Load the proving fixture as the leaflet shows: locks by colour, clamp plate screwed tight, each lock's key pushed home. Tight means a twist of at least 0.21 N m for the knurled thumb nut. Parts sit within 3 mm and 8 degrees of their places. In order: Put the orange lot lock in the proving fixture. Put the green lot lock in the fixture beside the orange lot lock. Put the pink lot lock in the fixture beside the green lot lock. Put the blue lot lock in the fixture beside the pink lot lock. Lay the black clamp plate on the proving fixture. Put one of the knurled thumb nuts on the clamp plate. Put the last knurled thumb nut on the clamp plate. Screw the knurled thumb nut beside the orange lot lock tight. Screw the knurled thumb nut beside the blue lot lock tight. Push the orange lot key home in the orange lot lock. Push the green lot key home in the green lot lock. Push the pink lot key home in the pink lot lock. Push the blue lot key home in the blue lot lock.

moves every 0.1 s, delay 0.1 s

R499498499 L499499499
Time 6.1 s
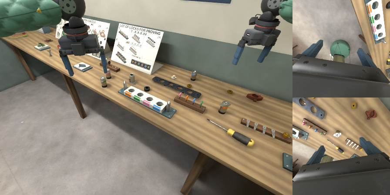C540 R606570388500600500599500516110e682537289 L445568364500600500599500517110e335531306

B501501497
B502502489
B504504477
B506506466
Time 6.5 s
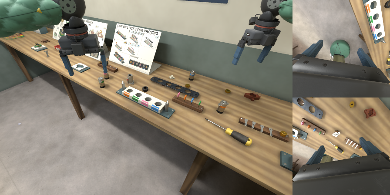C540 R606569388500600500599500517110e682537291 L445568365500600500599500517110e334531304

B507508456
B509510446
B511512437
B512512432
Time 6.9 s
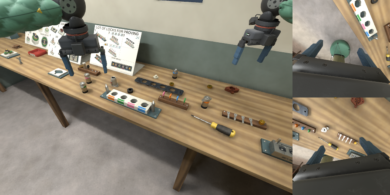C540 R607570388500600500599500516110e682537289 L445568365500600500599500517110e335531306

B513513425
B514514422
B514514421
R499498498 B514514421
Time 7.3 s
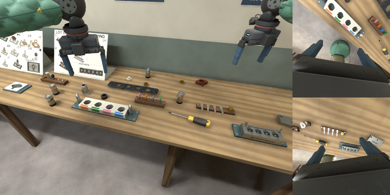C540 R607570388500600500599500516110e682537289 L445568364500600500599500517110e335531306

B514514423
B513513428
B512512431
B511511439
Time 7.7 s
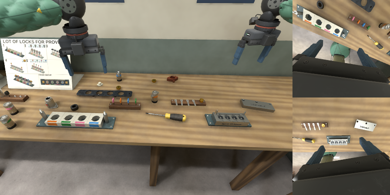C540 R607570388500600500599500517110e681537293 L445568364500600500599500517110e333531301

B509509448
B507507457
B505506469
B503504480
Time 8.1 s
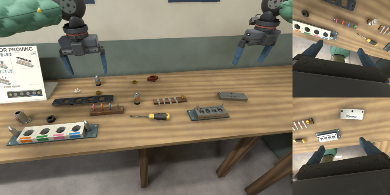C540 R606570387500600500599500517110e682537291 L445568364500600500599500517110e334531303

hold
hold
hold
hold
hold
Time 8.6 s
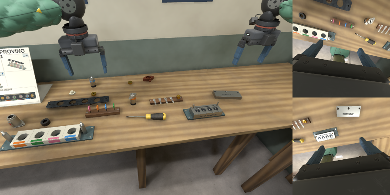C540 R606569388500600500599500517110e683537289 L445568364500600500599500517110e335531306

hold
L501502501500495500460 B500500500
L505505504500489500460
L510510508500482500460
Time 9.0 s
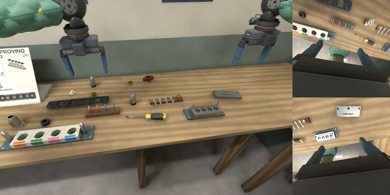C540 R606570388500600500599500517110e683537289 L446569365500600500598500519110e335531306

L514514511500475500460
L515516513501470500480e515501517
L516518514501467500500e517500518
L517518514501466500500
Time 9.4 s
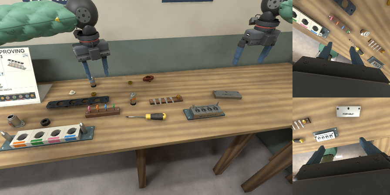C540 R606570388500600500599500516110e682537289 L452576371499600500582501558056e340531312

L517518514500467499500
L517518515500466499500
L517518515501467500500
L517518515501467500500e521503519
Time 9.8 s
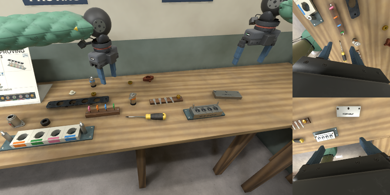C540 R606570388500600500599500517110e682537289 L460585377500600499543501590056e346532319

L517518515501467500500e522503519
L517518514501466500500e522506519
L517519514500466500500e522508519
L517518514500467499500e522508518
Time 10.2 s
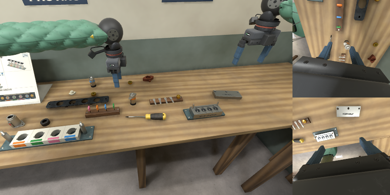C540 R606570387500600500599500517110e682537289 L468593384499600500494500600056e354533326

L516517515501467499500e522507517
L517519515501467500500
L516519514501467500500
L515522512501468500500
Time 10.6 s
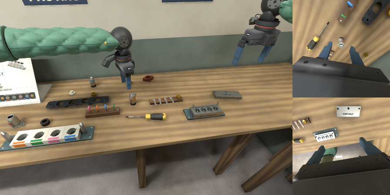C540 R606570387500600500599500517110e682537289 L474601390500600499452500588056e362535332

L512524510500471500500
L507520506500479500500
L503515502501487500500
L500508500501494500500
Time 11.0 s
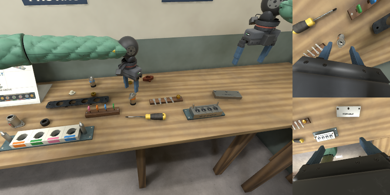C540 R606570387500600500599500517110e682537288 L480611395500600499420500560056e368540336

hold
hold
hold
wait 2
L499497498
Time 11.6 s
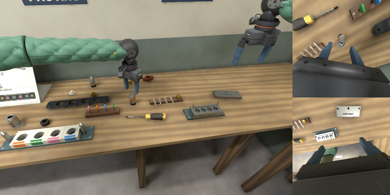C540 R606570387500600500599500516110e682537289 L480613395500600500418500557056e369541337

hold
hold
hold
L499506499
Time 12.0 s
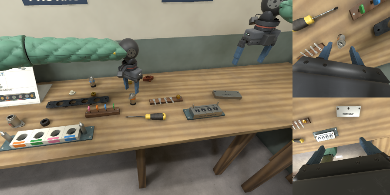C540 R606570387500600500599500517110e682537289 L480613395500600500418500557056e368540337

L500514500500500499500
L500521500
L500523499e507512505
L500520499e507511505
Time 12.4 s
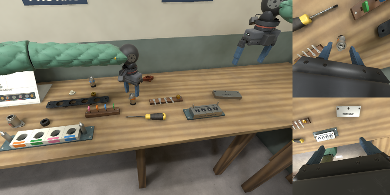C540 R606570387500600500599500517110e682537289 L480620395500600500418501557056e369544337

L499512499
L499505499
hold
hold
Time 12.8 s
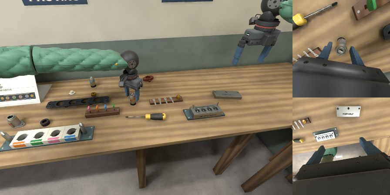C540 R606570387500600500599500517110e682537289 L480625395500600500418500557056e369546338

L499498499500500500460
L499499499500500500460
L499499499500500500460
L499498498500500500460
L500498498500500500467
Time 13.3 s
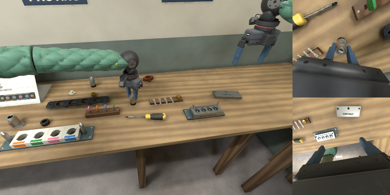C540 R606570387500600500599500517110e682537289 L480625395500600500418500557033e369547338

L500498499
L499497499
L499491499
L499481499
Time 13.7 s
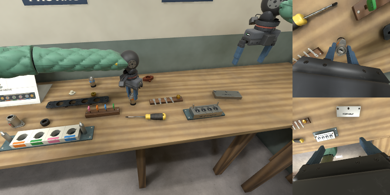C540 R606570387500600500599500517110e682537288 L480625395500600499418500557033e369546338

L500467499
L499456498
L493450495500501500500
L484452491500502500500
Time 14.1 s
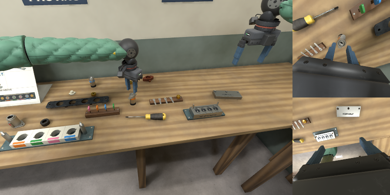C540 R606570387500600500599500517110e682537288 L480613395500600500418500557034e368541336

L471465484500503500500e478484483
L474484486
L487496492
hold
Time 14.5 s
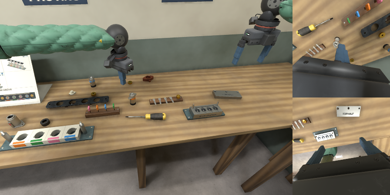C540 R606569387500600500599500517110e682537289 L471598391500600500420500560000e360533330

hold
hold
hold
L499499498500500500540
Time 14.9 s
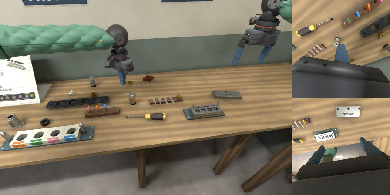C540 R606570387500600500599500516110e682537288 L471599390500600500420500560000e359533329

L502501501500500500540
L507505504500500500540
L513512507500501500540
R500499499 L517517509500501500524
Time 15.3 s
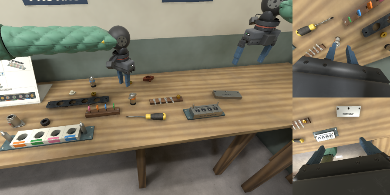C540 R606569387500600500599500517110e682537289 L473601392500600500420500560043e361534331

L517521509501501500500
L513522507501501500500
L507519503
L503512500
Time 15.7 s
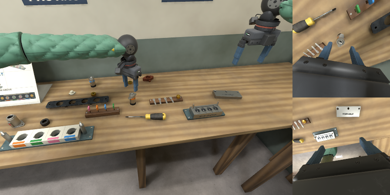C540 R606570387500600500599500516110e682537288 L479609395500600500421500561056e368539336

L500506499
hold
hold
hold
L499505499500501499500
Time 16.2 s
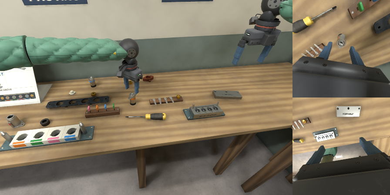C540 R606569387500600500599500517110e682537289 L480613396500600500421500561056e369541337

L499513500
L499521500
L500523499
L500520498e507511505
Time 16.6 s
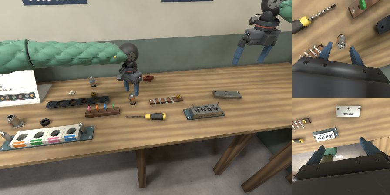C540 R606570387500600500599500517110e682537289 L480618396501600500421500562056e369544337

L499511499
L499504499
hold
hold
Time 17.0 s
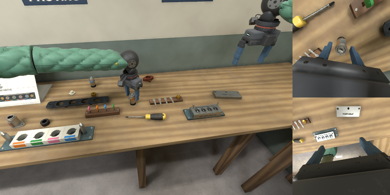C540 R606570387500600500599500517110e682537288 L480625396501600500421500562056e369547338

L499499499500500500460
L499499499500500500460
L500499499500500500460
L500498499500500500467
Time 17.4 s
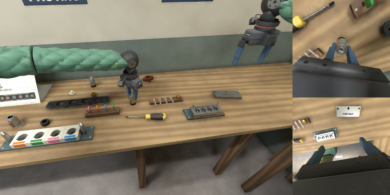C540 R606570387500600500599500517110e682537288 L480625396500600500421500562033e369547338

L500497499
L499491499
L499482499
L499468499
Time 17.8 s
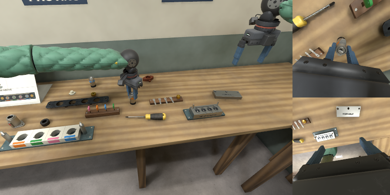C540 R606570387500600500599500517110e682537288 L480623396500600500421500562033e369546337

L498456498
L493448495500501500500
L485449491
L471466483500502500500e479486484
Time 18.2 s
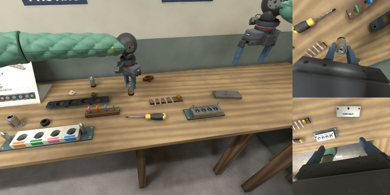C540 R606570387500600500599500517110e682537288 L478605395500600500422500563033e367538335

L457481477500503500500e466493475
L451493473500504500500e463501472
L450497473499504500500e461505469
L451499473499504500500e463506468
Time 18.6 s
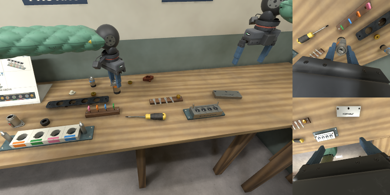C540 R606569387500600500599500517110e682537289 L463598387500600501425500566033e352533324

L450499472500504500500e463504464
L451499472500504500500
L450499472499504501500
L449498472499504501500
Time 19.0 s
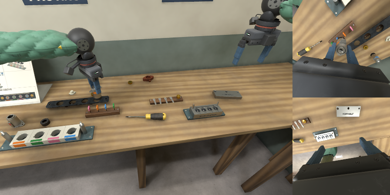C540 R607569387500600500599500516110e683537289 L439598374501600500429500571033e335535307

L450498472500504500500
L450498472500504500500e470508454
L450498473500504500500e473506453
L451498473500504500500e476505452
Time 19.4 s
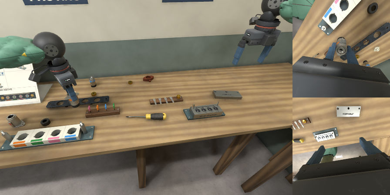C540 R607569388500600500599500516110e683537289 L420598364500600500433500574033e320538286

L450499472500504500500
L450499473500503501500
L449498472499503501500
L450498473499504500500
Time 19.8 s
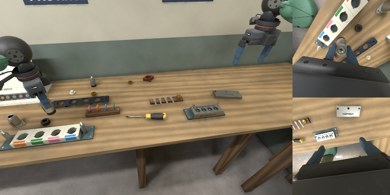C540 R607569388500600500599500516110e683537289 L399597353500600500437500578033e310541263

L451500473500504500500e489509451
L451505473500504500500e490511449
L455511475500504500500e493512454
L469525483500503500500
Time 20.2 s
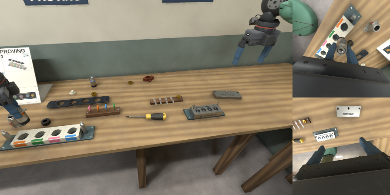C540 R607570388500600500599500517110e683537290 L375600340500600500443500582033e304547239

L484534491500502501500
L493531496
L499520498500501500500
L501508499
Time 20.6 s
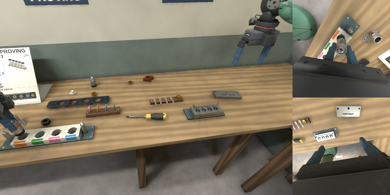C540 R607569388500600500599500517110e683537290 L369612337500600500445500583033e303552229

L501501499
L500498499
hold
hold
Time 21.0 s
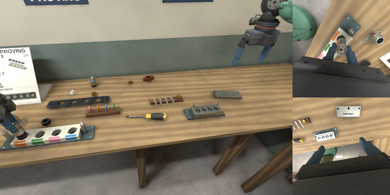C540 R607569388500600500599500517110e683537290 L369614337500600500445500584033e303552229

hold
L501498499
L501498499
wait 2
L500500499
L500502499
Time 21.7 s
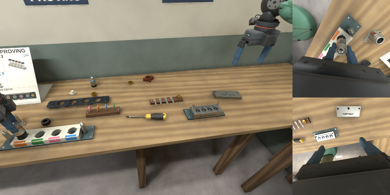C540 R607569388500600500599500517110e683537290 L369614337500600500445500584033e303552229

L500503498
L499503498
L499503499
L500503499
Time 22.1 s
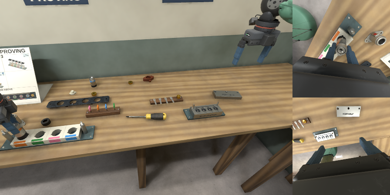C540 R607569388500600500599500517110e683537290 L369616337500600500445500584033e303552229

L500504499
L500504499
L500504499
L500504499
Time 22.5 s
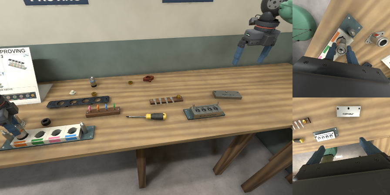C540 R607569388500600500599500517110e683537290 L369618337500600500445500584033e303553229

L500504499
L500504499
L500503499
L500502499
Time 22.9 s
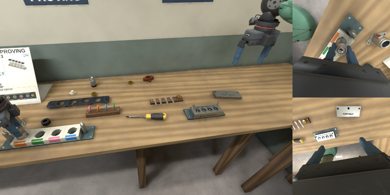C540 R607569388500600500599500517110e683537290 L369621337500600500445500584033e303553230

L500502499
L500502499
L500501499
L500501499
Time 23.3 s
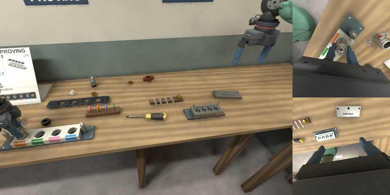C540 R607569388500600500599500517110e683537290 L369623337500600500445500584033e303554230

hold
L500500499
hold
hold
L500498499
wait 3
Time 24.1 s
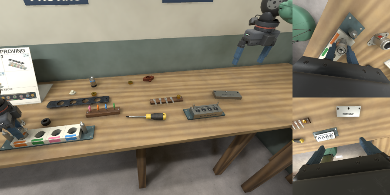C540 R607570388500600500599500517110e683537290 L369623337500600500445500584033e303554230

L500499499500500500514
L500500499
hold
hold
L500500499
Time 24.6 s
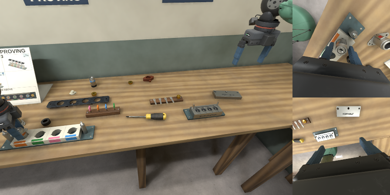C540 R607569388500600500599500516110e683537290 L369623337500600500445500584047e303554230

hold
L500497499
L500490499
L499481498501501500509
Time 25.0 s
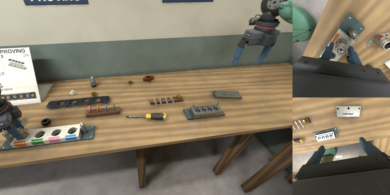C540 R607569388500600500599500517110e683537290 L369623337500600500445500584047e303554230

L494470497501504500500
L485466494500510500500
L471474488499521500500
L460485484500529500500
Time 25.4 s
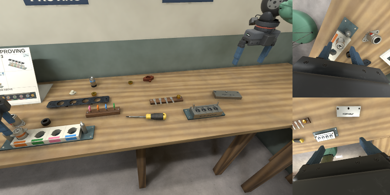C540 R607570388500600500599500516110e683537290 L364611335500600500456500590056e302553226

L456493483500532500500
L454496483500533500500
L456497483500532500500
L456497483500532501500
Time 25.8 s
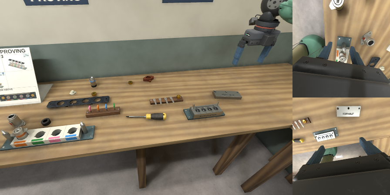C540 R607569388500600500599500517110e683537290 L345608328501600500502500600056e303555211

L457498483500532501500
L457500483500532501500
Re498497504 L463504485500530500500e503506483
L472509489500525500500
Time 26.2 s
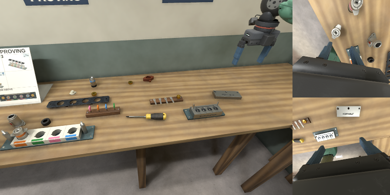C540 R607569388500600500599500517110e683537290 L329608322500600500543500590056e305556198

L484512494500517501500
L493512497500509501500
hold
L501500498
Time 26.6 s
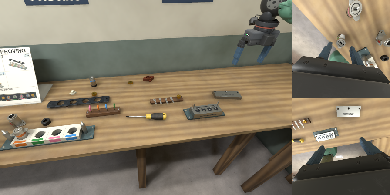C540 R607569389500600500599500517110e683536290 L320614319500600500566500575056e306558194

L501498498500500500500
hold
hold
L501505500
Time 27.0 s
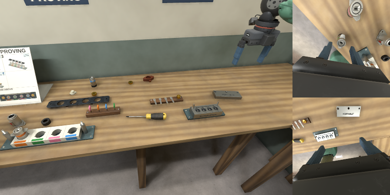C540 R607569389500600500599500517110e683536290 L320614319500600500566500575056e306558193

L500512500
L500519499
L500522499
L500518499
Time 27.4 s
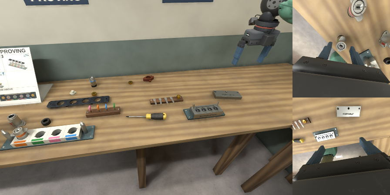C540 R607569389500600500599500517110e683536290 L320620319500600500566500575056e306558194

L501512499
L501505499
hold
hold
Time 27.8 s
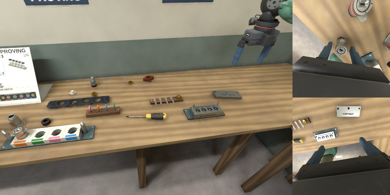C540 R607569389500600500599500517110e683536290 L320625319500600500566500575056e306557194

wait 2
L500498499500500500460
L500498499500500500460
L501498499500500500460
L501499499500500500460
L501499499500500500490
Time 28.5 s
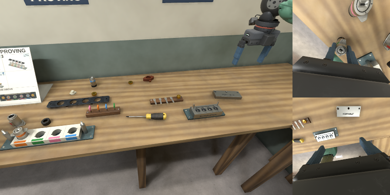C540 R607569389500600500599500517110e683536290 L320625319500600500566500575033e306557194

L500499499500500500490
L500495499500500500490
L500489499
L501478500
L501467500
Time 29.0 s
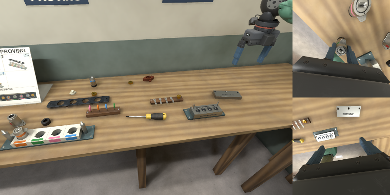C540 R607569389500600500599500517110e683536290 L320622319500600500566500575033e306557194

L503456500
L506451501500498500500
L517455504500492500500
L532468509499483500500
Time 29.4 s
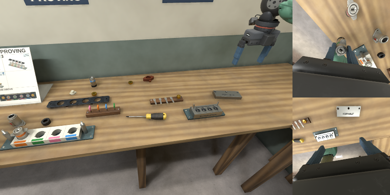C540 R607569389500600500599500516110e683536290 L322604320500600500564500577033e306557194

L543481513499478501500
L548492515500476500500
L550497515501474500500
L549498514500474500500
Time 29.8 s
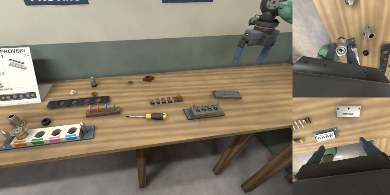C540 R607569389500600500599500516110e683536290 L341598325500600499535501594033e304555204

L550498514500474500500e497492540
Re498495503 L551499514500474500500e498490542
L551499514501473500500e500489544
L552498515501472499500
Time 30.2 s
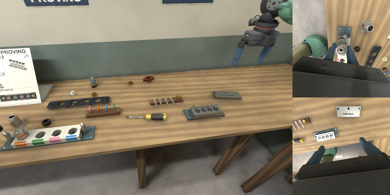C540 R607570388500600500599500517110e683536290 L362599332499600499497501600033e303552219

L549502515500474499500
L545512513500473500500
L535522509500476500500
L518531504500483500500
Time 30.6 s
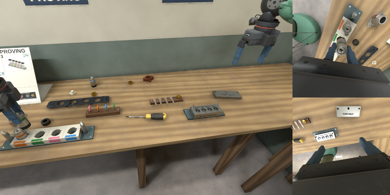C540 R607570388500600500599500516110e683536289 L382602338499600499458500591033e303549237

L507532501501489499500
L501524499501494499500
L499512498
L499504499500499500500
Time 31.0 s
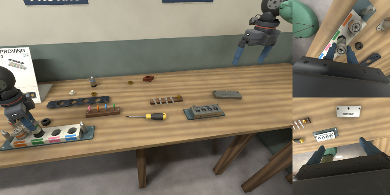C540 R607569388500600500599500517110e683536289 L385614339500600499445501584033e304552242

hold
hold
hold
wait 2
L499498498
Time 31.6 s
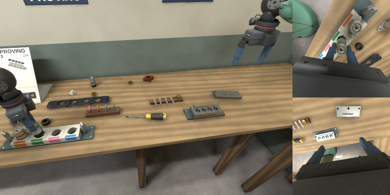C540 R607570388500600500599500517110e683536289 L385615339500600499445501583033e304552242

hold
L499498498
hold
hold
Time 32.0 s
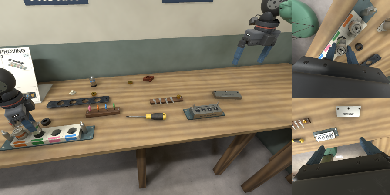C540 R607570388500600500599500517110e683536289 L385615338500600499445501583033e304552242

hold
L500501500
L500503500501499500500
L500504500
L500504499e501499505
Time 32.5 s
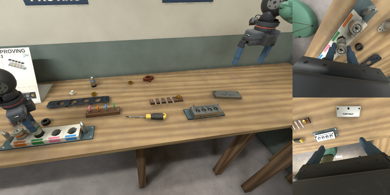C540 R607570388500600500599500517110e683536289 L385616339500600500444500583033e304552242

L500504499e501499506
Re498501506 L500504499e502499505
L499504499
L499504499
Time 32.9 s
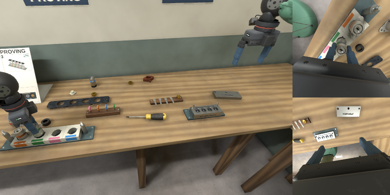C540 R607570388500600500599500517110e683537290 L385619339500600500444500583033e304552242

L500504499
L500504499
L499503499
L499503499
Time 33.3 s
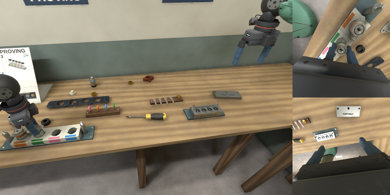C540 R607570388500600500599500517110e683537290 L385621339500600500444500583033e304553242

L500502499
L500502499
L500501499
L500501499
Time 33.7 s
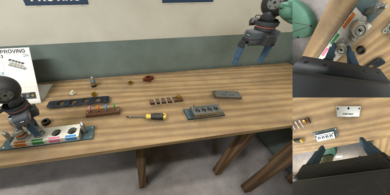C540 R607570388500600500599500517110e683537290 L385623339500600500444500583033e304553243

hold
hold
L500498499
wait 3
L499500499500500500514
L499499499
L499493499
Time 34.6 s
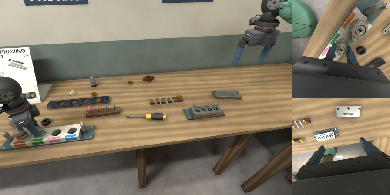C540 R607570388500600500599500517110e683537290 L385623339500600500444500583033e304553243

L499485499500500500515
L495473499500501500500
L487466499500503500500
L471472499500507500500
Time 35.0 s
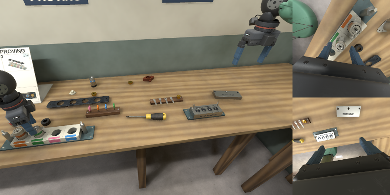C540 R607570388500600500599500517110e683537290 L383615339500600500445500584056e304552241

L456483498500510500500
L448492498500511500500
L446497499500511500500
L445498499500511501500
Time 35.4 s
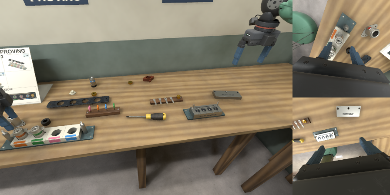C540 R607570388500600500599500517110e683537290 L365609339500600500458500591056e303552230

L447497499500512501500
L447497499500512500500
L447498498500511500500
L448498498500511501500
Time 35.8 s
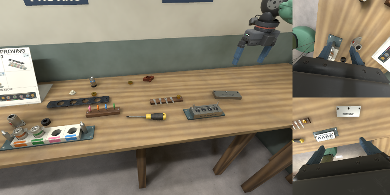C540 R607570388500600500599500517110e683537290 L341608339501600500474500597056e303554219

L447497499500511501500
L446497499500512501500
L448498499501512501500
L453503499501511500500
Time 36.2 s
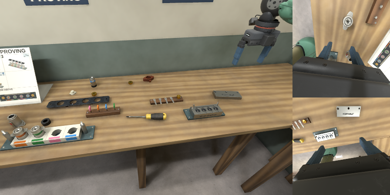C540 R607570388500600500599500517110e683537290 L318608339500600500492500600056e303555214

L461509499500509500500
L475512499500506501500
L490512499500504501500
L499507499
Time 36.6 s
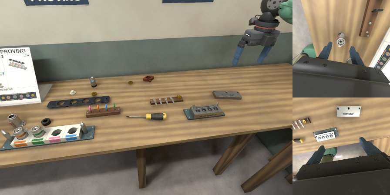C540 R607569388500600500599500517110e683537290 L304612339500600500504500600056e303555212

hold
hold
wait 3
L502498500
hold
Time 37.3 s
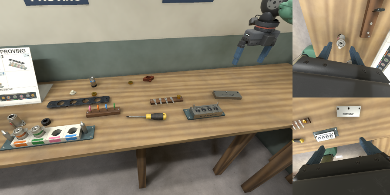C540 R607569388500600500599500517110e683537290 L304614339500600500505500600056e303555212

L502498500
hold
hold
hold
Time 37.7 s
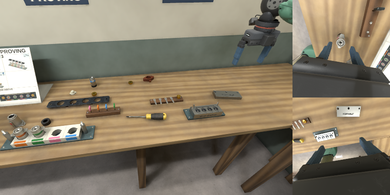C540 R607569388500600500599500516110e683537290 L304614339500600500505500600056e303555212

L500505498
L500512498
L500519498500499500500
L500522498
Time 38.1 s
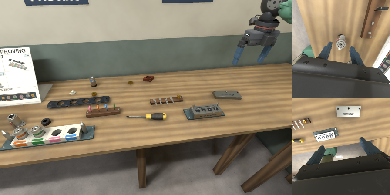C540 R607569388500600500599500517110e683537290 L304617339500600500504500600056e303555212

L501519499
L501512499
L501505499
hold
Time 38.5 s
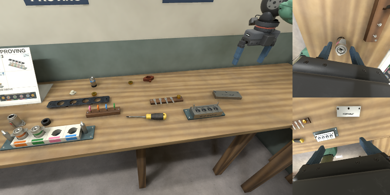C540 R607569388500600500599500517110e683537290 L304625338500600500504500600056e303556212

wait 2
L500498499500500500460
L500498499500500500460
L501498499500500500460
L501498499500500500463
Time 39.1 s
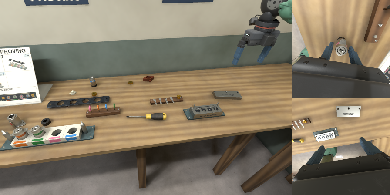C540 R607569388500600500599500517110e683537290 L304625338500600500504500600048e303556212

hold
hold
L501494500
L501488500
L501476499
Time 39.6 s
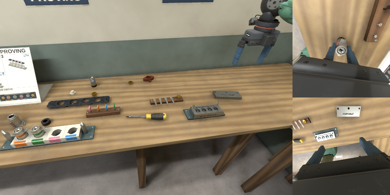C540 R607569388500600500599500517110e683537290 L304624338500600500504500600033e303556212

L501462499
L504452499
L509449500500499500500
L521455500500496500500
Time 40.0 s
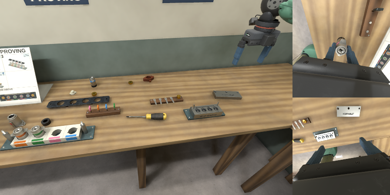C540 R607569388500600500599500517110e683537290 L305609338500600500504500600033e303555212

L538471501500493500500
L550485501500492500500
L555493501500491500500
L556497501500491500500
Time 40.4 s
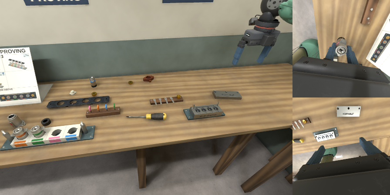C540 R607569388500600500599500517110e683537290 L321598339500600500493500600033e303554214

L556499501500491500500
Re498498504 L556499501500490499500e500496523
L556498501500490499500
L555497501500491499500
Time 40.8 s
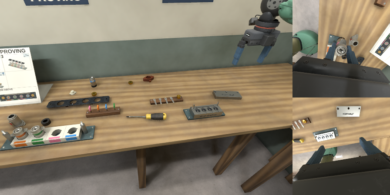C540 R607570388500600500599500517110e683537290 L345598340500600500479500598033e303554220

L555499500500491500500
L555499501500491500500
L554498501500491499500
L555498501500490499500e505495540
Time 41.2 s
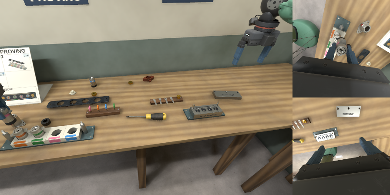C540 R607570388500600500599500517110e683537290 L369598340500600500466500594033e303553231

L554498501500490500500e506495543
L553502501500491500500e507498544
L551509500500491499500e508500542
L541520500500492499500e507504535
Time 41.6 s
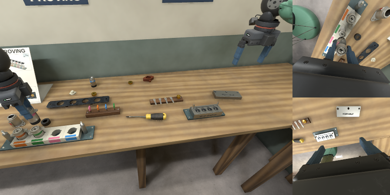C540 R607570388500600500599500517110e683537290 L392599341500600500453500588033e305551247

L524532500500494500500e505509524
L510534499500496500500
L502525498501497499500
L499514498
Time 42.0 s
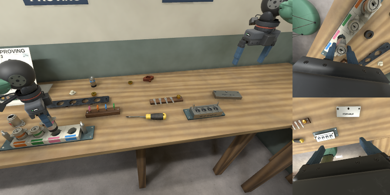C540 R607570388500600500599500517110e683537289 L402612341500600499445500584033e307554257

hold
hold
hold
hold
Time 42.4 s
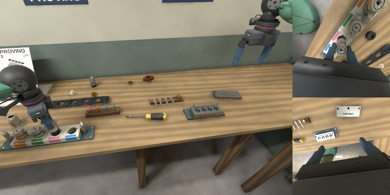C540 R607570388500600500599500516110e683537289 L402614341500600500445500583033e307555257

L499499499
L498499499
L498499498
hold
hold
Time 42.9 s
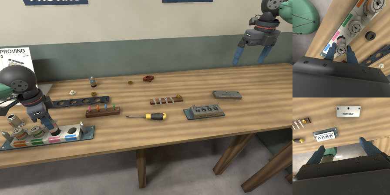C540 R607570388500600500599500517110e683537289 L401615341500600500445500583033e307555256

hold
L499500500
L499502500499499501500
L499503499
L500503499
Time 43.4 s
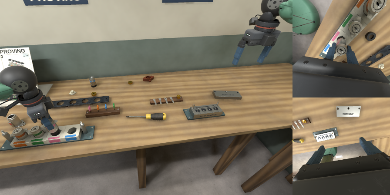C540 R607570388500600500599500516110e683537290 L401615341500600500444500583033e307556257

L500504499
L500504499
L499504499
L499505499
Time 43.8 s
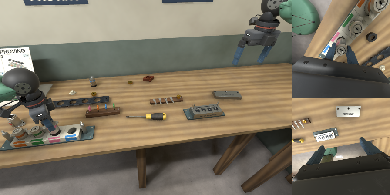C540 R607570388500600500599500517110e683537289 L401617341500600499444500583033e307556257

L499504499
L499503499
L499503499
L499504499
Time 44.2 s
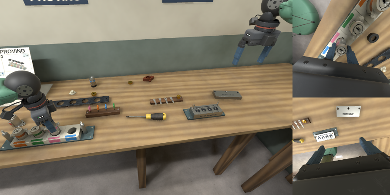C540 R607570388500600500599500516110e683537289 L401620341500600499444500583033e307557257

L499504499
L499503499
L499502499
L499501499
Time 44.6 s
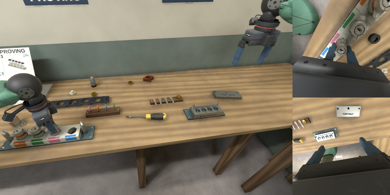C540 R607570388500600500599500517110e683537289 L401622341500600499444500583033e307558258

L499501499
L499502499
hold
hold
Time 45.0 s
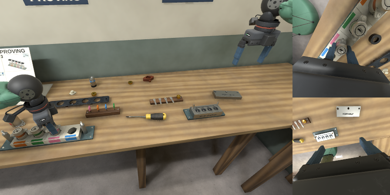C540 R607570388500600500599500517110e683537289 L401623341500600499444500583033e307559258

L499499499
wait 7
L499500499501500500514
hold
L499494499
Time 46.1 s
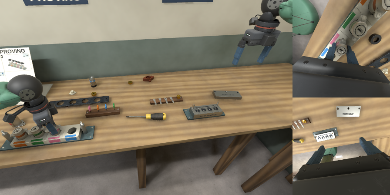C540 R607570388500600500599500517110e683537290 L401623341500600500444500583033e307559257

L500485499500499500509
L502473503500495500500
L505466509500489500500
L510470518500480500500
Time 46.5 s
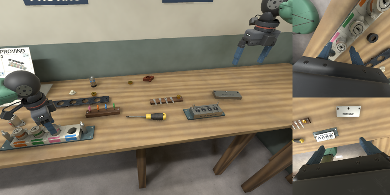C540 R607570388500600500599500517110e683537289 L401619341500600500443500582056e307557258

L514483525500472500500e510494534
L515491529500467500500e514495536
L515495529501467500500e514498536
L515497529501467500500e515502536
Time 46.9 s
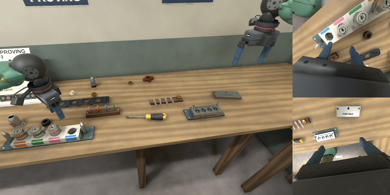C540 R607570388500600500599500516110e683538290 L406610350500600500419500558056e311554270

L515497530501467500500e517500536
L514498532500467500500e518501537
L514498537500467499500e520501537
L512497543501468499500e521500537
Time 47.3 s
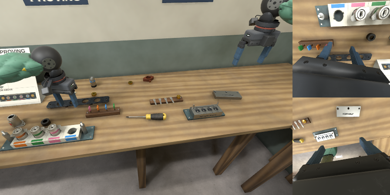C540 R607570388500600500599500516110e683537289 L414609366500600500400500506056e318554284

Re497497505 L509498548501469500500e524500539
L506497551501474500500e525501538
L502497551501479500500e524501534
L498497552501483500500e525500534
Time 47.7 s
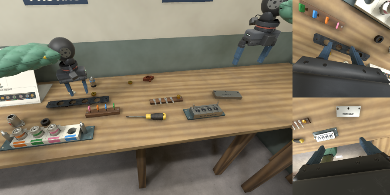C540 R607570388500600500599500516110e683537289 L418608386500600500407500462056e326553298

Re498499506 L495498552501488500500e527501532
L493498551501492500500
L491500551501494501500
L491497553501495501500
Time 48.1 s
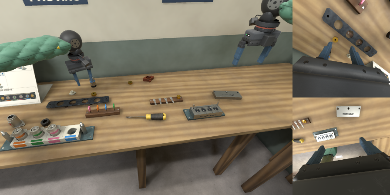C540 R607570387500600500599500516110e683538289 L417608409500600500417500444056e336553311

L491499551501495500500
L491504546501496500500
L492509539501497500500
L495513523501498500500
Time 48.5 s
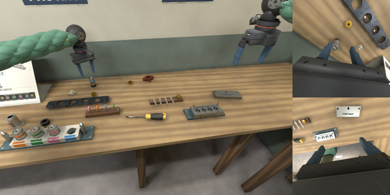C540 R607570387500600500599500517110e683537288 L413608431500600499422500438056e348553322

L497513509
L498507501
L498501499
hold
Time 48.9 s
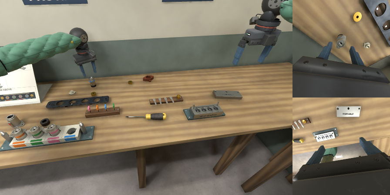C540 R607569387500600500599500517110e683537288 L412613437500600500423500436056e352556325

hold
L499506500500501500500
L499513501500502500500
L499519500
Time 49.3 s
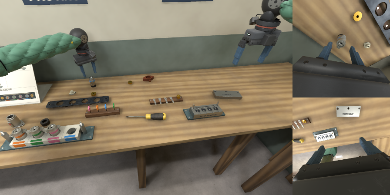C540 R607569387500600500599500516110e683538288 L412614438500600500423500437056e352556325

L499523499500501500500
L499520499
L499512499e507505505
L499505499e506502504
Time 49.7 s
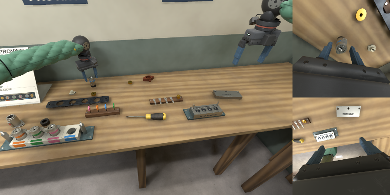C540 R607569387500600500599500517110e683537288 L412624438500600500422500438056e352561326

hold
hold
hold
L499498499500500500460
L499498499500500500460
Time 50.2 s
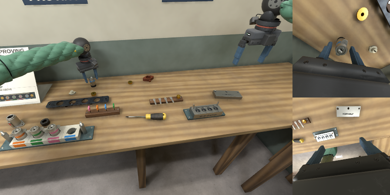C540 R607569387500600500599500517110e683537288 L412625438500600500422500438056e352560326

L500498499500500500460
L500499498500500500465
hold
hold
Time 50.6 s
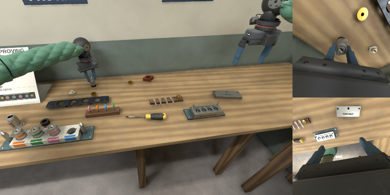C540 R607569387500600500599500517110e683537288 L412625438500600500421500438032e352560326

L499495499
L499488499
L499475499
L500461499
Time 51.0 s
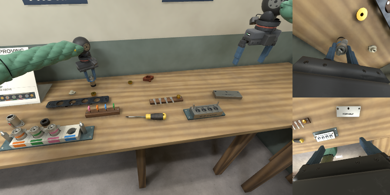C540 R607569387500600500599500517110e683537288 L412623438500600500422500438032e352560326

L500452495501502500500
L500448489501504500500
L501457478500508500500
L502472464499514500500
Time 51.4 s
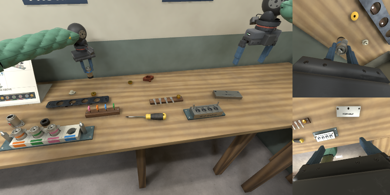C540 R607569387500600500599500516110e683538288 L412605436500600501420500440032e350551324

L501487454499518500500
L501495452500519500500
L502498453500519500500
L503499452499520500500e481500479
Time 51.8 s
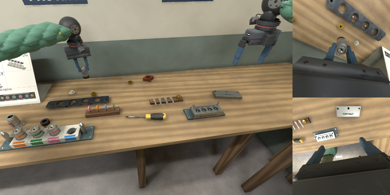C540 R607569387500600500599500517110e683537288 L413598419499600501408500461032e340549315

L503499452499520500500
L502499451499519499500
L502499451499519499500
L502500452499519500500
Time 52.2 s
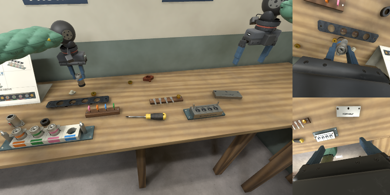C540 R607569387500600500599500516110e683537289 L414598399499600501401499489032e330549303

L502500451499520500500
L502499452499520500500e486501479
L502499452500520500500e486502478
L502499452500519500500e487501478
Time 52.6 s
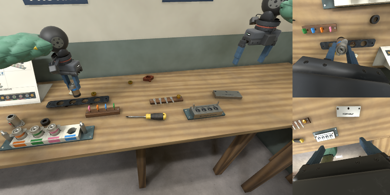C540 R607569388500600500599500516110e683537289 L416598379499600500402499518032e323549293

L502500451499519500500
L502499451499519500500
L502503454499519499500
L502510457499519499500
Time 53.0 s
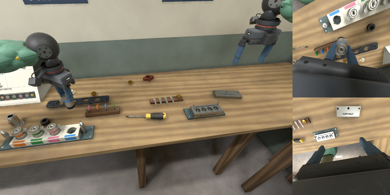C540 R607569388500600500599500517110e683537289 L417597358499600501411499545032e317549282

L501520466499517500500
L500532478500514500500e496513492
L500535489500510500500e498511497
L500526495500506500500
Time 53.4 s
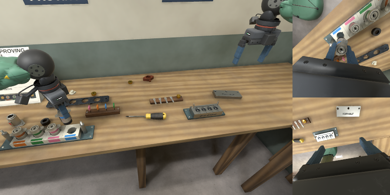C540 R607569388500600500599500516110e683537290 L417607345499600500425499566032e313554274

L499514498500503500500
L499504499
hold
hold
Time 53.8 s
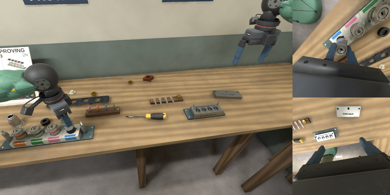C540 R607569388500600500599500517110e683537289 L417614343499600500429499570032e313556273

hold
L500500500
L500502500500500499500
L500503500
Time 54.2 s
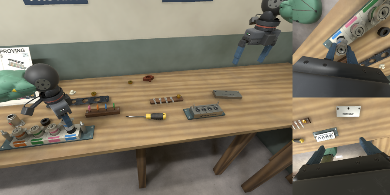C540 R607569388500600500599500517110e683537289 L417615344499600500429499570032e313556274

L500503499
L500503499
L500503499
L499504499
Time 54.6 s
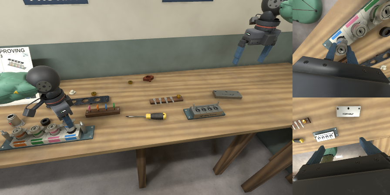C540 R607569388500600500599500517110e683537289 L418617344500600500429500570032e313557274

L500505499
L500504499
L500503499
L499503499
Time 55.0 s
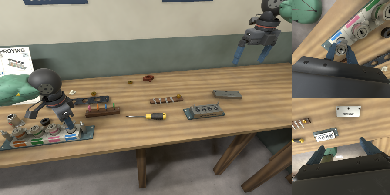C540 R607569388500600500599500517110e683537289 L418619344500600500429500570032e313558274

L499503499
L500503499
L500503499
L500502499
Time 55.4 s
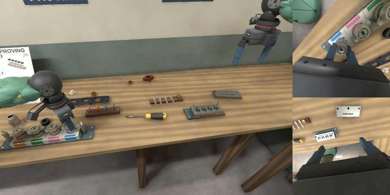C540 R607569388500600500599500516110e683537289 L418621344500600500429500570032e313559274

L499502499
L500502499
L500501499
L500500499
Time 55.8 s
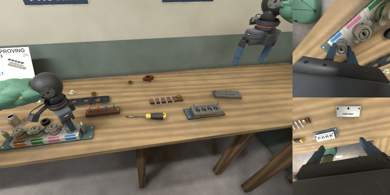C540 R607569388500600500599500517110e683537289 L418623344500600500429500570032e313560274

hold
hold
L499498499
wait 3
L500500499500500500515
L500499499
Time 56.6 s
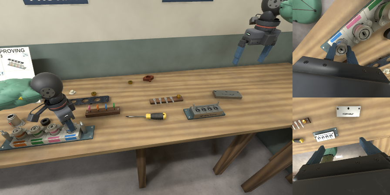C540 R607569388500600500599500517110e683537289 L418623344500600500429500570032e313560274

L500493499
L499485500500501499528
L498473504500502499500
L496466512500504500500
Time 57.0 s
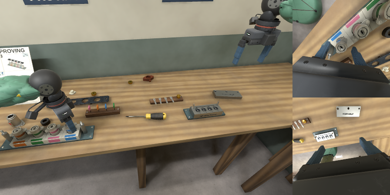C540 R607569388500600500599500517110e683537289 L418620344500600500429500571068e313559274

L492471528500509500500
L488484543500514500500e509493522
L487494549500516500500e512496525
L486497552500517500500e513499527
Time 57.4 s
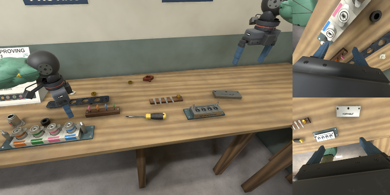C540 R607569388500600500599500517110e683537290 L414609359500600500442501581074e315555278

L486499551500517500500e514502527
L486500551501517500500e515502528
L487502550501517500500e516503528
L487507549501517500500e518505529
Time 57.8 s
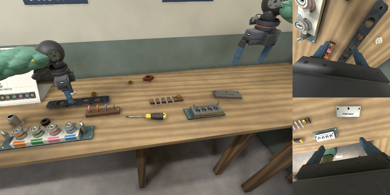C540 R607569388500600500599500517110e683537289 L409609381501600499464501593074e320555288

L490520536501515500500
L493530524501512500500
L496527510501507500500
L499518502501503500500
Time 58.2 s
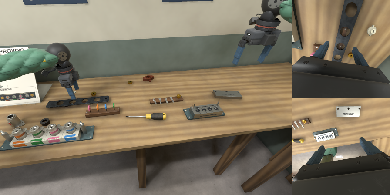C540 R607569388500600500599500517110e683537289 L405619395501600498484502599074e325558296

L500509498
hold
L499500499
hold
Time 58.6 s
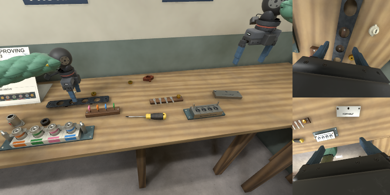C540 R607569388500600500599500516110e683537289 L405622395501600499485501599074e326560297

hold
hold
L499505499501501500500
L498512499
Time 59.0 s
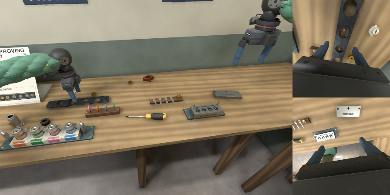C540 R607569388500600500599500516110e683537289 L405622395501600499485501599074e326560297

L498519499501500501500
L499521500
L499517500
L499512499
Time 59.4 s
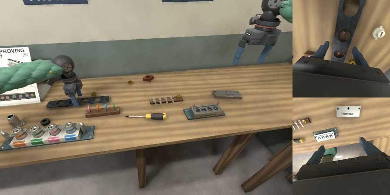C540 R607569388500600500599500517110e683537289 L405631396500600500486500599074e326564297

L499505498
hold
hold
hold
L500499500500500500460
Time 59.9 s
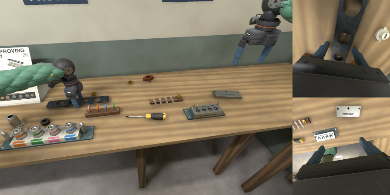C540 R607569388500600500599500516110e683537289 L405634395500600500486500599074e326565297

L500499500500500500460
L499499499500500500460
L499498498500500500460
L499498499500500500490
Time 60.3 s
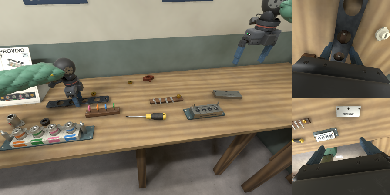C540 R607569388500600500599500516110e683537289 L405634396500600500486500599052e326565297

L499498499500500500490
L499495499500500500490
L499489499
L500477499e502491504
L500464499e501486503
L499454496e499483500
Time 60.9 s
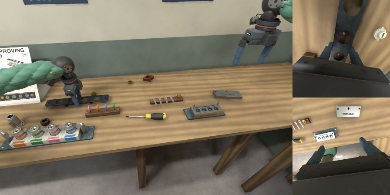C540 R607569387500600500599500516110e683537288 L405630395500600500486500599052e326563296

L498450491e497482497
L495458479e493486490
L492471464e485492478
L489484453e482496469
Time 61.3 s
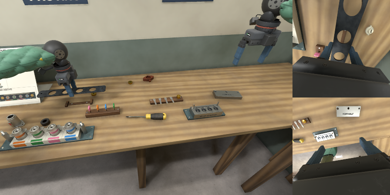C540 R607570387500600500599500517110e683538289 L404614393500600500486499599052e323556293

L488493449e481499465
L489497448e482501464
L490498448499500499500e483502463
L489499447e484502460
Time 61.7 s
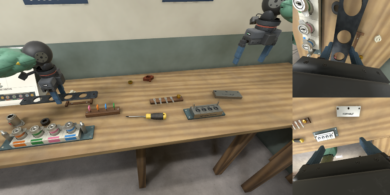C540 R607569388500600500599500517110e683537289 L400608374499600501486499599052e314554277

L489499448e485502459
L489501450e487502461
L490504455e490503464
L493508466e493504473
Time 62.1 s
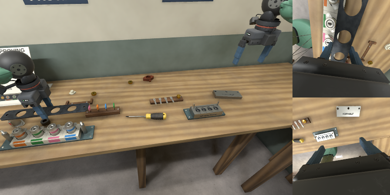C540 R607569388500600500599500516110e683537289 L395608350500600500486500599052e308555258

L496510481e497505487
L498508492e500504498
Le500501502
L500499499
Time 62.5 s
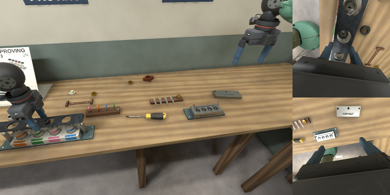C540 R607569388500600500599500517110e683537290 L393613340500600500486500599052e305556250

hold
hold
hold
L499498499
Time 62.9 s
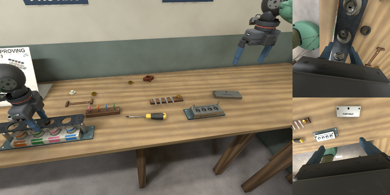C540 R607569388500600500599500516110e683537290 L393613340500600500486500599052e305556249

L499500499
L500502498
L500503498
L500503498
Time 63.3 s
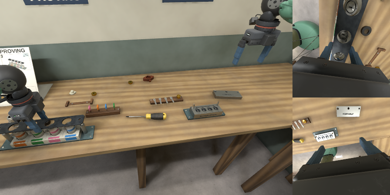C540 R607569388500600500599500516110e683537290 L393614340500600500486500599052e305556249

L499503499
L499503499
L500503499
L500503499
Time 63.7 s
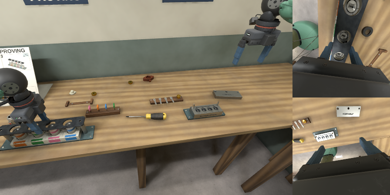C540 R607569388500600500599500517110e683537290 L393617340500600500486500599052e305557249

L500503499
L499503499
L499502499
L500501499
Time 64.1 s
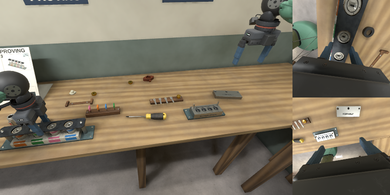C540 R607569388500600500599500517110e683537290 L393619340500600500486500599052e305558249

L500501499
L500501499
L500500499
L500500499
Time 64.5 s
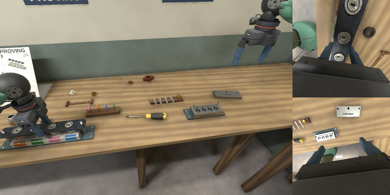C540 R607569388500600500599500517110e683537290 L393621340500600500486500599052e305559249

hold
hold
L500500499500500500514
L500499499
L499494499
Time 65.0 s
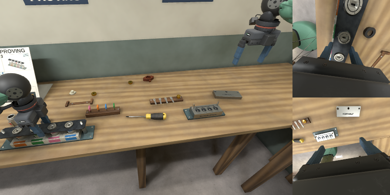C540 R607569388500600500599500517110e683537290 L393621340500600500486500599053e305559250

L500485500500500500480
L503475503
L508469509
L518476522e509493537
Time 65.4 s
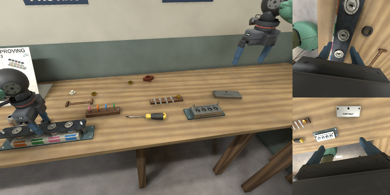C540 R607569388500600500599500517110e683537290 L394615341500600500486500599047e306557250

L527487534e514494553
L532496539e519498557
L533498540e521501557
L531498540e523501554
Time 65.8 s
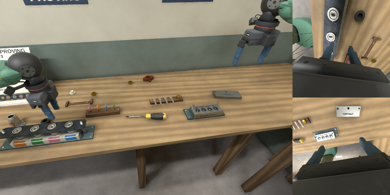C540 R607569388500600500599500516110e683537290 L404609354500600499486501599046e311555269

L529499541e524502551
L526499542e526501548
L523499545e527501546
L517498547e527501541
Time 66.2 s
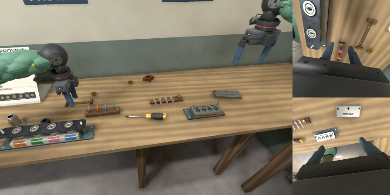C540 R607569388500600500599500516110e683537289 L417609372500600499486501599046e321555290

L512499550e527502539
L503499550e525502533
L497499550
L493505549
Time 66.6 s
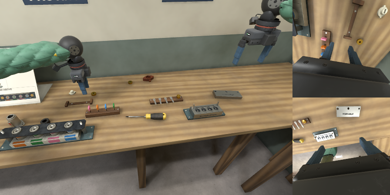C540 R607569388500600500599500517110e683537289 L423609393500600499486501599046e332554305

L492512544
L493524531
L495531517
L496528506
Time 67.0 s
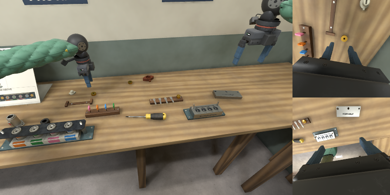C540 R607569387500600500599500517110e683537289 L420615412500600499486501599046e340557314

L498518500
L499507498
L499502499
hold
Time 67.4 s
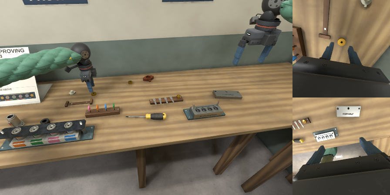C540 R607569387500600500599500517110e683537289 L420624414500600500486500599046e340562315

L499499499
L499499499
L499504499
L499511499501500499500
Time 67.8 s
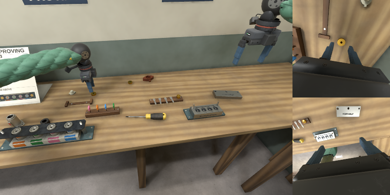C540 R607569387500600500599500516110e683537289 L420624414500600500486500599046e340562315

L499518500e505507505
L499521500e505509504
L500516499
L500511499
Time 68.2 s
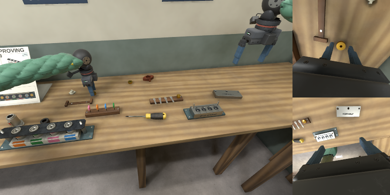C540 R607569387500600500599500516110e683538289 L420632414501600500486500599046e341564315

L499506499
hold
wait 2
L500498498
L500498498500500500460
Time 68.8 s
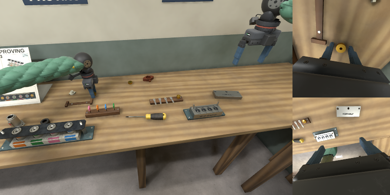C540 R607570387500600500599500517110e683538289 L420635414501600500486500599046e341566315

L500499498500500500460
L500499499500500500460
L500499499500500500465
hold
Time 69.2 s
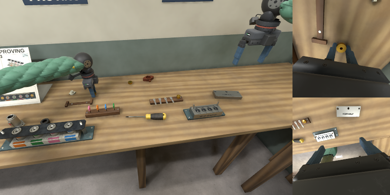C540 R607570387500600500599500517110e683538289 L420635414500600500486500599029e341566315

hold
L499497499
L499491499
L499482499
L499468499
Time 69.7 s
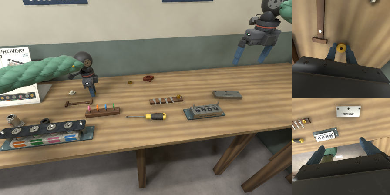C540 R607570387500600500599500517110e683537289 L420633414500600500486500599029e341566315

L500457498
L501451492500499500500
L502451483500497500500
L503465467500495500500
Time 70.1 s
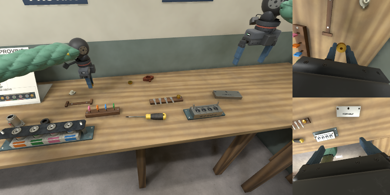C540 R607570387500600500599500517110e683538288 L420615412500600501485499599029e339559314

L505480452500493500500e484492483
L502493445499490500500e481498478
L497497445499487499500e480501473
L486499446499481499500e476503468
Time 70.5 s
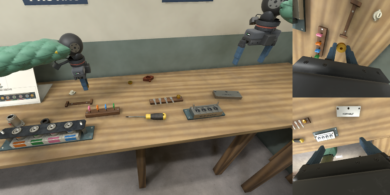C540 R607569387500600500599500517110e683537289 L422607392500600501472499596029e332554305

L475497450499476500500e474502462
L466497454499473500500e474501458
L461497458499471499500e475500454
L457496461499469499500e476501452
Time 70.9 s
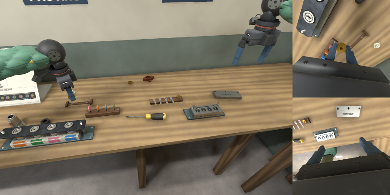C540 R607570388500600500599500517110e683538289 L411607372500600501440499580029e320554288

L456496465499469500500e479501452
L453495466499468500500e481499450
L453496467500468500500e484501450
L453494468500468501500e486500450
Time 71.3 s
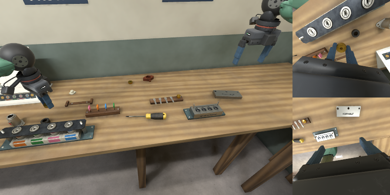C540 R607569388500600500599500516110e683537289 L392604357501600500410501543029e309553264

L453495468499469501500e488500450
L452495468499469500500
L452496468500468500500
L457497471500470500500
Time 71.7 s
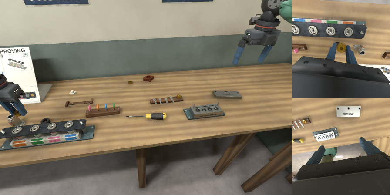C540 R607569388500600500599500517110e683537290 L371603344500600500400500498029e304553240

L461500474500473500500
L473504482500480500500
L487508490500489501500
L495506496499495501500
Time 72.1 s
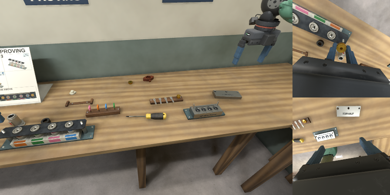C540 R607569388500600500599500517110e683537290 L358604336501600500406501465029e303554222

hold
hold
hold
hold
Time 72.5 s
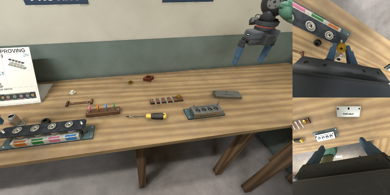C540 R607569388500600500599500517110e683537290 L357605334500600499408500461029e303555220

hold
hold
L501498499
hold
hold
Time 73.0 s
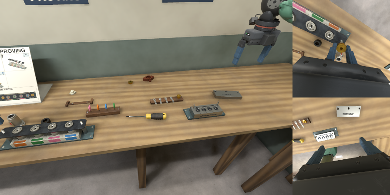C540 R607569388500600500599500517110e683537290 L357605334500600499408500461029e303555220

hold
L500500499
L499502500
L499504500501500500500
L499504500
L499504499
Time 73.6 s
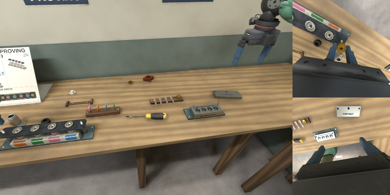C540 R607569388500600500599500517110e683537290 L357607335500600500408500461029e303555220

L499504499
L500504500
L500504500
L500504499
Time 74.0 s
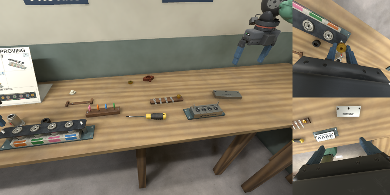C540 R607569388500600500599500517110e683537290 L356609335500600500408500461029e303555220

L500504498
L500504499
L500505499
L500505499
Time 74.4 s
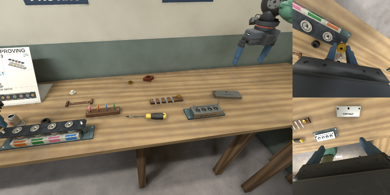C540 R607569388500600500599500517110e683537290 L356611335500600500408500461029e303556220

L500504499
L500504499
L500504499
L500503499
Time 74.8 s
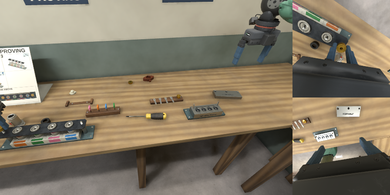C540 R607569388500600500599500517110e683537290 L356614335500600500408500461029e303556220

L501502499
L501502499
L500502499
L500502499
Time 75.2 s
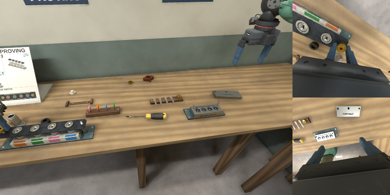C540 R607569388500600500599500517110e683537290 L356615335500600500408500461029e303556220

L501502499
hold
L501501499
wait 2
R493501499500500500460
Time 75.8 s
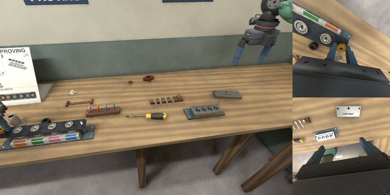C540 R607569388500600500599500517110e683537290 L356616335500600500408500461029e303556220

R485503499500500500460
R474507499500500500460
R463510499500500500460
R454513499500500500464e484482528
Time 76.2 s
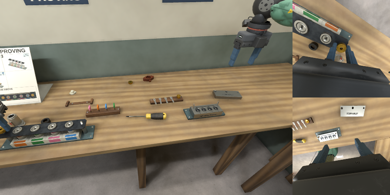C540 R601571389500600500599500516082e681536293 L356616335499600500408500461029e302556220

R450514499e481480531
R449514499e479481533
R449515499e476484536
R449514499e474483536
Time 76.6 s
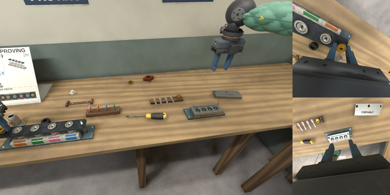C540 R577578389501600500599500516046e674528305 L356616335500600500408500461029e303556220

R449515499e471483537
R449514499e470486537
R448515498e467487538
R450515499e465489538
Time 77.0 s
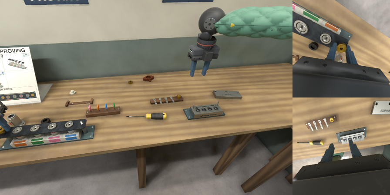C540 R558585389501600500599499516046e663521320 L356616335500600500408500461029e303556220

R449515499e462490538
R449514499e461492537
R449514499e459494536
R449514499e456495536
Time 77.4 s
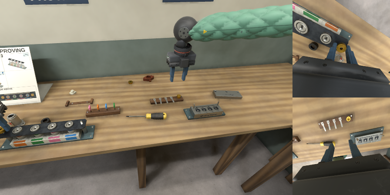C540 R533592388501600499599499516046e648516335 L356616335500600500408500461029e303556220

R451515500e456498534
R449515501e452499534
R451515502e453502531
R450514506e451504530
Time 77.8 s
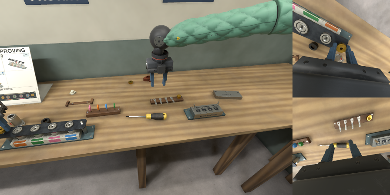C540 R510599389501600499599499516046e630514349 L357616335500600500408500461029e303556220

R453513512e450506528
R454513520e450507526
R458511527
R464508535
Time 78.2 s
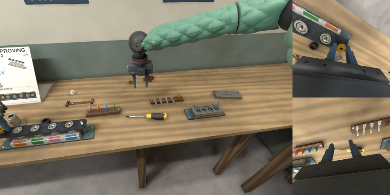C540 R490606396501600499599500516046e609515361 L357616335500600500408500461029e303556220

R472506542
R481503547e466514514
R488501551e468513512
R492499553e470515511
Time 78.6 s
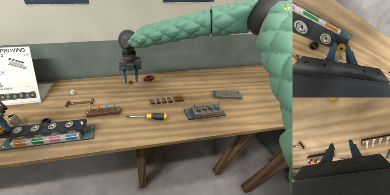C540 R478609414500600499599500516046e593520368 L357616334500600500408500461029e304556220

R494499553e470516510
R495503553e468518510
R495511549e465523511
R497522534e472525509
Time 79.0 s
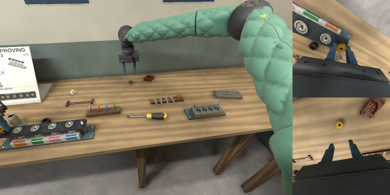C540 R475610436500600499599500516046e582525371 L357616334500600500408500461029e304556220

R500532519
R502528508
R502519502
R502507500
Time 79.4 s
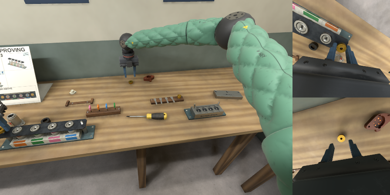C540 R474622444500600499599500516046e575534374 L357616334500600500408500461029e304556219

hold
hold
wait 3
R502497498
hold
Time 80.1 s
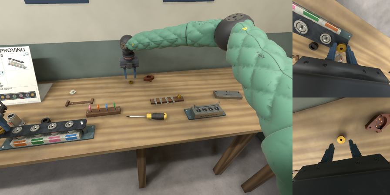C540 R474623444500600500599500516046e575535374 L357616334500600500408500461029e304556219

hold
hold
R501505500
R501512501
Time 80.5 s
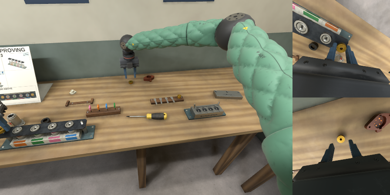C540 R474623444500600500599500516046e575535374 L357616334500600500408500461029e304556219

R500520500
R500523500
R501519499
R501512499
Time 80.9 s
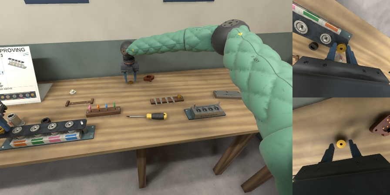C540 R474632445500600499599500517046e574539375 L357616334500600500408500461029e304556219

R501504499
hold
hold
R501499499500500500460
R501499500500500500460
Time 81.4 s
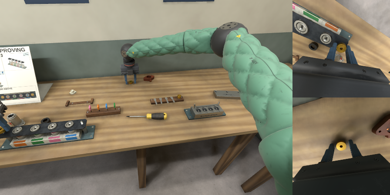C540 R474635444500600500599500516046e574541375 L357616334500600500408500461029e304556219

R501499500500500500460
R501498499500500500471
R501497499
R502492499
R502484499e494495500
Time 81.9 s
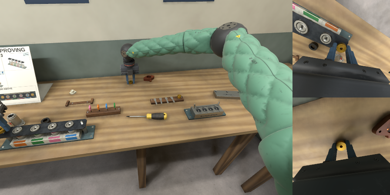C540 R474635444500600499599500517028e573541375 L357616334500600500408500461029e304556219

R501470499e495488499
R500458498e497484498
R501451494e500481497
R503451487e505478495
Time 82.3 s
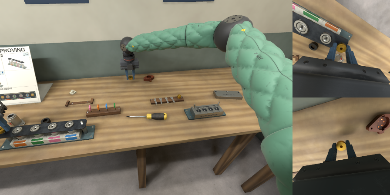C540 R474624444500600500599500516028e575535374 L357616334500600500408500461029e304556219

R506464472e513481494
R508477457e520484493
R509490449e522488493
R509496446
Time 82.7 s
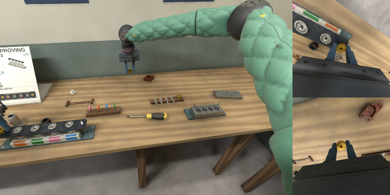C540 R476608433500600500599500517028e583524371 L357616334500600500408500461029e304556219

R507499446
R505499445e514495495
R501498445e508493496
R495498446e501494498
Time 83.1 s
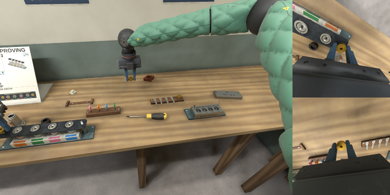C540 R478608410500600500599500516028e593519367 L357616334500600500408500461029e304556219

R489497448e494494500
R483497449e486495502
R476496451e478494504
R472495454500500501500e472495505
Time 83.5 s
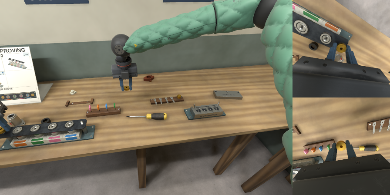C540 R474607388500600500599500516028e593514366 L357616334500600500408500461029e303556220

R468494458e466494505
R464495459
R462495463
R460494464
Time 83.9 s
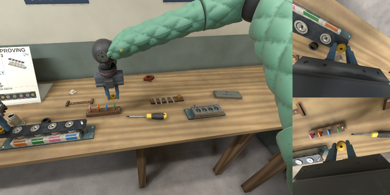C540 R460605370500600500599500516028e580510368 L357616335500600500408500461029e304556220

R460493464e453497503
R461494464e451494500
R463496467
R469499472
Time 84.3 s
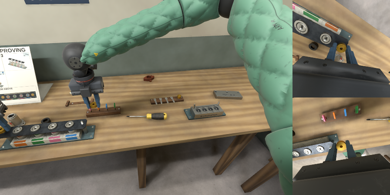C540 R442603354500600500599500516028e561507368 L357616334500600500408500461029e304556220

R479504480
R490507489
R497505495
hold
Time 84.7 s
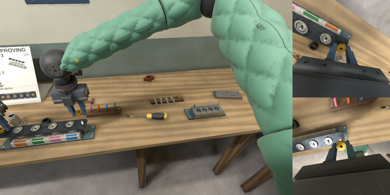C540 R433605346500600500599500516028e550508368 L358616335500600500408500461029e304556220

hold
hold
R501499500
R500501499
R500503499
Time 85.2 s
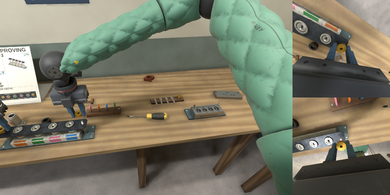C540 R432606346500600500599500516028e549508368 L358616335500600500408500461029e304556220

R500504499
R501504499
R501504499
R501503499
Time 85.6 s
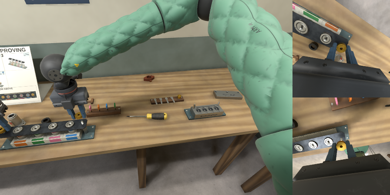C540 R432608345500600500599500516028e549509369 L358616335500600500408500461029e304556220

R501503499
R501504499
R501504499
R501504499
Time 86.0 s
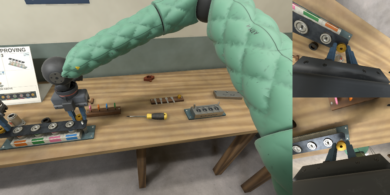C540 R432610345500600500599500516028e548511369 L358616335500600500408500461029e304556220

R501504499
R501504499e494505501
R501503499e494505501
R501503499e494505501
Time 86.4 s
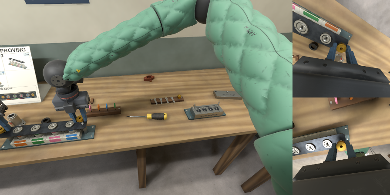C540 R432613345500600500599500516028e547512369 L358616335500600500408500461029e304556220

R501504499
R501503500
R501502500
R501502499
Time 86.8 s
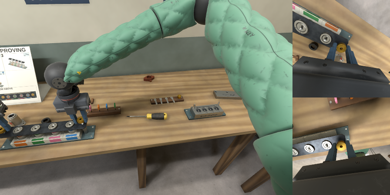C540 R432615345500600500599500516028e547512369 L358616335500600500408500461029e304556220

R501502499
R501502499
R501501499
R501500499
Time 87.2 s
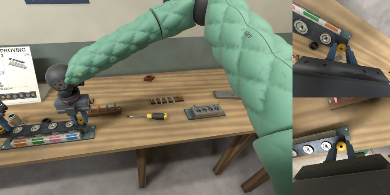C540 R432616345500600500599500516028e547513370 L358616335500600500408500461029e304556220

hold
hold
R501499498500515500500 L501501499500513500500
R501499498500531500500 L501501499500527500500
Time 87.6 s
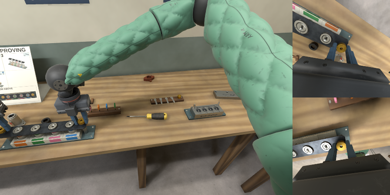C540 R432617345500600500599500514028e546513370 L358616334500600500407500463029e304556220

R501499498500544500500e491492496 L501501499500538500500
R501499498500552500500e488485493 L501501499500546500500
R501499498500555500500 L500501499500549500500
R501499498500556500500 L500501499500550500500
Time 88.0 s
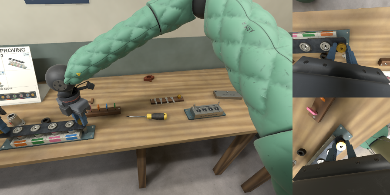C540 R432617345500600500586500448028e544508367 L358616334500600500402500522029e304556220

R501499498499556500500e487485492 L500501499500549500500
R501499498499557500500 L500501499500550500500
R501499498500555500500 L500501500500549500500
R501499498500555499500e485483489 L500501500500549500500e500498505
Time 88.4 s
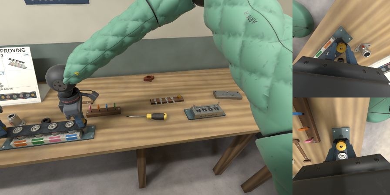C540 R431617346500600500519500402028e540499364 L358616334500600500442500582029e304557220

R501499498500556500500 L499501500500549500500
R501499498500556500500e482480486 L499501500500550501500
R501499498499556500500 L499501500501550501500
R501499498500556500500e479479482 L499501500501550501500
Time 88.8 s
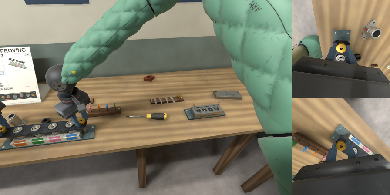C540 R431617346500600500441500420028e535490358 L358617334500600500512500599029e304556220

R501499498500556500500 L499501501500550501500
R501499498500557500500e475478478 L499501501501550500500
R501499498500556500500 L499501501501549500500
R500499498499557500500 L499501501501550501500
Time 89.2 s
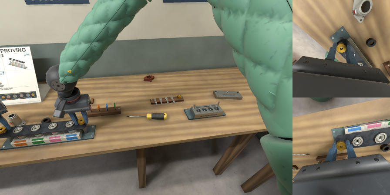C540 R432617346500600500401500489028e527478349 L358617334501600500575499566029e304556220

R501499498499556500500e470480472 L500501501501550501500
R501499498500555500500e470482472 L500501502501549501500
R500499498500548499500e482494486 L500501501501542500500
R500499498500538500511 L500501501501534500510
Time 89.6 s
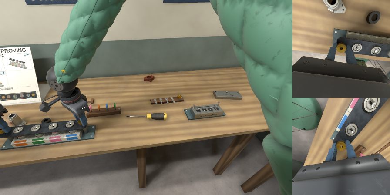C540 R432617346500600500424500565028e517468337 L358617335501600500600499500029e304556221

R501499498500522500500e491501497 L500501502501520501500
hold
R501499499 L502499500
R502498499500497500500 L502497498500497500500
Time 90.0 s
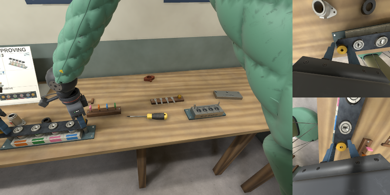C540 R432617345500600500444500583039e515466333 L358618335500600500597500476039e305556221

R502497498500479500500 L502497498500479500500
R501498499500460500500 L502498499500460500500
R501500500500449501500 L502499500500449500500
R501499500500445501500 L501499500500445500500
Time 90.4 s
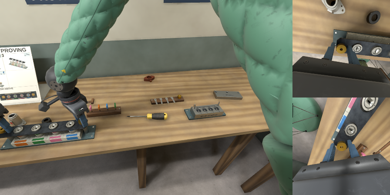C540 R432617346500600500417500555039e519469338 L358617335500600500599500515039e305556221

R501499499500444500500 L500498499500444500500
R501498499500445500500e508523519 L500498499500445500500e500498502
R501499499500445500500e516533527 L501498499500445500500
R501498498500445500500 L501497498501445500500
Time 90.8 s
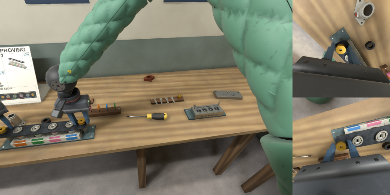C540 R432617345500600500403500474039e528478348 L358617335500600500555500584039e304556220

R502500500500446500500 L502499499500445500500
R501499500500445501500 L501498500500445500500
R500498499500444501500e510530517 L501498499500444500500
R501498498500444500500 L501498499500443500500
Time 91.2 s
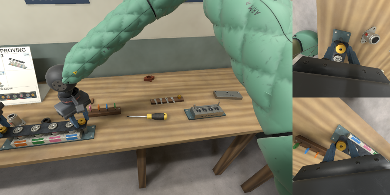C540 R432617345500600500444500417039e537492359 L358617335500600500486500599039e304556220

R501498498500445500500 L501498499500445500500
R501499499500444500500e506527513 L501498499500445500500
R501499500500446500500 L501498500501445500500e499499503
R501499499500444500500 L501498499501444500500
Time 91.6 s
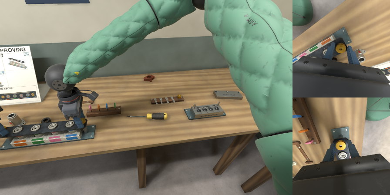C540 R432616345500600500524500403039e542502365 L358617334500600500417500556039e304556220

R501499498500444500500 L501498499500444500500
R502499499500445500500e504524509 L501499499500444500500
R501498500500444500500 L501499500500444500500
R501499499500445500500e500519506 L501498499500445500500
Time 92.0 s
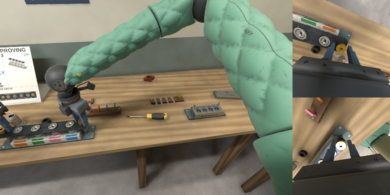C540 R432616345500600500592500462039e545510368 L358617334500600500406500466039e304556220

R501499498500444500500 L501498499500444500500e499498505
R501498499500445500500 L501498499500445500500
R501498499500445500500 L502498499500445500500
R501499499499444500500e501520505 L502499499500444500500
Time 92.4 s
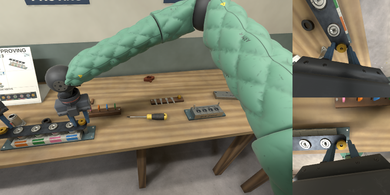C540 R432617345500600500590500543039e547517371 L358618334500600500462500407039e304556220

R501499500500444500500 L501498500500444500500
R501499499500444500500 L501498499500444500500
R501498499500447500500e499514503 L501498499500448500500e500498504
R501498499500452500500 L501498499500453500500
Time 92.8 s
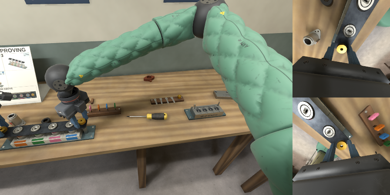C540 R432616345500600500529500596039e549523373 L358617334500600500542500409039e304557220

R501498499500470500500 L501497500500468500500
R501499499
hold
hold
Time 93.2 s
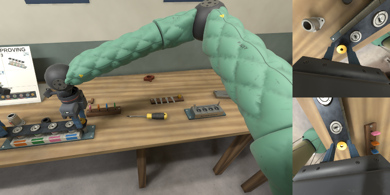C540 R432616345500600500494500600039e550525373 L358617335500600500572500431039e304556220

hold
hold
L502498499
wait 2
L501498499
hold
R501498499500499501461 L501498499500500500461
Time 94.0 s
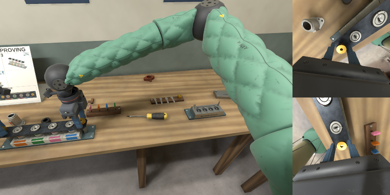C540 R432616345501600500494500600039e550525373 L358617334500600500572500430039e304556220

hold
R501499499500500500500
hold
R501499498500503500500 L501498500501503500500
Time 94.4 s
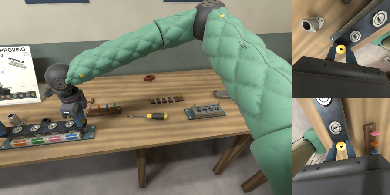C540 R432616345500600500494500600028e550525373 L358617334500600500572500430029e304556220

R501499498500521500500e494498499 L501498500501521500500
R501499498500540500500 L501498500500540500500
R501499498500550500500 L501498500500550500500
R501499497500554500500e493493498 L501498500501554500500
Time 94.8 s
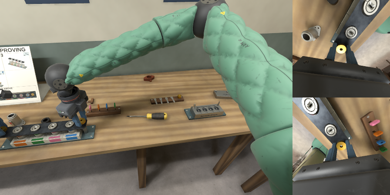C540 R432616346500600500533500594028e550523373 L358617334500600500539500408029e304556220

R501499497500556500500 L500498500501556500500
R501499497500556500500e490489496 L500498500501556500500
R501499497500556500500 L500498500501556500500
R501499497500555500500e491490496 L500498501501555500500
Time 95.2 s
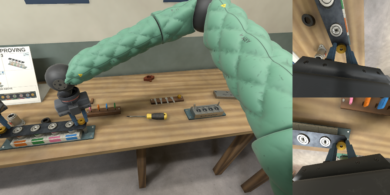C540 R432616346500600500592500540028e548518371 L358617334501600500459500409029e304556220

R501499497499557500500 L501498501501557500500
R501499497499556500500e490488495 L501498501501556500500
R501499497500556500500 L501498501501556500500
R500499497500556500500 L501498501501556500500
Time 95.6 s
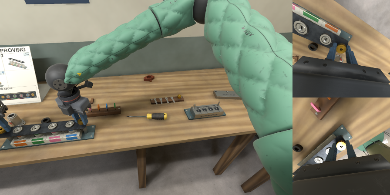C540 R432616346500600500595500469028e546512369 L358617334500600499408500460029e304556220

R500499497499556500500e489488494 L501498501501557500500e500498505
R500499497500556500500 L501498501501557500500
R500499497500555500500 L501498501501556500500
R500499497500557501500e487485492 L502498501501557500500
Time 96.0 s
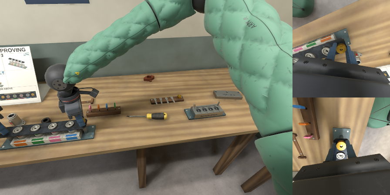C540 R432616346501600500532500405028e543504366 L358617334500600500413500550029e304556220

R500499497500557501500 L502498501501556500500
R500499497500557501500e484482489 L502498501501556499500
R500499498500555500500 L502498501500556499500
R500499498500555500500e480480485 L502498501501556500500
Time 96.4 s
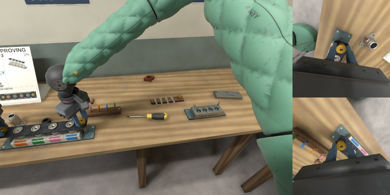C540 R432616345500600500451500413028e539495361 L358617334500600500479500598029e304556220

R500499498500556500500 L502498500501557500500
R500499498500556500500 L502498500500556500500
R500499498500557500500 L502498500500557500500
R500499498500556500500e474478478 L502498500500556500500
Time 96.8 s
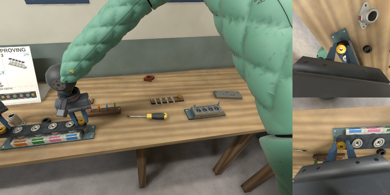C540 R432616345500600500406500467028e533484354 L358617334500600500550500587029e304556220

R500499498500556500500 L502498500500557500500
R501499498501555500500 L502498500500556500500
R501499498501554500500e480490485 L502498500500554500500e500498504
R501499498500549500511e473486477 L502498500501549500510
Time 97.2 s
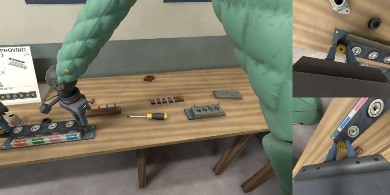C540 R432616346500600500417500555028e523472343 L358617335500600500599500512029e304557221

R501499498500531500500 L501498500500530500500
L501498499500511500500
hold
R502499501499496500500 L502498500500497500500
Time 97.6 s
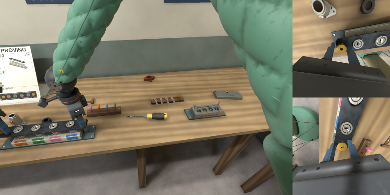C540 R432616345500600500443500582039e516466335 L358617335500600500597500475039e305556221

R502499500500479500500 L502498500500479500500
R501499499500460501500 L501498499500460500500
R501498499500449501500 L501498498500449500500
R502498499500445500500 L501498499500445500500
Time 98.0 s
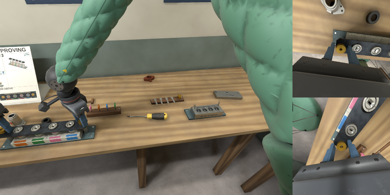C540 R432617345500600500415500552039e521470340 L358617335500600500599500515039e305556221

R501499499500445500500 L501498499500445500500
R501499499500445500500 L500499499500445500500
R501499499500445500500 L500498499500445500500
R501498499500445500500e507523516 L501498499500444500500e500498503
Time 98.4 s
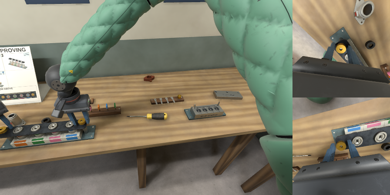C540 R432616345500600500404500472039e531482352 L358617334500600500556500583039e304556220

R501499499500445501500e511530519 L502498499500444500500
R501498499500445501500 L501497499501444500500
R502499500500445500500 L501499499500445500500
R501498500500445500500e507528515 L501498499500445500500
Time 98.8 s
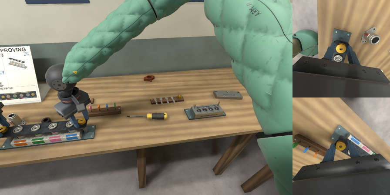C540 R432616345500600500455500411039e538493360 L358617334500600501476500597039e304556220

R500499499500444500500 L501498499500444500500
R501499499500445501500 L501498499500445500500
R501499499500444501500e505525511 L501498499500444500500
R501499499500443500500 L501498499500443500500
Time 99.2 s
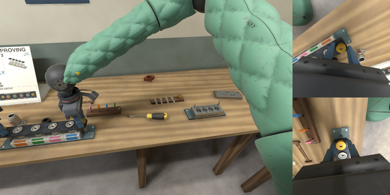C540 R432616345500600500526500403039e543504366 L358617334500600500418500557039e304556220

R501499499500444500500 L501498499500444500500
R501499499500445500500e503522508 L501498499500445500500
R502498500500444500500 L501498499500444500500e499499504
R501498499500444500500 L501498499500444500500
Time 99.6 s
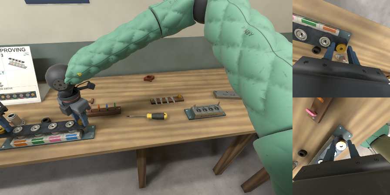C540 R432616345500600500594500465039e546511369 L358617334500600500406500466039e304556220

R501499499500445500500 L501498499500445500500
R501499499500444500500e500519505 L501498499500444500500
R501498499500445500500 L501498499500445500500
R501498499500444500500e499516504 L501498499500444500500e500498505
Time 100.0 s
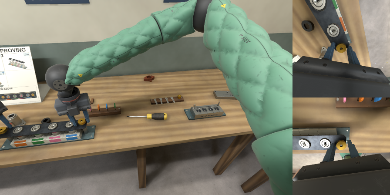C540 R432616345500600500589500545039e548518371 L358617334500600500462501408039e304556219

R501499500500444500500 L501498499500444500500
R501499500500445500500 L501497500500445500500
R502499499500447500500e498515503 L501499499500447500500
R501498499500452501500 L501498499500452500500
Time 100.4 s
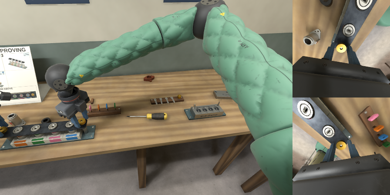C540 R432616345500600500527500596039e550524373 L358617334500600500542500409039e304556220

R501498499500471500500 L501498499500470500500
R501499499500489500500
hold
hold
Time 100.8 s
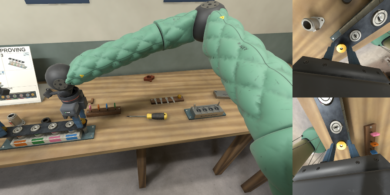C540 R432616345500600500490500600039e550527374 L358616334500600500572500430039e304556220

R501499499500501500461 L501498499500500500461
hold
hold
hold
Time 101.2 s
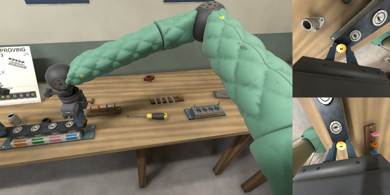C540 R432616345500600500491500600029e550527374 L358616334500600500572500430029e304556219

R501498499500503500500 L501498500500504500500
R501498499500521500500e495497499 L501498500500521500500
R501498499500541500500 L501498500500540500500
R501498499500551500500 L501498499500551500500
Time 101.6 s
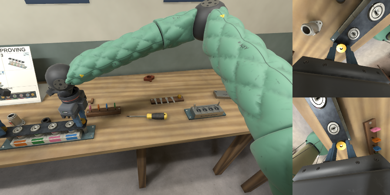C540 R432616345500600500513500599029e550525373 L358616334500600500555500417029e304556220

R501498499500554500500e492491497 L501498499500555500500
R501498499500556500500 L501498499500556500500
R501498499500555500500 L501498499500555500500
R501498499500555500500e492491497 L501498499500555500500e500498505
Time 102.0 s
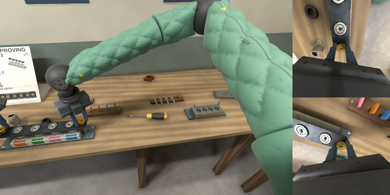C540 R432616345500600500575500566029e549520372 L358616334500600500487500401029e304556219

R501498499500555500500 L501498499500555500500
R501498499500556500500e491489496 L501498499501556500500
R501498499500556499500 L501498499501556500500
R501499499500556499500e490488495 L501498498500556501500
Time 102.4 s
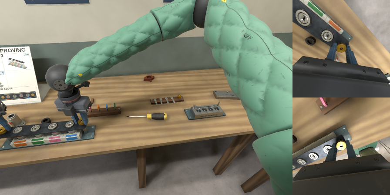C540 R432616345500600500598500480029e547515370 L358617334500600500412500452029e304556219

R501498499500556500500 L501498498500556501500
R501498499500556500500e490487494 L501498498500556500500
R501499499500556500500 L501498498500556500500
R501499499500556500500e488486493 L500498498500555500500
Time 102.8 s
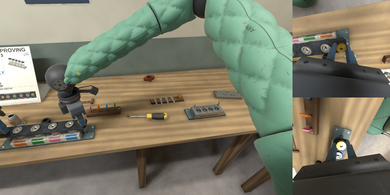C540 R432616345500600500551500414029e544507367 L358617334500600500405500532029e304556219

R501499499500557500500 L500498498500556501500
R501499499500555500500e487484491 L500498498500555501500
R501499499500556500500 L500498499500557500500
R501499499500555500500e485483489 L500498499500555500500
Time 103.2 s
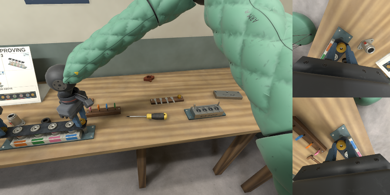C540 R432616345500600500470500405029e540498363 L358617334501600500460500592029e304556220

R501499499500556500500 L500498499501556501500
R501499499500555500500e482481486 L500498499501555501500e500498504
R501499499500555500500 L500498499500555501500
R501499499500556500500 L500498499500556501500
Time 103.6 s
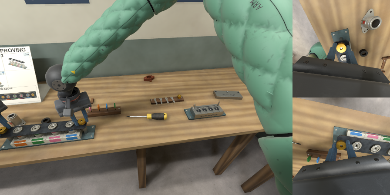C540 R432616346500600500409500458029e535488357 L358617334500600500541500591029e304556220

R501499499500555500500e478480481 L500498499501555500500
R501499499500556500500 L500498499501556500500
R501499499500556500500 L500498499501556501500
R501499499500554500500 L500498500500554501500
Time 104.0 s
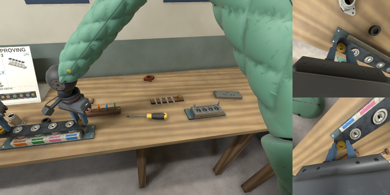C540 R432616346500600500404500529029e527477347 L358617334500600500591499541029e304556220

R501499499500547499510 L500498500500547500510
R501499499500530499500 L501498500500530500500
R501499499500511500500 L501498500500511501500
L501498500
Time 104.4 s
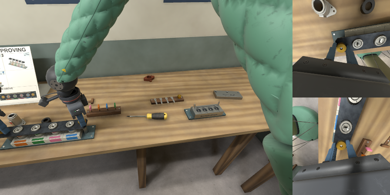C540 R432616346500600500443500582038e519469338 L358617334500600500597500475039e305556220

R502498500501496500500 L502498499500496500500
R502497499501478500500 L502498499500479500500e499498502
R501498498500460500500 L501498499500460500500
R502499499500449500500 L501498500500449500500
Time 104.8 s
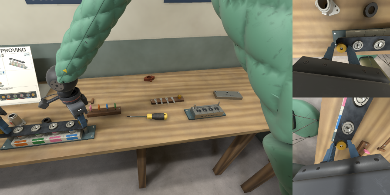C540 R432617346500600500427500568039e520470339 L358617334500600500600500496039e305557221

R501500500500446500500 L501499500500446500500
R501498500500445500500 L501498499500445500500
R501499499500444500500 L501498498500444500500
R501499498500444500500 L501498498500444500500
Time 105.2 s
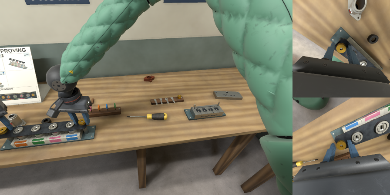C540 R432617346500600500400500505039e530481351 L358617334500600500579500562039e304557220

R501499499500445500500e513532520 L501498499500444500500e500498503
R501499500500445501500 L501498500501445500500
R501498499500444501500 L501497500501439500500
R501498499500444500500e507528516 L501498499500439500500
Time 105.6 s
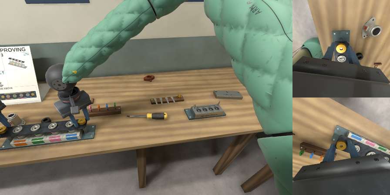C540 R432616346500600500437500422039e538492359 L358616334500600501499499600039e304556220

R501499499500444500500 L501498499500443500500
R501499499500445500500 L501498499500444500500
R501499499500445500500e505525511 L501499499500445500500
R501499499500445500500 L501498499500445500500
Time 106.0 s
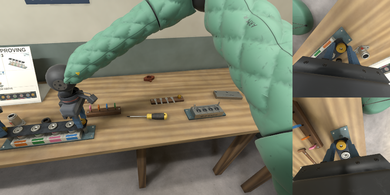C540 R432617346500600500515500401039e543503365 L358617334500600500424500564039e304556220

R501499499500444500500e503523509 L501497499500444500500
R501499499500444500500 L501498499500444500500
R501499499500444500500e502522508 L501498499500444500500
R501499499500444500500 L501499499500444500500
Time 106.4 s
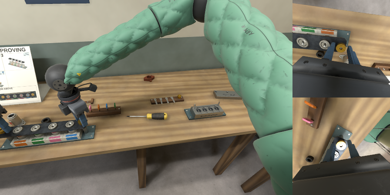C540 R432616345500600500583500445039e546510369 L358616334500600500401500487039e304556220

R501498499500444500500e500520506 L501498499500444500500
R501499499500445500500 L502498499500445500500
R501499499500445500500e500517505 L501498500500445500500e500498504
R501499499499443500500 L501498500500443500500
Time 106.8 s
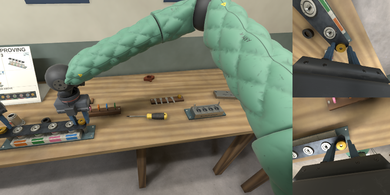C540 R432616345500600500599500514039e548517371 L358616334500600500434500425039e304556220

R501498500500445500500e501518505 L501497499500445500500
R501499499500445500500e500516504 L502499499500445500500
R501499499500444500500 L501498499500444500500
R501499499500447500500e498513503 L501498499500447500500
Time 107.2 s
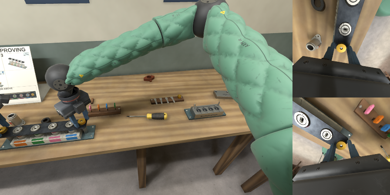C540 R432616345500600500546500589039e549523373 L358616334500600500523500403039e304556220

R501499499500452500500 L501498499500452500500
R501498499500470500500 L501498499500470500500
R501499499500489500500 L501498499500489500500
hold
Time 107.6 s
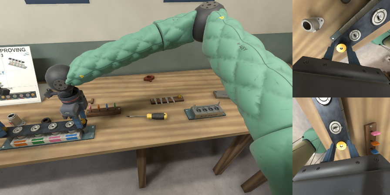C540 R432616345500600500493500600039e550527374 L358616334500600500571500430039e304556219

hold
R501498499500501500461 L501499499500501500461
hold
hold
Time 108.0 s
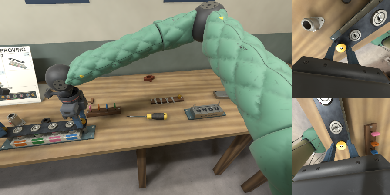C540 R432616345501600500492500600037e550527374 L358616334500600500571500430035e304556219

R501499499
R501499499500503501500 L501498500500503500500
R501499499500521501500 L501498500500521500500
R501499499500540500500e495496499 L501498500500540500500
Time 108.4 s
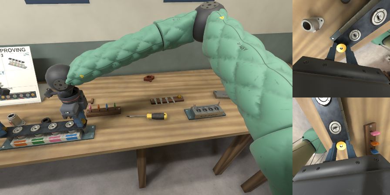C540 R432616345500600500498500600029e550527374 L358616334500600500567500426029e304556220

R501499499500551500500 L501498499500551500500
R501499499500554500500e492491497 L501498499500554500500
R501499499500555500500 L501498499500555500500
R501499499500557500500 L501498499501557500500
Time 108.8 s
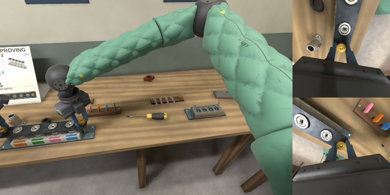C540 R432616345500600500567500574029e549523373 L357616334500600500498500400029e304556219

R502499499500556500500e492492497 L502498499501556500500
R501499499500555500500 L502498499501556501500
R501499499500555500500e491490496 L501498499501555500500e500498504
R501499499500556500500 L501498499500556500500
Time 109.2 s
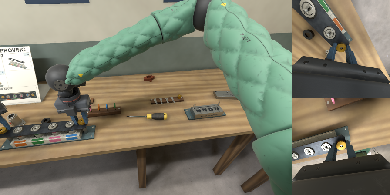C540 R432616345500600500600500500029e548517371 L358617334500600500424500435029e304556220

R501499499500556500500e492489496 L501498498500556500500
R501499499500555500500 L501498498500555500500
R501499499500556500500e489487494 L501498498500556500500
R501499499500556500500 L501498498500556500500
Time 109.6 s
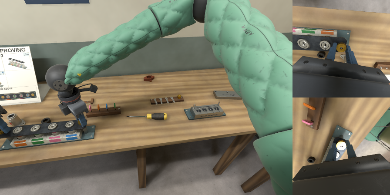C540 R432617345500600500567500426029e546511369 L358617334500600500401500512029e304556220

R501499499500556500500e488486493 L500498498500556500500
R501499499500556500500 L500498498500556500500
R501499499500556500500 L500498498500556501500
R501499499500556500500e486484491 L500498499500556501500
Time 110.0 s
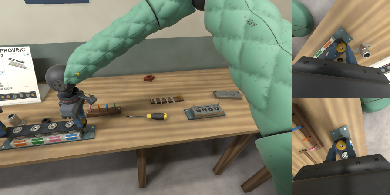C540 R432617345500600500490500400029e542502365 L358617334501600500442500581029e304556220

R501499499500556500500 L500498499500556501500
R501499499500555500500e484482488 L500498499501555501500
R501499499500556500500 L500498499501556501500
R501499499500555500500e481481485 L500498499501555500500
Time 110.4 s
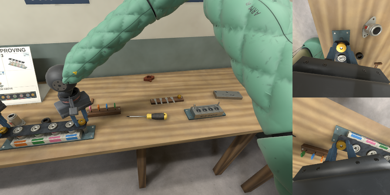C540 R432617345500600500420500441029e537493360 L358617334500600500522500598029e304556220

R501499499500555500500 L500498499500556500500
R501499499500555500500 L500498499501555501500e499498504
R501499499500556500500 L500498500501556501500
R501499499500555500500 L500498500500555500500
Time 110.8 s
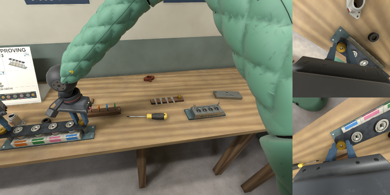C540 R432617346500600500402500520029e530482352 L358617334500600500587500549029e304557220

R501499499500553499500 L500498500500553500500
R501499499500548499510 L500498500500548500510
R501499499500530500500 L500498500501530500500
R501499499500511500500 L501498500501511500500
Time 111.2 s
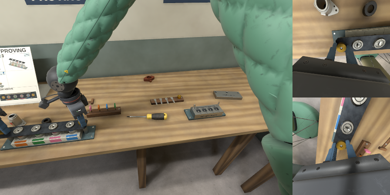C540 R432617346500600500436500577029e521472342 L358617334500600500599499484029e304557220

hold
R502498500500496500500 L502498499500497501500
R502498499500479500500 L501498499500479501500
R502498499500460500500 L501498499500459500500
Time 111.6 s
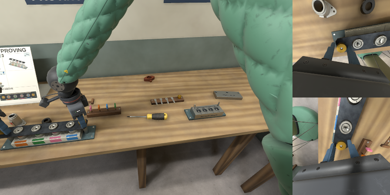C540 R432617346500600500439500579039e521471340 L358617334500600500598500480039e305557220

R501499499500449500500 L501499500500449499500
R501499500501445500500 L501499500500445500500
R501499499501444500500e507520515 L501498499500445500500e500498503
R501499499500445500500e515532523 L501498498500445500500
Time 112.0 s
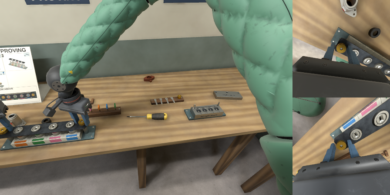C540 R432617346500600500403500525039e529480350 L358617334500600500589500545039e304557220

R500498498500444500500 L501497498500442500500
R502499500499445501500 L502499499500443500500
R501499500500445501500e510530518 L501499500500444500500
R501500499500445500500 L501499499500445500500
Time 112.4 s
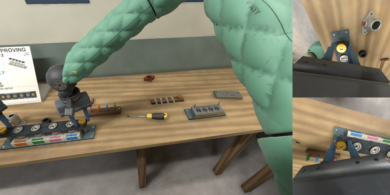C540 R432617346500600500417500445039e537492359 L358617334500600500527500596039e304556220

R501499498500444500500 L501498499500444500500
R501498499500445500500e506527513 L501498499501445500500
R501498500500444500500 L501498499501444500500
R501499499500444501500e504523510 L501498499500445500500e500498504
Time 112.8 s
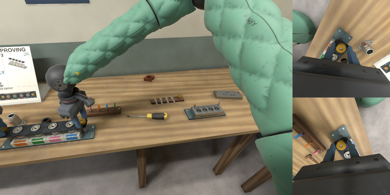C540 R432617345501600500494500400039e542501364 L358617334500600500439500579039e304556220

R501499499500444501500 L501499500500444500500
R501499499500444500500 L501498500500444500500
R501499499500445500500 L501499499500445500500
R501499499500444500500e501521507 L501498499500443500500
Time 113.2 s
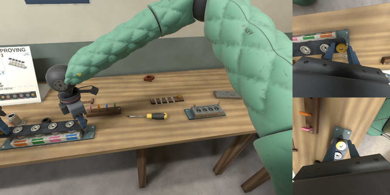C540 R432617345500600500570500429039e545510368 L358617334500600500400500508039e304556220

R501499499500444500500 L501498499500444500500
R501499499500443500500e500519506 L501498499500444500500
R501499499500444500500 L501499499500444500500
R501498499500446500500e500517505 L502498499500445500500
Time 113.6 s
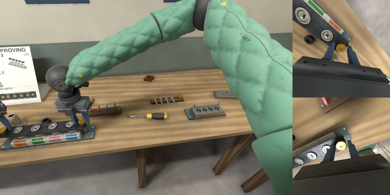C540 R432617345500600500600500504039e548517371 L358617334500600500427500432039e304556220

R501499500500444500500 L501498499500444500500
R501499499500444500500e500516504 L501498499500444500500
R501499499500444500500 L501499499500444500500
R501498499500444500500e499514503 L501498499500444500500e500498505
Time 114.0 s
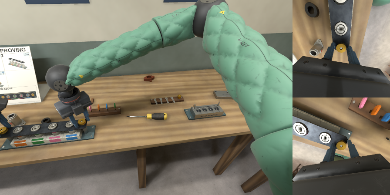C540 R432617345500600500564500577039e549523373 L358617334500600500502500400039e304556219

R501498499500447500500 L501498499500447500500
R501498499500451500500 L501498500500451500500
R501499499500470500500 L501499499500470500500
L501498499500490500500
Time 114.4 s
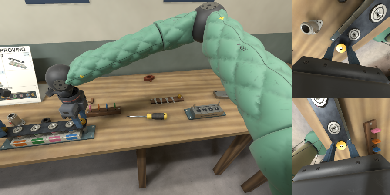C540 R432616345500600500496500600039e550527374 L358617334500600500569500427039e304556220

R501499499500499500500
L501498499500500500500
hold
R501498499500500501461 L502499500500500500461
hold
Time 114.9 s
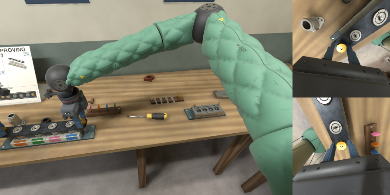C540 R432617345500600500492500600039e550528374 L358617334500600500571500430039e304556219

L501498499
R501499499
R501499499500503500500e495500500 L501498499500503500500
R501499499500516500500e494497499 L501498499500518500500
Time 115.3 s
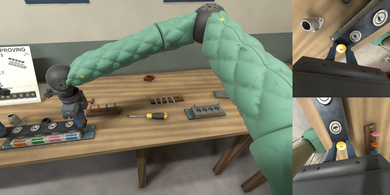C540 R432617345500600500493500600029e551528374 L358617334500600500571500429029e304556219

R501499499500531500500 L501498499500535500500
R501499499500542500500 L501498499500547500500
R501499499500546500500e493494498 L501498499500552500500
R501499499500548500500 L501498499501556500500
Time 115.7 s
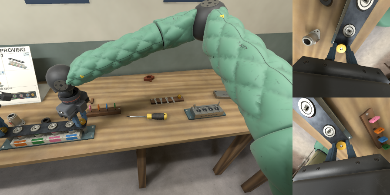C540 R432617345500600500540500592029e550526373 L358617334500600500524500403029e304556220

R501499499500549500500 L501498499501556500500
R501499499500549500500 L501498499500555501500
R501499499500549500500e491492497 L501498499501556501500
R501499499500549500500 L501498499501556500500
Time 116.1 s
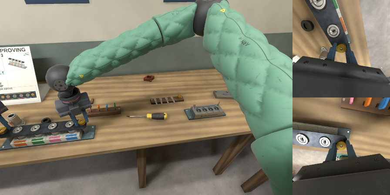C540 R432617345500600500591500541029e549521372 L358617334500600500444500417029e304556220

R501499499500548500500 L501498499500555500500
R501499499500548500500e492493497 L501498499500555500500
R501499499500549500500 L501498499500555500500
R501499499500549500500e491491496 L501498499500555500500e500498504
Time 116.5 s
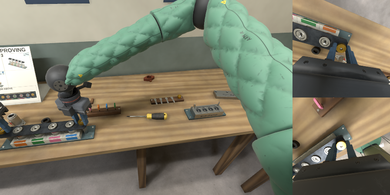C540 R432617345500600500595500470029e547516370 L358617334500600500401500485029e304556220

R501499499500550500500 L501498499500557500500
R501499499500549500500e491490496 L501498499500556500500
R501499499500549500500 L501498499500556500500
R501499499500550500500e490487494 L500498499501557500500
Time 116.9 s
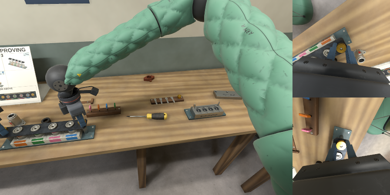C540 R432617345500600500559500419029e545510368 L358617334500600500416500555029e304556220

R501499499500548500500 L500498499501554500500
R501499499500544500500 L500498499500550501500
R501499499500539500500e490491495 L500498499500544501500
R502499499500532500500 L501498499500535501500
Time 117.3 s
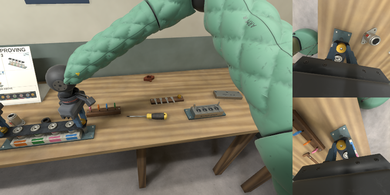C540 R432617345500600500484500401029e542503365 L358617334500600500491500600029e304556220

R501499499500527500500 L500498499500528501500
R501499499500524500500 L500498499500525500500
R501499499500524500500 L500498499501524500500
R501499499500525500500e491495496 L500498499501524500500
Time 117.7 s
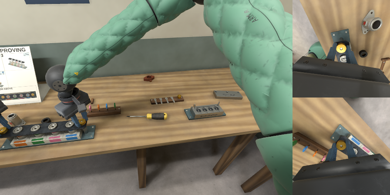C540 R432617345500600500446500416029e540498363 L358617334501600500533500594029e304556220

R501499499500525500500 L500498499500524501500
R501499499500524500500 L501498499500524501500
R501499499500523500500 L501498499500523500500
R501499499500515500500 L501498499500515500500
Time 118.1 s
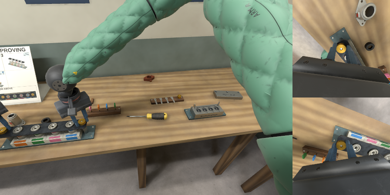C540 R432617345500600500420500440029e538494360 L358617334500600500563500577028e304556220

R501499499500506500500 L501498499500506500500
hold
hold
R501499499500501501511 L501498498500501501512
R501498499 L501497498
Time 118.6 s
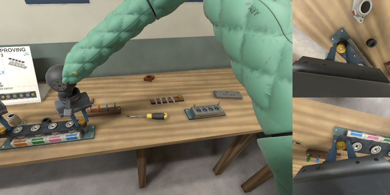C540 R432617345500600500415500447029e537493360 L358617334500600500570499572028e304556220

R501492499 L501491498
R502483499500501500510 L502484500500501500484
R509472499e510489496 L510478504500502500500e500495514
R518466499e520485495 L520475508499504500500
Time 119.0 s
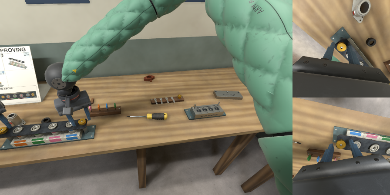C540 R432614345500600500415500448050e539491359 L358614334500600500571500571040e305556220

R534473499e533488497 L533482515500507501500
R549484500e543492499 L543493520500509500500
R555491499e547494498 L548498523500510500500
R555492499e548495497 L548499523500510500500
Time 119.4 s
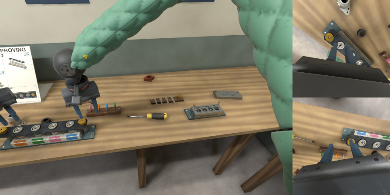C540 R446603345500600500414500448050e555483357 L371608340500600500577500564024e305554233

R556492498e550496495 L548499522500510500500
R555490498e551497493 L547498521500510500500
R556491497e553500491 L548498522500510500500
R555491498e553502489 L548499522500510500500
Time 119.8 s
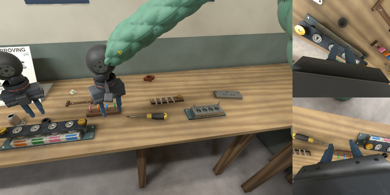C540 R469600345499600500414499448050e578480352 L391608350499600500586501551024e308554255

R557491499e556503486 L549499523500511500500
R556492499e555505484 L548499522500510500500
R556492498e557507481 L548498522501510499500
R555491498e557510478 L548499522501510499500
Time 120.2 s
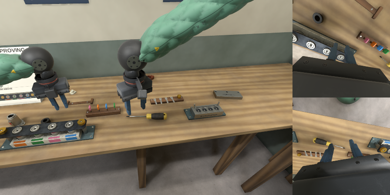C540 R492597344499600500414499448050e603479344 L411608360499600499593501537024e316554278

R551491498e554512478 L547499522500510500500
R545492499e548515479 L546501522500510500500
R534495499e539521488 L540508519500510500500
R522496499e530527496 L532516514500508500500
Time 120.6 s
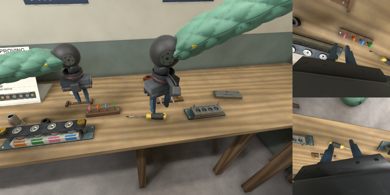C540 R514594344499600500414499448050e627483333 L430608370499600499597501523024e327554298

R510498499e514519502 L518517508501505499500
L506514502501503499500
L500507499
hold
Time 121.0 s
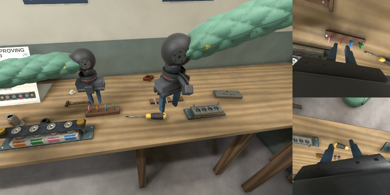C540 R519593343499600500414499448050e635490330 L439615374500600500599500515024e333557306

hold
hold
hold
hold
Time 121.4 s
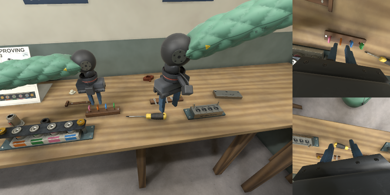C540 R519593343500600500414500448050e635490331 L439616374500600500599500514024e333557306

R499499499 L499499499
L498499499
R499499499
hold
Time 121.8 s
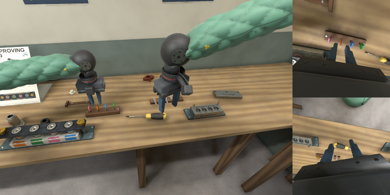C540 R519593343500600500414500448050e635490331 L439616374500600500599500514024e333557306

hold
hold
L500503500
L499508501500499500500
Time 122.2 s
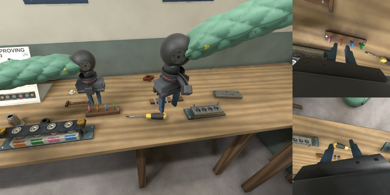C540 R519593344500600500414500448050e635490331 L439616374500600500599500514024e333558306

L499514501
L499516501
L500513500e504505504
L500509499
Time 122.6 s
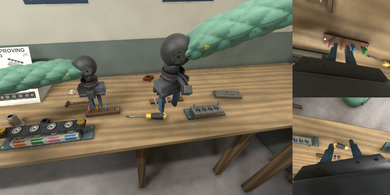C540 R519593344500600500414500448050e635490331 L438623375500600500599500515024e333560306

L500504499
hold
hold
L500498499500500500476
hold
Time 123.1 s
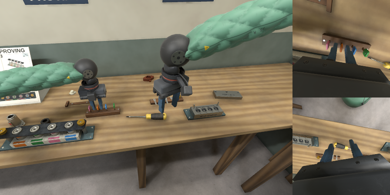C540 R519594343500600500415500448050e635490331 L438625375500600500599500515024e333561306

hold
hold
L500498499
L500492499
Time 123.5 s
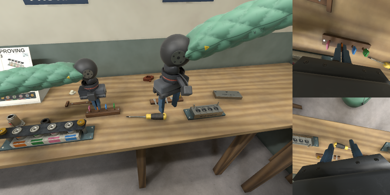C540 R519594343500600500414500448050e635490331 L438625375500600500599500515005e333561306

L500486499
L500481499
L501476499
L500466499
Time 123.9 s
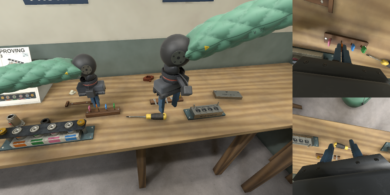C540 R519594343500600500414500448050e635490331 L438619375500600500599500515005e333559306

L498457498
L487457491
L474462483e484484478
L460476476e476489465
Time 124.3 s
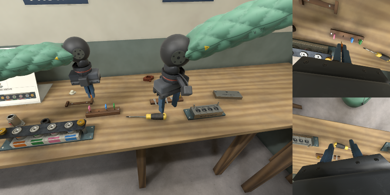C540 R519594343500600500414500448050e635490331 L435603373500600500599500515005e331553304

L453490472
L450498470
L452499471
L452499472
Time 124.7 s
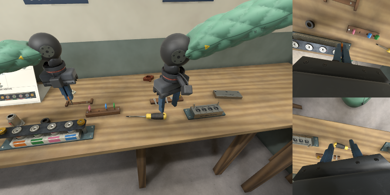C540 R519593344500600500414500448050e635490331 L418598363500600500599500515005e319550285

L452498471e479501448
L452498470500499501500
L453498471
L452498471
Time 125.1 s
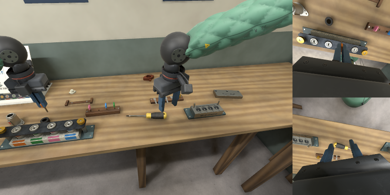C540 R519592344500600500414500448050e636490331 L397597351500600500599500515005e309550260

L454499472
L457503474e493501453
L462507477
L477510485
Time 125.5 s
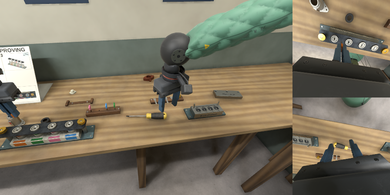C540 R519593344500600500414500448050e636491332 L374599338500600500599500516005e304553236

L490513492
L498508498
hold
L501498499
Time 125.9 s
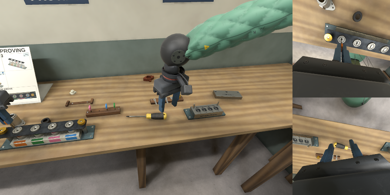C540 R519593344500600500414500448050e636490332 L369604335500600500599500516005e303554228

hold
hold
hold
L502498500
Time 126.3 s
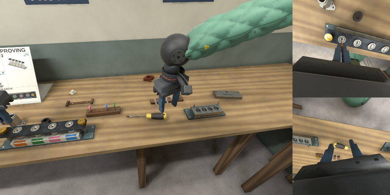C540 R519593344500600500414500448050e636490332 L369604335500600500599500516005e303554228

L503498500
hold
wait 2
L501499500
L500501501500501500500
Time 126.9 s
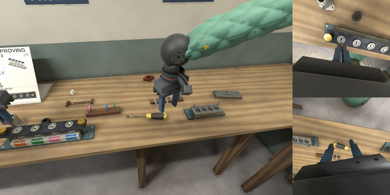C540 R519593344500600500414500448050e636490332 L370604335500600500599500516005e303554228

L500503501
L501504501500501500500
L501504500
L501503500
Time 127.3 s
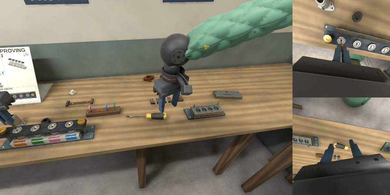C540 R519593344500600500414500448050e636490332 L370606336500600500599500514005e303554229

L501503499
L501503499
L501504499
L501504499
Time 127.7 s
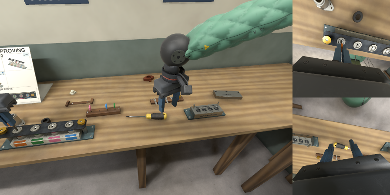C540 R519593344500600500414500448050e636490332 L370608336500600500599500514005e303555229

L501504499
L501503499
L501503500
L501504500
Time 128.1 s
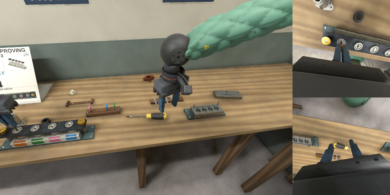C540 R519593344500600500414500448050e636490332 L369610336500600500599500514005e303555229

L501504499
L501503499
L501503499
L501503499
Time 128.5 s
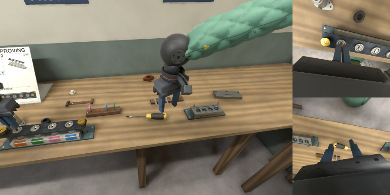C540 R519593344500600500414500448050e636490332 L369613336500600500599500514005e303555229

L501502499
L501501499
L501502499
L501502499
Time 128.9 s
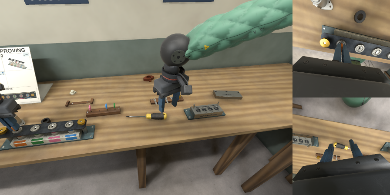C540 R519593344500600500414500448050e636490332 L369614336500600500599500514005e303556229

L501501499
L501501499
hold
hold
L501498499
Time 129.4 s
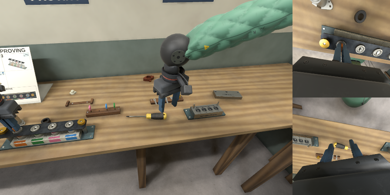C540 R519593344500600500414500448050e635490332 L369615336500600500599500514005e303556229

hold
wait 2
L501500499500500500513
hold
L501494500
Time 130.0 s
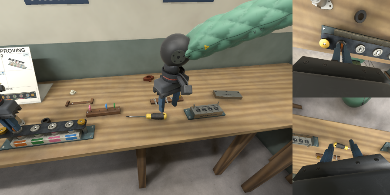C540 R519593344500600500414500448050e636490332 L369615336500600500599500514017e303556229

L503485501500500500506
L514480505
L526481511
L539488518
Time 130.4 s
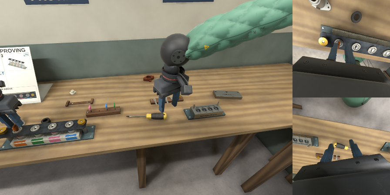C540 R519593344500600500414500448050e636490332 L373610338500600500599500514024e304555231

R501499500 L547495522
L551498523e511499560
L551498523e513498560
L552498523e517499560
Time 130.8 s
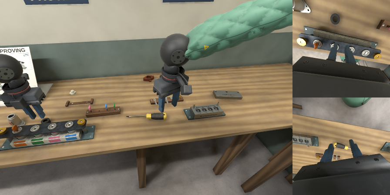C540 R519594344500600500414500448050e635490332 L392609347500600499599500514024e307556251

L551498522e520501559
L551498523e522502558
L550499522e525502556
L551499523e528502556
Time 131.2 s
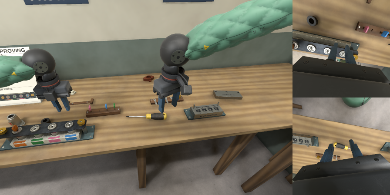C540 R519593344500600500414500448050e635490332 L411608356500600499599500514024e314555276

L551498523e530502554
L550498523e533502552
L551498523e536501551
L551499523e537502548
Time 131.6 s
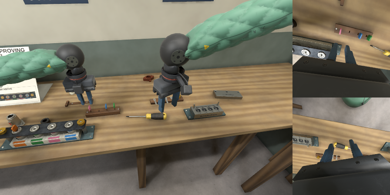C540 R519593344500600500414500448050e635490331 L435608367500600499599500514024e327555298

L549501522e538504545
L543508519e534507537
L534515515
L519518508
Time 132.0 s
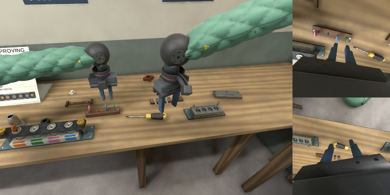C540 R519593344500600500414500448050e635490331 L453610376500600499599501514024e342555316

L507516502
L500508499
hold
hold
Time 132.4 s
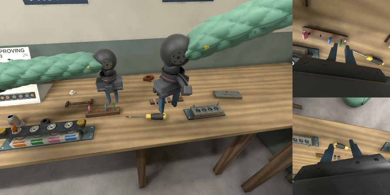C540 R519594343500600500415500448050e635490331 L459617378500600499599500514024e347559320

L500499499
hold
hold
L498499499
L497499499
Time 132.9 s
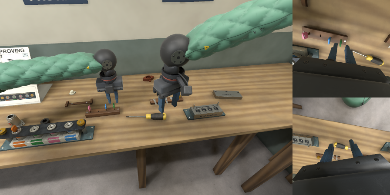C540 R519594343500600500414500448050e635490331 L459617378500600500599500514024e346559320

hold
hold
hold
L500503499500499500500
L500509499
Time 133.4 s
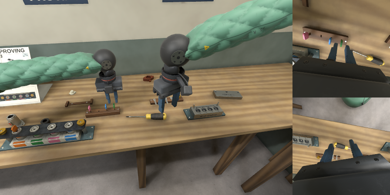C540 R519594343500600500414500448050e635490331 L458617378500600500599500514024e346559320

L499514499
L499515499
L500513498
L500509498
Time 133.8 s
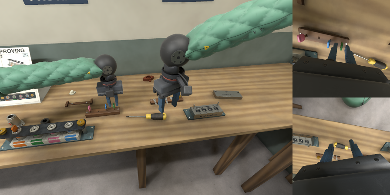C540 R519594343500600500414500448050e635490331 L458623378500600499599500515024e346562320

hold
hold
hold
L500499499
L500499499500499499476
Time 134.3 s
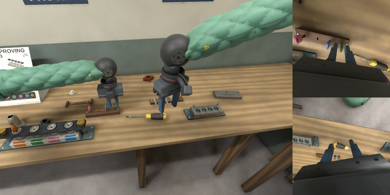C540 R519594343500600500414500448050e635490331 L458625378500600500599500515024e346563320

hold
hold
hold
hold
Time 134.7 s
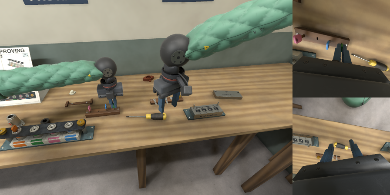C540 R519594343500600500414500448050e635490331 L458625378501600499599499516005e346564320

hold
L499498499
L499493499
L500486499
L500481499
L500478499
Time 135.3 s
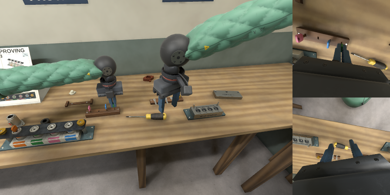C540 R519594343500600500414500448050e635490331 L458623378501600499599499516005e346562320

Re497503503 L499471499e502485503
L498463498
L491457494
L482458489
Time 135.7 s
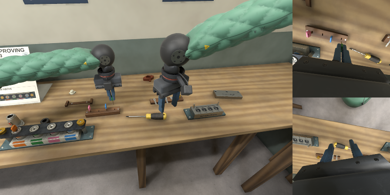C540 R519593343500600500414500448050e635490331 L458610378501600500599499516005e345555320

L469471482
L458487476
L453496473
L453499472500500501500e467501458
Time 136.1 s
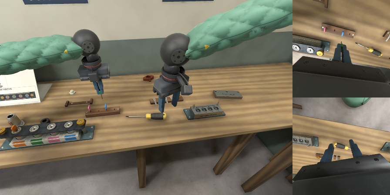C540 R519593343500600500414500448050e635490331 L445598371501600500599499516005e335550309

L453499472e469499456
L455499473
L455499473
L454499474
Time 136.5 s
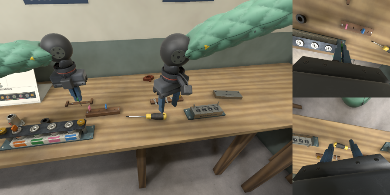C540 R519593344500600500414500448050e635490331 L425598360500600500599500516005e321551289

L454499473
L454499472e479503448
L455499473500500500500e482500447
L455500474
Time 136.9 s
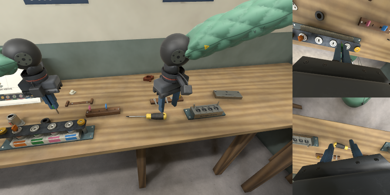C540 R519593344500600500414500448050e635490332 L406599348500600500599500516005e311552266

L460505477
L467509481
L481514488
L493514494
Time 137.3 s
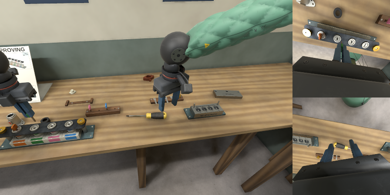C540 R519592344500600500414500448050e636490332 L388600339501600500599499516005e305553244

L500507498
hold
L501498499
hold
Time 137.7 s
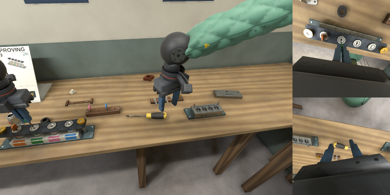C540 R519592344500600500414500448050e636490331 L386604337500600500599500516005e305554241

hold
hold
L502498500
L503498500
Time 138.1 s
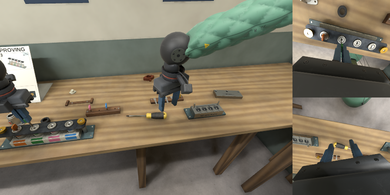C540 R519592344500600500414500448050e636490332 L386604338500600500599500516005e305554241

hold
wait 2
L501499500
L500501500
L500503500500499500500
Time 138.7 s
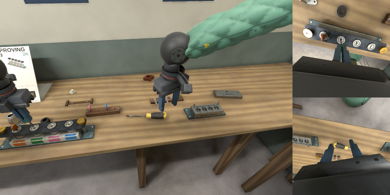C540 R519592344500600500414500448050e636490332 L386604338500600500599500516005e305554242

L501504500
L501504500
L501503499500500501500
L501503499
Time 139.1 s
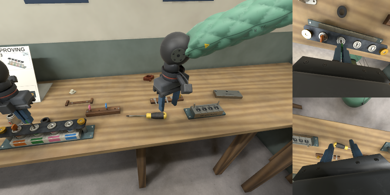C540 R519592344500600500414500448050e636490332 L386607338501600500599499517005e305555242

L501504499
L501504499
L501503500
L501503499
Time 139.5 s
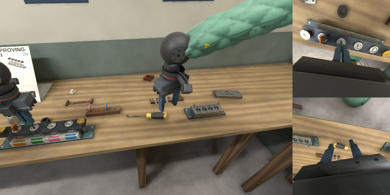C540 R519592344500600500414500448050e636490332 L386609338500600500599500517005e305555242

L501504499
L501504499
L501504499
L501504499e501498505
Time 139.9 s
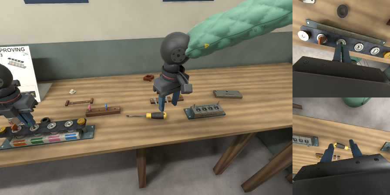C540 R519592344500600500414500448050e636490332 L386611338500600500599500517005e305556242

L501503499
L501502499
L501502499
L501501499
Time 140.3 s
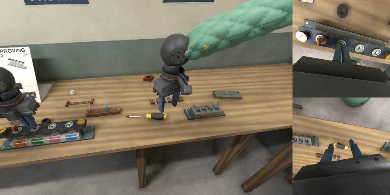C540 R519593344500600500414500448050e635490332 L386614338500600500599500517005e305556242

L502501499
L502501499
L501501499
L501501499
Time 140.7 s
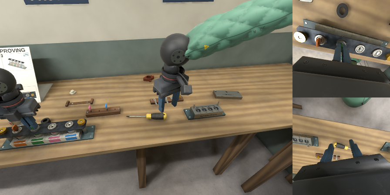C540 R519593344500600500414500448050e635490332 L386615338500600500599500517005e305557242

hold
hold
L501499499
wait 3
L501498499
hold
hold
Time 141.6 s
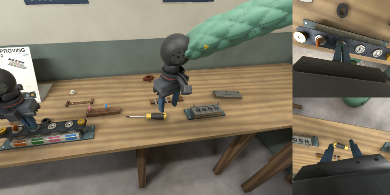C540 R519593344500600500414500448050e635490332 L386615338500600500599500517005e305557242

hold
L501499499500500500513
hold
L501494499
L503487501500500500506
L509481506
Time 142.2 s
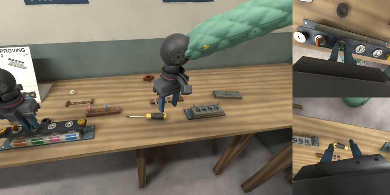C540 R519593344500600500414500448050e635490332 L386615338500600500599500517018e305557242

L517479513
L528487522
L536495529500501500500
L540498532e516500558
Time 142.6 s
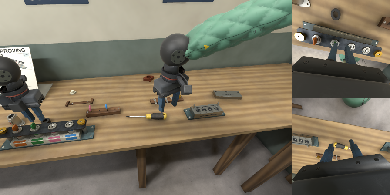C540 R519593344500600500414500448050e635490332 L391608342500600500599500517024e307555252

L541498532e520498559
L541498532e522500557
L540499531e524502554
L540499531500501500500e525501552
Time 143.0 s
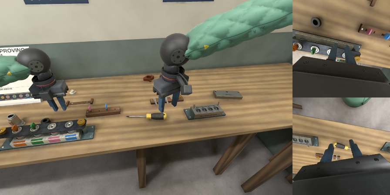C540 R519593344500600500414500448050e635490331 L410608358500600499599500516024e314555275

L538501530
L533509526
L525517519
L514518510
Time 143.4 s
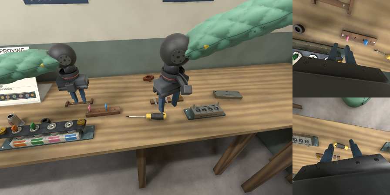C540 R519593344500600500414500448050e635490331 L425610371500600499599500515024e325556295

L505514503
L501507499
hold
hold
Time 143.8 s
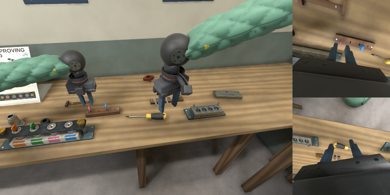C540 R519593343500600500415500448050e635490331 L429616374500600499599500515024e328559299

hold
hold
hold
L499499499
hold
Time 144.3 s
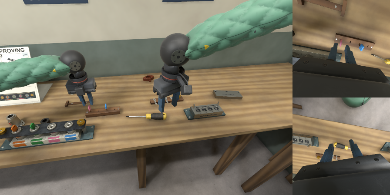C540 R519593344500600500414500448050e635490331 L429616374500600499599500515024e328559299

hold
L500498499
hold
L500499499
L500503499
L500508499501501500500
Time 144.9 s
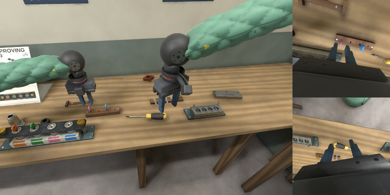C540 R519593344500600500414500448050e635490331 L429617374500600499599500515024e327559299

L500513499
L500516499
L501514499
L501509499
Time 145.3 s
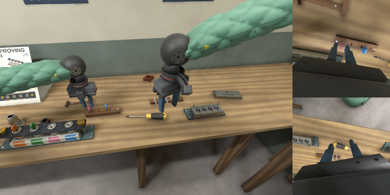C540 R519593344500600500414500448050e635490331 L428621374500600500599500514024e327562298

L500503499
hold
hold
hold
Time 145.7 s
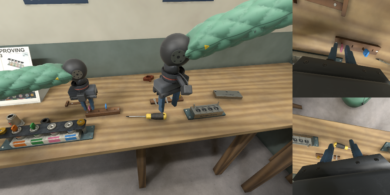C540 R519593344500600500414500448050e635490331 L428625374500600500599500514024e327563298

L501499499500500500476
hold
hold
hold
L500496499
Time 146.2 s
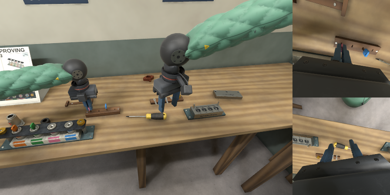C540 R519593344500600500414500448050e635490331 L429625374500600500599500514005e327563298

L500490499
L500485499
L500482499e502492503
Re498503504 L500476499e502489504
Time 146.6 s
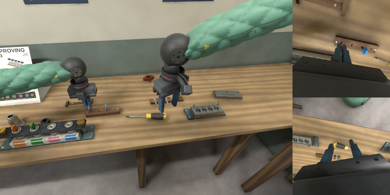C540 R519593344500600500414500448050e635490331 L429622373500600500599500514005e327562298

L500469499e501487503
Re499506502 L499464497e501488501
L496455493e499483498
L488460484
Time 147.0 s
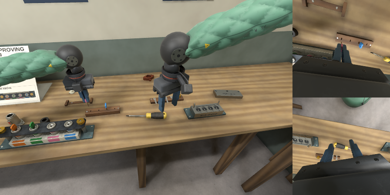C540 R519592344500600500414500448050e635489331 L428609373500600500599500514005e327555298

L478475471
L472486463
L469494461
L469499461
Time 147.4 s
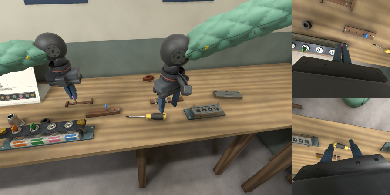C540 R519593344500600500414500448050e635490331 L420598362500600501599500514005e319551286

L469500460
L473503463e483500456
Re498503503 L476508468e487502462
L484512478
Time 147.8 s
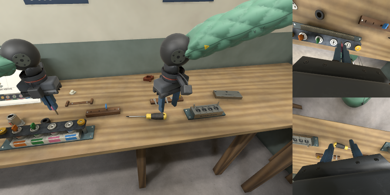C540 R519593344500600500414500448050e635490331 L407598346500600501599500514005e311551265

L493512489499499500500
L499511496
L501504499
hold
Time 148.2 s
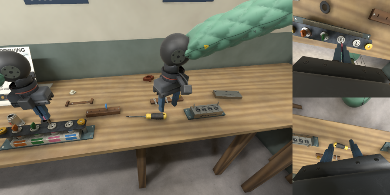C540 R519593344500600500414500448050e635490332 L402604341500600499599500515005e308554257

hold
hold
hold
hold
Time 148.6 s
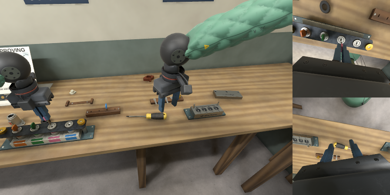C540 R519593344500600500414500448050e635490332 L402604340500600500599500515005e308554257

L502498500
L502498500
hold
hold
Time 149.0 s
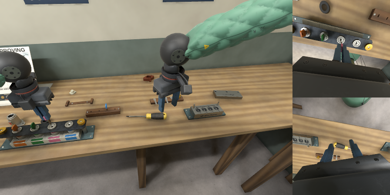C540 R519593344500600500414500448050e635490332 L402604341500600500599500515005e308554257

L501499499
L500501499
L500503500
L500504500
L500504499501500501500
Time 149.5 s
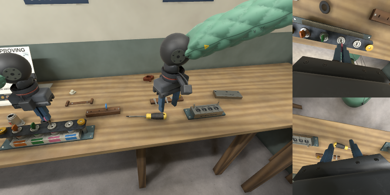C540 R519593344500600500414500448050e635490332 L402606341500600500599500515005e308554257

L501503499
L501503499
L501504499
L501504499
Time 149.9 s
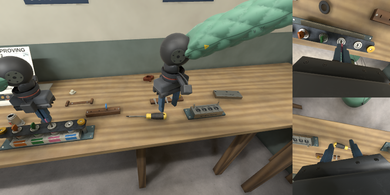C540 R519593344500600500414500448050e635490332 L402608341500600500599500515005e308555257

L501504500
L501504500
L501504499
L501504499
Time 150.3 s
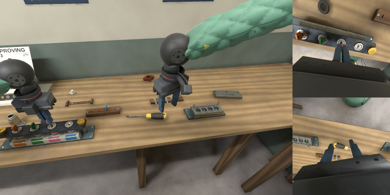C540 R519593344500600500414500448050e635490332 L402610341500600500599500515005e308556257

L501504499
L501504499
L501503499
L501503499
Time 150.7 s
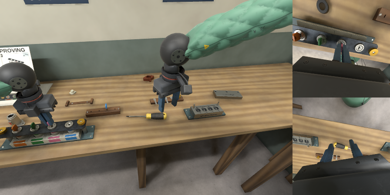C540 R519593344500600500414500448050e635490332 L402613341500600500599500515005e308557257

L501502499
L501501499
L501501499
L501502499
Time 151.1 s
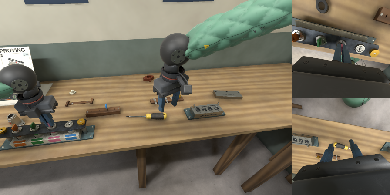C540 R519593344500600500414500448050e635490332 L402614341500600500599500515005e308557257

L501502499
L501501500
hold
L501501499
hold
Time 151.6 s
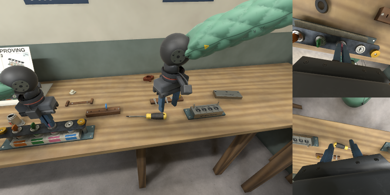C540 R519593344500600500414500448050e635490332 L402615341500600500599500515005e308558257

hold
L501499499
hold
hold
hold
L501498499
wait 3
L501500499500500500513
L501500499499500500500
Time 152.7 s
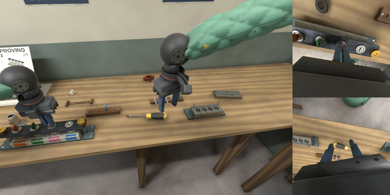C540 R519593344500600500414500448050e635490332 L402615341500600500599500515005e308558257

L501494499
L503486501500500500506
L511481506
L520480514
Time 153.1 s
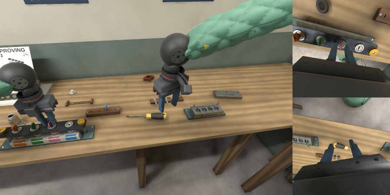C540 R519593344500600500414500448050e635490332 L402612341500600500599500515024e308557257

L531486523
L539494529e521498556
L543499531
L542499531
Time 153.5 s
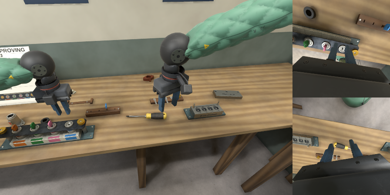C540 R519593344500600500414500448050e635490332 L414607350500600499599500515024e314555275

L543498531
L542498530
L543499531500501499500e533500549
L542501531
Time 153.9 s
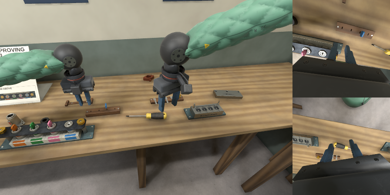C540 R519592344500600500414500448050e635489331 L434607365500600499599500515024e326556297

L536509526501500500500
L527517519
L515518510
L504515503
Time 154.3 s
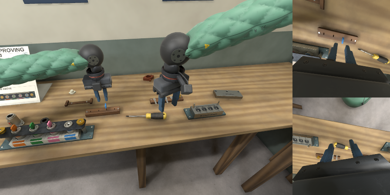C540 R519593343500600500415500448050e635489331 L448613376500600499599500515024e338557312

L500508499
hold
hold
hold
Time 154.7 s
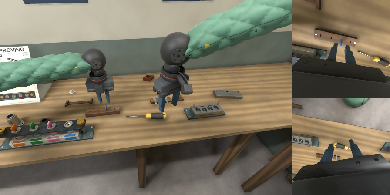C540 R519593344500600500414500448050e635489331 L449616376500600500599500515024e339560313

hold
hold
L498499499
hold
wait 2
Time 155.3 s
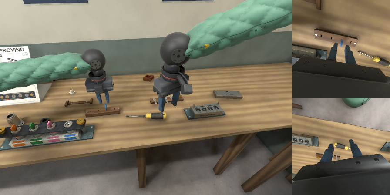C540 R519593344500600500414500448050e635489331 L448616376500600500599500515024e339560313

L500503499
L500508499
L499513499
L499515499
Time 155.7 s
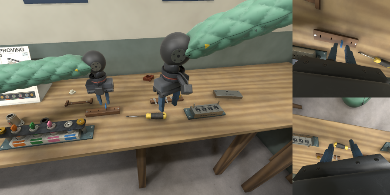C540 R519593344500600500414500448050e635489331 L448619376500600500599500515024e339561313

L500513499
L500509499
L500504499
hold
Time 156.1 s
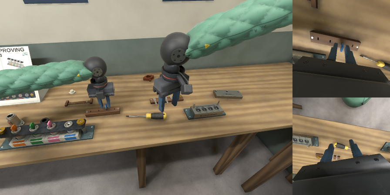C540 R519593344500600500414500448050e635489331 L448624376500600500599500515024e339564313

hold
L501499499
L502499499500500500476
hold
hold
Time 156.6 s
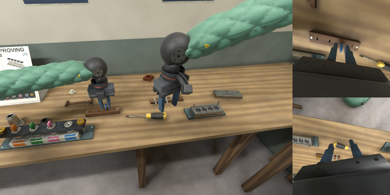C540 R519593344500600500414500448050e635489331 L448624376500600500599500515024e339564313

hold
hold
hold
hold
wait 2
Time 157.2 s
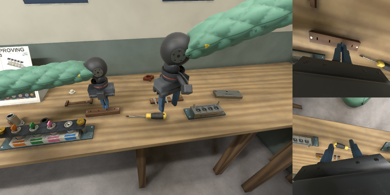C540 R519593344500600500414500448050e635489331 L448624376500600500599500515006e339564313

hold
L500497499
L500493499
L500487499
L500483500
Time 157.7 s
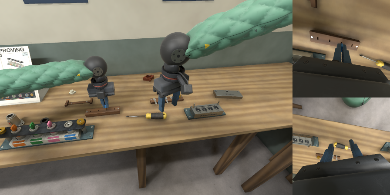C540 R519593344500600500414500448050e635489331 L448623376500600499599500515005e339564313

L500478500
L500471499e502485503
L499465498
L495459493
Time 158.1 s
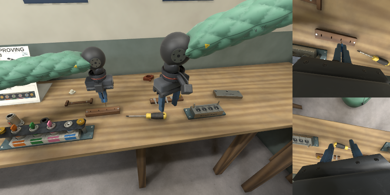C540 R519592343500600500414500448050e635489331 L448612376500600500599500515005e339558313

L489458487
L479468476
L470484466
L465493462
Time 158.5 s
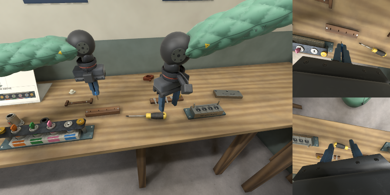C540 R519592343500600500414500448050e635489331 L442598369500600500599500515005e334551308

L465497461e471500459
L465499460
L467501461
L471507466
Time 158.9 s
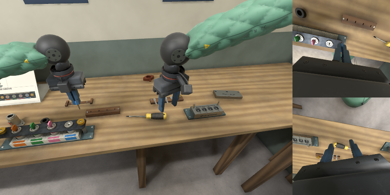C540 R519593344500600500414500448050e635490331 L427597353500600500599500515005e321551289

L476511473
L486513484
L495513493
L500508498
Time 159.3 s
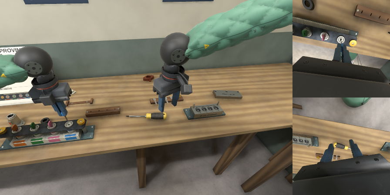C540 R519593344500600500414500448050e635490332 L418602344500600500599500515005e314554274

hold
hold
hold
hold
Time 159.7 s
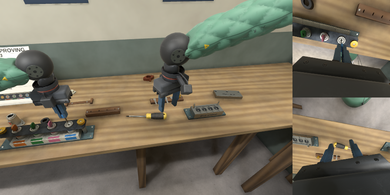C540 R519593344500600500414500448050e635490331 L418604343500600499599500515005e313555273

hold
L502498499
hold
hold
hold
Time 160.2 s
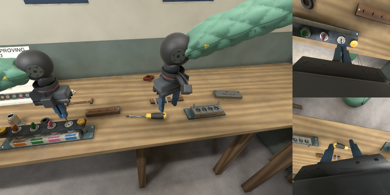C540 R519593344500600500414500448050e635490331 L418604343500600500599500515005e314555274

L501500500501499500500
L501502500
L501503499
L501504499
L501504500
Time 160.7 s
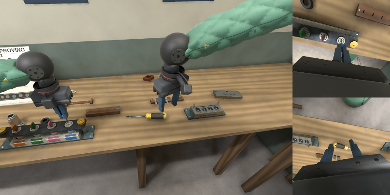C540 R519593344500600500414500448050e635490332 L418605343500600500599500516005e313556274

L501504500e502500504
L501504499
L501504499
L501505499
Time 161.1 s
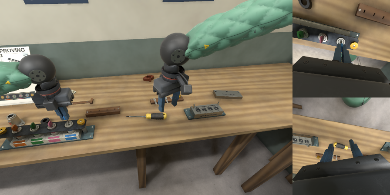C540 R519593344500600500414500448050e635490332 L418608343500600500599500516005e314556274

L501505499
L501506499
L501504499
L501504499
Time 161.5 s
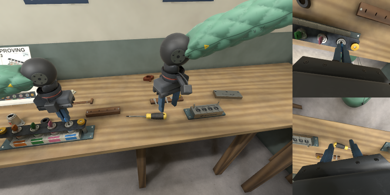C540 R519593344500600500414500448050e635490332 L418610343500600500599500516005e313557273

L501503500
L501503500
L501503499
L501503499
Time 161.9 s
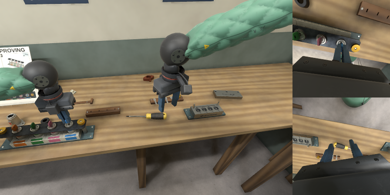C540 R519593344500600500414500448050e635490332 L418612343500600500599500516005e314558274

L501502499
L501502500
L501502500
L501502500
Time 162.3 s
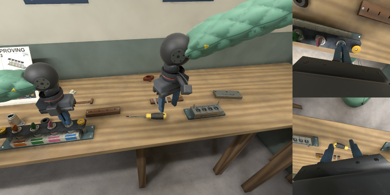C540 R519593344500600500414500448050e635490332 L418614343500600500599500516005e313559273

L501502499
L501501499
hold
hold
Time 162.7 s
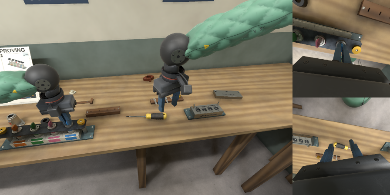C540 R519593344500600500414500448050e635490332 L418615343500600500599500516005e313559273

L501499499
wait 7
L501499499500500500513
hold
L501495500
L501488499499500500540
L502477497499500500540
L503469492500500500540
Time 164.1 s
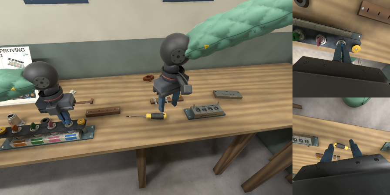C540 R519593344500600500414500448050e635490332 L418612343500600499599500516013e314559273

L504468480501500500526
L506471467
Re498503504 L507474460e496488488
L507474460
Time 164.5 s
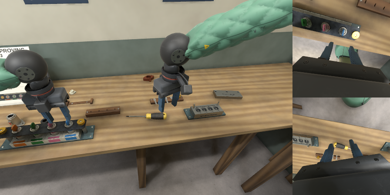C540 R519593344500600500414500448050e635490332 L420599333500600501599500516050e312554270

L506477464
L506481469
L504486479
L503490487
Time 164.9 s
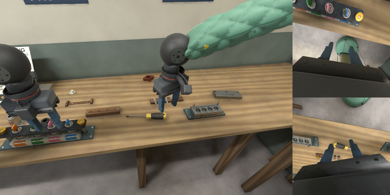C540 R519593344500600500414500448050e635490332 L422591319500600501599500515050e310550264

L502495493499500500500
hold
hold
hold
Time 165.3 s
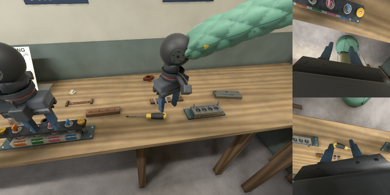C540 R519593344500600500414500448050e635490332 L422589316500600500599500516050e310549263

hold
hold
hold
hold
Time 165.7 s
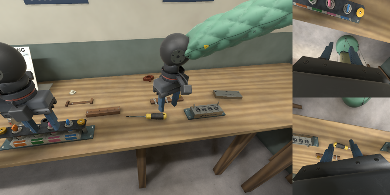C540 R519593344500600500414500448050e635490332 L422589317500600500599500516050e310549263

hold
hold
hold
hold
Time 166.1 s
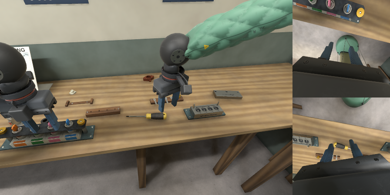C540 R519593344500600500414500448050e635490332 L422589317500600500599500516050e310549263

done
